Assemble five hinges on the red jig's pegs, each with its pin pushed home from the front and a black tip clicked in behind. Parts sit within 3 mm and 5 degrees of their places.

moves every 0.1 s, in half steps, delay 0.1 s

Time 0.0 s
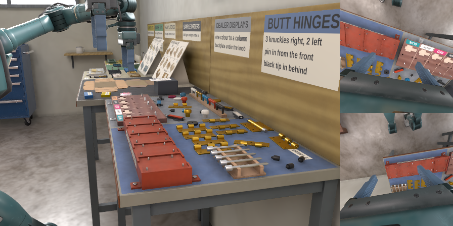C515 R458509434501600500469500595110e440468362 L461534529499600500469500595110e392489557

hold
B504501499
B513503498
B525507496
B538510494
B549513492
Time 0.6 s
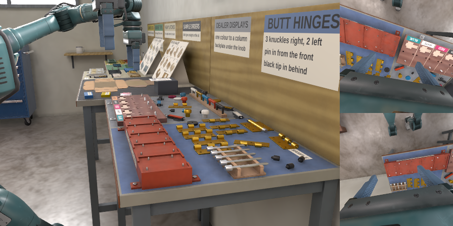C515 R466509438501600500470500595110e448468366 L470534533499600500471500596110e402489562

B557514491
B560515491
B563516490
B562516490
B556515491
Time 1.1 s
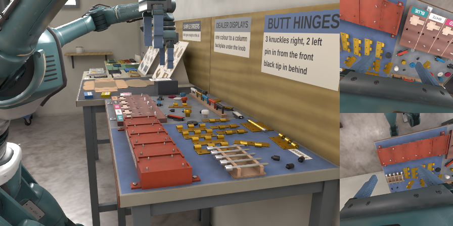C515 R495509451501600500474500596110e473468380 L501534546499600500474500597110e434489577

B549513492
B540510494
B529507495
B516504497
hold
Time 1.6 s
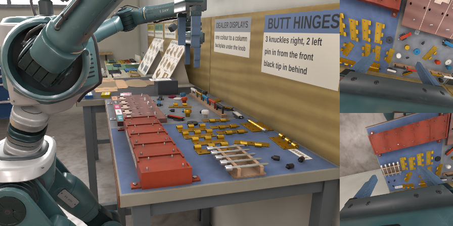C515 R512509459500600500476500597110e489468388 L521535553499600500476500597110e454489586

hold
hold
hold
hold
hold
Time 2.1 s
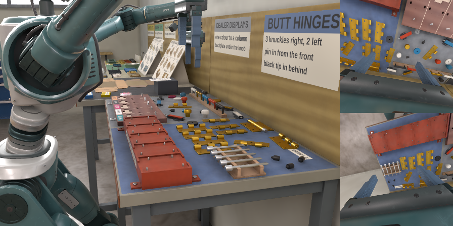C515 R511509458501600500476500597110e488468388 L520534553499600500476500597110e454489586

hold
R505506485500506500500 L510512497500492500467
R512514466500516500500 L520526496500480500500
R521524438500532500500 L533544490500458500500
R527532416500548500500 L542556487500440500500
R531538403500560500500e471532431 L549562487500428500500
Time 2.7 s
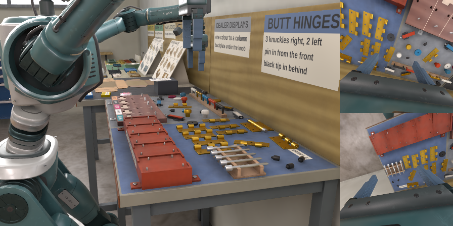C515 R515512449501600500492500600110e486473378 L525541552499600500456500590084e459491582

R531538403500566500500e467530436 L549562487501422498500
R530536407500570500500 L546560488501420498500
R529536409500572500500 L546560488500420500500
R532536407500572500500 L546562488500418500500
R532536407498570499500 L544564488501420498500
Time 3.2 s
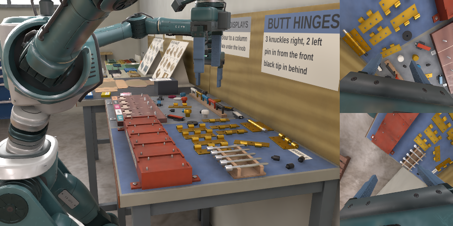C515 R522521426501600501547499588110e480481365 L536556549499600500411499545077e467497575

R530536407498570499500e473534463 L539570490501426498500
R531536405500568500500e472534465 L532574492500436500500
R531536403500564500500e475538468 L518566496500456500500
R529536409498554499500e481532476 L507546498501480498500
R522528429498540499500 L500524500
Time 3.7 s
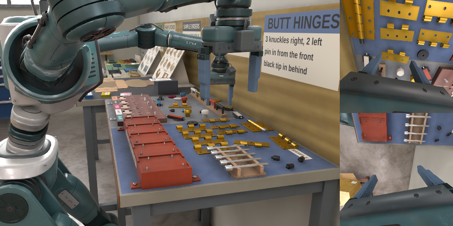C515 R531532399501600501592499539110e471493354 L545575546499600501401499485077e475507566

R516518453500524500500
R508508477500510500500 L500500500500500500500
hold
hold
hold
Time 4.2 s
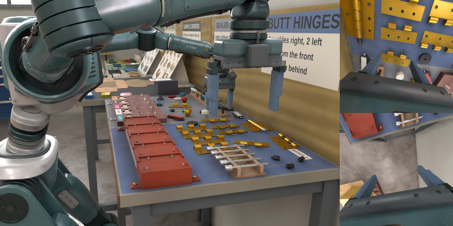C515 R534535390501600500597499524110e470495352 L545577546499600501401499483077e475508566

R500500500
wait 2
L499508502500502500500
L497520501
L497538501500504500500
L498546499498506499500
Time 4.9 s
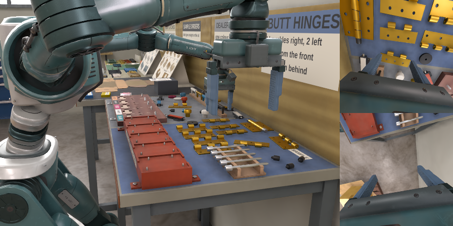C515 R534535390501600500597499525110e470495352 L545579547499600501401499484077e475509566

L498542499498506499500
L498532499
L500524500
L500520500
hold
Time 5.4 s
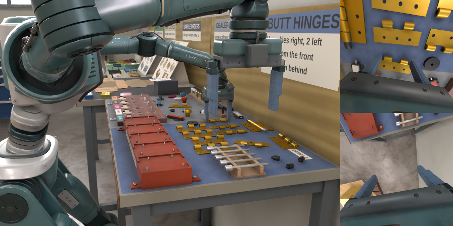C515 R534535390501600500597499525110e470495352 L545589547499600500401499488077e475514566

hold
hold
hold
L500500500500500500460
L500500500500500500460
L500500500500500500460
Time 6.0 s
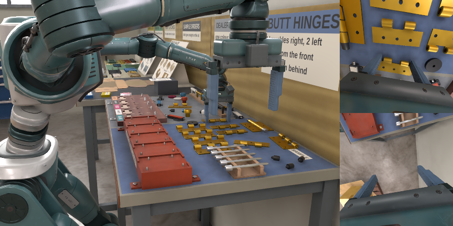C515 R534535390501600500597499525110e470495352 L545590547499600500401499488068e475515566

L500500500500500500460
L500498500500500500490
L500480500500500500490e503484499
L500456500500500500490e497468503
L491418497500498500500
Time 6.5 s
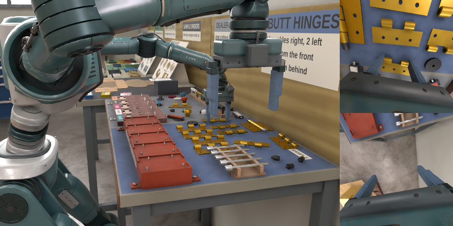C515 R534535390501600500597499525110e470495352 L545587547499600500401499488065e475511566

L475394492500496500500
L439410479500496500500
R500500500 L404448467502496501500
L378476460501496503500
L369492457499494502500e443470555
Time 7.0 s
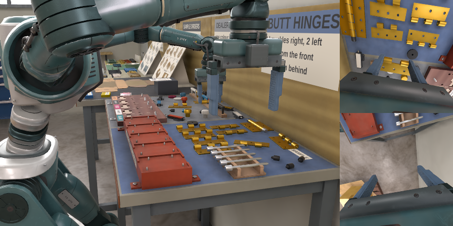C515 R534535390501600500597499525110e470495352 L530567541500600501401500485065e464497579

L362500453499494502500e443472548
L362502453499494502500e451478538
L362502453499494502500e458482530
L362504453499494502500e465484522
R500500500 L368510455499494502500e476488513
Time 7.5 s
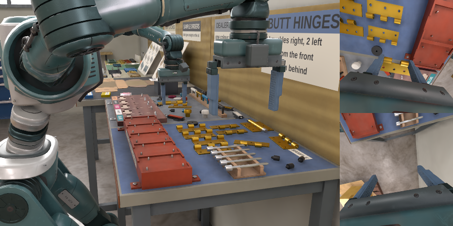C515 R534535390501600500597499525110e470495352 L494567529500600501402500479065e452491588

L373518456e487492506
L413528470499498502500e503504499
L455536484
L487528494
L497514497
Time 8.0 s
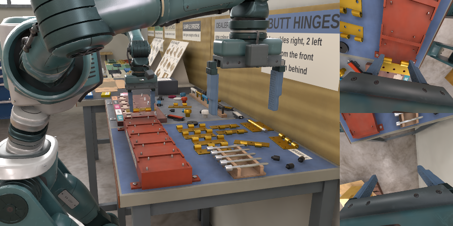C515 R534535390501600500597499525110e470495352 L472573522499600500403499477065e452492589

L500502500
hold
hold
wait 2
L500502500500498500500
L500504500
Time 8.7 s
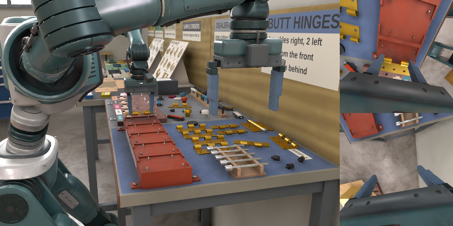C515 R534535390501600500597499525110e470495352 L471574521499600500403499476065e452493589

L500508500
L500510500
L500510500
L500510500
L500508500
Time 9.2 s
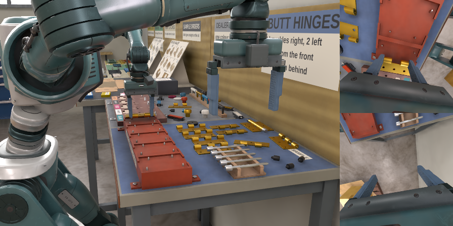C515 R534535390501600500597499525110e470495352 L471577521499600500403499476065e453494589

L500508500
L500508500
L500508500
L500506500
L500506500
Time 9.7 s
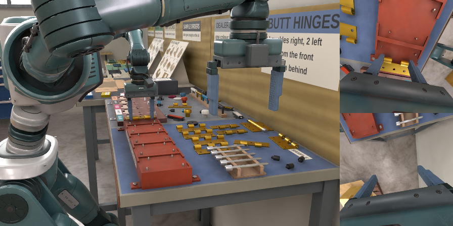C515 R534535390501600500597499525110e470495352 L472578521500600500403500476065e453495588

L499506502
L499508502
hold
hold
hold
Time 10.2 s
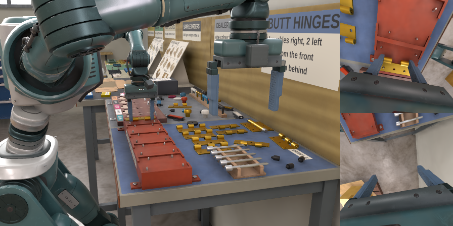C515 R534535390501600500597499525110e470495352 L472579521499600500403499476065e454496589

L499500502500500500513
hold
L502500501
hold
hold
hold
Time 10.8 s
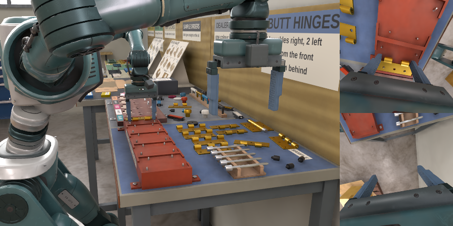C515 R534535390501600500597499525110e470495352 L472579521499600500403499476078e453496589

hold
hold
L498482499
L504462499
L535442502
L571436503500498500500e500468487
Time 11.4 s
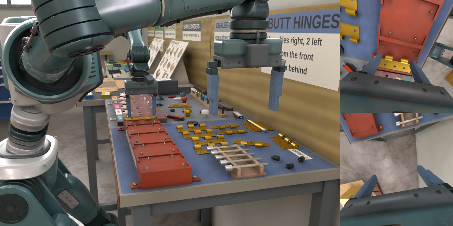C515 R534535390501600500597499525110e470495352 L475572522500600500403500476078e452493589

L604456506e519478475
L626482507500498500500
L635496506
L639500508500498500500
L639500508
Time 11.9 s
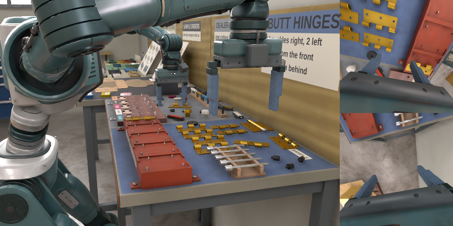C515 R534535390501600500597499525110e470495352 L503566523499600500403499475078e459491582

L639500508501498498500
L639500508
L633502508503498499500
L616514506
L600528505
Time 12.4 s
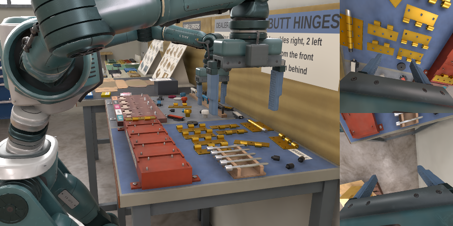C515 R534535390501600500597499525110e470495352 L541567525498600500404498473078e477501560

L576538505
L541544504
L514538503
L501520503
L500506500
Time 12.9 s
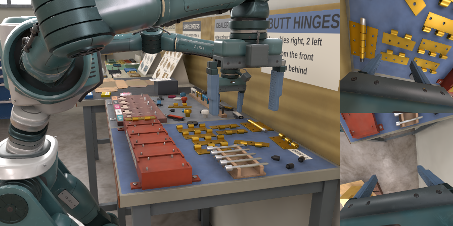C515 R534535390501600500597499525110e470495352 L551575526499600501404499473078e481509550

hold
hold
hold
L502512501
L502524501
L500540500498502499500
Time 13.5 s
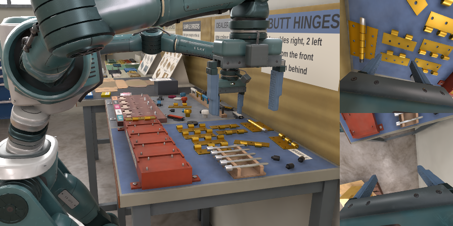C515 R534535390501600500597499525110e470495352 L551578526499600501404499473078e482511549

L500548500
L500546500
L501536498
L502524501
L500520500
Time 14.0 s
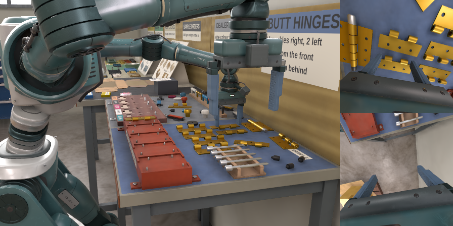C515 R534535390501600500597499525110e470495352 L551587526500600500403500474078e482516549

hold
L501504498500502500500
hold
L500500500
L500500500500500500460
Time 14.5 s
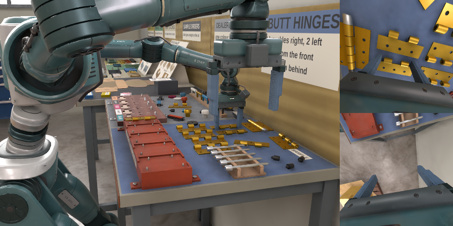C515 R534535390501600500597499525110e470495352 L551590526499600500403499475078e482517548

L500500500500500500460
L500498500500500500460
L500498500500500500460
L500496500500500500490
L500482500500500500490
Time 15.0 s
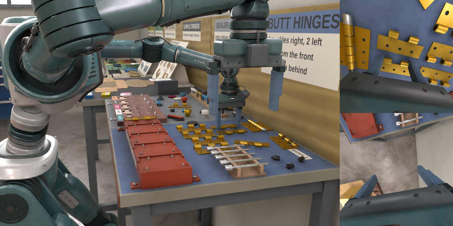C515 R534535390501600500597499525110e470495352 L551589526499600500403499475065e482517548

L500462500500500500490
L496430499e496452511
L487406495
L456408485
L425432472
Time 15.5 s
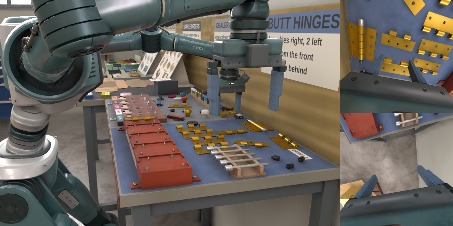C515 R534535390501600500597499525110e470495352 L548572524500600500403500475065e480505554

L400462464
L386486457
L376500453
L376502453e471470536
L378502454499502502500e474468525
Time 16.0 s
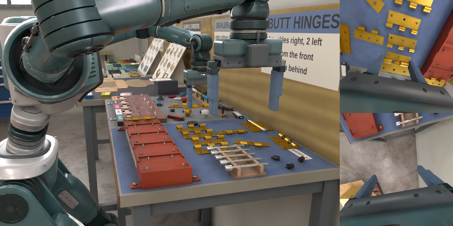C515 R534535390501600500597499525110e470495352 L518566513500600500403500475065e471494568

L376502453
L376502453
L377504451
L385514454
L397526460e510490478
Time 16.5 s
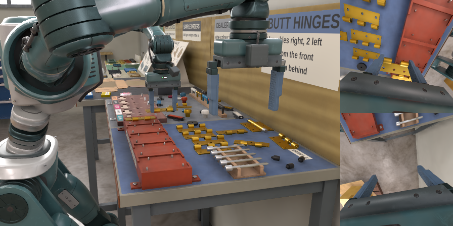C515 R534535390501600500597499525110e470495352 L487567501500600500403500476065e468488570

L431536472
L470538488
L493528496
hold
L500500500
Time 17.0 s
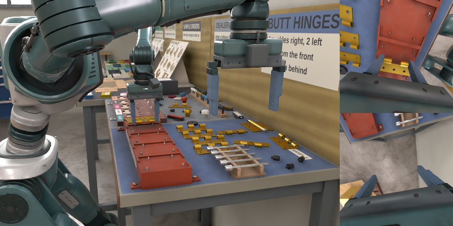C515 R534535390501600500597499525110e470495352 L477575498499600500403499476065e470490566

hold
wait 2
L500502500
L499506502500502500500
L499510502
L499512502
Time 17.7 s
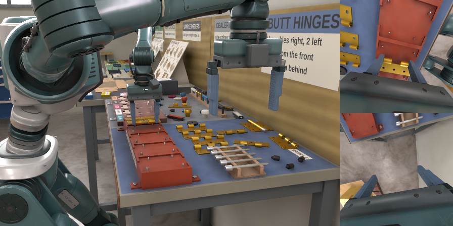C515 R534535390501600500597499525110e470495352 L477576498499600500403499477065e471490566

L500510500
L500508500
L500508500
L500508500
L500508500
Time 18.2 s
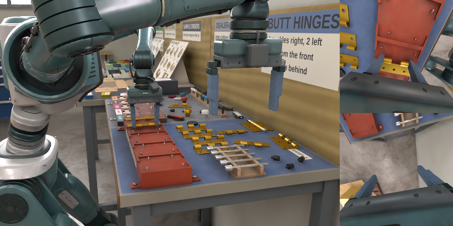C515 R534535390501600500597499525110e470495352 L477578498499600500403499477065e471492566

L502506501
L502508501
L500504500
hold
hold
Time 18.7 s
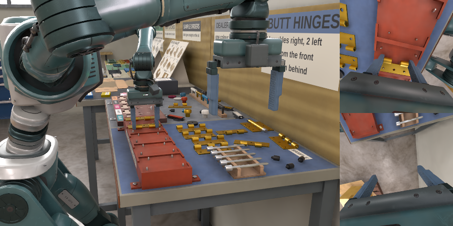C515 R534535390501600500597499525110e470495352 L477579498499600500403499477065e472492566

L500500500500500500512
L502502501
hold
L500500500
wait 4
L500484500
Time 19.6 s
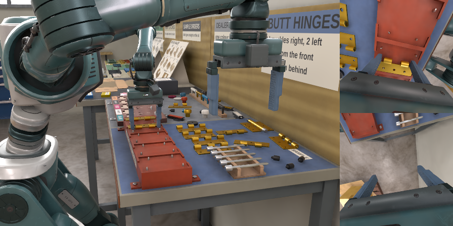C515 R534535390501600500597499525110e470495352 L477579498499600500403499477077e472492566

L502466501500504500500
L518448504500524500500
L535440510500546500500
L556454517500562500500e485490518
L571474522500570500500
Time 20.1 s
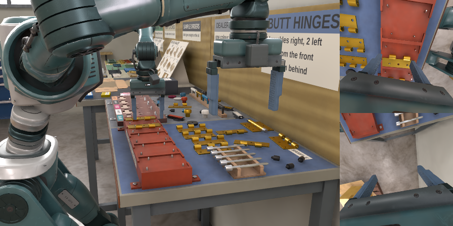C515 R534535390501600500597499525110e470495352 L482568499500600500400500499077e468488569

L579490523500574500500
L575498522500576500500
L575500522501576498500
L575500522501576498500
L577502522501576498500e512518489
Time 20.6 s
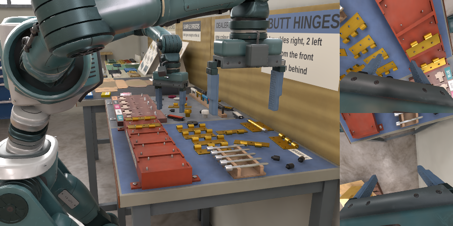C515 R534535390501600500597499525110e470495352 L503566505499600500421500562077e470495570

L577506522501574498500
L575520522501568498500
L563536520500560500500
L538540511500538500500
L516536503501516498500
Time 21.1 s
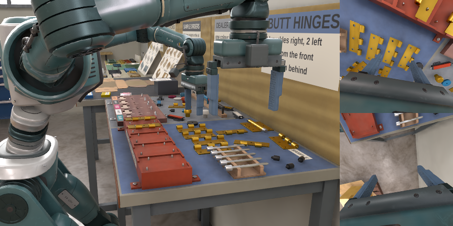C515 R534535390501600500597499525110e470495352 L521572511499600500470500595077e474502567

L503522499
L498508499
hold
hold
hold
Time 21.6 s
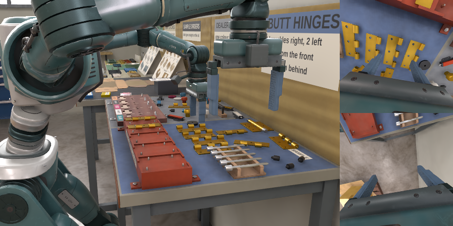C515 R534535390501600500597499525110e470495352 L522576511500600500473500596077e474504566

L500504500500500500460
L500506500500502500460
L499508502502502501460
L499508502500500500460
L500510500500500500467
L502512501
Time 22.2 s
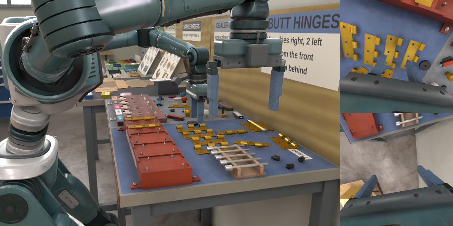C515 R534535390501600500597499525110e470495352 L521577511500600500473500596044e474505566

L502530501502502501500
L501546503
L499546502500502500500
L499534502500502500500
L499526502
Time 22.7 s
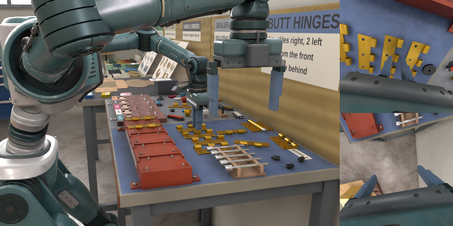C515 R534535390501600500597499525110e470495352 L522585511499600501475499597024e475509566

L500520500
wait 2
L500502500
hold
L500502500500500500476
hold
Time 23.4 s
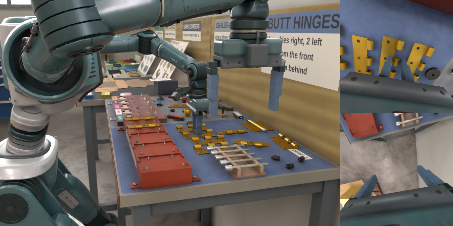C515 R534535390501600500597499525110e470495352 L522589512499600501475499597024e476511565

hold
hold
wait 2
L500498500
L500482500
L498456499e497470501
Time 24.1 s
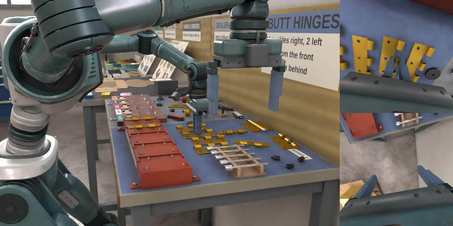C515 R534535390501600500597499525110e470495352 L521589512499600501475499597015e475511565

L492416497
L477390494
L436406482
L395442468499502502500
L368474461e478468520
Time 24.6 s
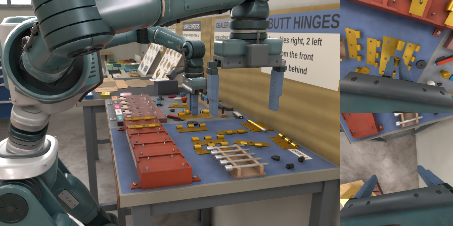C515 R534535390501600500597499525110e470495352 L512568509500600501475499597015e471498570

L363494461e483472511
L365512462
L379524465499502502500
L419534476
L463540490
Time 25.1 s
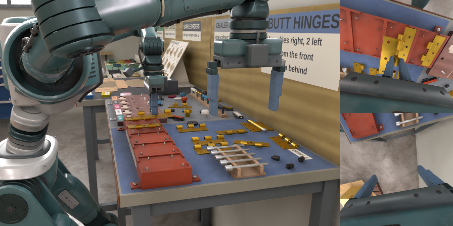C515 R534535390501600500597499525110e470495352 L479569499499600501477499597015e470495570

L491528497
L498512499
hold
hold
hold
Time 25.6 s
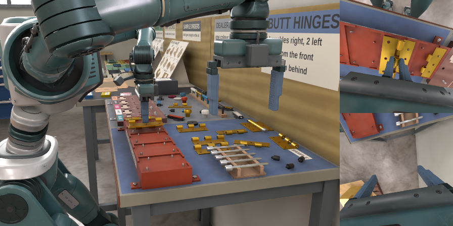C515 R534535390501600500597499525110e470495352 L477574499499600501477499597015e471497570

L500500500
L498504499500498500500
L496508499
L499510497
L503508499
L504504501
L502502501
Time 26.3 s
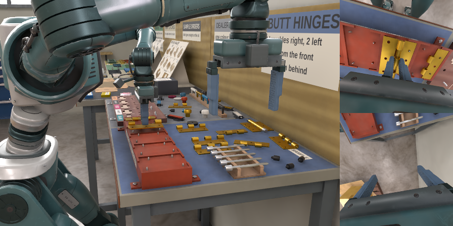C515 R534535390501600500597499525110e470495352 L477576498499600501476499597015e471498569

L500502500
L498506499
L498508499
L499508502
L499508502
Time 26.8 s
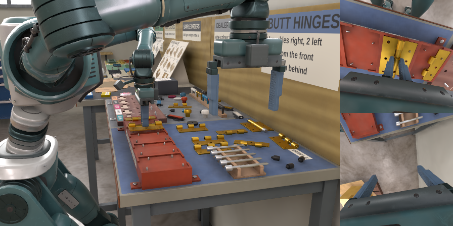C515 R534535390501600500597499525110e470495352 L477578498499600501476499597015e472499569

L500508500
L502506501
L502504501
L500502500
hold
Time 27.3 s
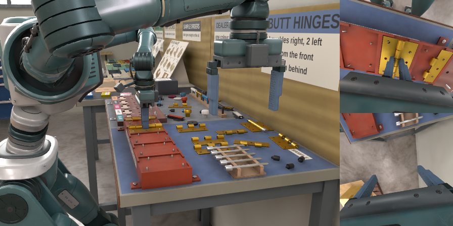C515 R534535390501600500597499525110e470495352 L477579499499600501476499597015e472500569

hold
L500502500500500500511
L502500501
hold
L500500500
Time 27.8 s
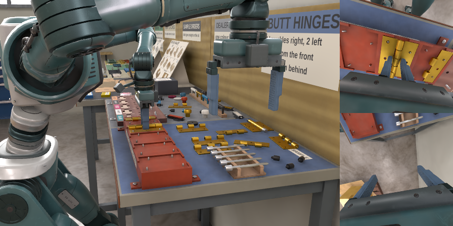C515 R534535390501600500597499525110e470495352 L477579499499600501476499597026e472500569

hold
hold
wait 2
L500482500
L505462504e489472507
L528442522
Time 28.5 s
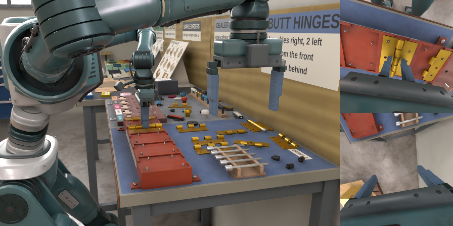C515 R534535390501600500597499525110e470495352 L477576499499600501476499597026e471497570

L555436542
L584454563500502500500
L601482575500504500500
L611498583500504500500e481516530
L607504581e490514518
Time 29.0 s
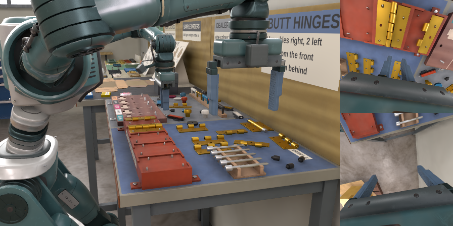C515 R534535390501600500597499525110e470495352 L499566515499600500478499598026e464496579

L600518577500502500500e499520508
L587536566
L554544540
L523544514501502498500
L504528499
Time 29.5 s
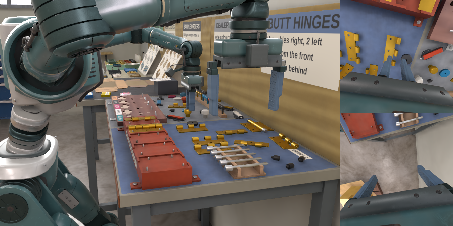C515 R534535390501600500597499525110e470495352 L517575529498600500479500598026e465503580

hold
hold
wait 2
L500510500
L500524500500498500500
L500542500
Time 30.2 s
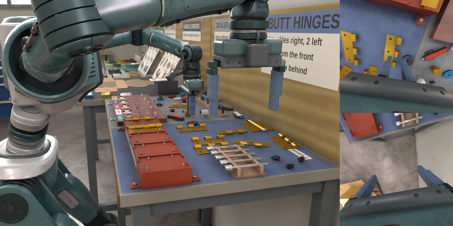C515 R534535390501600500597499525110e470495352 L517577529499600500480500598026e465504579

L500550500502498501500
L500546500
L500534500
L500524500
L500520500
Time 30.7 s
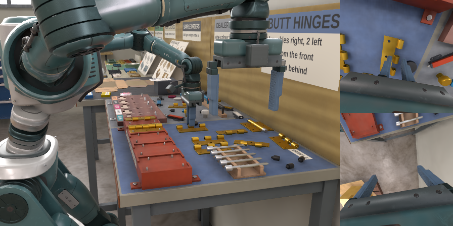C515 R534535390501600500597499525110e470495352 L517587529499600501478499598026e467509578

L500512500
hold
hold
L499502502500498500474
hold
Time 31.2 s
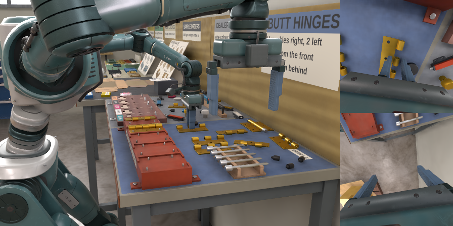C515 R534535390501600500597499525110e470495352 L517589529499600501478499598021e467510578

hold
L500498500
L500482500
L498458499
L492418497e487454508
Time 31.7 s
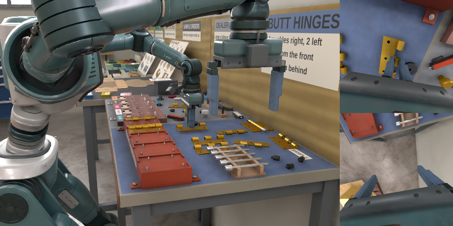C515 R534535390501600500597499525110e470495352 L517586529499600501478499597015e466508579

L476392496e479440512
L434404490e463446527
L391442484e453464537
L367476480499498502500e450478540
L360496477e454486535
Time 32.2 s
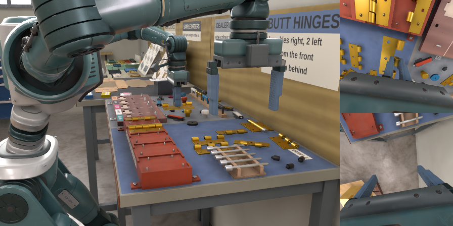C515 R534535390501600500597499525110e470495352 L497567526499600501477499597015e456497586

L362512478e462496529
L376524481e476504521
L419534489
L466540495
L491528497
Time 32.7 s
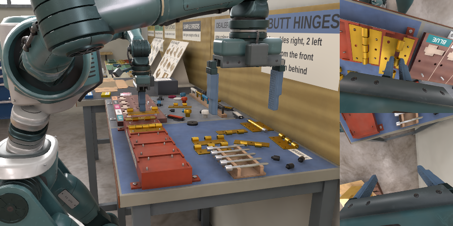C515 R534535390501600500597499525110e470495352 L472573522499600501477499597015e451498591

hold
L500500500
hold
hold
hold
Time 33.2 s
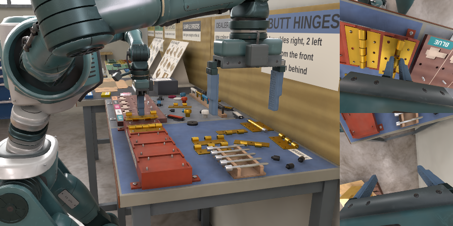C515 R534535390501600500597499525110e470495352 L471574522498600501477499597015e452499591

hold
L498502499
L498506499498498499500
L500508500
L502508501
L502506501
L502504501
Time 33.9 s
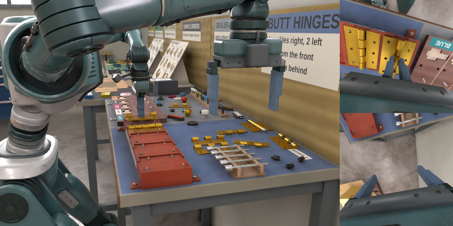C515 R534535390501600500597499525110e470495352 L471576522499600500476500597015e452500591

L502502501
L500504500
L498506499
L498508499
L500508500
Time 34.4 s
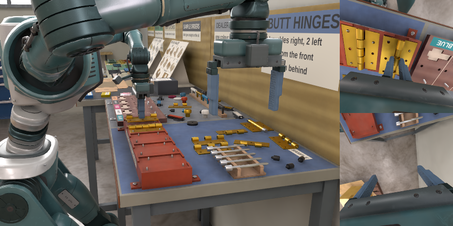C515 R534535390501600500597499525110e470495352 L471577522499600500476500597015e452501591

L500508500
L502506501
L502508501
L502504501
L502502501
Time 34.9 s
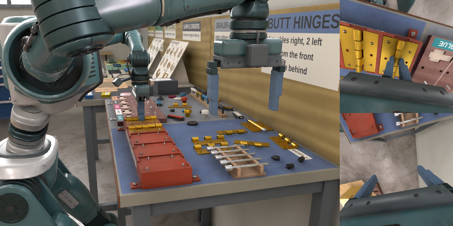C515 R534535390501600500597499525110e470495352 L471579522499600500476500597015e453502591

hold
hold
L500500500
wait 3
L500500500500500500511
hold
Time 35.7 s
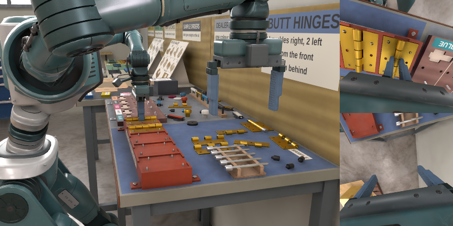C515 R534535390501600500597499525110e470495352 L471579522499600500476500597019e453502591

L500502500
hold
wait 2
L500490500
L498474499
L498452499
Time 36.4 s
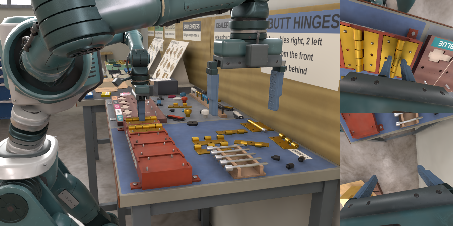C515 R534535390501600500597499525110e470495352 L471577522499600500476500597026e452501591

L500438500
L500446500
L500464500
L500482500
L500494500
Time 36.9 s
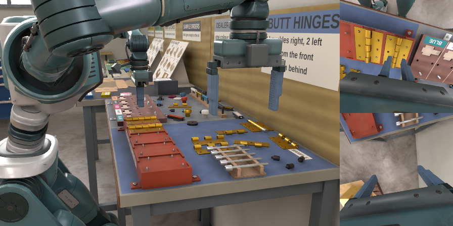C515 R534535390501600500597499525110e470495352 L471566522499600500476500597026e449496592

hold
hold
B500502500
B500509500
B500518500
B499524500
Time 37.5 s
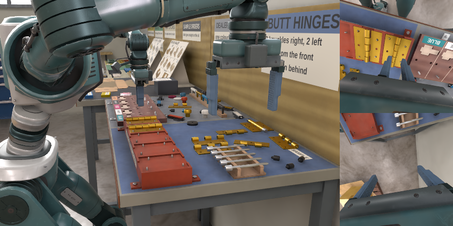C515 R533536393501600500597499525110e469495356 L470566525499600500476500597026e448496595

B499526500
B499523499
B500516499
hold
hold
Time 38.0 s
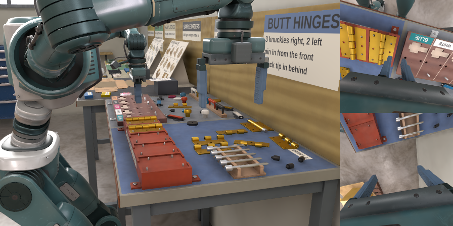C515 R530535403501600500597499524110e466495365 L468566535499600500476500597026e446496605

hold
hold
hold
hold
hold
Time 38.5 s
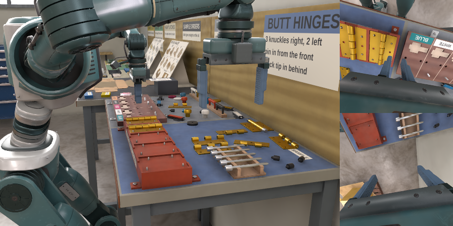C515 R531535402501600500597499524110e467495365 L468566534499600500476500597026e446496604

R507506517500502500466 L507498515500494500500
R516516539500506500500 L517496536500484500500
R530528572500510500500e547484535 L534492569500468500500
R540538598500516500500 L545490591500452500500
R547546617500520500500 L550488602500440500500
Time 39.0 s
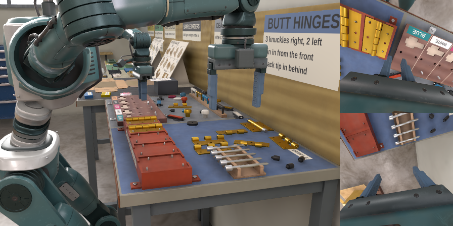C515 R536541416501600500598499517078e476492372 L474564547499600500455500589026e436498611

R550548621500522500500 L550490602500434500500
R549550622500526500500 L550488600501430498500e456504517
R551550623501528498500 L550488600503428499500
R552546621501526498500 L547488596502428501500
R552548621503526499500e562510614 L547490596500428500500
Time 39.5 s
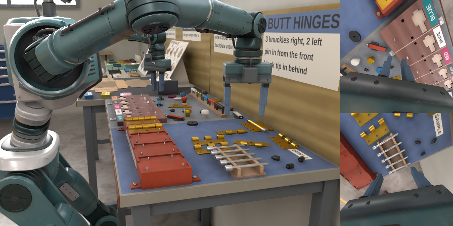C515 R549554448500600499600500495076e496489397 L487561573499600500411499545026e426500615

R552548626503526499500 L547490596501428498500
R552550621501524498500 L547488596503428499500
R545560608501520498500 L549488597502430501500
R540570594501518498500 L552488600500432500500
R526564555501512498500 L550490600500438500500
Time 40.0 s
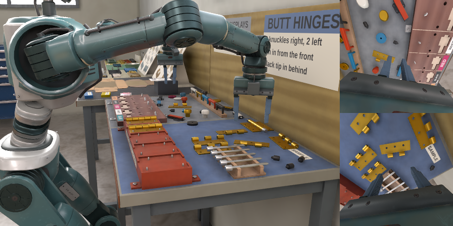C515 R562569478500600500597500475076e507500429 L500559600499600499402499481026e427500615

R510548520 L548488595502446501500e535490484
R504526501 L537490572503462499500
L526492547503478499500
L513498523
L504500506500498500500
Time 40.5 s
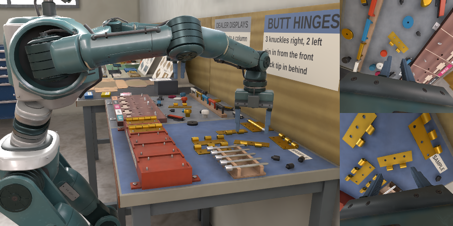C515 R563576481501600500596500473076e507504432 L508557617499600500412499452026e434499612

hold
hold
L500500500
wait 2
R501508498500502500500
R501520498
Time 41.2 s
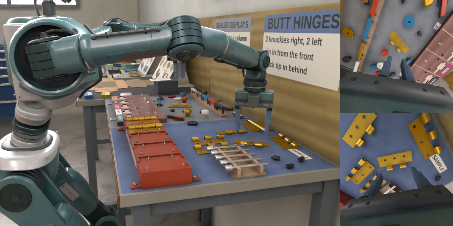C515 R563576481501600501596499473076e508504432 L508557617499600500412499452026e434499612

R501534498499504502500
R498542499
R500536500
R500528500
R500522500
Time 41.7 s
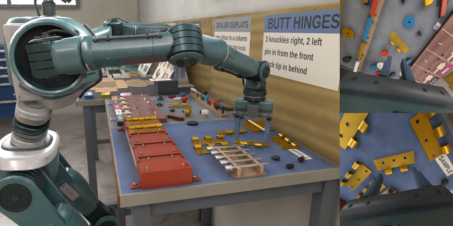C515 R563584481500600500596500470076e508509434 L508557617499600500412499452026e434499612

R500518500
R500510500
hold
R500500500
hold
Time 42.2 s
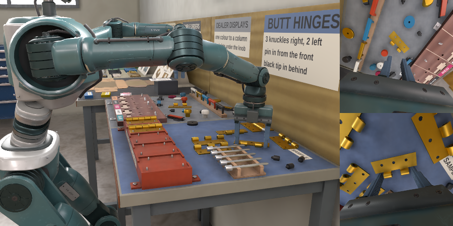C515 R563587481500600500596500471076e508511434 L508557617499600500412499452026e434499612

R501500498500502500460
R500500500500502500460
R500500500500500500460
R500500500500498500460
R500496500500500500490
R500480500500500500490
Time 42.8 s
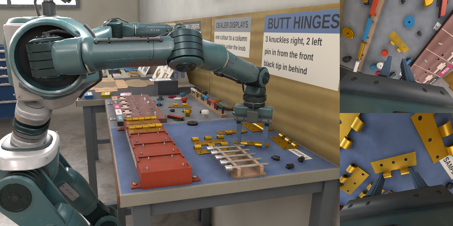C515 R563587480500600500596500470065e508511434 L508557617499600500412499452026e434499612

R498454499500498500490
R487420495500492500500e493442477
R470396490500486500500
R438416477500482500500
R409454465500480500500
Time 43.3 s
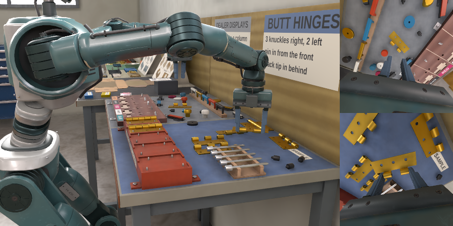C515 R560572479500600500597500475065e507500429 L508557617499600500412499452026e434499612

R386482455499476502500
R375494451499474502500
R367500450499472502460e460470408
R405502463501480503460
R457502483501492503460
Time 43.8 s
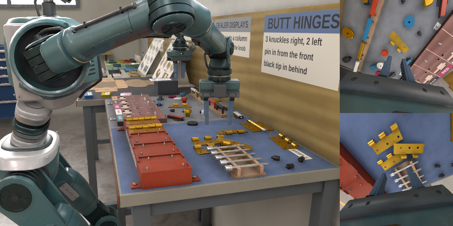C515 R528566467501600500600499500055e497487401 L508557617499600500412499452026e434499612

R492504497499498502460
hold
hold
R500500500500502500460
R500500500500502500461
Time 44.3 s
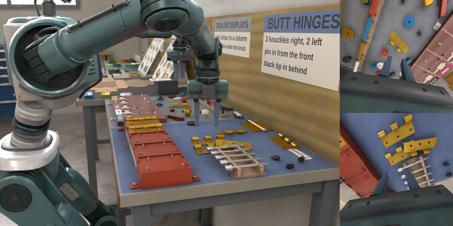C515 R526566466501600500600499501035e497487401 L508557617499600500412499452026e434499612

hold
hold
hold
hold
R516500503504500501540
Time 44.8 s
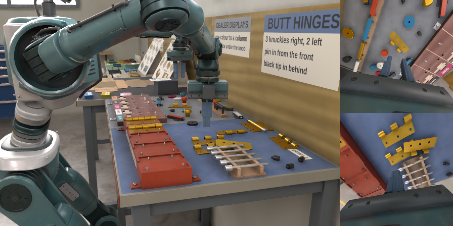C515 R526566466501600500600499501000e497487401 L508557617499600500412499452026e434499612

R533500507508502503540
R561502514517506506540
R584504520527508507540
R590520520531510508540
R578538518527508507540
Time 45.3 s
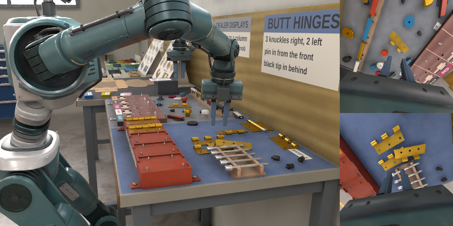C515 R540567470496599515600504497032e500496402 L508557617499600500412499452026e434499612

R549544512518506504540
R517536506508502501500
R502520501
R500508500
hold
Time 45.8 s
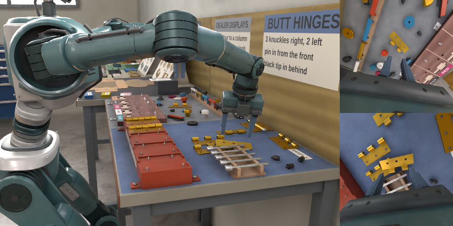C515 R548575472494596526600508494076e502503404 L508557617499600500412499452026e434499612

hold
hold
R500500500500500500495
R500504500
R500510500
R500512500
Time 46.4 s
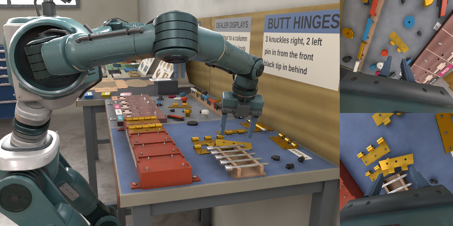C515 R548576472494596526600508494072e503503404 L508557617499600500412499452026e434499612

R500512500
R500512500
R500512500
R500512500499500502500
R500512500
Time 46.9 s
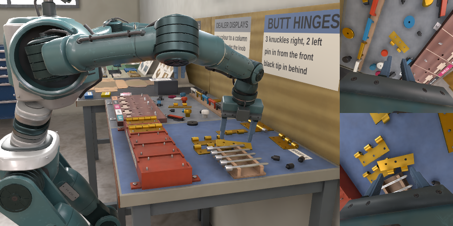C515 R548579472494596526600508494072e503505405 L508557617499600500412499452026e434499612

R499512502e499500502
R499510502502500501500e499496502
R500510500e501502503
R500510500
R500512500
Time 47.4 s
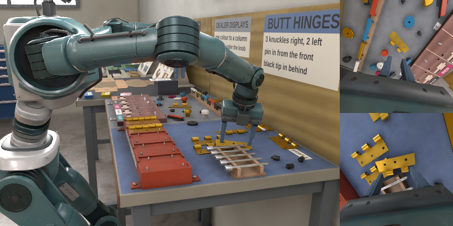C515 R548582472493596526599509494072e503506405 L508557617499600500412499452026e434500612

R500512500
R500512500
R500512500
R500512500
R498512499
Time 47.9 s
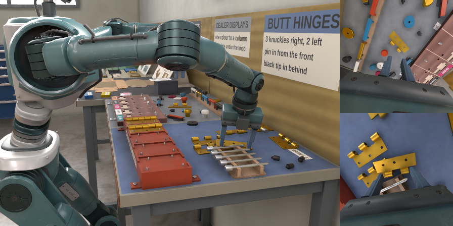C515 R548585472493596526599509494072e504507406 L508557617499600500412499452026e434499612

R500512500
hold
hold
R500500500
hold
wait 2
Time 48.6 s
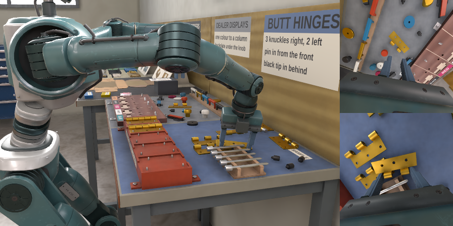C515 R548587472493596526599509494072e504508406 L508557617499600500412499452026e434500612

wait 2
R500500500500500500460
R500500500500500500460
R500500500500500500460
R500500500500500500490
R500492500500500500490
R500476500500500500490
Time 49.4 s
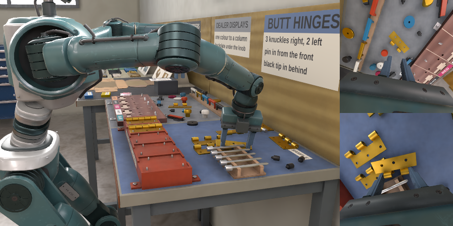C515 R548587472493596526599509494065e504508406 L508557617499600500412499452026e434500612

R499446497498498499500
R492414493494494498500
R470408477492490497500
R439430450489488496500
R413460428488486498500e452458424
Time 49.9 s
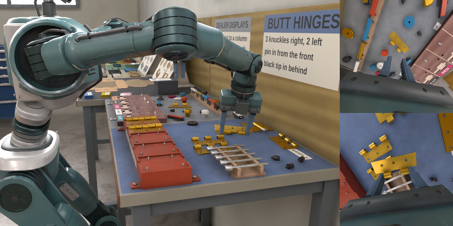C515 R544569468493597521600507499065e499497398 L508557617499600500412499452026e434500612

R400484421486484497500e446474418
R396496420487482495500e440490416
R395502418487482495500e435508417
R397502418487484495500e430528415
R397502418487484494500
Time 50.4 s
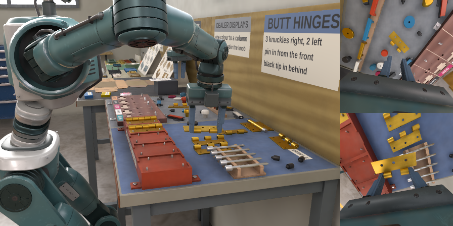C515 R521566449496599510599503512065e486495380 L508557617499600500412499452026e434499612

R400504421489486494500
R404512427491488497500
R428522444492490497500
R460532469
R485528489497498501500
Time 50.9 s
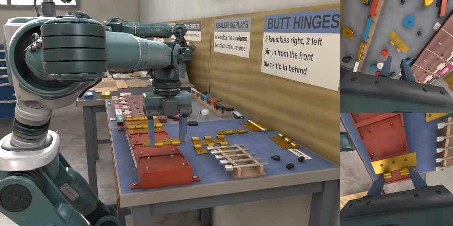C515 R496570429501600501597499524065e463508361 L508556616499600500412499452026e434499612

R497516497
hold
hold
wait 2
R500500500
R503502499498500499500
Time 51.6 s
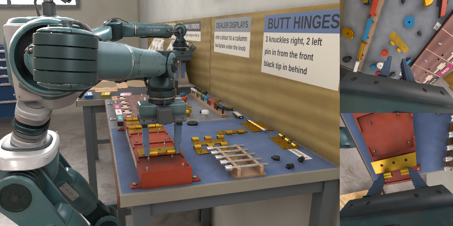C515 R495573429501600500597499524065e464509361 L508557617499600500412499452026e434499612

R503506499
R503508499
R500510500
R500510500e501510498
R500510500e499512497
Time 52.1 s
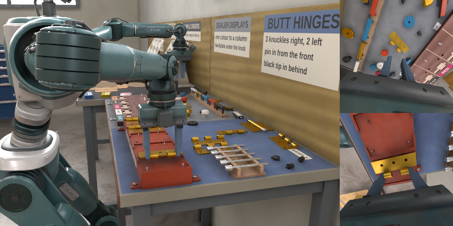C515 R495575429501600499597500524065e464509361 L508557617499600500412499452026e434499612

R501510498e500512500
R500508500e500506500
R498508499
R500506500
R500506500
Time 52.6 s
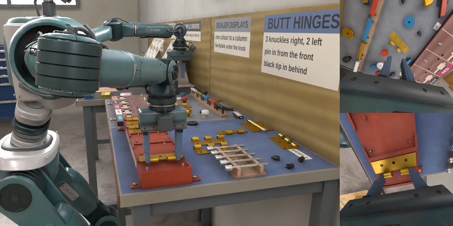C515 R495577428501600499597499524065e464511361 L508557617499600500412499452026e434499612

R502504501
R500504500
hold
hold
R500502500500500500512
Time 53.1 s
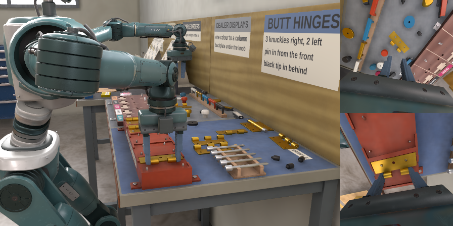C515 R495578428501600499597499524065e464511361 L508557617499600500412499452026e434499612

R502500501
hold
hold
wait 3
R499480502
R504458508
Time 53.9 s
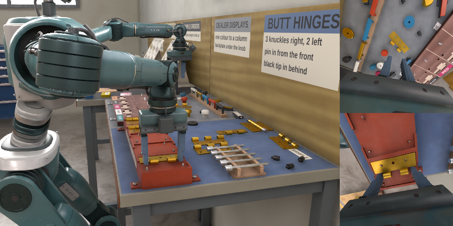C515 R495578428501600499597499524077e464511361 L508557617499600500412499452026e434499612

R528446537
R555450569
R575468597500502500500e609440588
R583488611
R585498616500502500500
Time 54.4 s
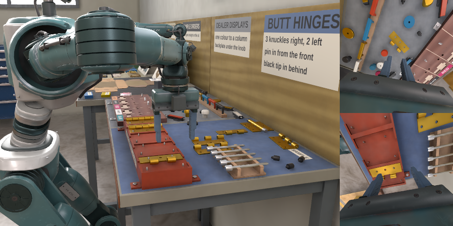C515 R507567444501600499597499523077e485499378 L508557617499600500412499452026e434500612

R584502618
R586502618
R588502614501502498500
R588502614e548504626
R588504614503502499500e537506633
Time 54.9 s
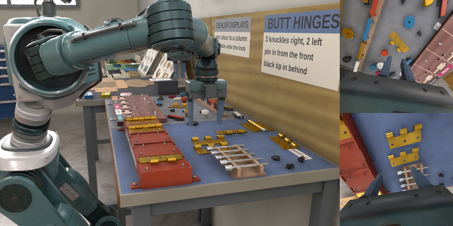C515 R530566475500600499598500522077e504498411 L508557617499600500412499452026e434499612

R585504611e525518631
R582504606501502498500
R571510590
R560520573
R553528562
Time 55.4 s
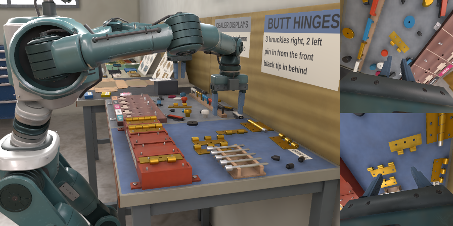C515 R549568503500600499598500521077e506505445 L508557617499600500412499452026e434499612

R536536542
R518544517
R509534499
hold
hold
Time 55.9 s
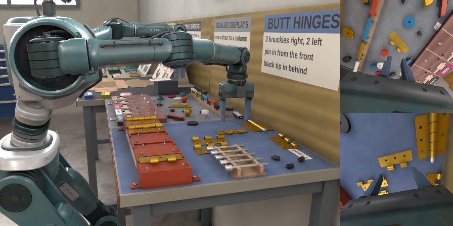C515 R555576510500600500598500521077e504512456 L508557616499600500412499452026e434499612

R500500500
hold
hold
R503510499
R503520499
R502532501502498501500
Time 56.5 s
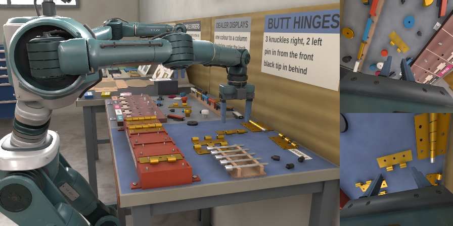C515 R556578510501600500598500521077e504514456 L508557617499600500412499452026e434499612

R502540501
R501538498500498500500
R500530500
R500520500
R500516500
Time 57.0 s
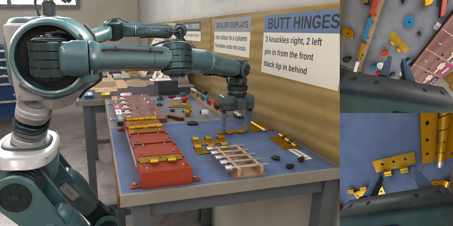C515 R556586510500600500598500522077e503519458 L508557617499600500412499452026e434499612

R500510500
R500504500
hold
hold
R500500500500500500460
R500500500500500500460
R500500500500500500460
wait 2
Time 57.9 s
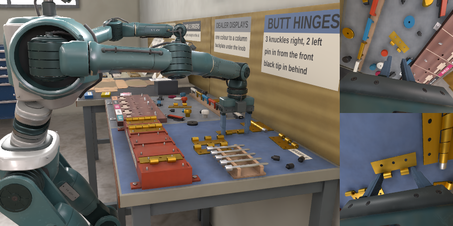C515 R556587510500600500598500522077e503519458 L508557617499600500412499452026e434499612

R500500500500500500460
R500500500500500500460
R500500500500500500490
R500490500500500500490
R500472500500500500490
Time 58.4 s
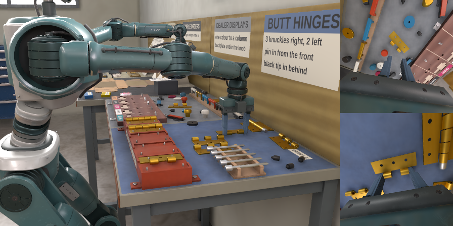C515 R556587510500600500598500522065e503519458 L508557617499600500412499452026e434499612

R497440497
R489408490
R472406476
R452438456
R437470445
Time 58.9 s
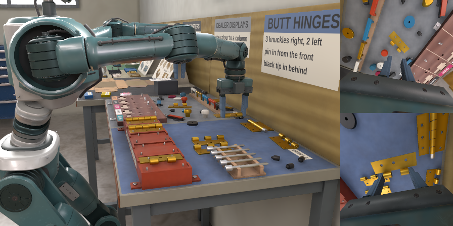C515 R550569505501600500597499522065e507506444 L508557617499600500412499452026e434499612

R422484431e502456389
R409492420
R399498411499498502500
R394502407
R394502409
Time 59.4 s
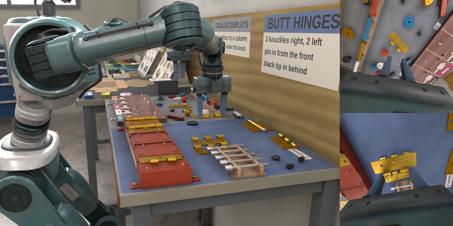C515 R529566487502600500597498523065e505498420 L508557617499600500412499452026e434499612

R394500409
R396500409e456492400
R394502407e448498400
R399506413e445508407
R403516418499498502500e443518413
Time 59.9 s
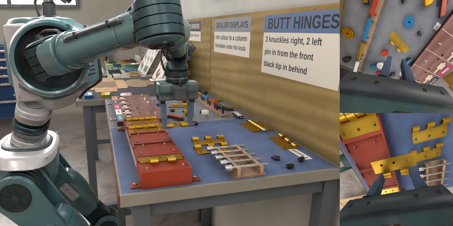C515 R499567460502600500597498523065e492496387 L508557617499600500412499452026e434500612

R430526440
R464536469
R487532489
hold
hold
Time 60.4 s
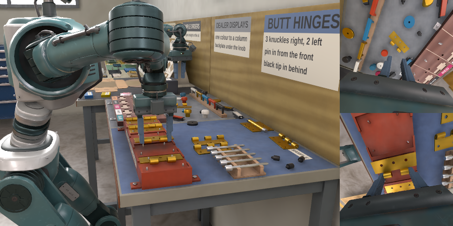C515 R489574452501600500597499524065e487501379 L508557617499600500412499452026e434500612

hold
hold
R501500498
R501504498
R501508498503500499500
R501512498
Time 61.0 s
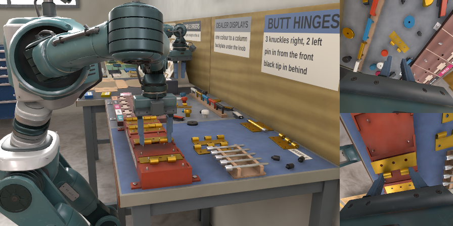C515 R489575452501600500597499524065e486501379 L508557617499600500412499452026e434500612

R500512500
R500510500
R500508500
R500508500
R500508500
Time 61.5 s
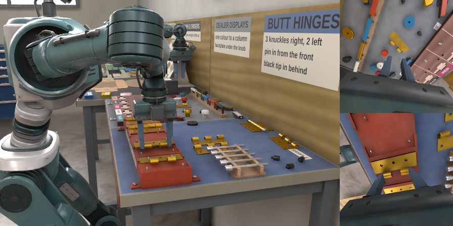C515 R489577451501600501597498524065e487503378 L508557617499600500412499452026e434500612

R500506500
R502504501
R500504500
hold
hold
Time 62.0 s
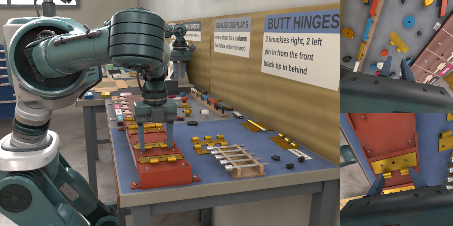C515 R490578452501600501597499524065e487503379 L508557617499600500412499452026e434500612

R500502500500502500512
hold
R501500498
hold
hold
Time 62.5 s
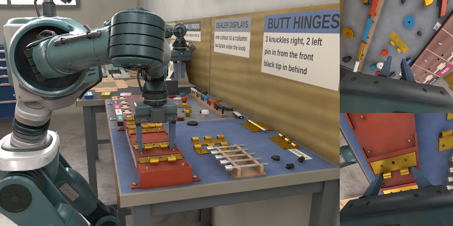C515 R490578451501600501597499523077e487503378 L508557617499600500412499452026e434500612

hold
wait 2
R502482501
R507462504502504501500
R533446515506516500500
R565444526510530501500e501474509
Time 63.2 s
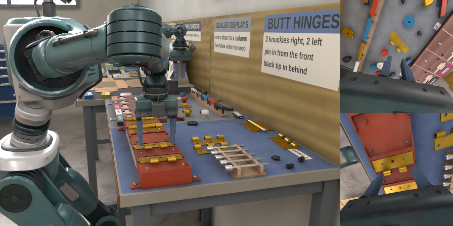C515 R491573452501600502598499521077e486502378 L508557617499600500412499452026e434500612

R593462538515540501500e513480519
R609486546517546499500e524494529
R617498546520552498500e528502535
R617500546520554496500
R615500546519556494500
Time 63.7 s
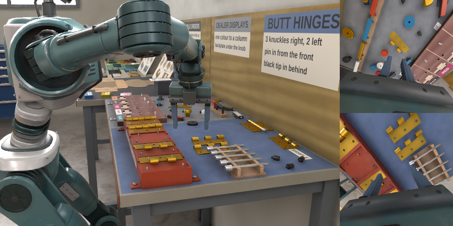C515 R520566464505598517597499476077e491499385 L508557617499600500412499452026e434500612

R618502545520558492500
R616500544519558487500
R615500541518558485500e528500548
R617500540518558485500
R619500541516558484500
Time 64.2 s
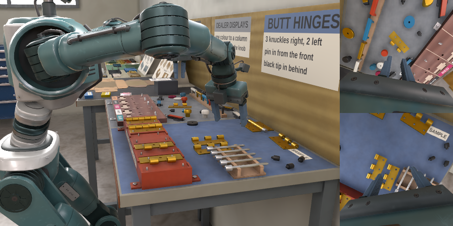C515 R548566474524594526575499434077e498500394 L508556617499600500412499452026e434500612

R617500540513556481500
R620500539511556480500
R622500538509554480500
R620502539506550481500e525520612
R610516536504544482500e517530618
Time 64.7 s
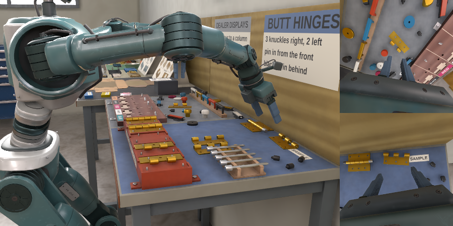C515 R583565485551585516529500404077e507504421 L508557617499600500412499452026e434500612

R595530530503536484500
R561542519501524490500
R527542507500512494500
R506530500
hold
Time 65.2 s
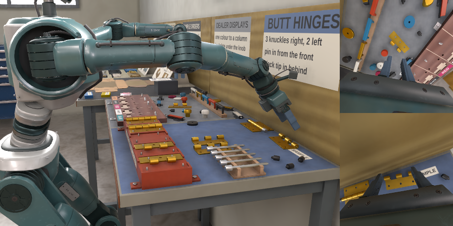C515 R596574490559581506511500401077e508513439 L508557617499600500412499452026e434500612

hold
R500502500
hold
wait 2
R500502500500500500460
R500506500500500500460
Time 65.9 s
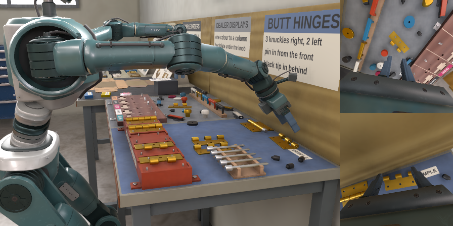C515 R596574490559580506511500401073e508514439 L508557617499600500412499452026e434500612

R502508501500500500460
R502508501500500500465
R499508502
R499510502
R500524500
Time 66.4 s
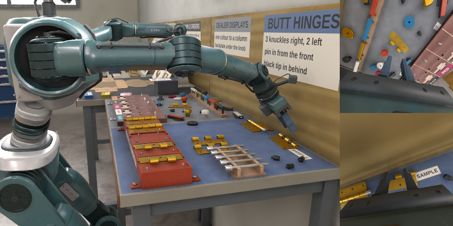C515 R596576490559580506511500401029e508515440 L508557617499600500412499452026e434500612

R503538499
R502538501
R500530500
R500520500
R500518500500498500500
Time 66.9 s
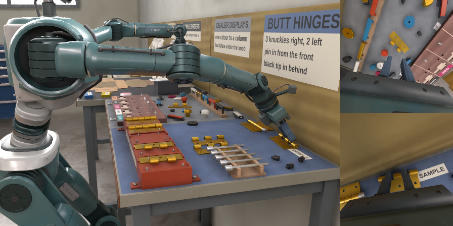C515 R597585490559580506511500401029e507520442 L508557617499600500412499452026e434500612

hold
hold
hold
R500500500500500500471
hold
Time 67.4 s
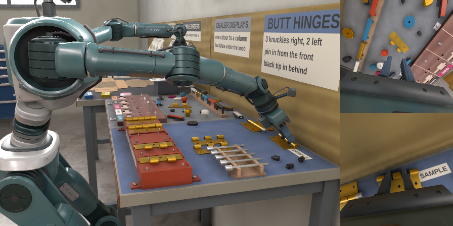C515 R597586490559580507512500401024e507521442 L508557617499600500412499452026e434500612

hold
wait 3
R500494500
R500480500
R497458497
R491434490
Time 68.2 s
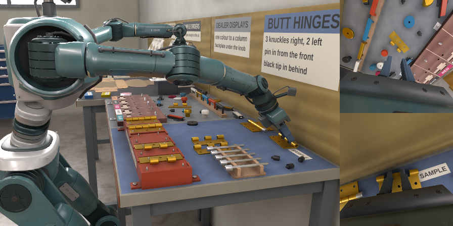C515 R597583490559580507512500401021e508518440 L508557617499600500412499452026e434500612

R476438471
R454462448
R439490431
R436500427e486458404
R436502427e480464411
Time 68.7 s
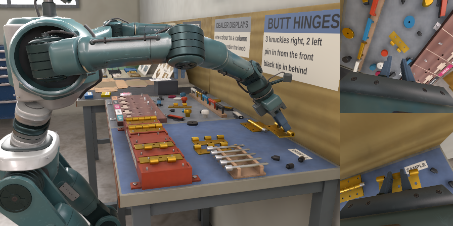C515 R586573478559580507512500401021e507505418 L508557617499600500412499452026e434500612

R433502429e475478411
R439514432e476496422
R450532443e480508440
R467550461e488514466
R485552482e499520491
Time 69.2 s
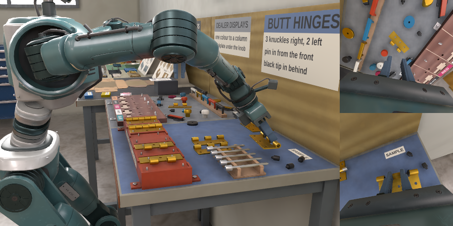C515 R571578461559580507512500401021e501504400 L508556617499600500412499452026e434500612

R495544496
R500528500
R499514502
R500504500
hold
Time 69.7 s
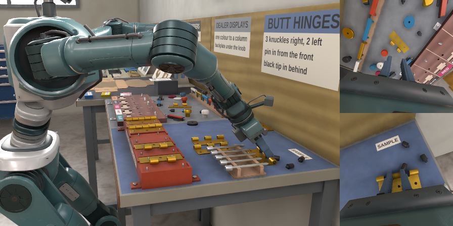C515 R571586460559580507512500401021e502507401 L508557617499600500412499452026e434500612

hold
R500504500499500502510
R500504500499500502507
hold
hold
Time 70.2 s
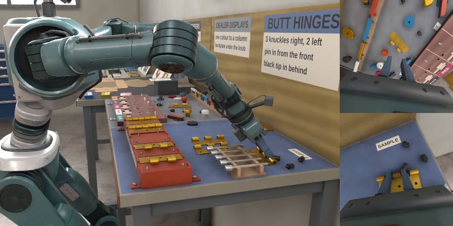C515 R571586461559580507512500401028e502507401 L508557617499600500412499452026e434500612

hold
hold
R500486500499498502500
R498470499501492504500
R497460503498470512500
R494464504494450519500
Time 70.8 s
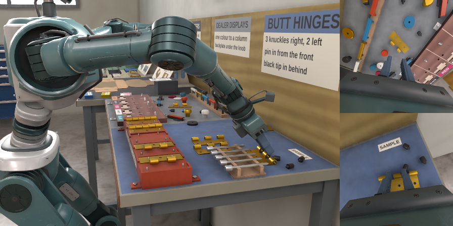C515 R570581461555583511521499402028e500504399 L508557617499600500412499452026e434500612

R496464505492440523500
R494468506490436524500
R492470506486434523500e505516504
R490472503482426521500e511520517
R492468499478418522500
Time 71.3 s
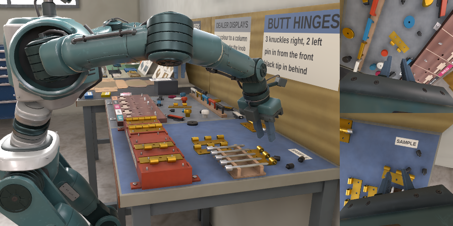C515 R568573461525594524572499430028e500505398 L508556617499600500412499452026e434499612

R499470497473414518500
R506478496468414514500
R506502494467416510500
R505528491469424504500
R504542493478444501500
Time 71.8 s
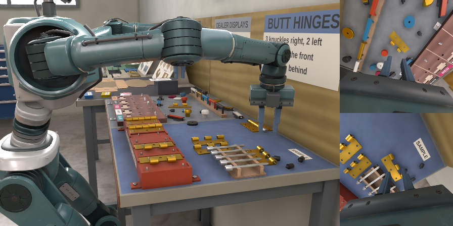C515 R569569461501600508600499492028e505506413 L508557617499600500412499452026e434500612

R504540495487472500500
R501526496494490498500
hold
R500500500500500500500
hold
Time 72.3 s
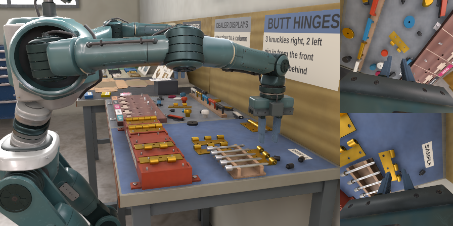C515 R569576460501600500599499511028e507509419 L508557617499600500412499452026e434500612

hold
hold
R499508502500500500496
R497520501
R497534503
R499540502501498498500
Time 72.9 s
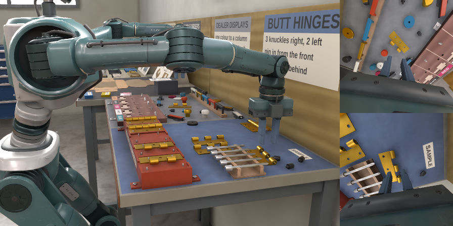C515 R569579460500600500599500511024e507511419 L508557617499600500412499452026e434500612

R499538502
R500530500
R500520500
R500516500
R500510500
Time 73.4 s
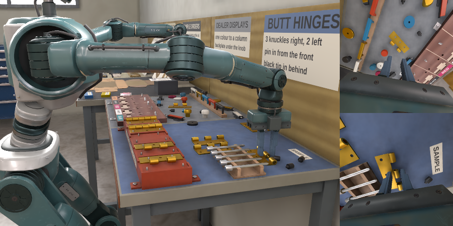C515 R569587460501600500599499512024e507515420 L508557617499600500412499452026e434500612

hold
hold
R500504500500500500476
R500502500
hold
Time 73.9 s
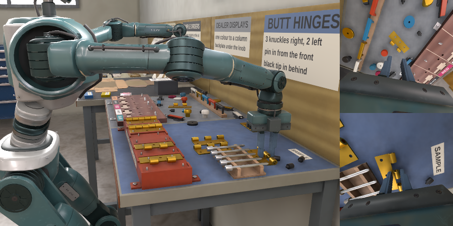C515 R569587460501600500599499512015e507515420 L508557617499600500412499452026e434500612

R502496501
R508468503
R511438504
R508432503
R498442499499494502500
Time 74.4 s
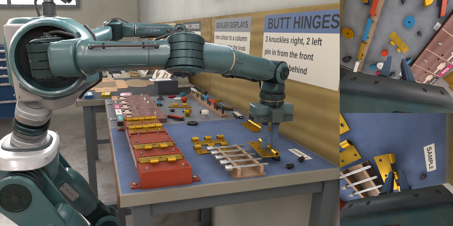C515 R570578461501600500599499512015e507511420 L508557617499600500412499452026e434500612

R470442488499478502500
R437440474502458501500e477448418
R410458459502444501500
R397484454499436502500
R395498456499432502500
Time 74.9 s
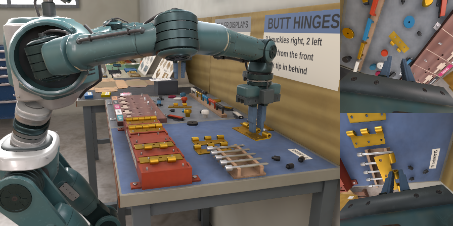C515 R553567453501600501587499549015e501501400 L508557617499600500412499452026e434500612

R394500457499430502500
R396500458499428502500
R397500456499426502500e446502424
R397500456499426502500e440506427
R395500456500426500500e435512429
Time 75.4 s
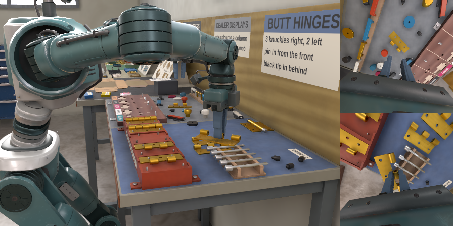C515 R527567442501600500540499592015e487502379 L508557617499600500412499452026e434500612

R393500455500430500500e428516431
R393502455499434502500
R390508456499438502500
R400516459499448502500
R431528472499466502500
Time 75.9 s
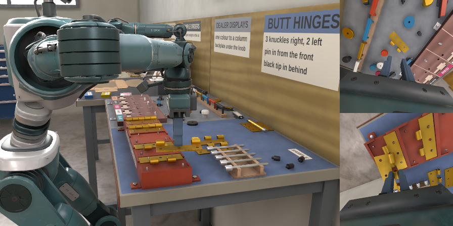C515 R502568432502600501487500599015e471507365 L508557617499600500412499452026e434500612

R468536487499484502500
R491524497
R498508499500498500500
hold
hold
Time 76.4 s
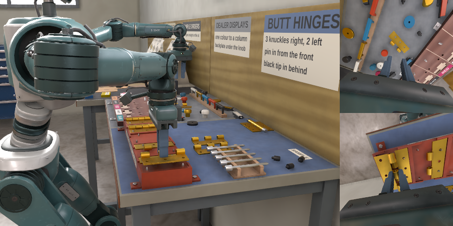C515 R495574429501600500476500597015e463511361 L508557617499600500412499452026e434500612

R500500500
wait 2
R499500497
R499502497
R499504497499502502500
R500508500
R502508501
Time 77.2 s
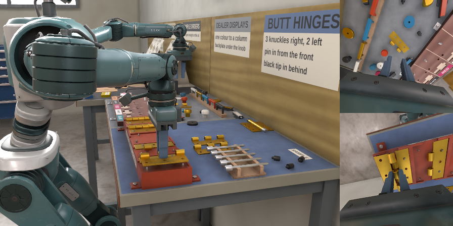C515 R495574429500600500476500597015e463512360 L508557617499600500412499452026e434500612

R504504501
hold
R500502500
R498506499
R498508499
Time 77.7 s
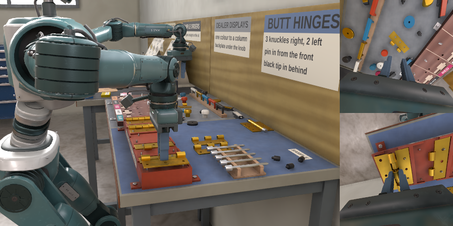C515 R495576429500600500477500597015e464512361 L508557617499600500412499452026e434500612

R498508499
R500508500
R500508500498500499500
R502508501
R502508501
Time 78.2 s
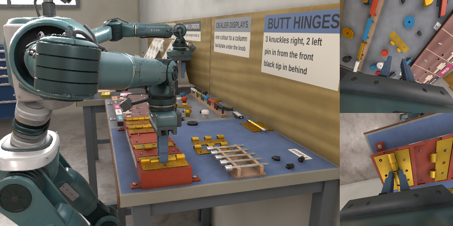C515 R495578429501600499476501597015e464512361 L508557617499600500412499452026e434500612

R501504498
hold
hold
hold
R500502500500500500511
hold
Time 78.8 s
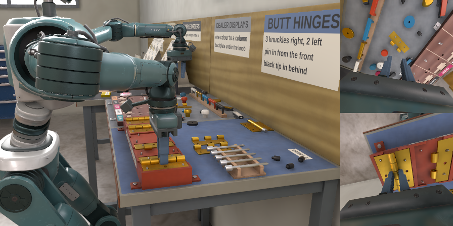C515 R495578429501600500476500597015e464512361 L508557617499600500412499452026e434500612

R502500501
hold
hold
hold
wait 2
R500484500
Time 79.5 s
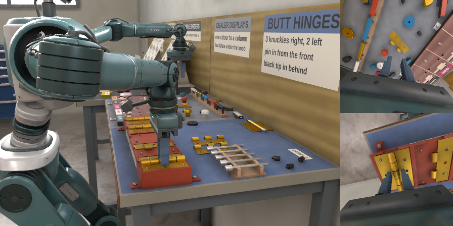C515 R495578429501600500476500597026e465512361 L508557617499600500412499452026e434500612

R502466505
R520448528
R541444554e568458542
R561460582500498500500e595448568
R570486598e603456588
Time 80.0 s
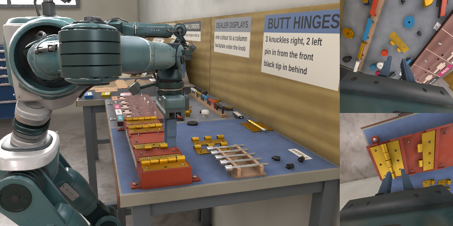C515 R503567439501600500476500597026e477504369 L508556617499600500412499452026e434499612

R574500604500498500500e599468601
R578502607500498500500e588478606
R578502607e575486608
R576504606503496499500e562494608
R570522598
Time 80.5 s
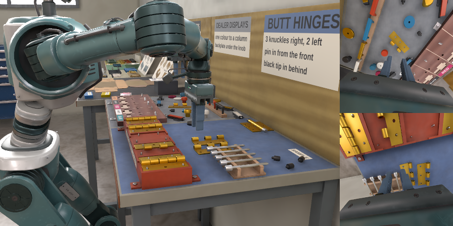C515 R523567467500600500474500596026e499499397 L508557617499600500412499452026e434499612

R559538580
R536546548
R515542518
R503526499
R501510498
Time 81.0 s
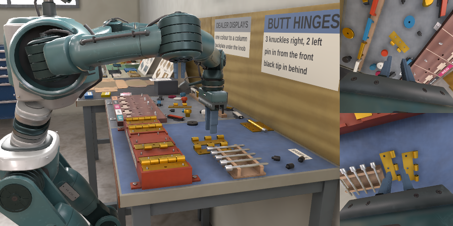C515 R531576479500600500473500596026e505504410 L508557617499600500412499452026e434499612

R501502498
hold
hold
R501512498498498499495
R503524499
R502534501
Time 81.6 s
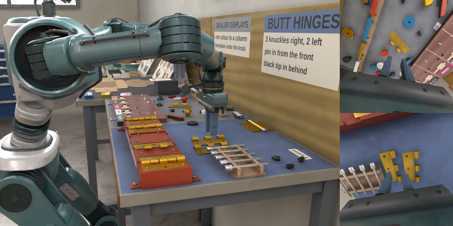C515 R531578478501600500472500596021e505505410 L508557617499600500412499452026e434500612

R500534500
R500530500500498500500
R500522500
R500518500
R500516500
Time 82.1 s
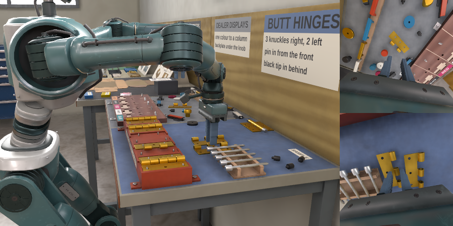C515 R531585478501600500471501596021e505509411 L508557617499600500412499452026e434499612

R500516500
R500516500
hold
hold
hold
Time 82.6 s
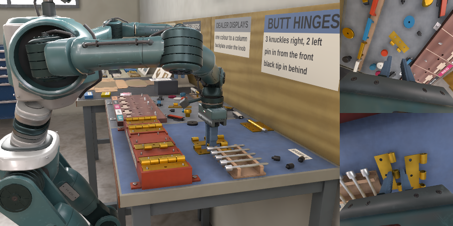C515 R531588478501600500471501596021e506510412 L508557617499600500412499452026e434499612

R498504499500500500479
hold
R498502499
R501500498
R501484498
R499460497
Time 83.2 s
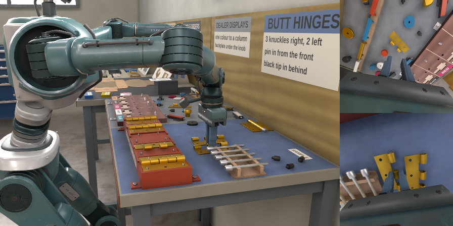C515 R531587478501600499471501596015e506509411 L508557617499600500412499452026e434500612

R489420494502502501500e491454484
R474394485
R438410460500502500500
R403450437497504501500
R384480424
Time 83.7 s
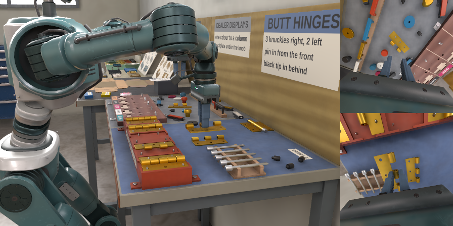C515 R519567470501600500473501596015e499499399 L508557617499600500412499452026e434500612

R377494422499504502500e447496408
R379506423e444504415
R390516431499502502500e447514427
R426528456
R463536479
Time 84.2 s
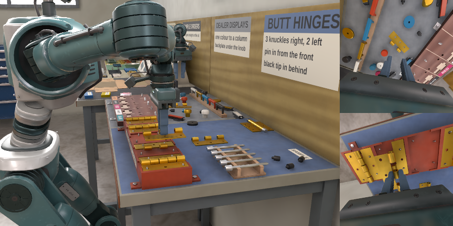C515 R491570453501600500475500597015e487501379 L508557616499600500412499452026e434500612

R489524494
hold
R500500500
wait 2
R500502500
R498504499
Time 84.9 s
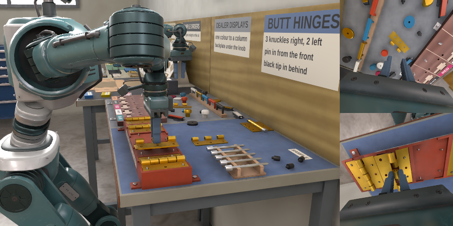C515 R490573452501600500475500597015e487502379 L508557617499600500412499452026e434500612

R497506501500502500500
R499508502
R502508501
hold
R503502499
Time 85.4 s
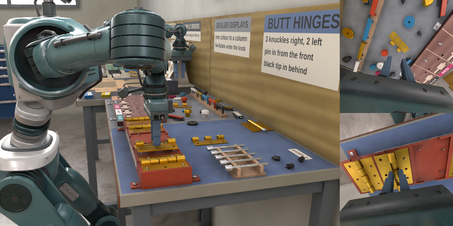C515 R490575452500600500476500597015e487503379 L508557617499600500412499452026e434500612

R500502500
R500506500
R498508499
R500508500
R500508500
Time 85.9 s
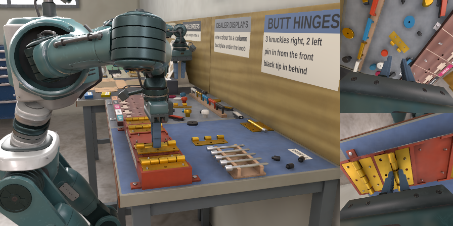C515 R490577452500600500476500597015e487504379 L508557617499600500412499452026e434500612

R500508500
R500508500500500500500
R500508500
R500508500
R501508498
hold
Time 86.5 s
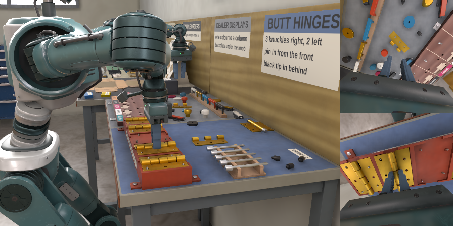C515 R490577452502600500476501597015e488504379 L508557617499600500412499452026e434500612

hold
R501506498
R500500500
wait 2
R500502500
R502502501
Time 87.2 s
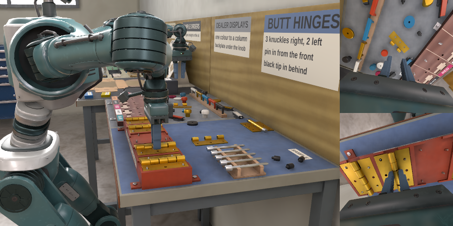C515 R490578452501600500476500597015e488505379 L508557617499600500412499452026e434500612

R502504501
hold
R501502498
hold
hold
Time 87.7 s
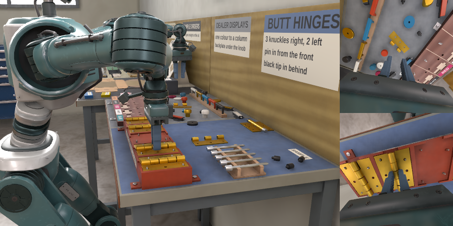C515 R490578452500600500476500597015e488505379 L508557617499600500412499452026e434500612

R503502499500500500511
R503500499
R502500501
hold
hold
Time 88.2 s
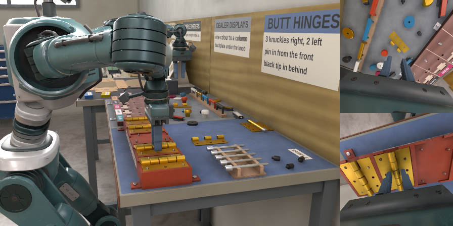C515 R490578452500600500476500597026e488505379 L508557617499600500412499452026e434500612

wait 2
R500484500 L502502501500490500540
R501466496 L502506501500474500540
R514444477 L502514501500454500540
R527430452 L502518501500434500539
R543440424e426500437 L502518501500422500500
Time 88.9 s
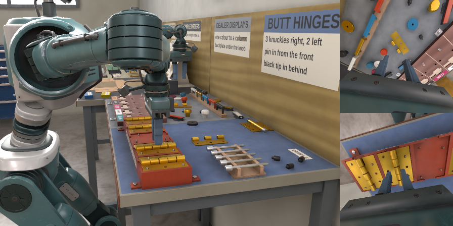C515 R492569449501600500476500597026e481503373 L509559617499600500427499432051e435500612

R554456402 L502518501501416498500
R560468392 L500518500501414498500
R558472391498498499500 L500518500500416500500e498496499
R556474397 L500516500498416499500
R553476408 L502514501500416500500
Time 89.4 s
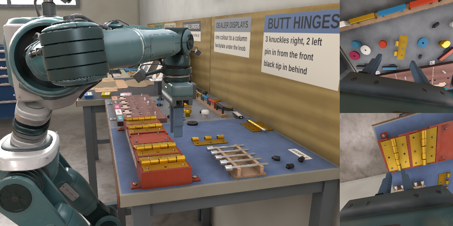C515 R506558423500600501475500597026e462509360 L509563617499600500494500400076e435501612

R538482431 L500516500500414500500
R526488456 L500516500500414500500
R513494479 L499518502500414500500
L499518502500416500500
R501502498 L500518500500414500500
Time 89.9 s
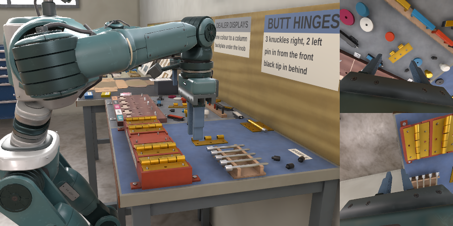C515 R513555410501600500475500597026e459511359 L509568617500600500566500425076e435502612

L500518500500416500500e505496498
L500520500500418500500
L502520501500426500500
L500526500500452500500
L500526500500478500500
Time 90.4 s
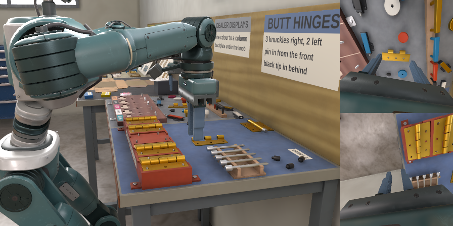C515 R513555410501600500475500597026e459511359 L509573617499600500599501487076e436502612

L498518499500492500500
hold
L500500500
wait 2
L500510500
L501522503500502500500
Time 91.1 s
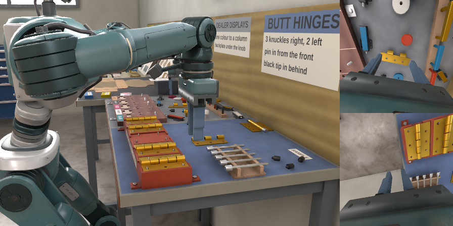C515 R513555410501600500475500597026e459511359 L509576617499600501600501493076e436503612

L501538503
L501548503500502500500
L500544500
L500534500
L500524500
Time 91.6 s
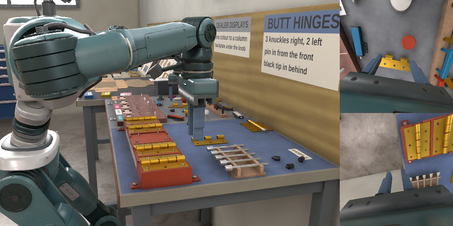C515 R514555410501600500475500597026e459511359 L509586617499600500600501491076e438508611

L500520500
hold
L500504500
hold
hold
L500500500500500500460
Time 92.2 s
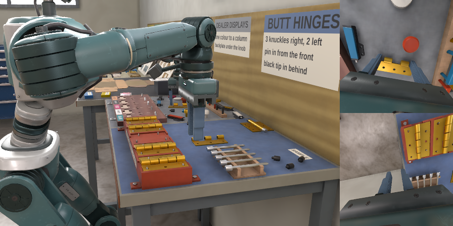C515 R513555410501600500475500597026e459511359 L509590617499600501600501491076e439509611

L500500500500500500460
L500500500500500500460
L500500500500500500490
L500500500500500500490
L500500500500500500490
L500490500
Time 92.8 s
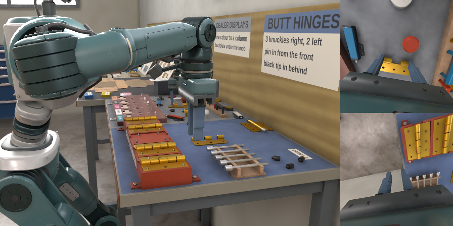C515 R513555410501600500475500597026e459511359 L509590617499600501600501491065e439509611

L500472500500502500500
L501444498500510500500
L498412493500526500500
L493404470500540500500e482456502
L487420434500548500500
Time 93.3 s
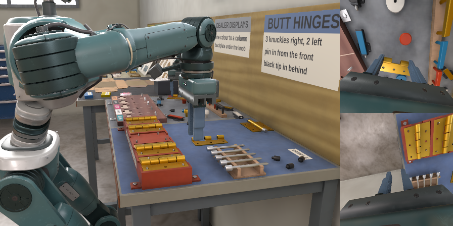C515 R513555410501600500475501597026e459511359 L509573615500600501597500474065e435502612

L482450405500552500500
L481476390500556500500
L478494385499560502500
L478500385499562502500
L477500387500564500500
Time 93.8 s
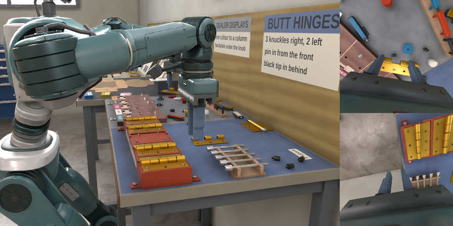C515 R514555410501600500475500597026e459511359 L503567587500600501571501430065e434498612

L479502387498564499500e524486485
L479500389497564501500
L480500392499564502500
L479500389500566500500
L480500392498566499500
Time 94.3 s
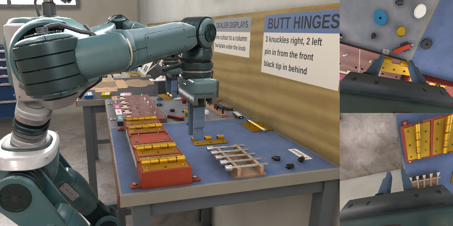C515 R514555410501600500475501597026e459511359 L498567558500600501519501402065e443495606

L479500394497566501500
L478500391499566502500e556488454
L480500392500564500500e559488444
R500500500 L480500392500564500500e559490440
L479500389500564500500e559494433
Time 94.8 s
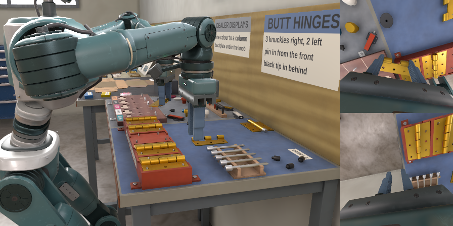C515 R513555410501600500475501597026e459511359 L492567529500600500459500409065e458492593

L479500389497562501500e557498426
L479498387497560501500
L477498387500560500500
L476500384500558500500
L477500382500554500500
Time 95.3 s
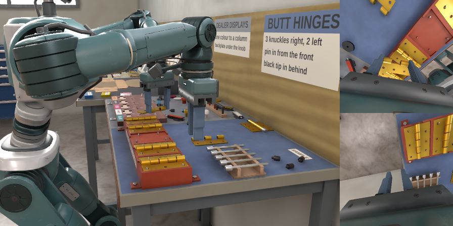C515 R514555410501600500475501597026e459511359 L487567499499600500417500445065e472493570

L477506382500550500500
L477518389500546500500
L484528416497532501500
L493536458497518501500
L499530489
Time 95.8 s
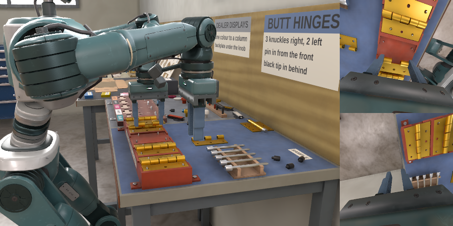C515 R514555410501600500475500597026e459511359 L482571475499600500403498476065e479497549

L500516500
hold
hold
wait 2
L504500501501500498500
L508502501
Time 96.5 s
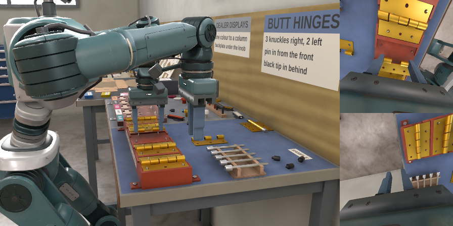C515 R514555410501600500475500597026e459511359 L482574475499600499403499477065e479499548

L508504501501498498500
L504508501
L500510500
L498510499
L500508500
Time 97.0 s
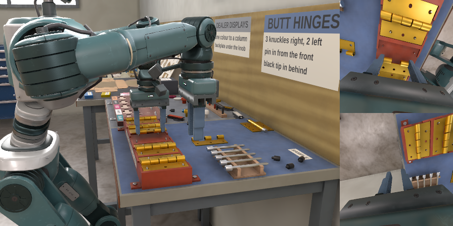C515 R514555410501600500475500597026e459511359 L483576475500600500403500476065e480500547

L500508500
L500508500
L500508500
L501508498
L501506498
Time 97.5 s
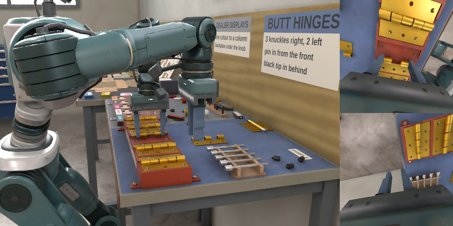C515 R514555410501600500475500597026e459511359 L483578475500600500403500476065e480501547

L500506500
L499504502
hold
hold
hold
L500500500500500500512
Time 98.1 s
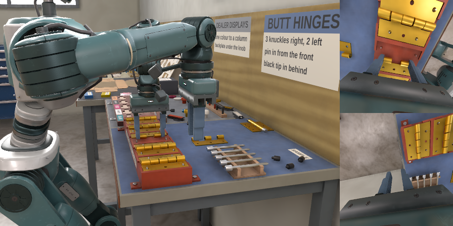C515 R514555410501600500475500597026e459511359 L483579475500600500403500476065e480502547

L501500503
hold
hold
hold
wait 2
L500484500
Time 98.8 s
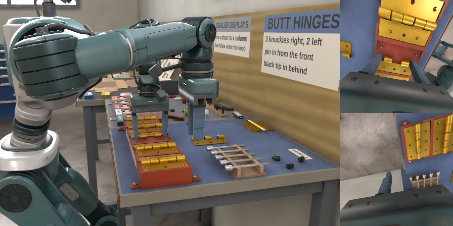C515 R513555410501600500475500597026e459511359 L483579475500600500403500476077e480502547

L502466501500496500500
L518446508500476500500
L538440517500454500500e490462518
L563456526500440500500
L576478532500432500500
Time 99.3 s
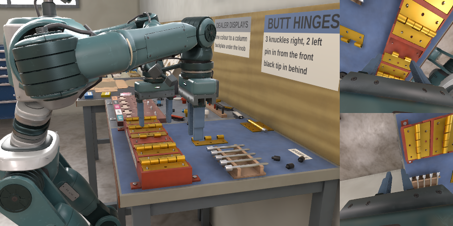C515 R513555410501600500475500597026e459511359 L491568479500600500414500450077e478495551

L581492536500426500500
L581496536500424500500
L577500535501426498500
L578500533501426498500
L579502533500428500500
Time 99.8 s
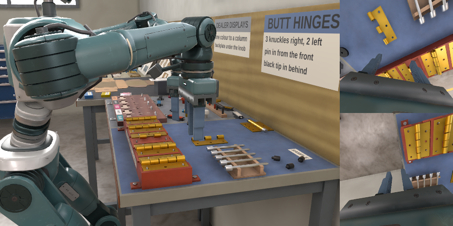C515 R514555410501600500475500597026e459511359 L512567488500600500465500406077e478496553

L583504537500428500500
L575520534500434500500
L564536528500444500500
L543542517501464498500
L517538506501484498500
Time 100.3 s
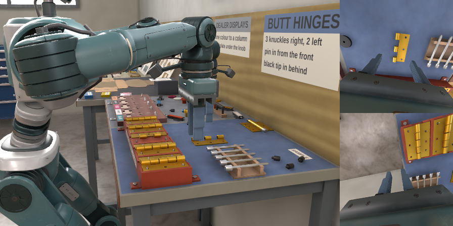C515 R514555410501600500475501597026e459511359 L529573496499600500518501402077e480502549

L502522501
L500508500
hold
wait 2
L500504500500500500460
L500506500500500500460
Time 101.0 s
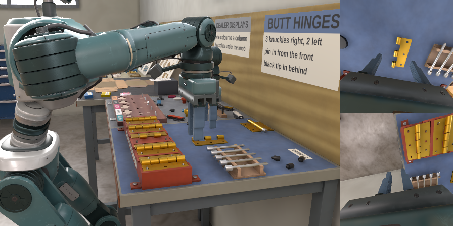C515 R513555410501600500475500597026e459511359 L530576496500600501520501402076e480504549

L500508500500498500460
L499508502500498500460
L499510502500500500466
L499512502500500500500
L500530500500498500500
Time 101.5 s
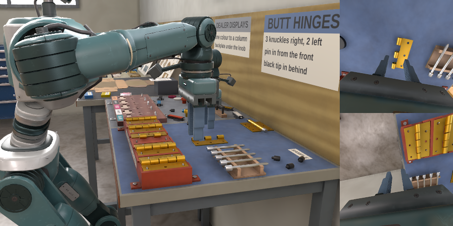C515 R513555410501600500475500597026e459511359 L530579496500600501521501402031e480505549

L500546500498494499500
L500544500
L499532502
L500524500
L500520500
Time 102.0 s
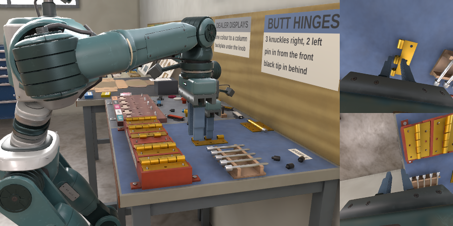C515 R513555410501600500475500597026e459511359 L529588496500600500523500403024e481510549

hold
L500504500
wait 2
L500502500500500500476
hold
L502500501
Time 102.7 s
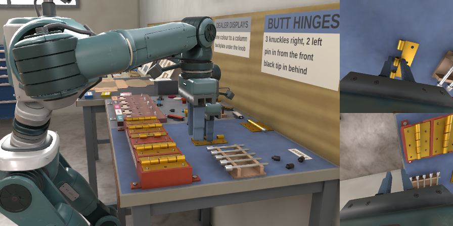C515 R513555410501600500475500597026e459511359 L530589496500600500523499403019e481511549

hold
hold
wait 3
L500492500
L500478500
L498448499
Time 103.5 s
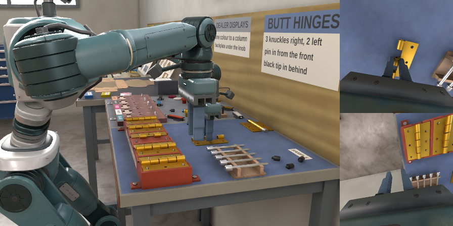C515 R514555410501600500475500597026e459511359 L530589496500600500523500403015e481510549

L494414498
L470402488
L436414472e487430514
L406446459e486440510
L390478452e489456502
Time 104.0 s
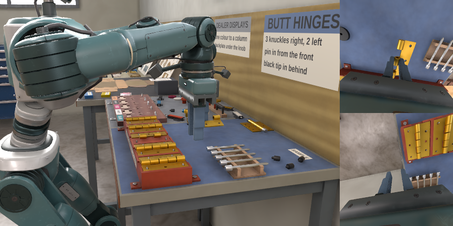C515 R514555410501600500475500597026e459511359 L521568492501600500523500403014e478495552

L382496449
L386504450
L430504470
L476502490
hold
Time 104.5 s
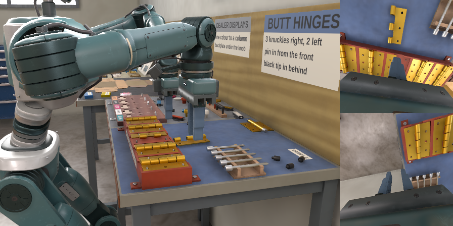C515 R513555410501600500475500597026e459511359 L497567482501600500523500403000e476489551

hold
L510500508500500500524
L525500519500498500500
L548500538500494500500
L567504550500492500500
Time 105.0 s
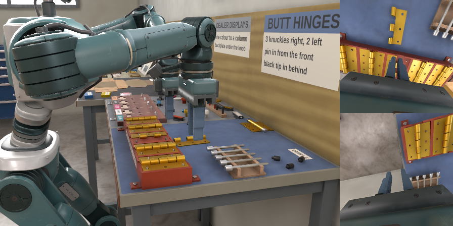C515 R513555410501600500475500597026e459511359 L500567484501600500524500403016e476490553

L570522554502492501500
L560540546502492501500
L535544527
L513534511500498500500
L502518501
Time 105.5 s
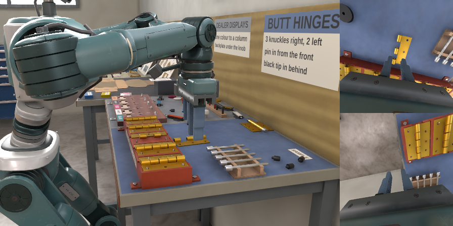C515 R514555410501600500475500597026e459511359 L514574495500600500530500405024e477496556

hold
hold
L500500500
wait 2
L500510500
L502522501
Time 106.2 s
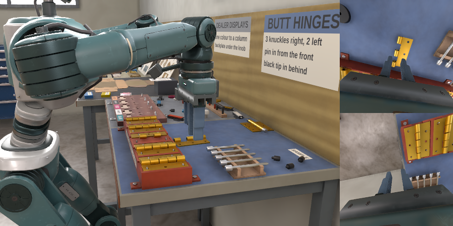C515 R513555410501600500475500597026e459511359 L514577495500600500530500405024e478498556

L504538501
L502548501498498499500
L502544501
L502534501500500500500
L500524500
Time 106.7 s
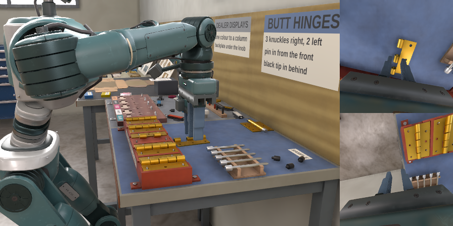C515 R514555410501600500475500597026e459511359 L515587495500600500531500405024e479504555

L500520500
L500512500
hold
hold
L500500500500500500476
hold
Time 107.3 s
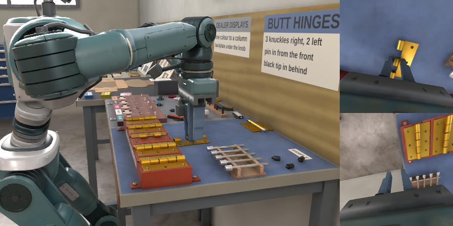C515 R513555410501600500475500597026e459511359 L515589495500600500531500405024e479505555

L499500502
hold
hold
hold
L500492500
L500476500
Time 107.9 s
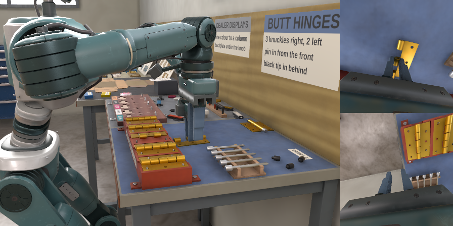C515 R514555410501600500475500597026e459511359 L514589495500600500531500405015e479505555

L499446497
L495414496500502500500
L474402485500504500500
L441418463500506500500
L415448446500506500500
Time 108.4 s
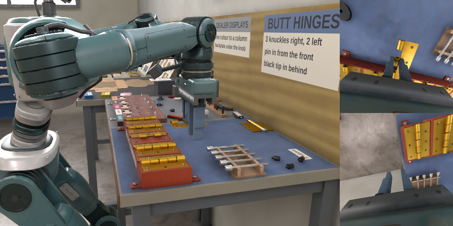C515 R514555410501600500475500597026e459511359 L509570492500600500528500404015e477493556

L397478435500506500500e493460466
L394504434499506502500
L402520439
L427532454499502502500
L464536475500502500500
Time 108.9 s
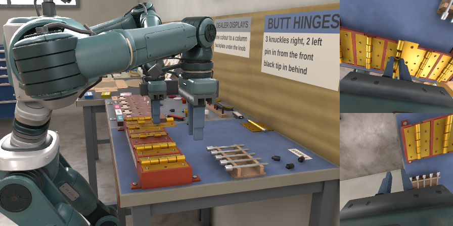C515 R513555410501600500475500597026e459511359 L484570476500600500524500403015e476488546

L492530493
L500514500
hold
L500500500
hold
hold
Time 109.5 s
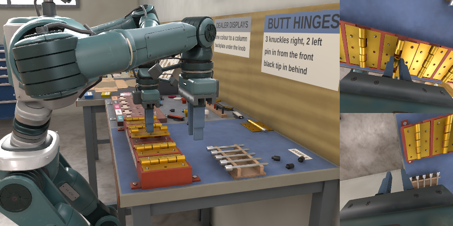C515 R514555410501600500475500597026e459511359 L483575475500600500524500403015e477490544

hold
L500500500
L502502501
L502506501
L502508501
L502506501
L502504501
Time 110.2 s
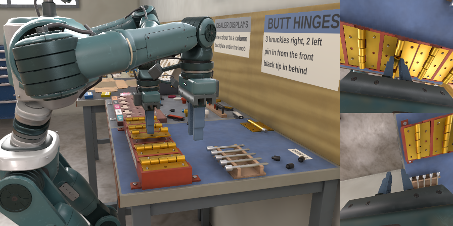C515 R514555410501600500475500597026e459511359 L483576476500600500524500403015e477491544

L502502501
L500502500
L498504499
L498508499
L500508500
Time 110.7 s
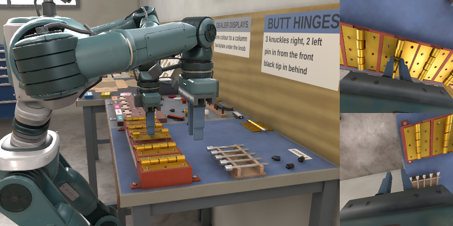C515 R514555410501600500475500597026e459511359 L483577476500600500524500403015e477491544

L500508500
L500508500
L501508503
L502504501
L500502500
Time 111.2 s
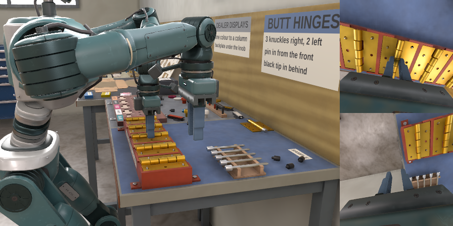C515 R513555410501600500475500597026e459511359 L483579476500600500524500403015e478492543

L501502498
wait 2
L500502500500500500511
hold
L499500502
hold
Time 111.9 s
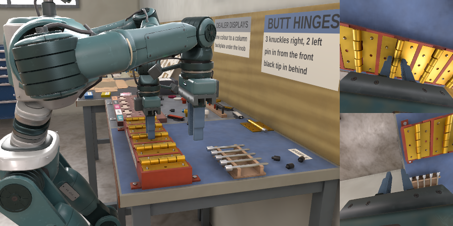C515 R514555410501600500475500597026e459511359 L483579475500600500523500403026e478493543

hold
hold
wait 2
L500488500
L500474500
L500452500
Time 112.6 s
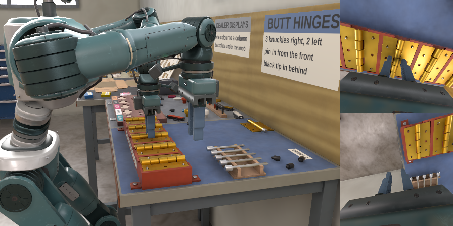C515 R514555410501600500475500597026e459511359 L483578476500600500524500403026e478492544

L500440500
L500446500
L500464500
L500482500
L500494500
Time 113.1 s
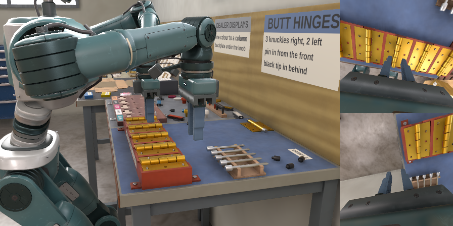C515 R513555410501600500475500597026e459511359 L483566476500600500523500403026e475486546

hold
hold
B498498500
B492494500
B483487500
B474481500
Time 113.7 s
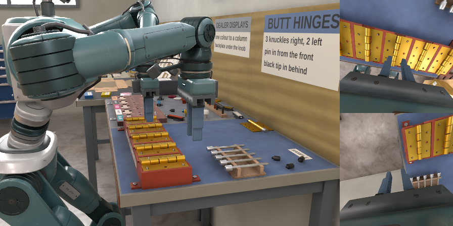C515 R511555407501600499475501597026e456511355 L481566473500600500524500403026e473486543

B467475500
B461471500
B456467500
B453465500
B452464500
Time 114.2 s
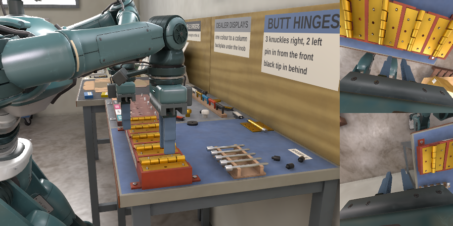C515 R494555386501600500475501597026e440511335 L464566452500600500524500403026e456486523

B455466500
B458468500
B462472500
B469477500
B477483500
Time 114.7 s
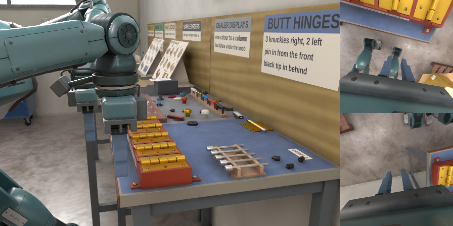C515 R477555365501600500475500597026e422511314 L446566431500600500524500403026e439486502

B485489500
hold
hold
hold
hold
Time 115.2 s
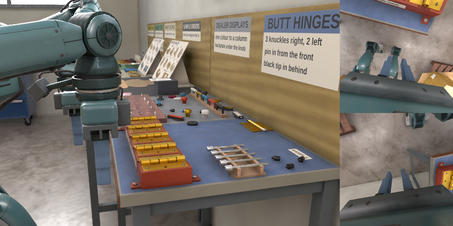C515 R474555362501600500475500597026e419511311 L444566428500600500524500403026e436486498

hold
hold
hold
R513500500500512500500 L517500506501500498497
R528500499500528500500 L537500515501500496500
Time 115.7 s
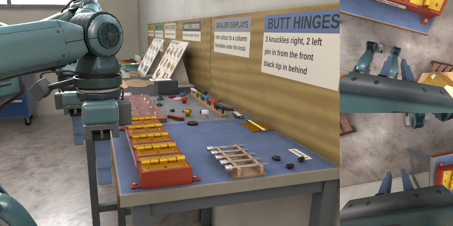C515 R475555362501600500479500598026e420510311 L445566428501600500523500403023e436486499

R545500498500550500500 L569500528503500492500
R558500499500570500500 L596500539502500488500
R562500498500584500500 L615500546503500484500
R559498499500590500500 L625502549505500480500
R558498499500592500500e535480522 L627500550505500479500
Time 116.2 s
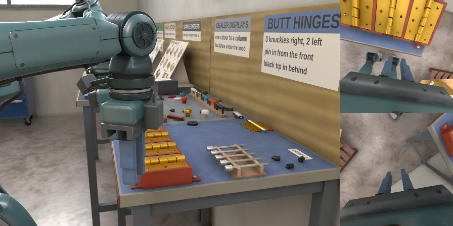C515 R489555362500600500541500591026e429507316 L470566438512599503524500403023e437488503

R558498499500592500500e536480525 L629498550506500477500
R558500499498592499500e537482527 L627498550506500477500
R558502499498592499500 L627500550506500477500
R562500498501588498500 L629500550504502476500
R560498497501582498500 L626504547503502478500
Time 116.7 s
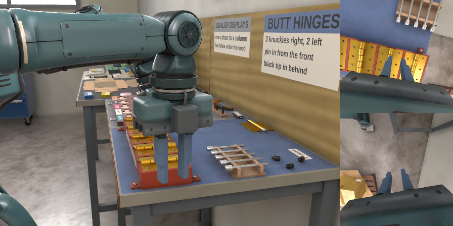C515 R505554361500600500595500531026e439502324 L503566452531595508523500403023e439494502

R549498500499560497500 L608524541504500482500
R536500500499538497500 L586546532503500486500
R520500498500520500500 L551552517501500490500
L520542505
L503524497501500496500
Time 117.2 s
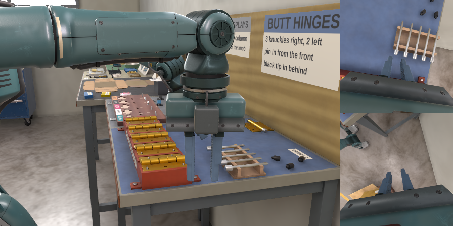C515 R513554361500600500600500499026e445501328 L522576459540591510523500403023e441506497

hold
hold
hold
hold
L503512503
L509524505
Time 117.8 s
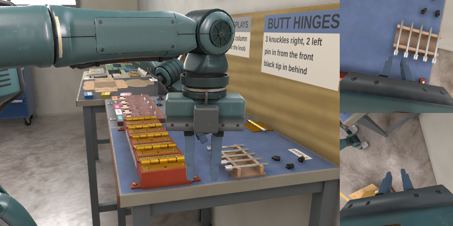C515 R512554361500600500600500499026e445501328 L522577459541591510523500403023e441507497

L513532506
L513532505
L511528504
L510520501
L506510500
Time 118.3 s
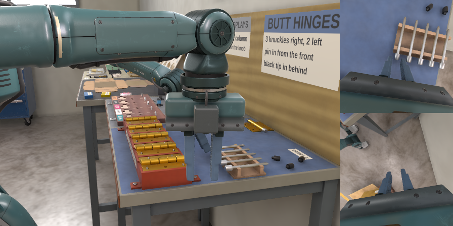C515 R512554361500600500600500499026e444501328 L525585461541591510523501403023e442514493

L502504501
hold
hold
L500500500500500500477
hold
hold
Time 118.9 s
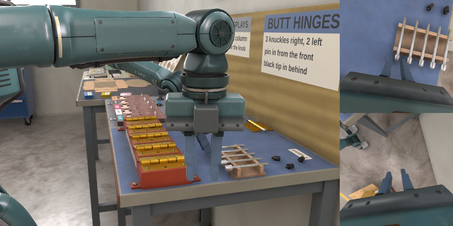C515 R512554361500600500600500499026e444502328 L525585461541591510523500403014e442514493

hold
L500498500
L500482500
L497458497
L486424493
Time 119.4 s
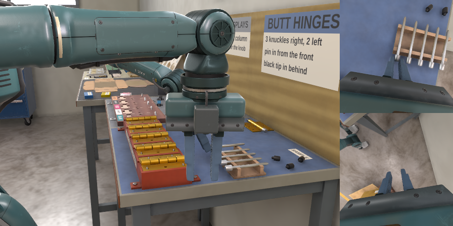C515 R513554361500600500600500499026e444502328 L525581460541591510523500403013e442512494

L468404483
L433422462e487416527
L399458442e482422521
L382488437499500502500e484438509
L375498432e484448497
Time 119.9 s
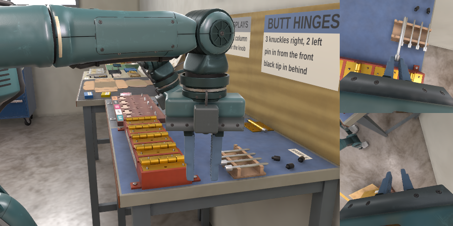C515 R512554361500600500600500499026e445502328 L506566449541590510523500403013e438492500

L377502433
L378502431
L375504428
L374504429
L374504429
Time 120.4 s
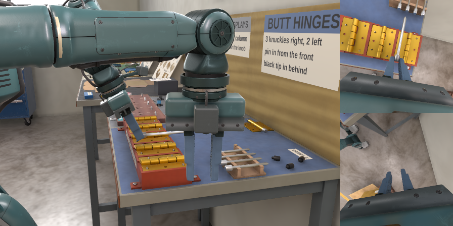C515 R512554361500600500600500499026e445502328 L473566432541591510523500403013e435483492

L379510433e485482433
L399536442e499516436
L421562454e517560451
L456566474e525576477
L486550491e521564494
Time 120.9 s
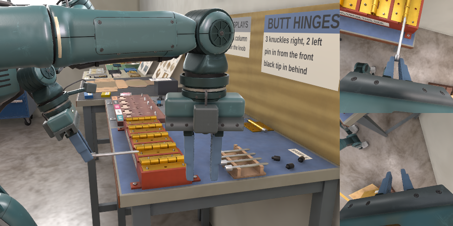C515 R512554361500600500600500499026e444502328 L450576418541591510523500403013e436490479

L500528500e512536502
L500510500e504514501
hold
hold
hold
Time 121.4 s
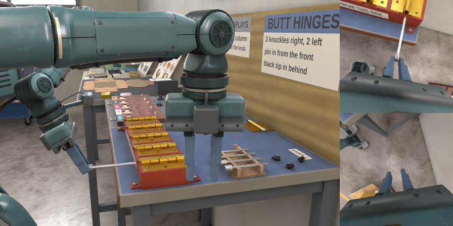C515 R512554361500600500600500499026e444502328 L450579418541591510523500403013e438495479

hold
L502500501
L504500501e504510506
L506500502e506520506
L508500503e507518511
L511500504e505514510
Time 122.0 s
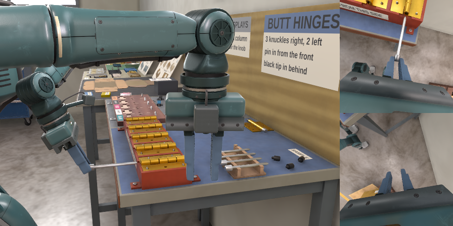C515 R512554361500600500600500499026e445501328 L451579419541591510523500403013e439498481

L511500504
L510500501
R500500500 L510500501
L509500503
L509500503
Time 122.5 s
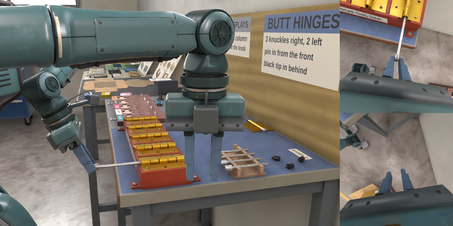C515 R512554361500600500600500499026e444501328 L453580419541591509523500403013e439499482

L511498504
L512498502
L512500502
L510500501501500498500
hold
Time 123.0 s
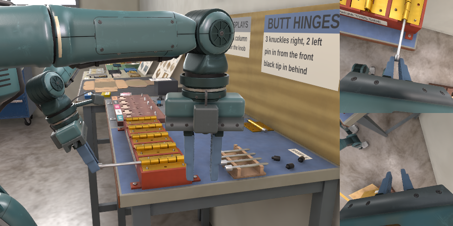C515 R512554361500600500600500499026e444501328 L455579420540591510523500403013e439499483

hold
hold
L516500503
L529500508
L543500510
L549500510
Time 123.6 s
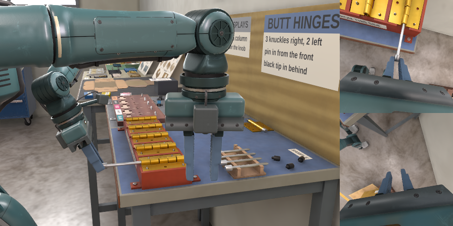C515 R512554361500600500600500499026e445501328 L460580421540591510523500403013e440500484

L553498512
L555498512
L554500514
L552500514
L549498512
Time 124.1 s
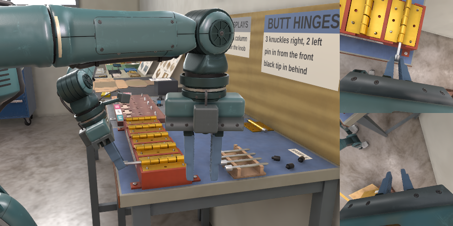C515 R512554361500600500600500499026e445501328 L471580424540591510523500403013e440501487

L545494511
L537496508
L530496506
L518498504
hold
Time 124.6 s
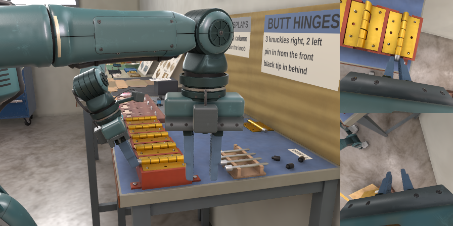C515 R512554361500600500600500499026e444501328 L477579425539591510523500403013e440502488

L509502503
L504504501
hold
hold
hold
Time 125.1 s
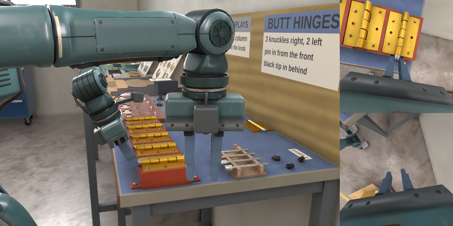C515 R512554361500600500600500499026e445501328 L477580425541591510523500403013e440502488

L502500501501500498510
hold
L500500500
hold
hold
hold
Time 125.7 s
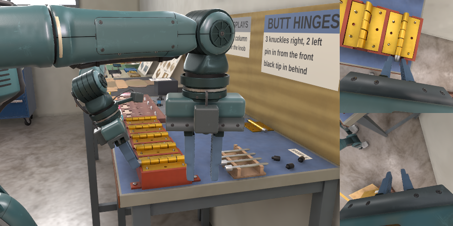C515 R512554361500600500600500499026e445501328 L478580425541591510523500403023e440502488

hold
hold
R503502516503506499497 L500480500
R507506534504514499500 L498458506499500502500
R513512566509526499500e523496525 L491436533498500506500
R521516592513540498500e532494536 L482426566497500509500
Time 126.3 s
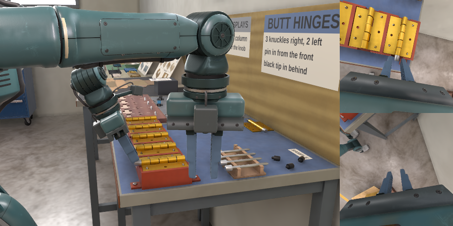C515 R514555366501600503600499492023e446501329 L477574426540591510523500403023e440500489

R526518604516552497500e531498538 L473444603496500511500
R525518606517558493500e528500535 L466472626497500514500
R527518606518562489500 L461488639497500514500
R528516605519564487500 L460490641497500516500e448488634
R527516600517564487500 L459492638498498518500e437496629
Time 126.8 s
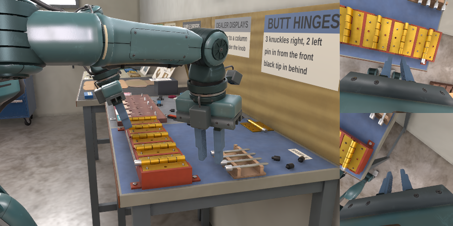C515 R520560393511598515584499445023e453501339 L469563456531595506523499403023e434491518

R528518598515564486500 L462492637498500518500e424500622
R530518599514562484500 L462492637496500518500
R530520599512560483500 L461490639496500518500
R527534589510554484500 L459490638498500518500
R523548575507546486500 L460490636498500518500
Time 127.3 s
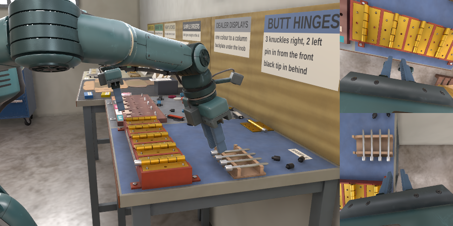C515 R529566422535592514538500407023e463500356 L457560495514599502523499403023e408494555

R514550545503530491500 L461490639497500516500e395520566
R505538516502514494500 L464490638497500514500
R500522500 L463490633497498514500
L464490623498500512500
R501502498 L474494595499500508500
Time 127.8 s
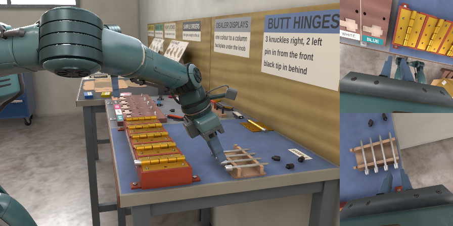C515 R530574428542590511524500403023e465503363 L447557530501600499523498403023e382501569

L483496562
L495498528503500503500
L499498508
hold
hold
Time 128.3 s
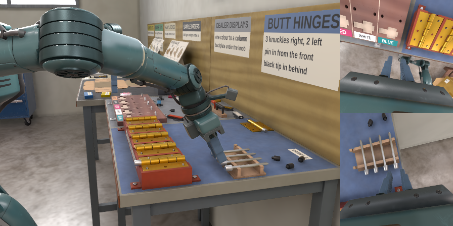C515 R530575427542590511525500403023e465504363 L445557538499600499523500403023e377502570

R504510501500502500500
R510522501
R514532503500502500500
R513530505
R511528504
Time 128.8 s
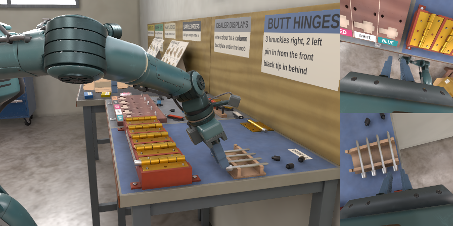C515 R533580428542590510523500403023e466507366 L445557538499600500523500403023e378502570

R510520501
R506512502
hold
hold
hold
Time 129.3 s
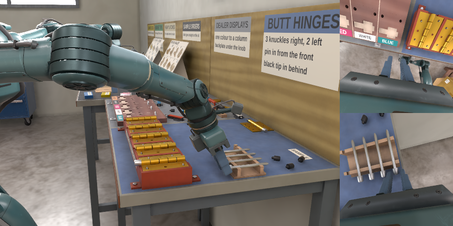C515 R534583428542590510523500403023e467509367 L445557538499600500523500403023e378502570

R501500498498500499477
hold
hold
hold
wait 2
R499488502
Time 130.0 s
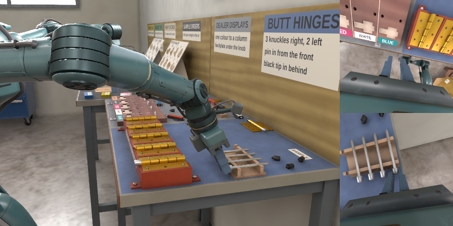C515 R534583428542590509523499403013e467509367 L445557538499600500523500403023e378502570

R499470502
R489442502e493462489
R466416505
R433416511
R394450514
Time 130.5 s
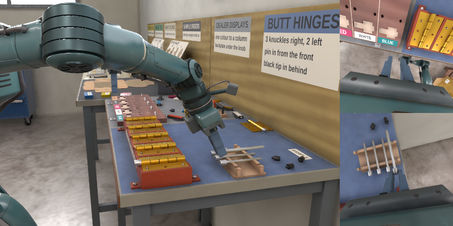C515 R527568430542590510523500403013e465499363 L445557538499600500523500403023e378502570

R369480519
R359496522501500503500e484468478
R359500522
R358502521499500502500
R359502522
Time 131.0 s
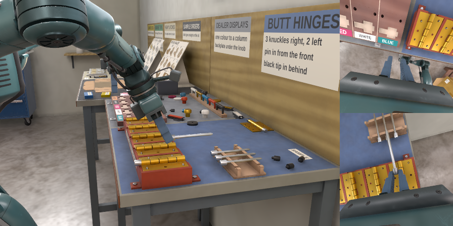C515 R491565435542590510523500403013e461491359 L445557538499600500523500403023e378502570

R359502522e504480533
R359502524499498502500e507478549
R357500523e509480566
R368518521e516496584
R389546517e520520596
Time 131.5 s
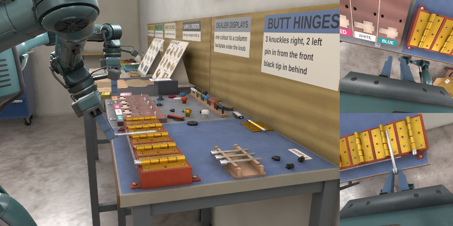C515 R455566440542590510524499403013e463487373 L445557538499600500523500403023e378502570

R424562512e518536584
R464558507e512536553
R489540501
R498518499
hold
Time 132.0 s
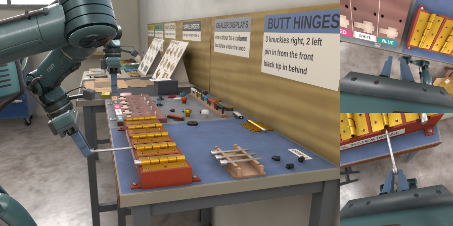C515 R445578442541591510524500403013e466494385 L445557538499600500523500403023e378502570

hold
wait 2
R504500501
R508500501501502498500
R511500499
R510500501
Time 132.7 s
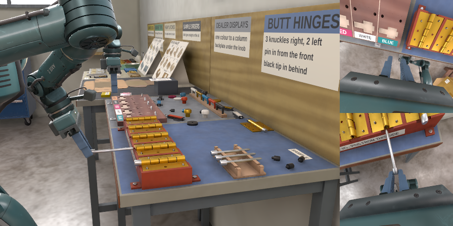C515 R446578442542590510523500403013e466495385 L445557538499600500523500403023e378502570

R509500503
R509500503
R510500501
R510500501
R509498503
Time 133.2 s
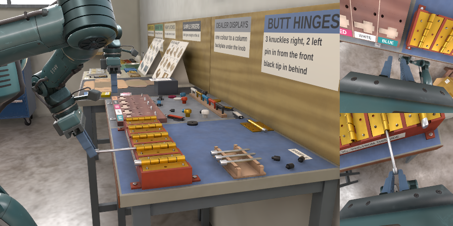C515 R449578442542590510523500403013e466495384 L445557538499600500523500403023e378502570

R511498504
R511498504
hold
hold
hold
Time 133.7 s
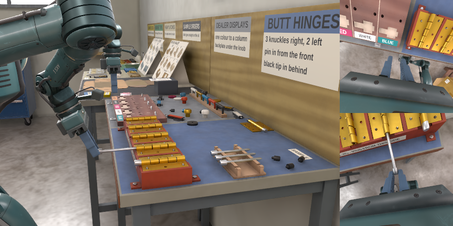C515 R450578443541591510523500403013e466494383 L445557538499600500523500403023e378502570

R516500503
R528500505
R541500510
R547498512e498492489
R551498513
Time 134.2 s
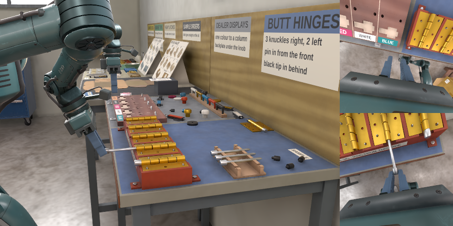C515 R456578444541591510523500403013e466495381 L445557538499600500523500403023e378502570

R552500514
R552500514
R551498513
R547496512
R543496510
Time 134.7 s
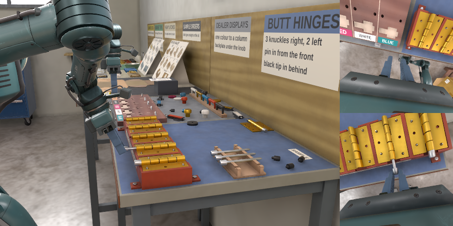C515 R469578448541591510523500403013e466495378 L445557538499600500523500403023e378502570

R535496510e500496500
R527496507e499494502
hold
hold
R508500501
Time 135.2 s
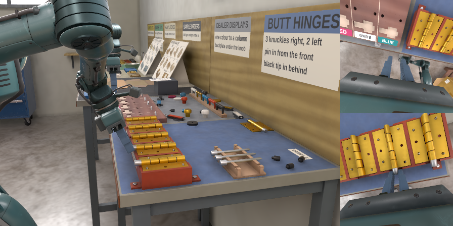C515 R473578448540591509523500403013e466494378 L445557538499600500523500403023e378502570

R502502501
R502504501
hold
hold
R502500501500500500510
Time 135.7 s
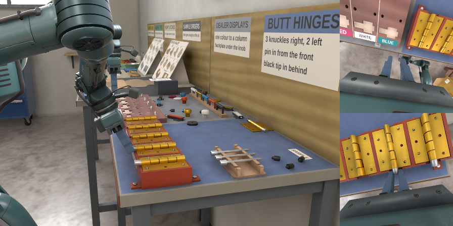C515 R473578448542590510523500403013e466495378 L445557538499600500523500403023e378502570

hold
hold
hold
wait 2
R500484500
R504466499
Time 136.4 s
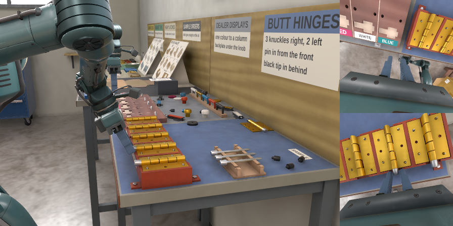C515 R473578449542590510523500403023e466494378 L445557538499600500523500403023e378502570

R525444494
R553436486
R587452479e488482456
R610480474e494500462
R622498470e500516470
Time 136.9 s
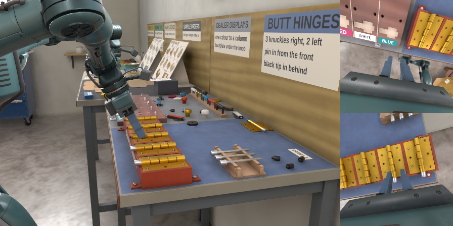C515 R483566446542590510523500403023e463489371 L445557538499600500523500403023e378502570

R624500471e503522480
R625502469e505524491
R622504470501500498500e508526501
R608522474e511534510
R587538479
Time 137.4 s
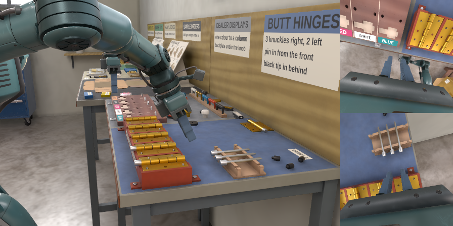C515 R519566437542590510523500403023e465497367 L445557538499600500523500403023e378502570

R551544488
R520538496
R501522503
R497508501
hold
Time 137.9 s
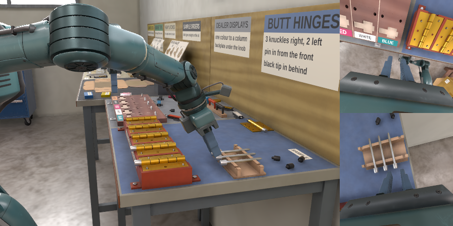C515 R528574435542590510523500403023e466502369 L445557538499600500523500403023e378502570

hold
hold
R505512504
R510524508
R513534506
R513532505
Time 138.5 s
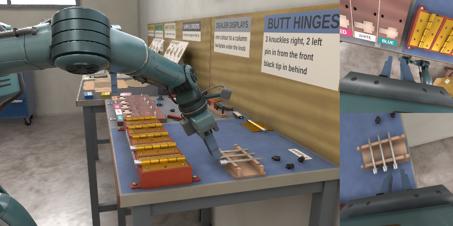C515 R530578436542590510523500403023e467505371 L445557538499600500523500403023e378502570

R512528502
R509522503
R506512502
R502504501
hold
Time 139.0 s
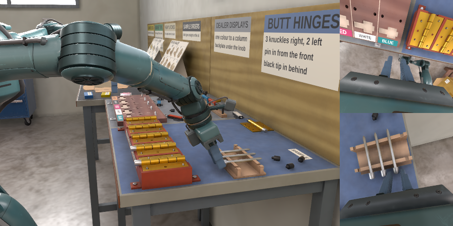C515 R532583437542590510523500403023e468508374 L445557538499600500523500403023e378502570

hold
R500500500500500500477
hold
hold
hold
R500490500
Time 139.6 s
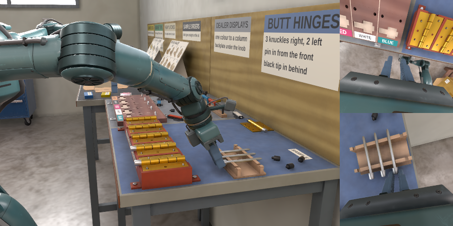C515 R532583437542590510523500403013e468508374 L445557538499600500523500403023e378502570

R500474500
R492446504
R477420507
R447418518e488442485
R409446530e487446489
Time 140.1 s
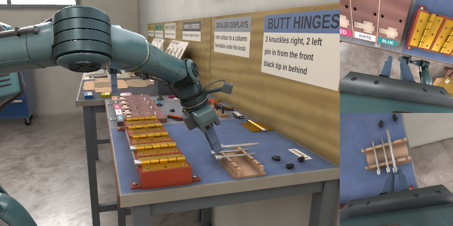C515 R527568438542590510523500403013e466499371 L445557538499600500523500403023e378502570

R382476536e489456496
R375492538
R374498540
R372500541
R370502540e497476539
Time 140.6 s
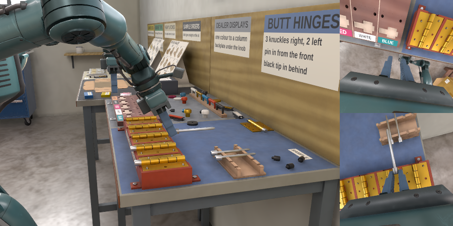C515 R494565448542590510523500403013e464491372 L445557538499600500523500403023e378502570

R372500541e498476550
R372500541e496478560
R376500540e495484570
R374500541e491486582
R374502540e486488590
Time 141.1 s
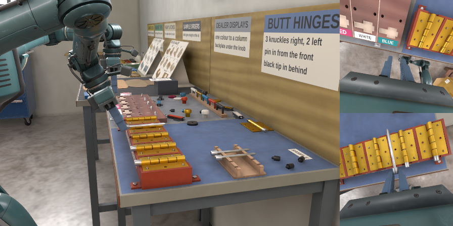C515 R460565459542590510523500403013e463485390 L445557538499600500523500403023e378502570

R387518535
R407546530
R436562520
R471554509
R493536502
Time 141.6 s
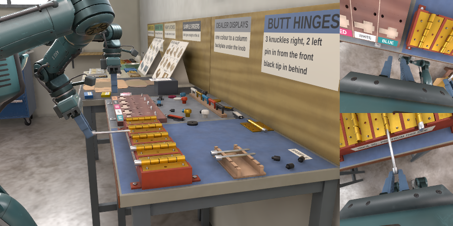C515 R440575465542590510523500403013e460489408 L445557538499600500523500403023e378502570

R500516500
hold
hold
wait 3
R502500501500498500500
R505502498
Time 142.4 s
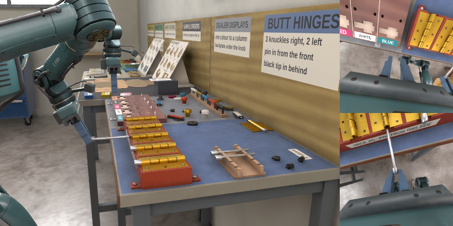C515 R440578466542590510524500403013e460492410 L445557538499600500523500403023e378502570

R508502496499496502500
R509502499
R510502501
R510500501
R510500501
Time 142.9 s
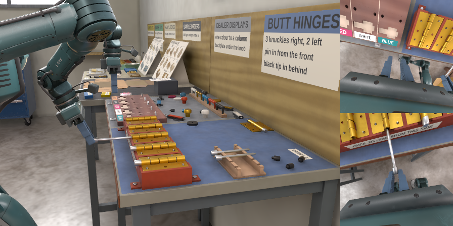C515 R442579465541591511526500403013e461492408 L445557538499600500523500403023e378502570

R509498503
R509498503
R511500504
R512500502
R509500503
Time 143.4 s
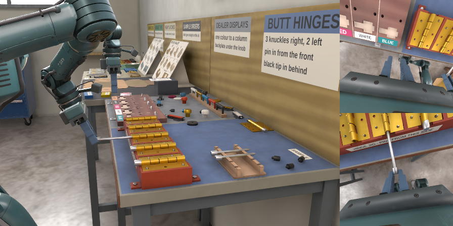C515 R444578466541591511526500403013e461492407 L445557538499600500523500403023e378502570

hold
R504500501
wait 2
R512500502
R525500507
R539502509e501496490
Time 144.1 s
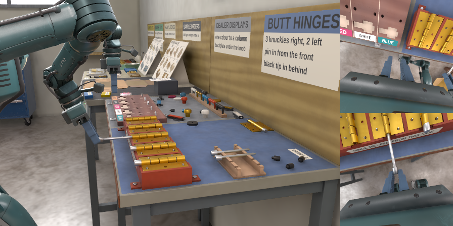C515 R447578466540591511526500403013e462493406 L445557538499600500523500403023e378502570

R547502512
R552500514501500498500
R552500514
R552500514
R552500514
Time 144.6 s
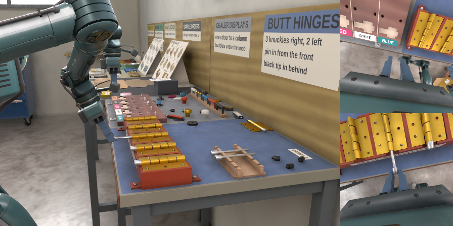C515 R458578469540591511525500403013e463493403 L445557538499600500523500403023e378502570

R551498513
R545496511
R537496508
R529498508
R521498505
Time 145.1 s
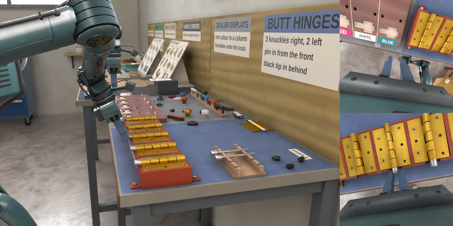C515 R467578472540591510525500403013e464495401 L445557538499600500523500403023e378502570

hold
R511500504
R506502502
R504502501
hold
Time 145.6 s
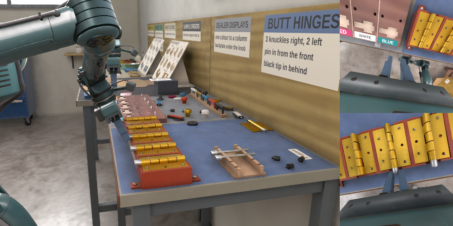C515 R467578472541591511525500403013e464495402 L445557538499600500523500403023e378502570

hold
R504500501501500498510
hold
R499500502
R497500501
Re499496504
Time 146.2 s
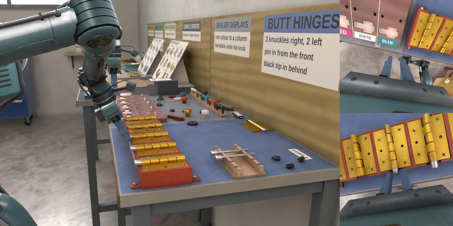C515 R467578472541590511525500403023e464495402 L445557538499600500523500403023e378502570

hold
hold
hold
hold
R500488500
R500472500
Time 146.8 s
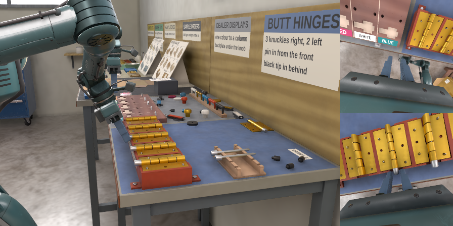C515 R467578472541590511525500403023e464494402 L445557538499600500523500403023e378502570

R500450500
R500438500
R500446500
R500464500e492476491
R503482499
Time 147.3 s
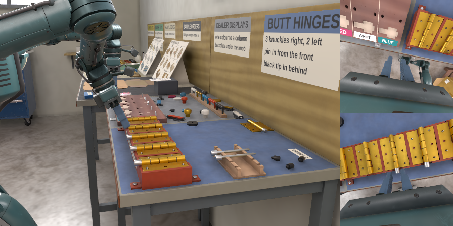C515 R467567472541590511525500403023e462488399 L445557538499600500523500403023e378502570

hold
hold
hold
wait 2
B500504500
B501511500
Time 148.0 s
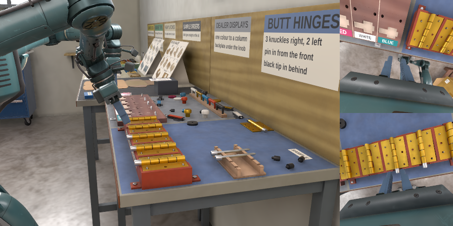C515 R467564472541590511525500403023e462486399 L445557538499600500523500403023e377502570

B501519500
R499500504 B501525500
B501530500
B501532500
B501533500
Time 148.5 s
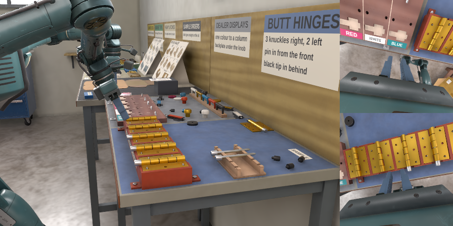C515 R464564485541590511525500403023e459486412 L443557552499600500523500403023e375502583

B501532500
B501529500
B501524500
B500519500
B500511500
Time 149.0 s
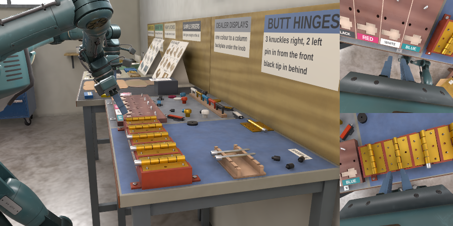C515 R461564500541590511525500403023e456486426 L440557566499600499523500403023e372502597

hold
hold
hold
hold
hold
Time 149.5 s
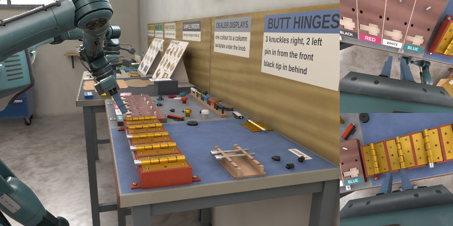C515 R461564500541590511525500403023e456486427 L439557567499600500523500403023e372502598

hold
R513500487 L497500516
R530500474 L492500535
R557502452 L485498563
R581504430 L481498580
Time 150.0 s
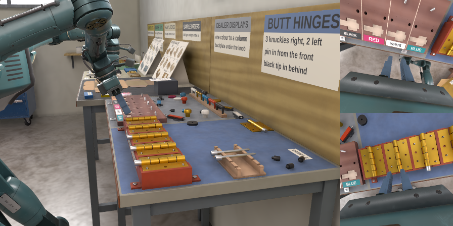C515 R467564495541590511525500403023e457487420 L438557574499600499523500403023e368504599

R594502416 L482500570
R597502413500502500500e501510410 L488500547
R602502412e496510414 L494500523
R602502412e492514423 L499500508
R602504410e492518432
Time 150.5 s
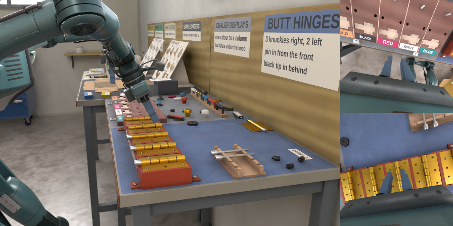C515 R491565475541590511524500403023e458489401 L435557585499600499523500403023e362506600

R600504412
R600502412
R600504412500502500500
R595518420
R578536434
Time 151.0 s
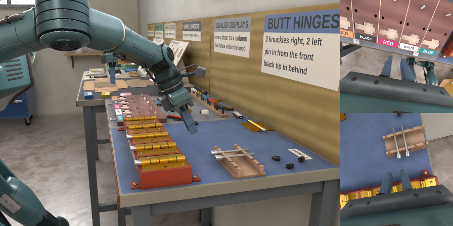C515 R520567449541591511524501403023e456497384 L435557585499600500523500403023e362506600

R548544457499500497500
R518540483
R502524501e504504508
hold
hold
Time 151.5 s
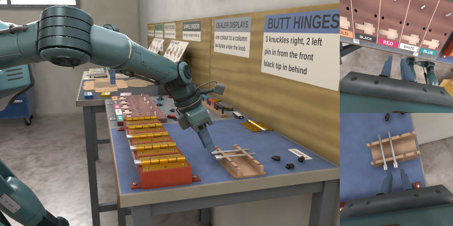C515 R526574444542590510524500403023e457501384 L435557585499600500523500403023e362506600

hold
hold
R506512500
R512524502
R514534503
R514532503500502500500
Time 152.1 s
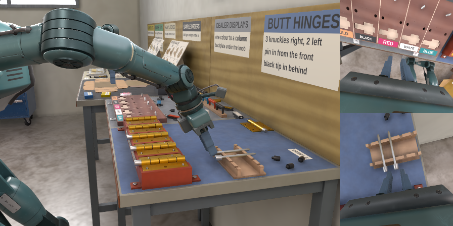C515 R528579444542590510523500403023e458504386 L435557585499600500523500403023e362506600

R512528502
R509520503
R506512502
hold
hold
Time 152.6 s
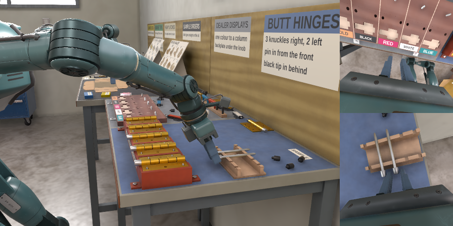C515 R530583445542590510523500403023e459507389 L435557585499600500523500403023e362506600

hold
R500500500500500500477
hold
hold
hold
hold
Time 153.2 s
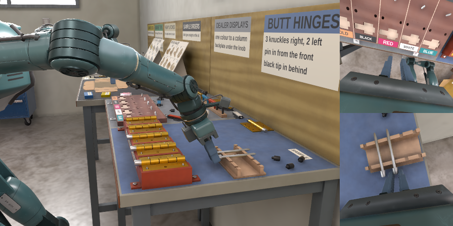C515 R530583445542590510523500403013e459507389 L435557585499600500523500403023e362506600

hold
R500490500
R500470500
R490442505
R471412516
R439414530
R402448545e484450486
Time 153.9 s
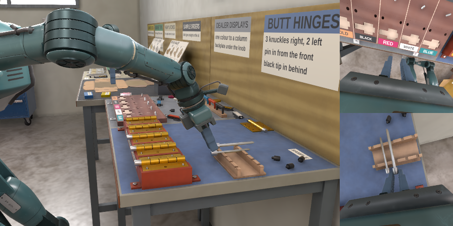C515 R526569447542590510523500403013e456498385 L435557585499600500523500403023e362506600

R378482555e488458498
R370496559499498502500e493468508
R369500561e499474521
R372500560e504476533
R372500560e508478545
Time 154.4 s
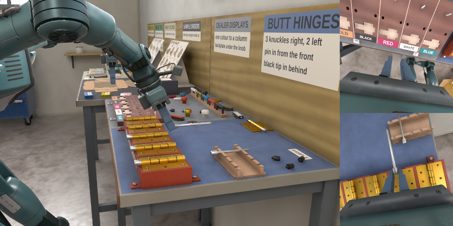C515 R497565460542590510523500403013e455491386 L435557585499600500523500403023e362506600

R367500560e510480558
R369500561e509480573
R372500560e506482587
R372500560e504484601
R372500558e496486611
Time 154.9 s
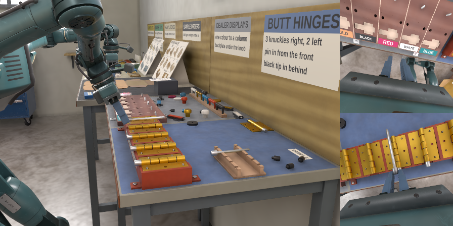C515 R463565475542590510524500403013e457485403 L435557585499600500523500403023e362506600

R380518554e495500614
R397546547e492522616
R430560533
R470556515
R492540504
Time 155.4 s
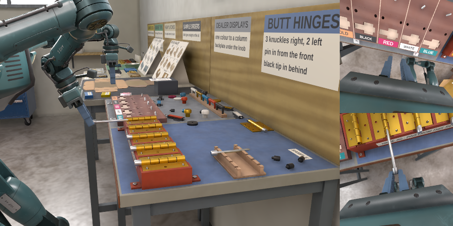C515 R434574488542590510524499403013e455490434 L435557585499600500523500403023e362506600

hold
hold
hold
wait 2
R503502499500498500500
R507502498501496498500
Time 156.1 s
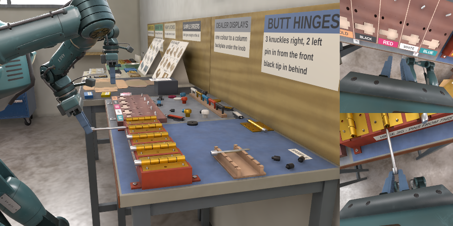C515 R434578489541591510524500403013e455491435 L435557585499600500523500403023e362506600

R511502499
R511500499
R510500501
R509500503
R509500503
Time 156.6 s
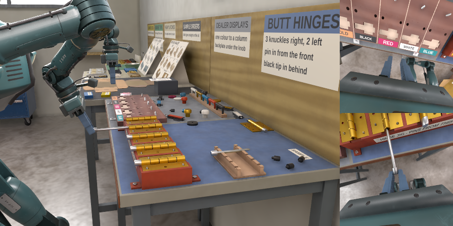C515 R437579489542590511525500403013e456491433 L435557585499600500523500403023e362506600

R509498503
R509498503
R511498504
R509498503
hold
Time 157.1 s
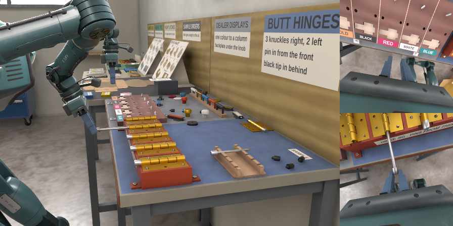C515 R439578489541591511525500403013e456491432 L435557585499600500523500403023e362506600

R504500501
hold
hold
R513498505
R527498507
R541500510e503496486
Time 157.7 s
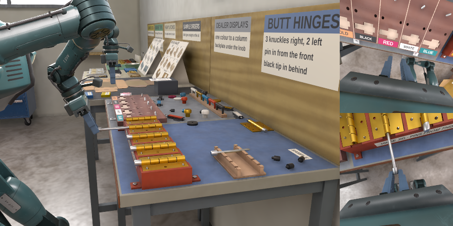C515 R441578490541591510525500403013e457492431 L435557585499600500523500403023e362506600

R547500512e502496488
R551500513e502496488
R552500514e505502487
R552498514
R551498513
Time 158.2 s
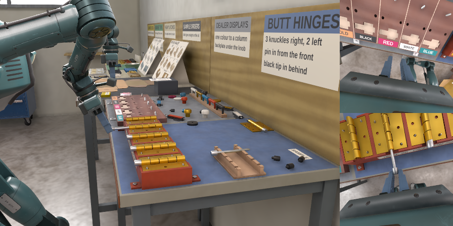C515 R451578492541591510525500403013e457491428 L435557585499600500523500403023e362506600

R548498514
R542496512
R533496509
R525496507
R517496506
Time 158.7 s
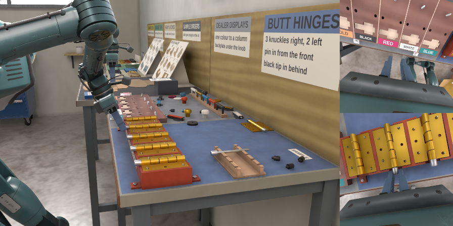C515 R461578495540591510525500403013e458493426 L435557585499600500523500403023e362506600

R515498505
R509500503
R504502501
R504504501
hold
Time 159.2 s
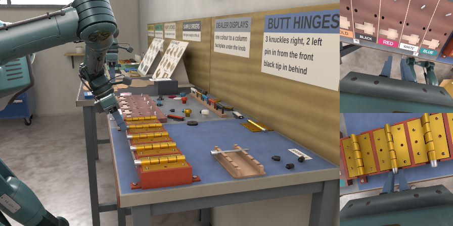C515 R461578495541591511525500403013e459493426 L435557585499600500523500403023e362506600

R504500501
hold
R500500500500500500500
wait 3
R500500500500500500510
R502500501
R502500501500498500500
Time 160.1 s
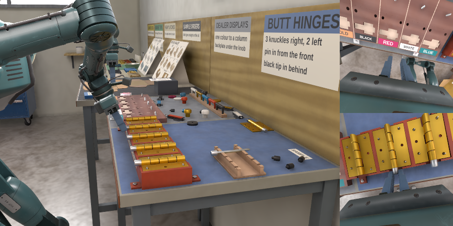C515 R461578495541590511525500403023e459493426 L435557585499600500523500403023e362506600

hold
hold
hold
R500482500
R505462498
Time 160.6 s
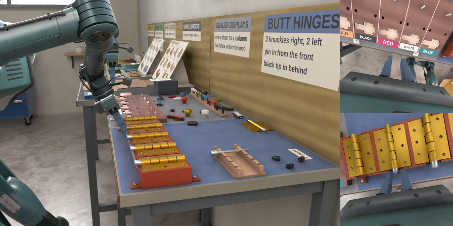C515 R461577495541590511526500403023e458493425 L435557585499600500523500403023e362506600

R527442484
R552436465
R583454444500502500500
R600482431e499496415
R611498424e499506417
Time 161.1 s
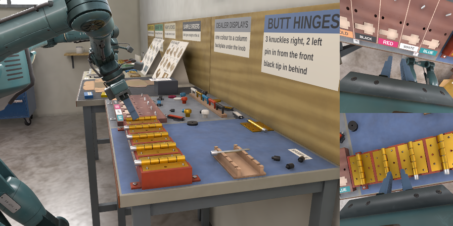C515 R477565484541590511525500403023e458487409 L435557585499600499523500403023e362506600

R613500424
R610500426
R611500424501502498500
R609500423
R609504423
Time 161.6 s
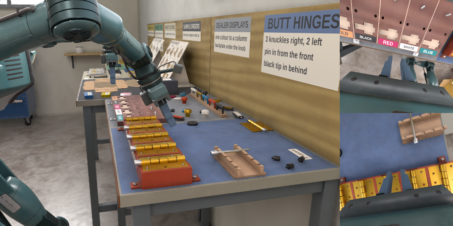C515 R507565464542590511524500403023e457493392 L435557585499600499523500403023e362506600

R600518431e502526482
R585536442
R552542465
R519538487
R502524501
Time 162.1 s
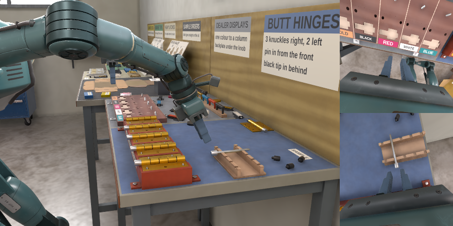C515 R524573452542590511524500403023e458500389 L435557585499600500523500403023e362506600

R499508502498502499500
hold
hold
hold
R504514501
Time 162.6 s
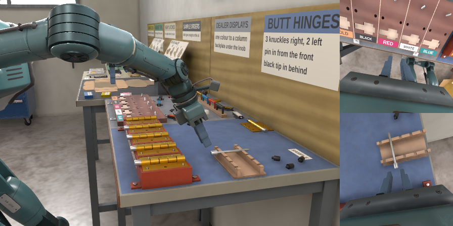C515 R524574452542590510523500403023e458500390 L435557585499600500523500403023e362506600

R510526501502500501500
R514534503
R514534503
R511528504
R510522501
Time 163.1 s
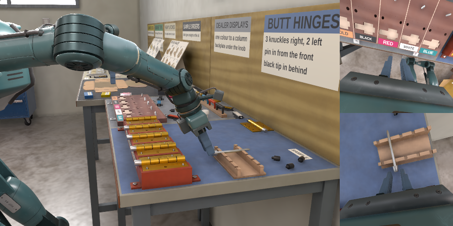C515 R527582452541590510523500403023e460505393 L435557585499600500523500403023e362506600

R506512502
hold
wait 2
R500500500500500500477
hold
hold
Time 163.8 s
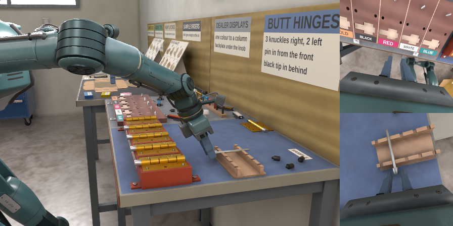C515 R528583453542590510523500403018e460507393 L435557585499600500523500403023e362506600

hold
hold
hold
R500490500
R500472500
R492444506
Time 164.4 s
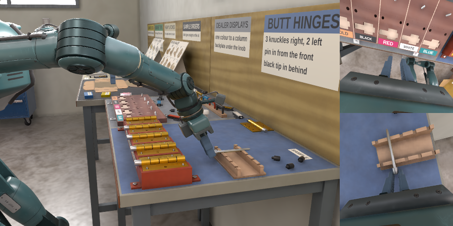C515 R528581453542590510523500403013e460505393 L435557585499600500523500403023e362506600

R476414515
R447414532e486442491
R413446551e489446502
R389480564
R381494569
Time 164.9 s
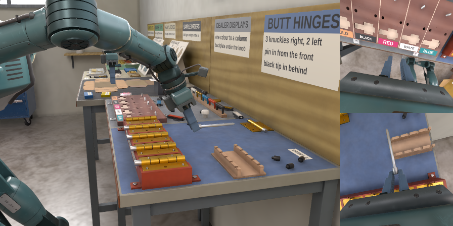C515 R511565463542590510523500403013e457493392 L435557585499600500523500403023e362506600

R383498570500498500500
R382500572
R381500571e502476562
R381500571e500478574
R383500570e498480580
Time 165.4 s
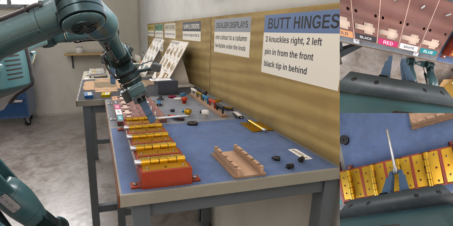C515 R480565481542590511524500403013e458487406 L435557585499600500523500403023e362506600

R381500569e495488589
R381498569e489488594
R381500569e482492602
R383500570e475496605
R381502571e465498609
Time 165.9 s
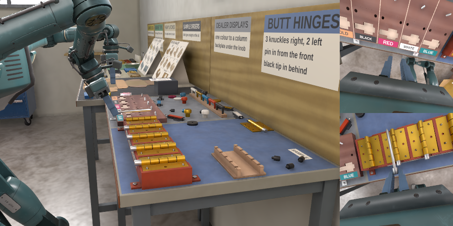C515 R451565498542590510524500403013e455484426 L435557585499600500523500403023e362506600

R391518564
R410546552500498500500
R439560536
R473556516
R494538504
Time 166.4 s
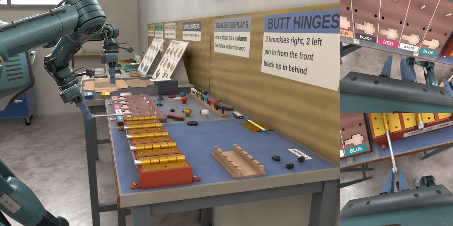C515 R428576511542590511525500403013e446491454 L435557585499600500523500403023e362506600

R500516500
hold
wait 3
R502500501
R508500501
R511500499499498502500
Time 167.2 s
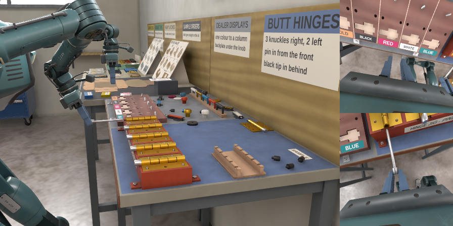C515 R428578511542590511525500403013e446492454 L435557585499600500523500403023e362506600

R510500501
R509500503500500500500
R509500503
R510500501
R510500501
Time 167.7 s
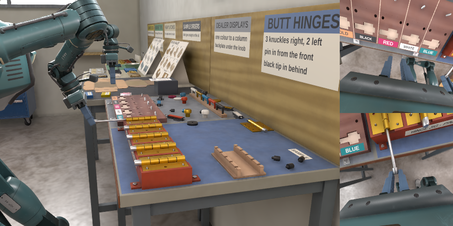C515 R431578512541591511525500403013e447493452 L435557585499600500523500403023e362506600

R511498504
R511498504
R509500503
hold
R504500501
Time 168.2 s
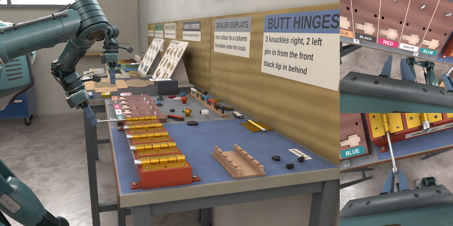C515 R433578512541591511525500403013e448493452 L435557585499600500523500403023e362506600

hold
hold
R514500503
R527500507
R541500510
R549500512
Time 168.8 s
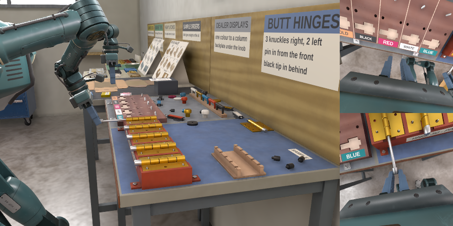C515 R438578513541591511525500403013e449493450 L435557585499600500523500403023e362506600

R551500513
R552500514
R552500514
R552498514
R547498512e504502495
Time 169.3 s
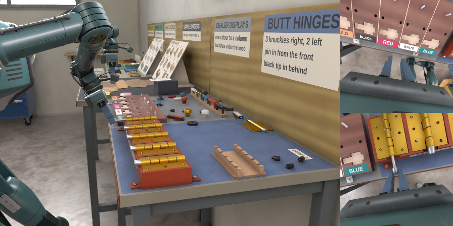C515 R450578516541591511525500403013e451495448 L435557585499600500523500403023e362506600

R541496510e501498496
R533496507
R527496507
R518498504
R516498503
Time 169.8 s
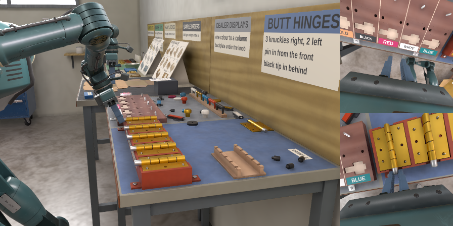C515 R455578518540591510525500403013e452496447 L435556585499600500523500403023e362506600

R509500503
R504502501
R502502501
hold
hold
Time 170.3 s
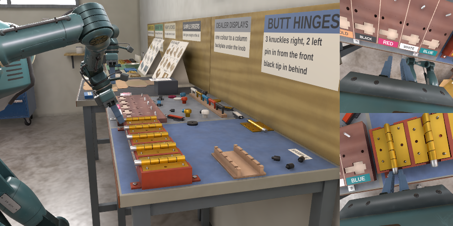C515 R455578518541591511525500403013e452496447 L435557585499600500523500403023e362506600

R502500501500500500510
hold
hold
hold
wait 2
R500488500
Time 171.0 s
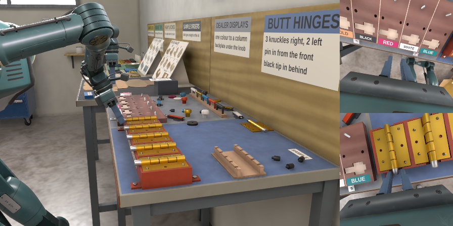C515 R456578518541591511525500403023e452496447 L435557585499600500523500403023e362506600

R500472500
R500450500
R500438500
R500444500
R500462500
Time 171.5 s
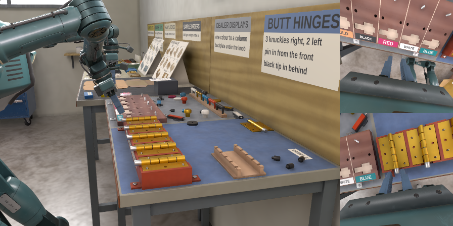C515 R455567518541591511525500403023e451490444 L435557585499600500523500403023e362506600

R500482500
hold
hold
B501500501
R500500500 B508498506
B520496516
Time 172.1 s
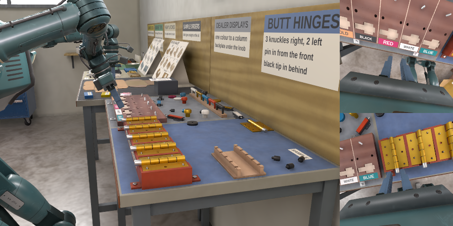C515 R456564518541591511526500403023e452489444 L435556585499600500523500403023e362506600

B535493528
R504502501500500500500 L504502501 B548491537
R504502501 B556489543
B559489546
B558490546
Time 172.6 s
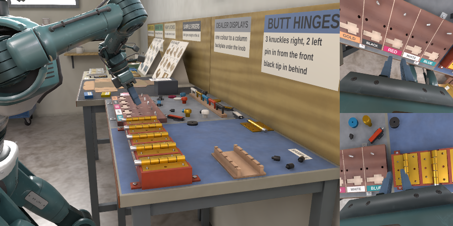C515 R473564533539590517539500408023e479488459 L443557597499600499536500407023e369506601

B553491542
B545492536
B534493527
B519496515
hold
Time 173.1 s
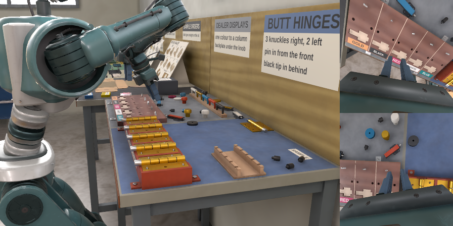C515 R486564548537591521549500413023e501489475 L449557608499600499547500412023e375506603

hold
hold
hold
hold
hold
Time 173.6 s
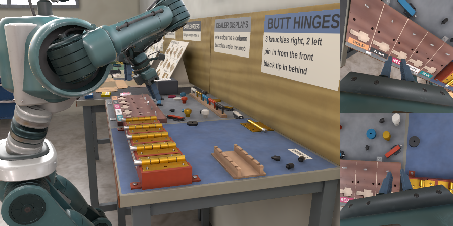C515 R486564548537591521549500413023e500489475 L449557607499600499547500412023e375506603

hold
R512500489499506502500
R529502474498514503500
R554502452498528506500
R574502432497540508500
R584502421496550509500
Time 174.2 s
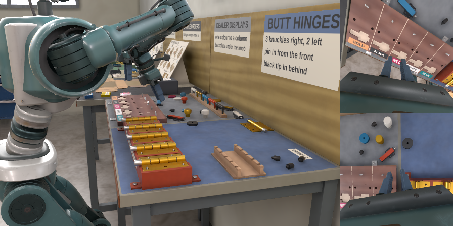C515 R494564540537592515536501407023e506488467 L449557607499600499547500412023e375506603

R588504419497556512500
R588502419498560513500
R585502420500564514500
R580502423500564514500e525504437
R576502428501564513500
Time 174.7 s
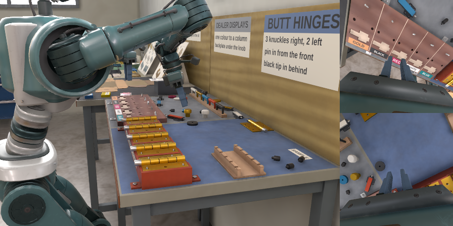C515 R517565519528596496483501401023e515490449 L449557607499600499547500412023e375506603

R575502430504566512500
R575504430507568512500
R576502433508568513500
R576502433509568511500
R576502433511568509500
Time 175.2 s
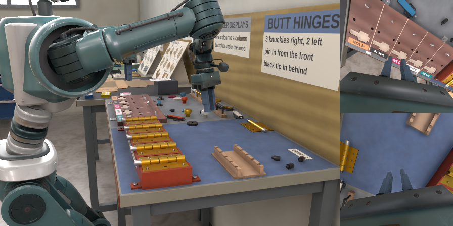C515 R537565501510599490429500429023e520494433 L449557607499600499547500412023e375506603

R577502436512568508500
R579500435514568504500
R579500435514568504500
R580500433513566502500
R581502436514564500500
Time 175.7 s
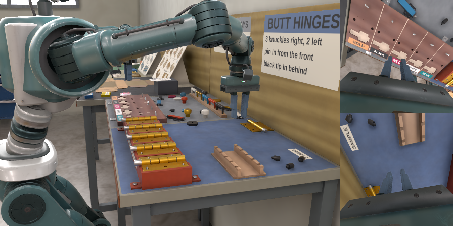C515 R557566483500600499401500485023e520498418 L449557607499600499547500412023e375506603

R586502432514564497500e497510465
R589502432514564497500e498508474
R590500430512560496500
R592504427511556495500
R586518432509550494500
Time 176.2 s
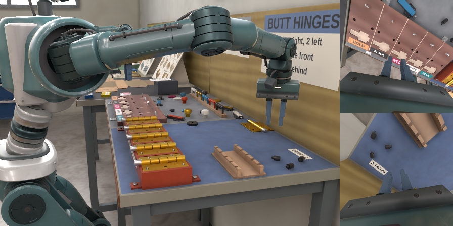C515 R578566467504599510407500537023e520501412 L449557607499600499547500412023e375506603

R573536441507544493500
R545544465503528495500
R519540486502512497500
R502524501
hold
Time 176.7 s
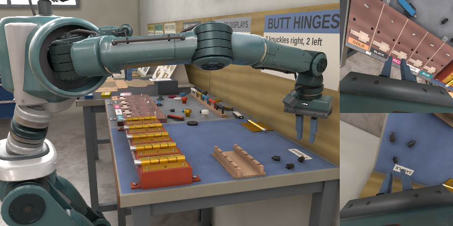C515 R594575455512598514423500564023e521508413 L449557607499600499547500412023e375506603

hold
hold
hold
R500510500
R500522500500502500500
R498538499
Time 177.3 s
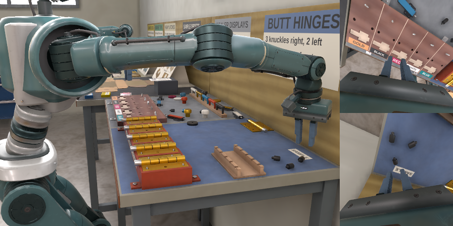C515 R593577455512598514424500564023e521509413 L449557607499600499547500412023e375506603

R497546501
R499542502
R500532500
R500524500
R500518500
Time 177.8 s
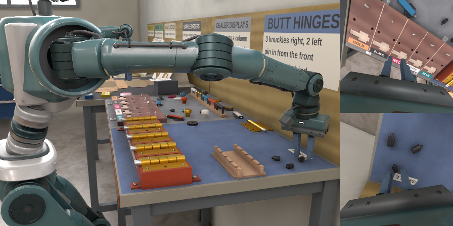C515 R593587455512598514424500565023e522514414 L449557607499600499547500412023e375506603

R500510500500502500500
R500504500
hold
hold
R500504500500500500477
R499502502
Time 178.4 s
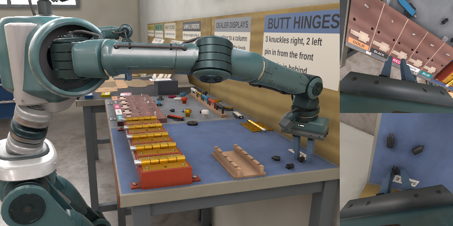C515 R593588455512598514424500565021e522515415 L449557607499600499547500412023e375506603

hold
R500500500
R501486498500498500500
R501468498500490500500
R500448500500466500500
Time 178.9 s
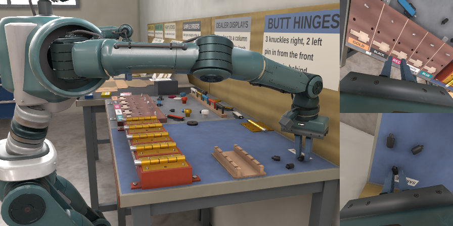C515 R593585455512598514422500563013e522513414 L449557607499600499547500412023e375506603

R496440502497440501500
R489438502497424501500
R481442504499418502500
R470450502499414502500
R460462502497414501500
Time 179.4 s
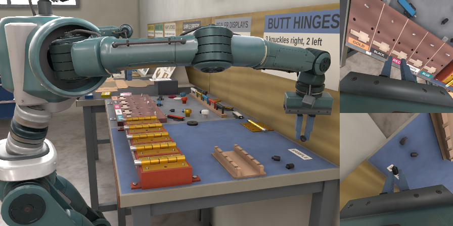C515 R589570455501599517400501502013e521508414 L449557607499600499547500412023e375506603

R451476501497414501500
R450486500499414502500
R448494499497414501500e494486479
R450498500498414499500
R450500500500414500500
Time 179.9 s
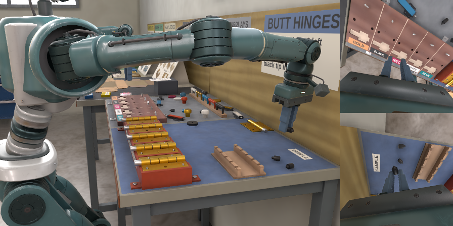C515 R576566455491599510428500430013e519505407 L449557607499600499547500412023e375506603

R452500499500414500500
R452500499500412500500
R455500499498412499500
R455500499501414498500
R457500500501414498500
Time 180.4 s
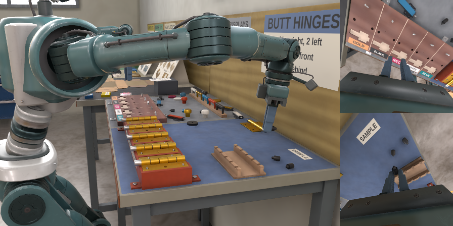C515 R564566455488599500500500400013e518504402 L449557607499600499547500412023e375506603

R457500500501414498500e494492484
R457500500500414500500
R457500500502414501500
R460500499503414499500
R458500501503412499500
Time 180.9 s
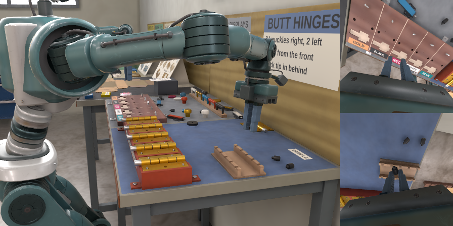C515 R552566455493599492571500430013e516504397 L449557607499600499547500412023e375506603

R458500501503414499500
R458500501503414499500e490498479
R457500503503414499500e491498482
R456500504502414501500e491498482
R456500502502414501500e491504482
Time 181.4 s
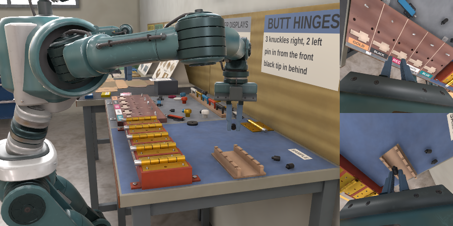C515 R541566456501600491600499501013e513504391 L449557607499600499547500412023e375506603

R453500502503414502500e488504478
R453500502503414502500e489502483
R452500504502414504500e489500483
R452500504502414504500
R449502504502414504500
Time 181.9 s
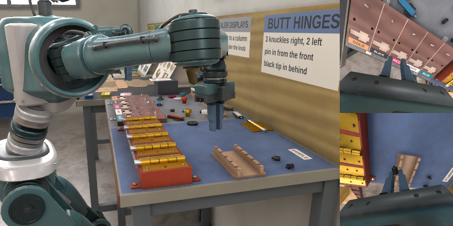C515 R529566456505600495569500572013e510504386 L449557607499600499547500412023e375506603

R445502504502414501500
R443506503502416501500
R445514504501416503500
R452530504499418504500e499506494
R462544503501426503500e500506500
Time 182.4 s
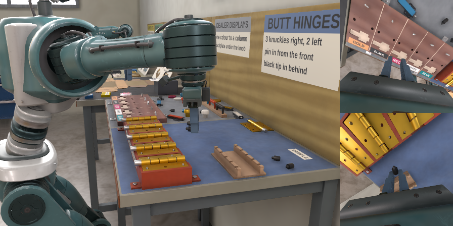C515 R514570457505600500499500600013e508507383 L449557607499600499547500412023e375506603

R477544502501452503500e502510504
R491538499502476501500
R500522500
R500510500500498500500
hold
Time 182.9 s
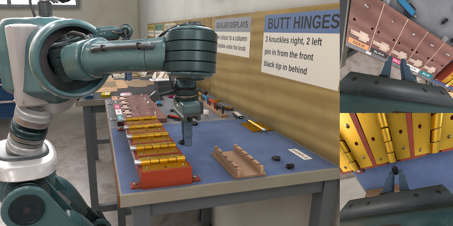C515 R512578458504600501476500597013e509509383 L449557607499600499547500412023e375507603

hold
hold
R492502497
R485504497
R485506497
R488504497
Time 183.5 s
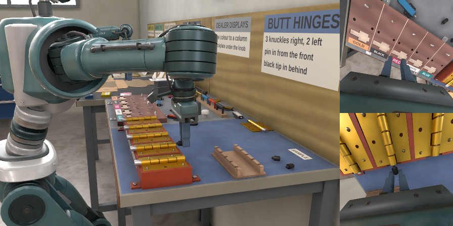C515 R509578457504600501476500597013e509509383 L449557607499600499547500412023e375507603

R492504497
R496504499
R496504499
R497504501
R498502499501500496500
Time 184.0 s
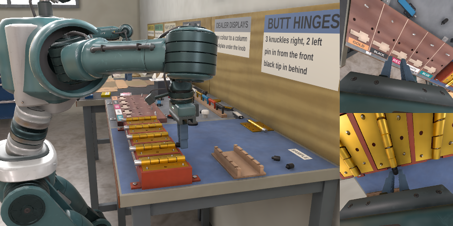C515 R509579457505600501476500597013e509509383 L449557607499600499547500412023e375507603

R497500501501500491500
R496498499503500488500
R494496498503500488500
R494498498503500492500
hold
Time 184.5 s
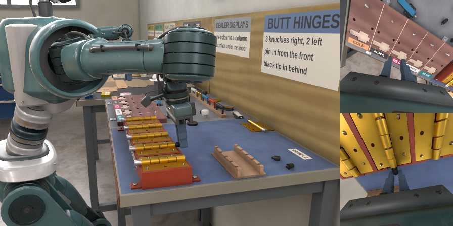C515 R509579457515599504476500597013e508510382 L449557607499600499547500412023e375507603

hold
R489500495
R480502494
R478502493
R482504495
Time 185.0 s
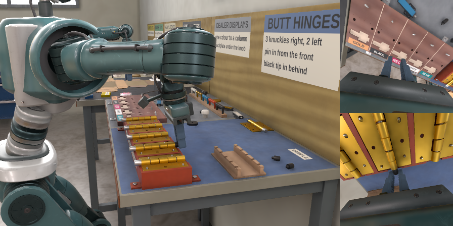C515 R507579457516599504476500597013e507510381 L449557607499600499547500412023e375507603

R482504495
hold
R495502497
R503502499
R499502497498500503500
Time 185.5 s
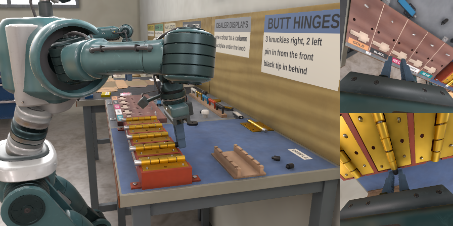C515 R507579457515599504476500597013e508510381 L449557607499600499547500412023e375507603

R492502497
R488504497
R486506496
R491506496
R497504498
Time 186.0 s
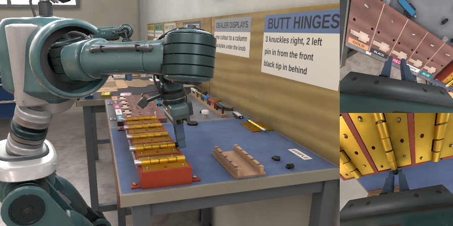C515 R507579457516599504476500597013e508510381 L449557607499600499547500412023e375507603

R498502499
hold
hold
R498500499499500502510
R500498500
hold
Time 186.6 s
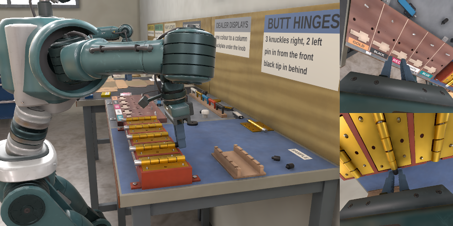C515 R507579457514599503476500597013e508510382 L449557607499600499547500412023e375507603

hold
hold
hold
hold
hold
R502484501
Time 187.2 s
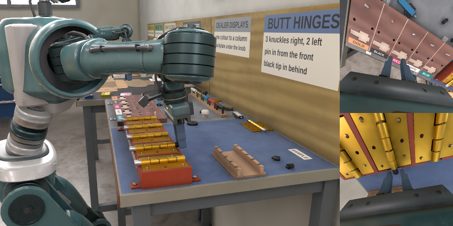C515 R507578457514599503476500597023e508510382 L449557607499600499547500412023e375507603

R506466499500502500500
R528446497499508504500
R558440496498516511500e495478497
R593458494497524515500e502482504
R613484493498528518500e510490514
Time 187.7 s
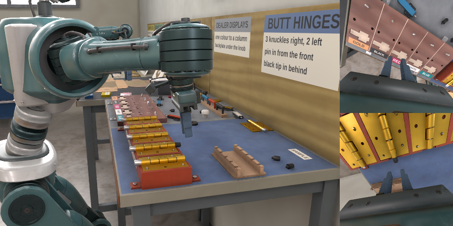C515 R516567456509600501484500599023e507506381 L449556607499600499547500412023e375506603

R619498490499530519500e517494526
R623500493499532519500
R621500492501534520500
R620502493502532518500
R617502494503530517500
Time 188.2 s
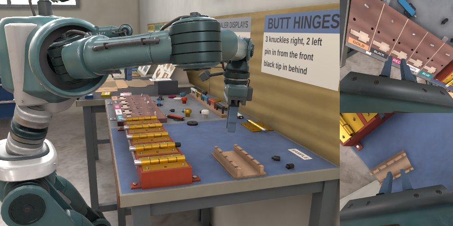C515 R547566454491600502513499599023e513506391 L449557607499600499547500412023e375506603

R610502497504528515500
R597512495504524512500
R587528496503520509500
R569540498500514507500
R537544498499508504500
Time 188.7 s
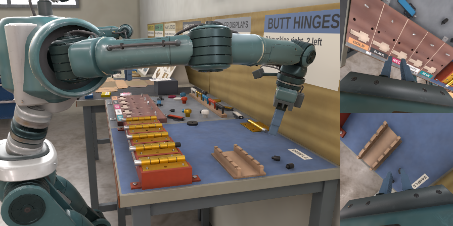C515 R574569453479597509534499594023e521511412 L449557607499600499547500412023e375506603

R510536499500504500500
R501520498
hold
hold
hold
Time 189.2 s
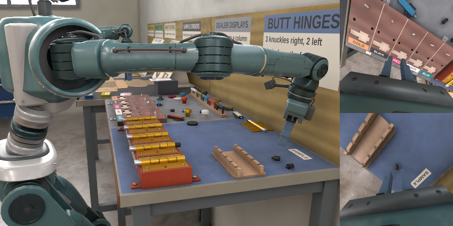C515 R576575453478597510537499593023e522513414 L449557607499600499547500412023e375506603

hold
R500510500
R502522501500502500500
R502538501500504500500
R500548500500506500500
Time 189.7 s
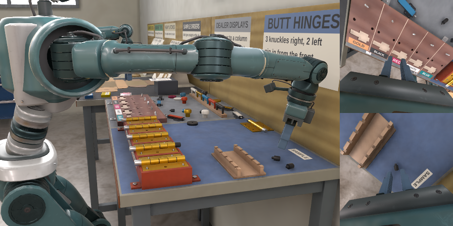C515 R577579453478597510538499592023e522516415 L449557607499600499547500412023e375506603

R500544500
R501532498
R500524500
R500518500
R500510500
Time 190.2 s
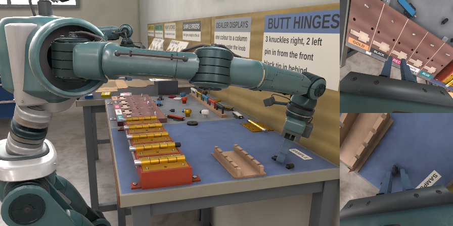C515 R577588453479597510540499592023e522520416 L449557607499600499547500412023e375506603

hold
hold
R500502500500500500477
hold
R501502503500500500500
R501500503
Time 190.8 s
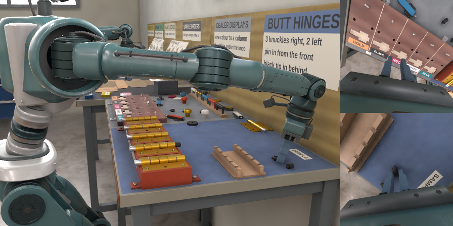C515 R577588453479597510540499592013e522520416 L449557607499600499547500412023e375506603

R500486500
R498466499500498500500
R495430497501490503500
R486404496502482504500e497450483
R456410487501478506500e487446448
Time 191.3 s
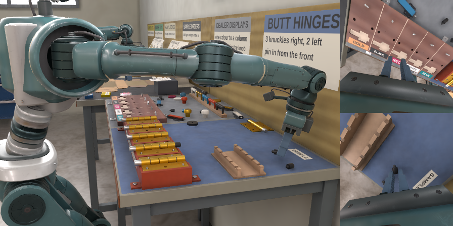C515 R576581453478597510537499593013e522516415 L449557607499600499547500412023e375506603

R423438478501476506500
R398464468500470507500
R385484464502468508500
R374496462501466510500
R372500461501464510500
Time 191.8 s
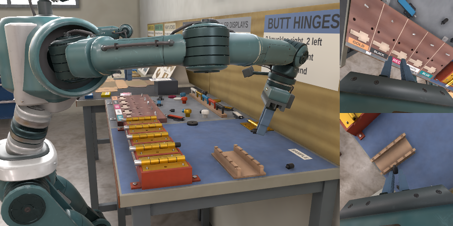C515 R553566446471596503510500599013e513508390 L449557607499600499547500412023e375506603

R374500462501466510500e456506430
R374502462501468510500e454508436
R385520464499470509500e457512445
R403546469498474506500e468518462
R438558481499484504500e482514481
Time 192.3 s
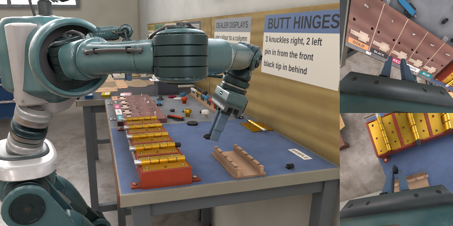C515 R521568436466594493481500598013e502511374 L449557607499600499547500412023e375506603

R475550491e494510494
R497532498499498502500
hold
hold
R500500500
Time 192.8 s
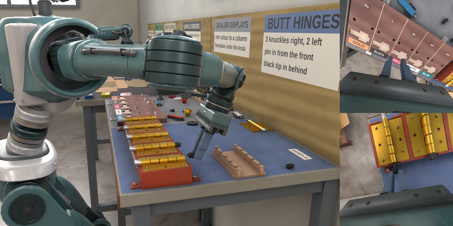C515 R516577434464593491476500597013e501512374 L449557607499600499547500412023e375506603

hold
hold
R494502498502500501500
R488506497
R486506496
R489504498
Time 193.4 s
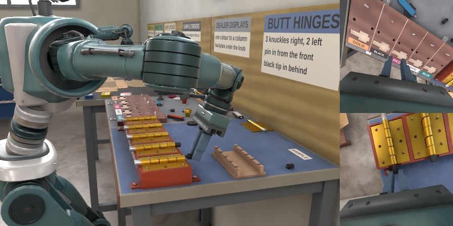C515 R514578434464593492476499597013e500513373 L449557607499600499547500412023e375506603

R494502498
R496504499500500500500
R496504499
R496506499
R497504498501500496500
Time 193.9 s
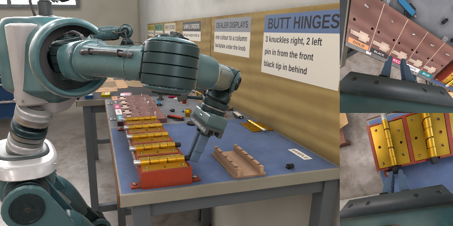C515 R514579434464593492476499597013e500513372 L449557607499600499547500412023e375506603

R496502499504500491500
R496500499504500486500
R496498499504500486500
R496500499501500491500
hold
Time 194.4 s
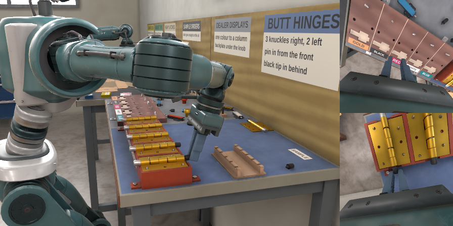C515 R513578434474596494476499597013e497513369 L449557607499600499547500412023e375506603

hold
R488502497
R482504495
R480504494
R480506494
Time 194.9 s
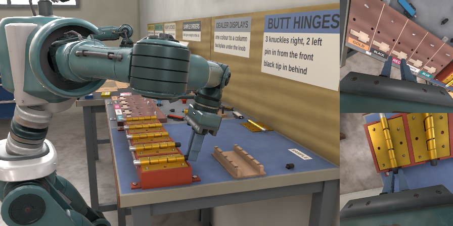C515 R513578433476597495476499597013e496513368 L449557607499600499547500412023e375506603

hold
R483504493
R493502496
R504502498
R499502497
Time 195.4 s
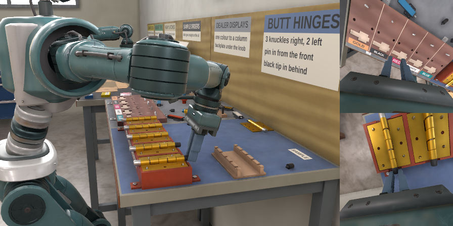C515 R512578433474596494476499597013e496513369 L449557607499600499547500412023e375506603

R492502497
R488504497
R485506497
R489504498
R496502499
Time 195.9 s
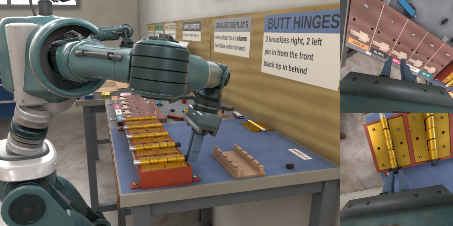C515 R512578433475597494476499597013e496513368 L449557607499600499547500412023e375506603

R498502499
hold
hold
R498500499500500500511
R500500500
hold
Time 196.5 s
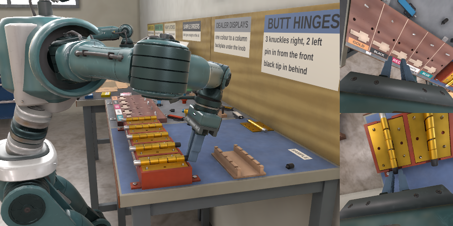C515 R512578433474596494476499597020e496514368 L449557607499600499547500412023e375506603

hold
hold
hold
hold
R502480501
R509460501501498498500
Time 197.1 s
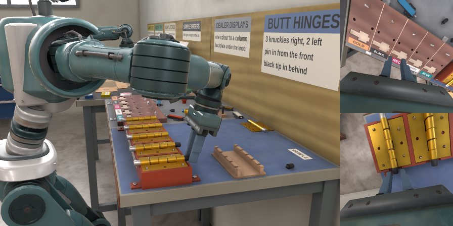C515 R513577433474596494476499597024e496513369 L449557607499600499547500412023e375506603

R542444506503496488500
R582442511504494479500
R617460515508490469500
R638486517511488466500e523488523
R645500517513488463500e524488525
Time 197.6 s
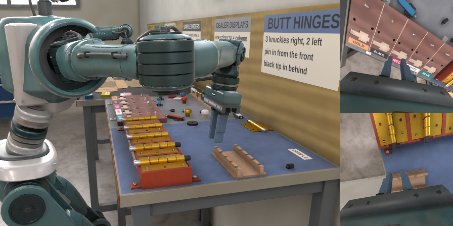C515 R535566436494600499469499595024e500510372 L449557607499600499547500412023e375506603

R646502518512488460500e524492525
R648502519513488458500e524494528
R644506519514490461500
R635518518513490466500
R619532517512492472500
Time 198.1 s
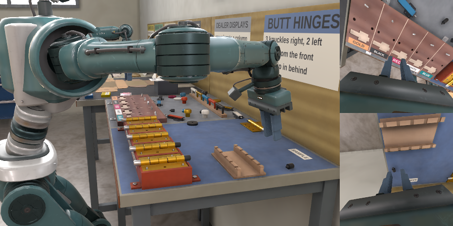C515 R573567441526596512460500592024e507510380 L449557607499600499547500412023e375506603

R575542509508494481500
R531544504
R506530499
R500512500501500498500
hold
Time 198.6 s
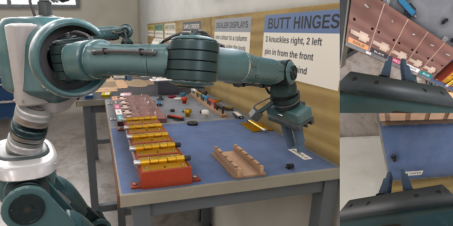C515 R583575443534593516457500590024e509512384 L449557607499600499547500412023e375506603

hold
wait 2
R498510499
R498522499
R498538499499502497500
R498548499
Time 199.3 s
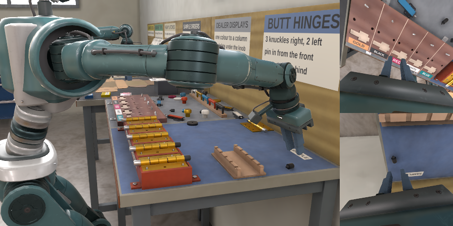C515 R582578443534593516458500591024e509514384 L449557607499600499547500412023e375506603

R498542499
R500532500
R500524500
R500518500
R500510500
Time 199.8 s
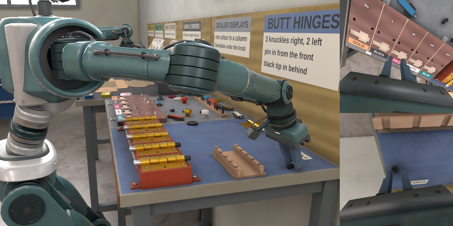C515 R582587442535592516458500591024e510516384 L449557607499600499547500412023e375506603

R500506500
hold
hold
R500504500500500500477
hold
R501502498
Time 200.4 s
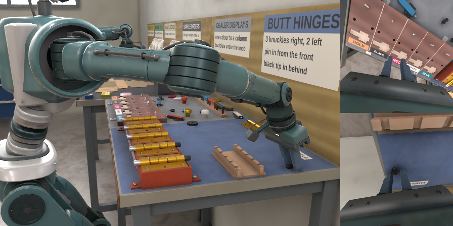C515 R582587443536592516458500591014e510516384 L449557607499600499547500412023e375506603

R502500497
R501486498
R498462499499502502500
R492424504499504502500
R481398511499504502500e492466490
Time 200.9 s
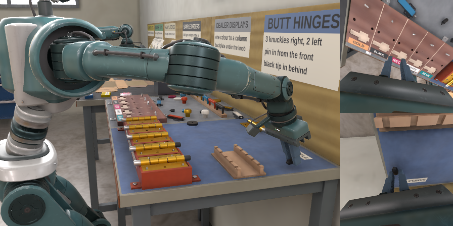C515 R582579443535592515459500591013e509514383 L449557607499600499547500412023e375506603

R444410530498506503500e488468485
R406444548498506506500e491478489
R385476558498508506500
R374494563497508508500
R373500564497508508500
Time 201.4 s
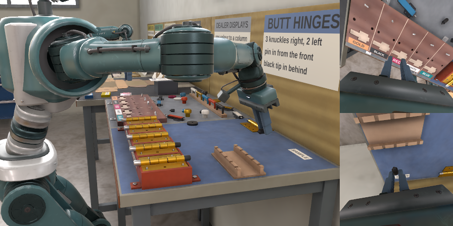C515 R558566455532594511465501594013e507509381 L449557607499600499547500412023e375506603

R376502564497508508500
R372504566499508509500e525488538
R373504564500508507500e529482550
R374502563498508506500
R377506562498506506500
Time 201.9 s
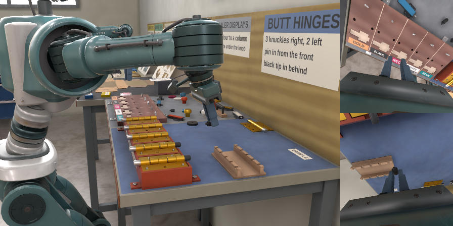C515 R525566471528596508472501596013e514505392 L449557607499600499547500412023e375506603

R386526559498506506500
R407548546498506506500
R443554527
R480546508
R497528501
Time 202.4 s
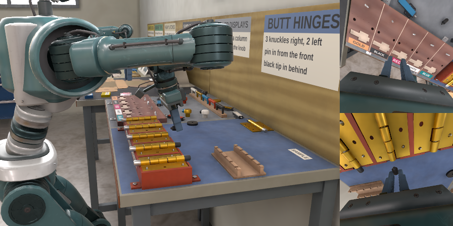C515 R506575481525597505476501597013e520507409 L449557607499600499547500412023e375506603

hold
hold
R500500500
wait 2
R494500498502500501500
R488502497
R486502496
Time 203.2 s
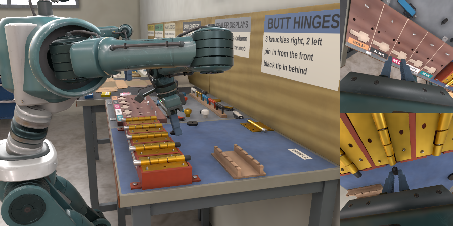C515 R505578481524597506476500597013e521510410 L449557607499600499547500412023e375506603

R488502497
R492504497
R494504498
R496504499499500502500
R496504499
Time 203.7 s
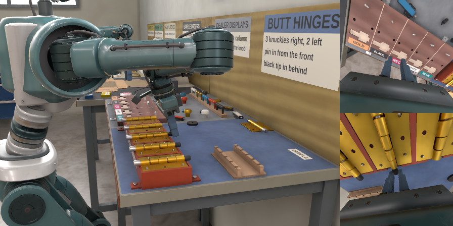C515 R503578480525597507476499597013e521510410 L449557607499600499547500412023e375506603

R497502498499500497500e501492506
R495498497503500492500
R494498498503500488500
R492496497502500487500
hold
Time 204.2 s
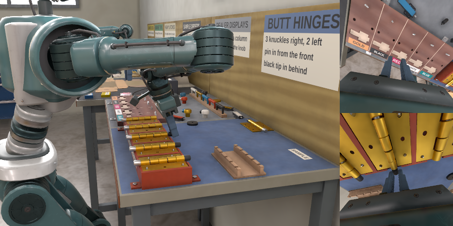C515 R503578480532594508476499597013e521509412 L449557607499600499547500412023e375506603

R494498498501500498500
R495500497
hold
R492500497
R486502496
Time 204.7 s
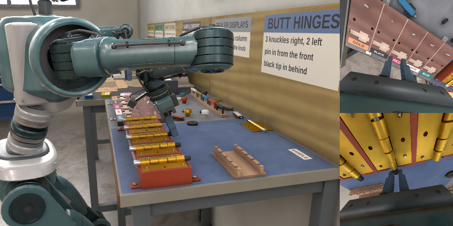C515 R503578480535593509477499597013e521509412 L449557607499600499547500412023e375506603

R480502494
R478504493
R480504494
hold
hold
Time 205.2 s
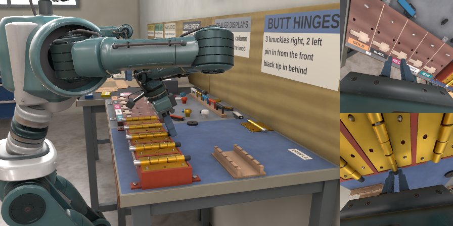C515 R502578480537593510477499597013e521510413 L449557607499600499547500412023e375506603

R492504497
R501502498
R497502498
R491504496
R486506496
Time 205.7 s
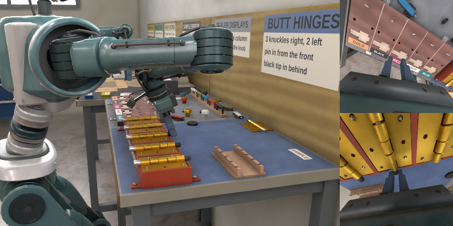C515 R502578480535593509477499597013e521510413 L449557607499600499547500412023e375506603

R483506496
R489506498
R494504498
R497504498
hold
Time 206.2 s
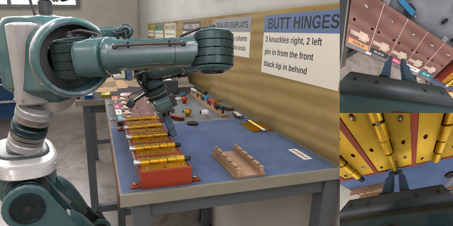C515 R502578480535593509477499597013e521510413 L449557607499600499547500412023e375506603

hold
R498502499499500502510
R500500500
hold
hold
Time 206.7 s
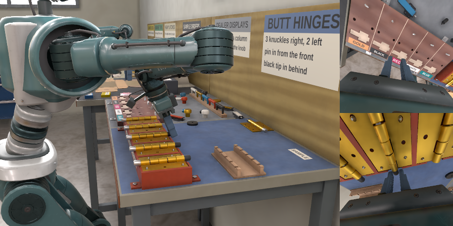C515 R502578480534594509477499597023e521510413 L449557607499600499547500412023e375506603

hold
hold
hold
R500488500
R500474500
R502454501
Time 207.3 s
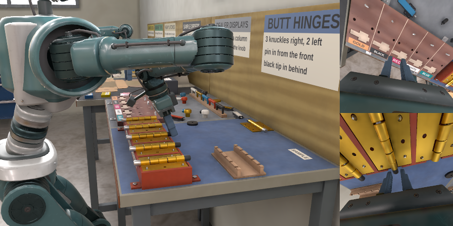C515 R502575480534594509477499597023e521508412 L449557607499600499547500412023e375506603

R502442501
R500448500
R500464500
R500482500
hold
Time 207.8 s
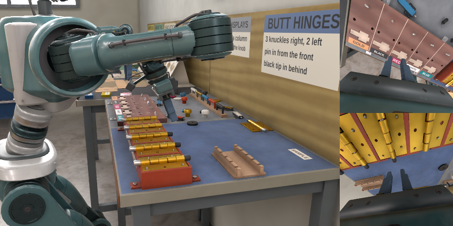C515 R502565480534594509477499597023e520503410 L449557607499600499547500412023e375506603

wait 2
B500501500
B501505500
B502511500
B504517500
B506523500
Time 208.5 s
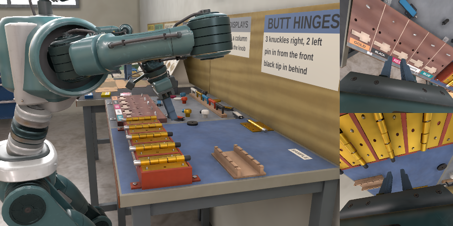C515 R501564482534594509477499597023e519502412 L448556609499600499547500412023e374506605

B507527500
B508531500
B509534500
B509536500
B509537500
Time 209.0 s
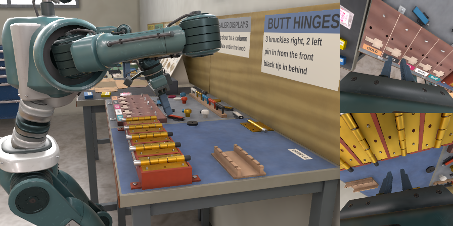C515 R497564499534594509477499597023e515502431 L444557626499600499547500412023e369506624

B510537500
B510536500
B509533499
B508530499
B507527500
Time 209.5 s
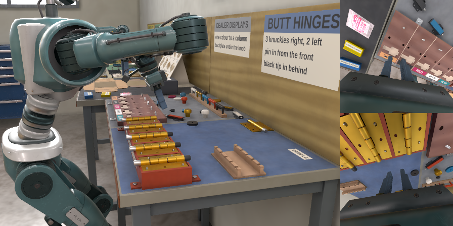C515 R493564518534594509477500597023e510502449 L440557645499600499547500412023e365506642

B506523501
B504518500
B503512500
B501506500
hold
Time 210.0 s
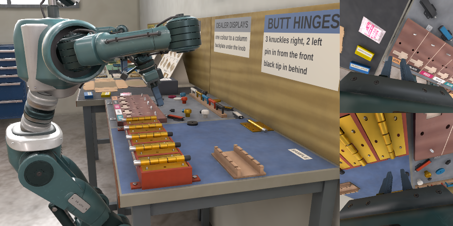C515 R490564528534594509477500597023e508502458 L437557655499600499547500412023e363506651

hold
hold
hold
R501500503
R503500514499502502500
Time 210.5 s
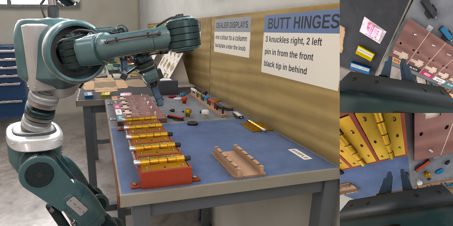C515 R490564527534594509477499597023e508502458 L437557655499600499547500412023e363506651

R508502532498504506500
R516504563497506515500
R522504589496510521500
R525504608496516528500
R523504614495518533500
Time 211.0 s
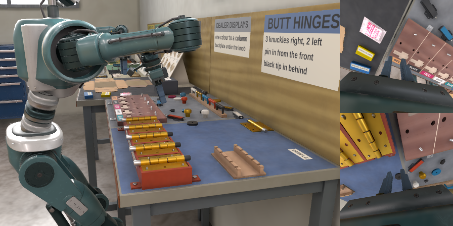C515 R494565543523597504483500599023e510504474 L437557655499600499547500412023e363506651

R525504618498518535500
R525504615498518535500
R526504613499518533500
R526504613501518532500
R522520604503516528500
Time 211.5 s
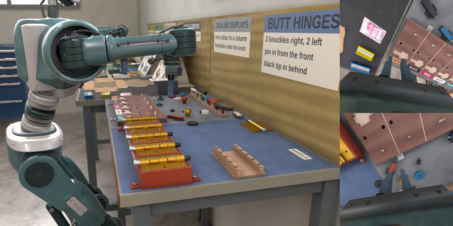C515 R500566573491600500500500600023e506511501 L437557655499600499547500412023e363506651

R520538590503514524500
R514546555502508516500
R507540522
R503524502
hold
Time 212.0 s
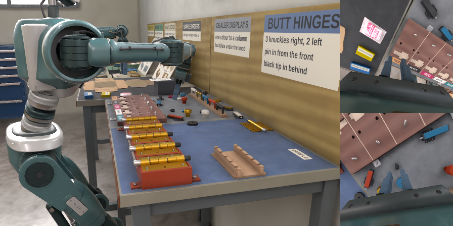C515 R503575589476597502508500600023e499518514 L437557655499600499547500412023e363506651

hold
hold
R500500500
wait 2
R500510500500502500500
R500522500
R500538500500504500500
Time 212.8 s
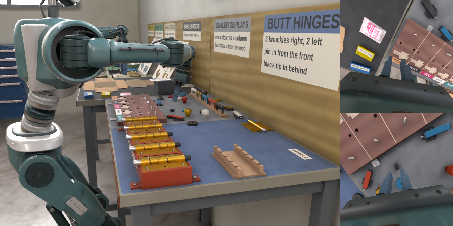C515 R503576589476597503508499600023e500520514 L437557655499600499547500412023e363506651

R500548500
R500544500
R502532501
R502522501
R500518500
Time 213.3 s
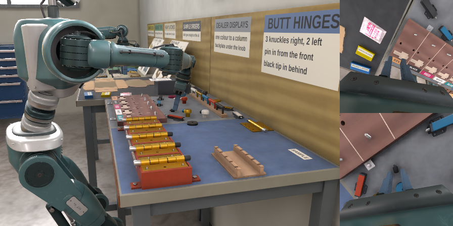C515 R504586589476597503510499600023e499525515 L437557655499600499547500412023e363506651

R500512500
hold
hold
R500504500500502500477
R500502500
hold
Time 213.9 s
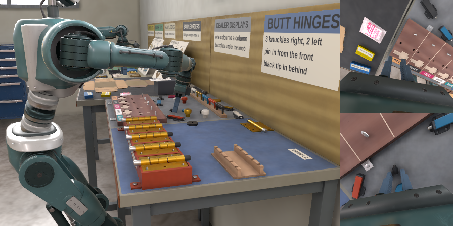C515 R504588589477597503511499599019e498525515 L437557655499600499547500412023e363506651

R500498500
R500486500
R500468500500498500500
R499432497499494502500
R497406486499490504500
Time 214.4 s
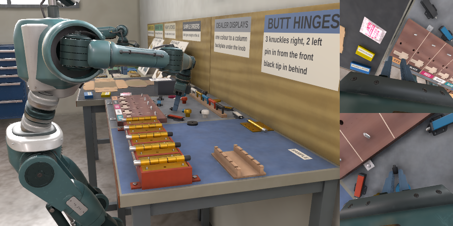C515 R503583589476597503510500600013e499521514 L437557655499600499547500412023e363506651

R492408451501488506500
R484434412500486507500
R483464385499484509500e544482390
R479488376499482509500
R478498367499480509500
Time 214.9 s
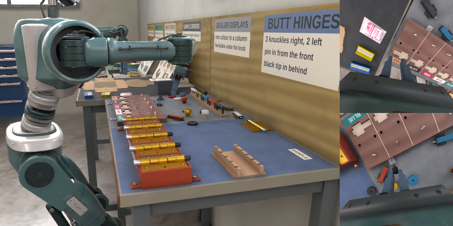C515 R500566569472596500497499600013e509514491 L437557655499600499547500412023e363506651

R478502367497480508500
R478502367496482509500
R477506372496482509500
R479528390497484508500
R485552413498488506500
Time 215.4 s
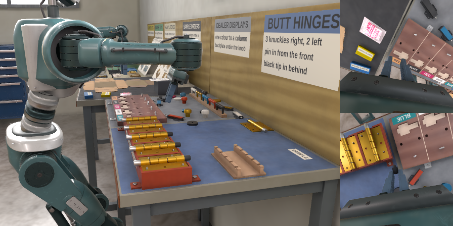C515 R495566536466594494481500598013e509517462 L437557655499600499547500412023e363506651

R491558448e491518460
R496544481499498502500
R498524499
hold
R502502501
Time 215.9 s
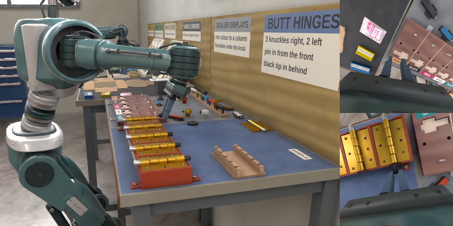C515 R493577527464593491476500597013e508520456 L437557655499600499547500412023e363506651

hold
R500500500
hold
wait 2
R496502499
R493506500500498500500
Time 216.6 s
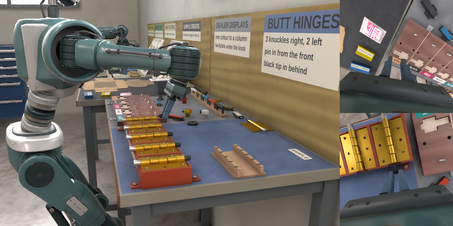C515 R493577527464593492477500597013e508520456 L437557655499600499547500412023e363506651

R488506499
R489504498
R492502497
R496504499
R497504501
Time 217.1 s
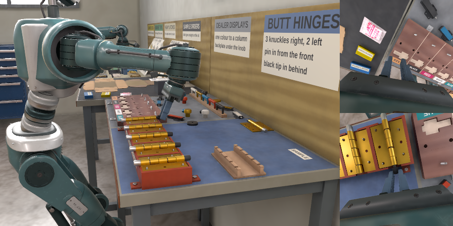C515 R491579526465593491476500597013e508521456 L437557655499600499547500412023e363506651

R498504499500500500500
R498502499501500496500
R497500498502500489500
R496498499503500488500
R494496498503500488500
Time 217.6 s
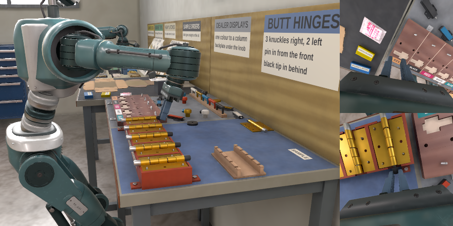C515 R491579526471595493476500597013e508520455 L437557655499600499547500412023e363506651

R494496498503500492500
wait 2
R496500499
R494500498
R488502497
R482502495
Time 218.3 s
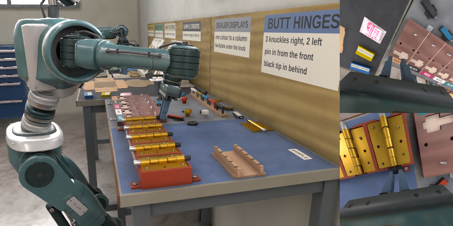C515 R491578526475597494476499597013e508520454 L437557655499600499547500412023e363506651

R479504496
R482504495
hold
R483504496
R494502498
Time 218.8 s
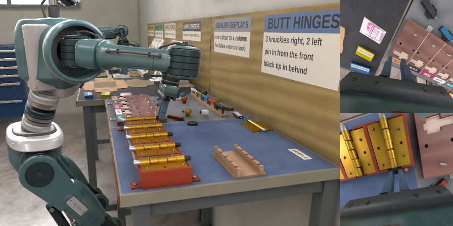C515 R490578526476597495476499597013e508520454 L437557655499600499547500412023e363506651

R503502499
R500502500
R492502497
R488504497
R485506497
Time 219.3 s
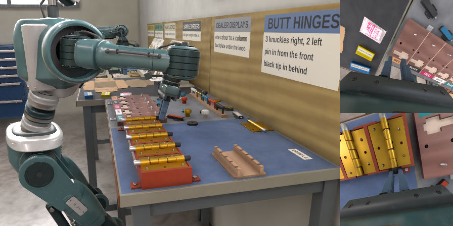C515 R490578526475597495476499597013e508520454 L437557655499600499547500412023e363506651

R491504499
R496502499
R498502499
hold
hold
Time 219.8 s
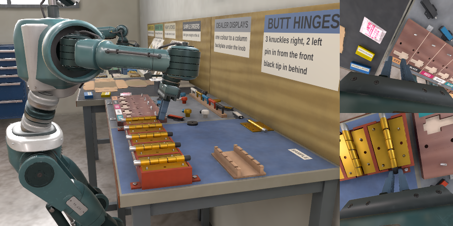C515 R490578526474596494476499597013e508520454 L437557655499600499547500412023e363506651

R498502499500500500510
R500500500
hold
hold
hold
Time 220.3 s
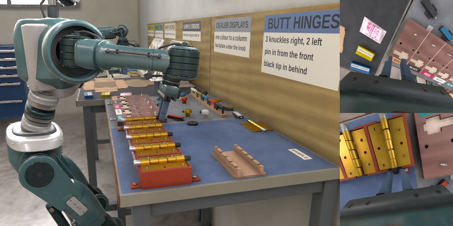C515 R490578526474596494476499597023e508520454 L437557655499600499547500412023e363506651

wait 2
R500484500
R504464505500504500500
R519446525498518499500
R539440550498532499500
R559456573500546500500e513474549
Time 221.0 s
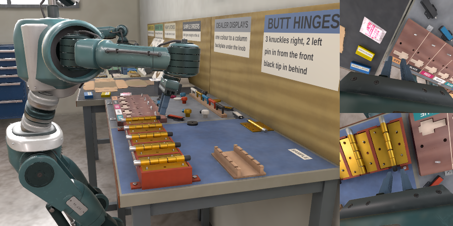C515 R493570530474597496485500599023e509516458 L437556655499600499547500412023e363506651

R571482585501554498500
R577498590499558497500
R579502591499560497500
R577504590499560497500
R577504590499562497500
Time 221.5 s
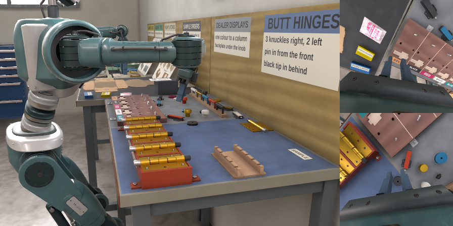C515 R512566552476597509534500594023e511514476 L437557655499600499547500412023e363506651

R579504591499560497500
R579506591501556496500
R575522586501552496500
R565540572499542497500
R541548544501526498500
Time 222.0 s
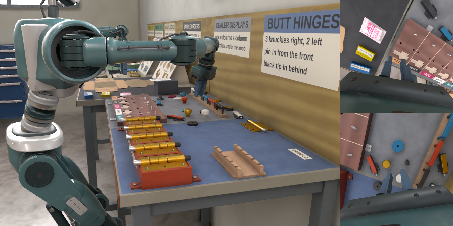C515 R531568575484597518576500566023e506516500 L437557655499600499547500412023e363506651

R518544517501512498500
R504528501
hold
hold
hold
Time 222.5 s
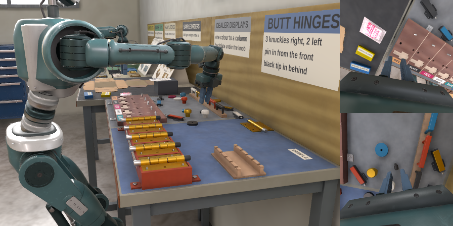C515 R535575579486597520581500559023e505519503 L437557655499600499547500412023e363506651

hold
R500510500
R499522502
R499538502500498500500
R500546500501496498500
R500542500
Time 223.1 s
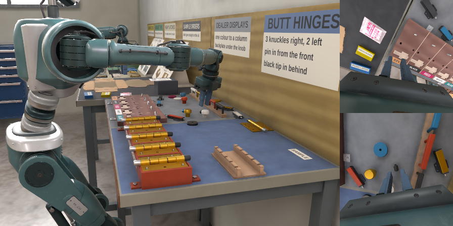C515 R535581579486597520580500560023e504522504 L437557655499600499547500412023e363506651

R500532500
R500522500
R500518500
R500510500
hold
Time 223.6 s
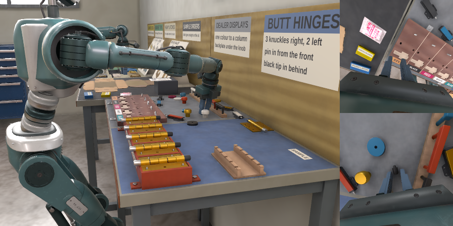C515 R535588579486597520580499560023e504525504 L437557655499600499547500412023e363506651

hold
R500504500500500500477
hold
R501502503
R502500504
R501486503
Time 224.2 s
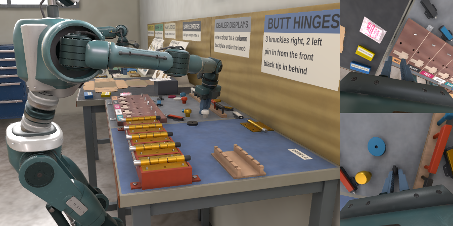C515 R535588579486597520580499560013e504525505 L437557655499600499547500412023e363506651

R500462500500496500500
R496422492502486501500
R490400479503474502500
R474412445502464504500
R455442412501458506500e529470399
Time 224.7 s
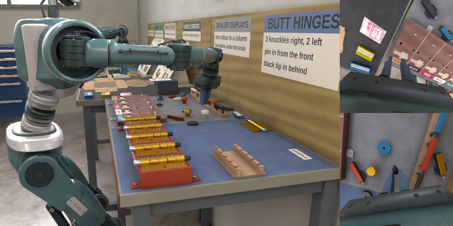C515 R533571576483597519571498570013e507517497 L437557655499600499547500412023e363506651

R446474390503454507500
R441492379503450507500
R439500378502450508500
R438500377500448507500
R439500378500448507500
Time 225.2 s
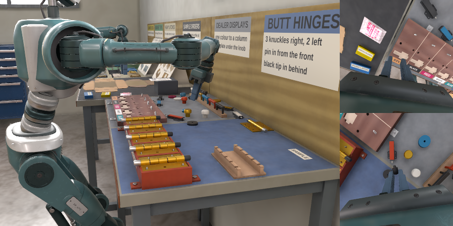C515 R519566547473596512535499594013e510516466 L437557655499600499547500412023e363506651

R440502376500448507500
R440502374499450509500e475498404
R440504374499452509500
R445524384498456506500
R454548402497464505500
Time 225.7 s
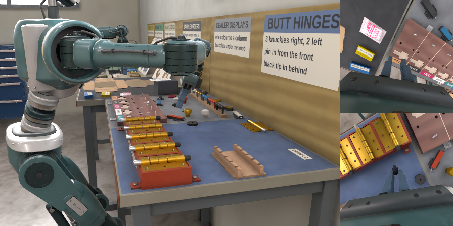C515 R503566514466594498491499600013e503517440 L437557655499600499547500412023e363506651

R472556441497478505500
R489550476499490502500
R498530496500496500500
R500512500
hold
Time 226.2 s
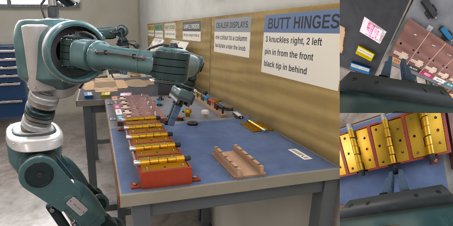C515 R498577504465593492476500597013e500520436 L437557655499600499547500412023e363506651

hold
hold
R497504498499500502500
R491506496
R488506497
R489502498
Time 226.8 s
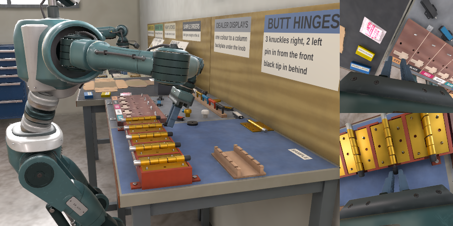C515 R497578503464593491476500597013e500520435 L437557655499600499547500412023e363506651

R494502498
R495504497
R497506498
R498506499
R497504501502498497500
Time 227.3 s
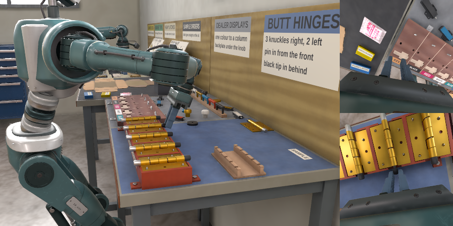C515 R496579503464593491476500597013e499520435 L437557655499600499547500412023e363506651

R496502499504498491500
R496500499504500486500
R494500498503500488500
R494500498503500492500
hold
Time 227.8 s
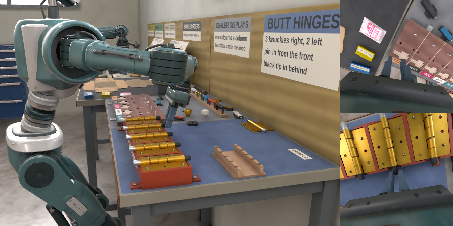C515 R496579503473596494476499597013e498520432 L437557655499600499547500412023e363506651

hold
R488502497
R482504495
R479504496
R482506495
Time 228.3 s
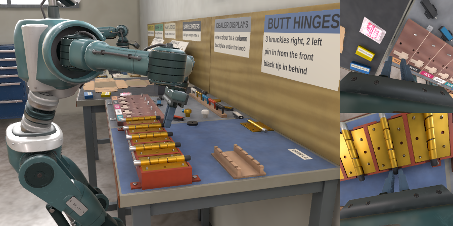C515 R495578503475597495476499597013e497520431 L437557655499600499547500412023e363506651

R480506494
R482506495497500505500
R492504497
R503504499
R498504499
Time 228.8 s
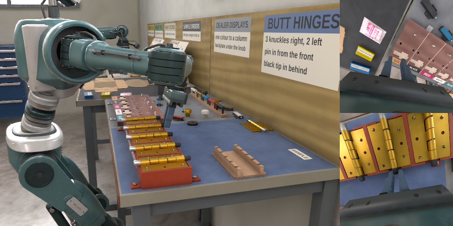C515 R495578503475597494476499597013e497520432 L437557655499600499547500412023e363506651

R492504497
R488506497
R485508497
R489506498
R496504499
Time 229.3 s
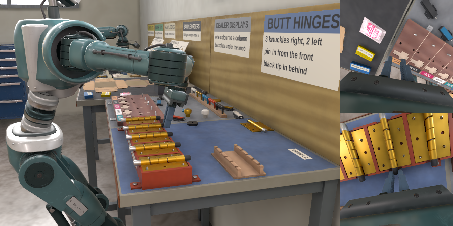C515 R495578503475597494476500597013e498520432 L437557655499600499547500412023e363506651

Re502496504
R498504499
hold
hold
R498502499500498500510
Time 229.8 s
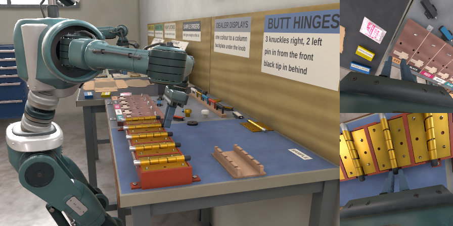C515 R495578503474596494476500597013e498519432 L437557655499600499547500412023e363506651

R500500500
hold
hold
hold
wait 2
R502482501500500500507
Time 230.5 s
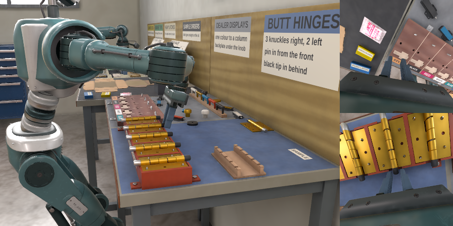C515 R495578503474596494476500597023e498519432 L437557655499600499547500412023e363506651

R502460501
R500426500
R500400500
R500386500
R500388500e503458507
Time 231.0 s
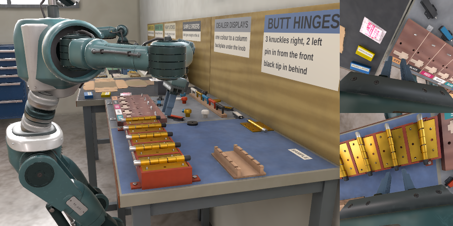C515 R495561503474596494476499597030e498513432 L437557655499600499547500412023e363506651

R499414502e505468511
R499444502e504482508
R502474501e502488504
Re500494500
R500500500
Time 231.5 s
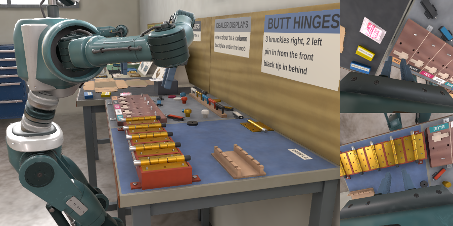C515 R495545503474596494476500597030e499508434 L437557655499600499547500412023e363506651

hold
hold
hold
hold
hold
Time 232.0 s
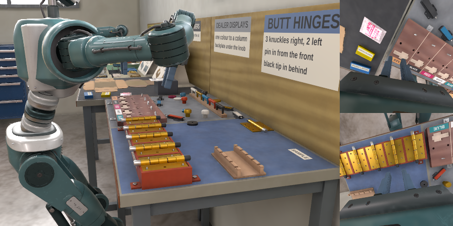C515 R495545503474596494475500597030e499508434 L437557655499600499547500412023e363506651

hold
hold
hold
hold
hold
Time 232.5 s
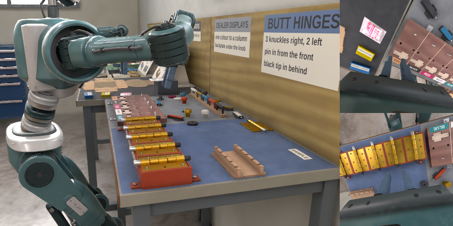C515 R495545503474596494475500597030e499508434 L437557655499600499547500412023e363506651

done
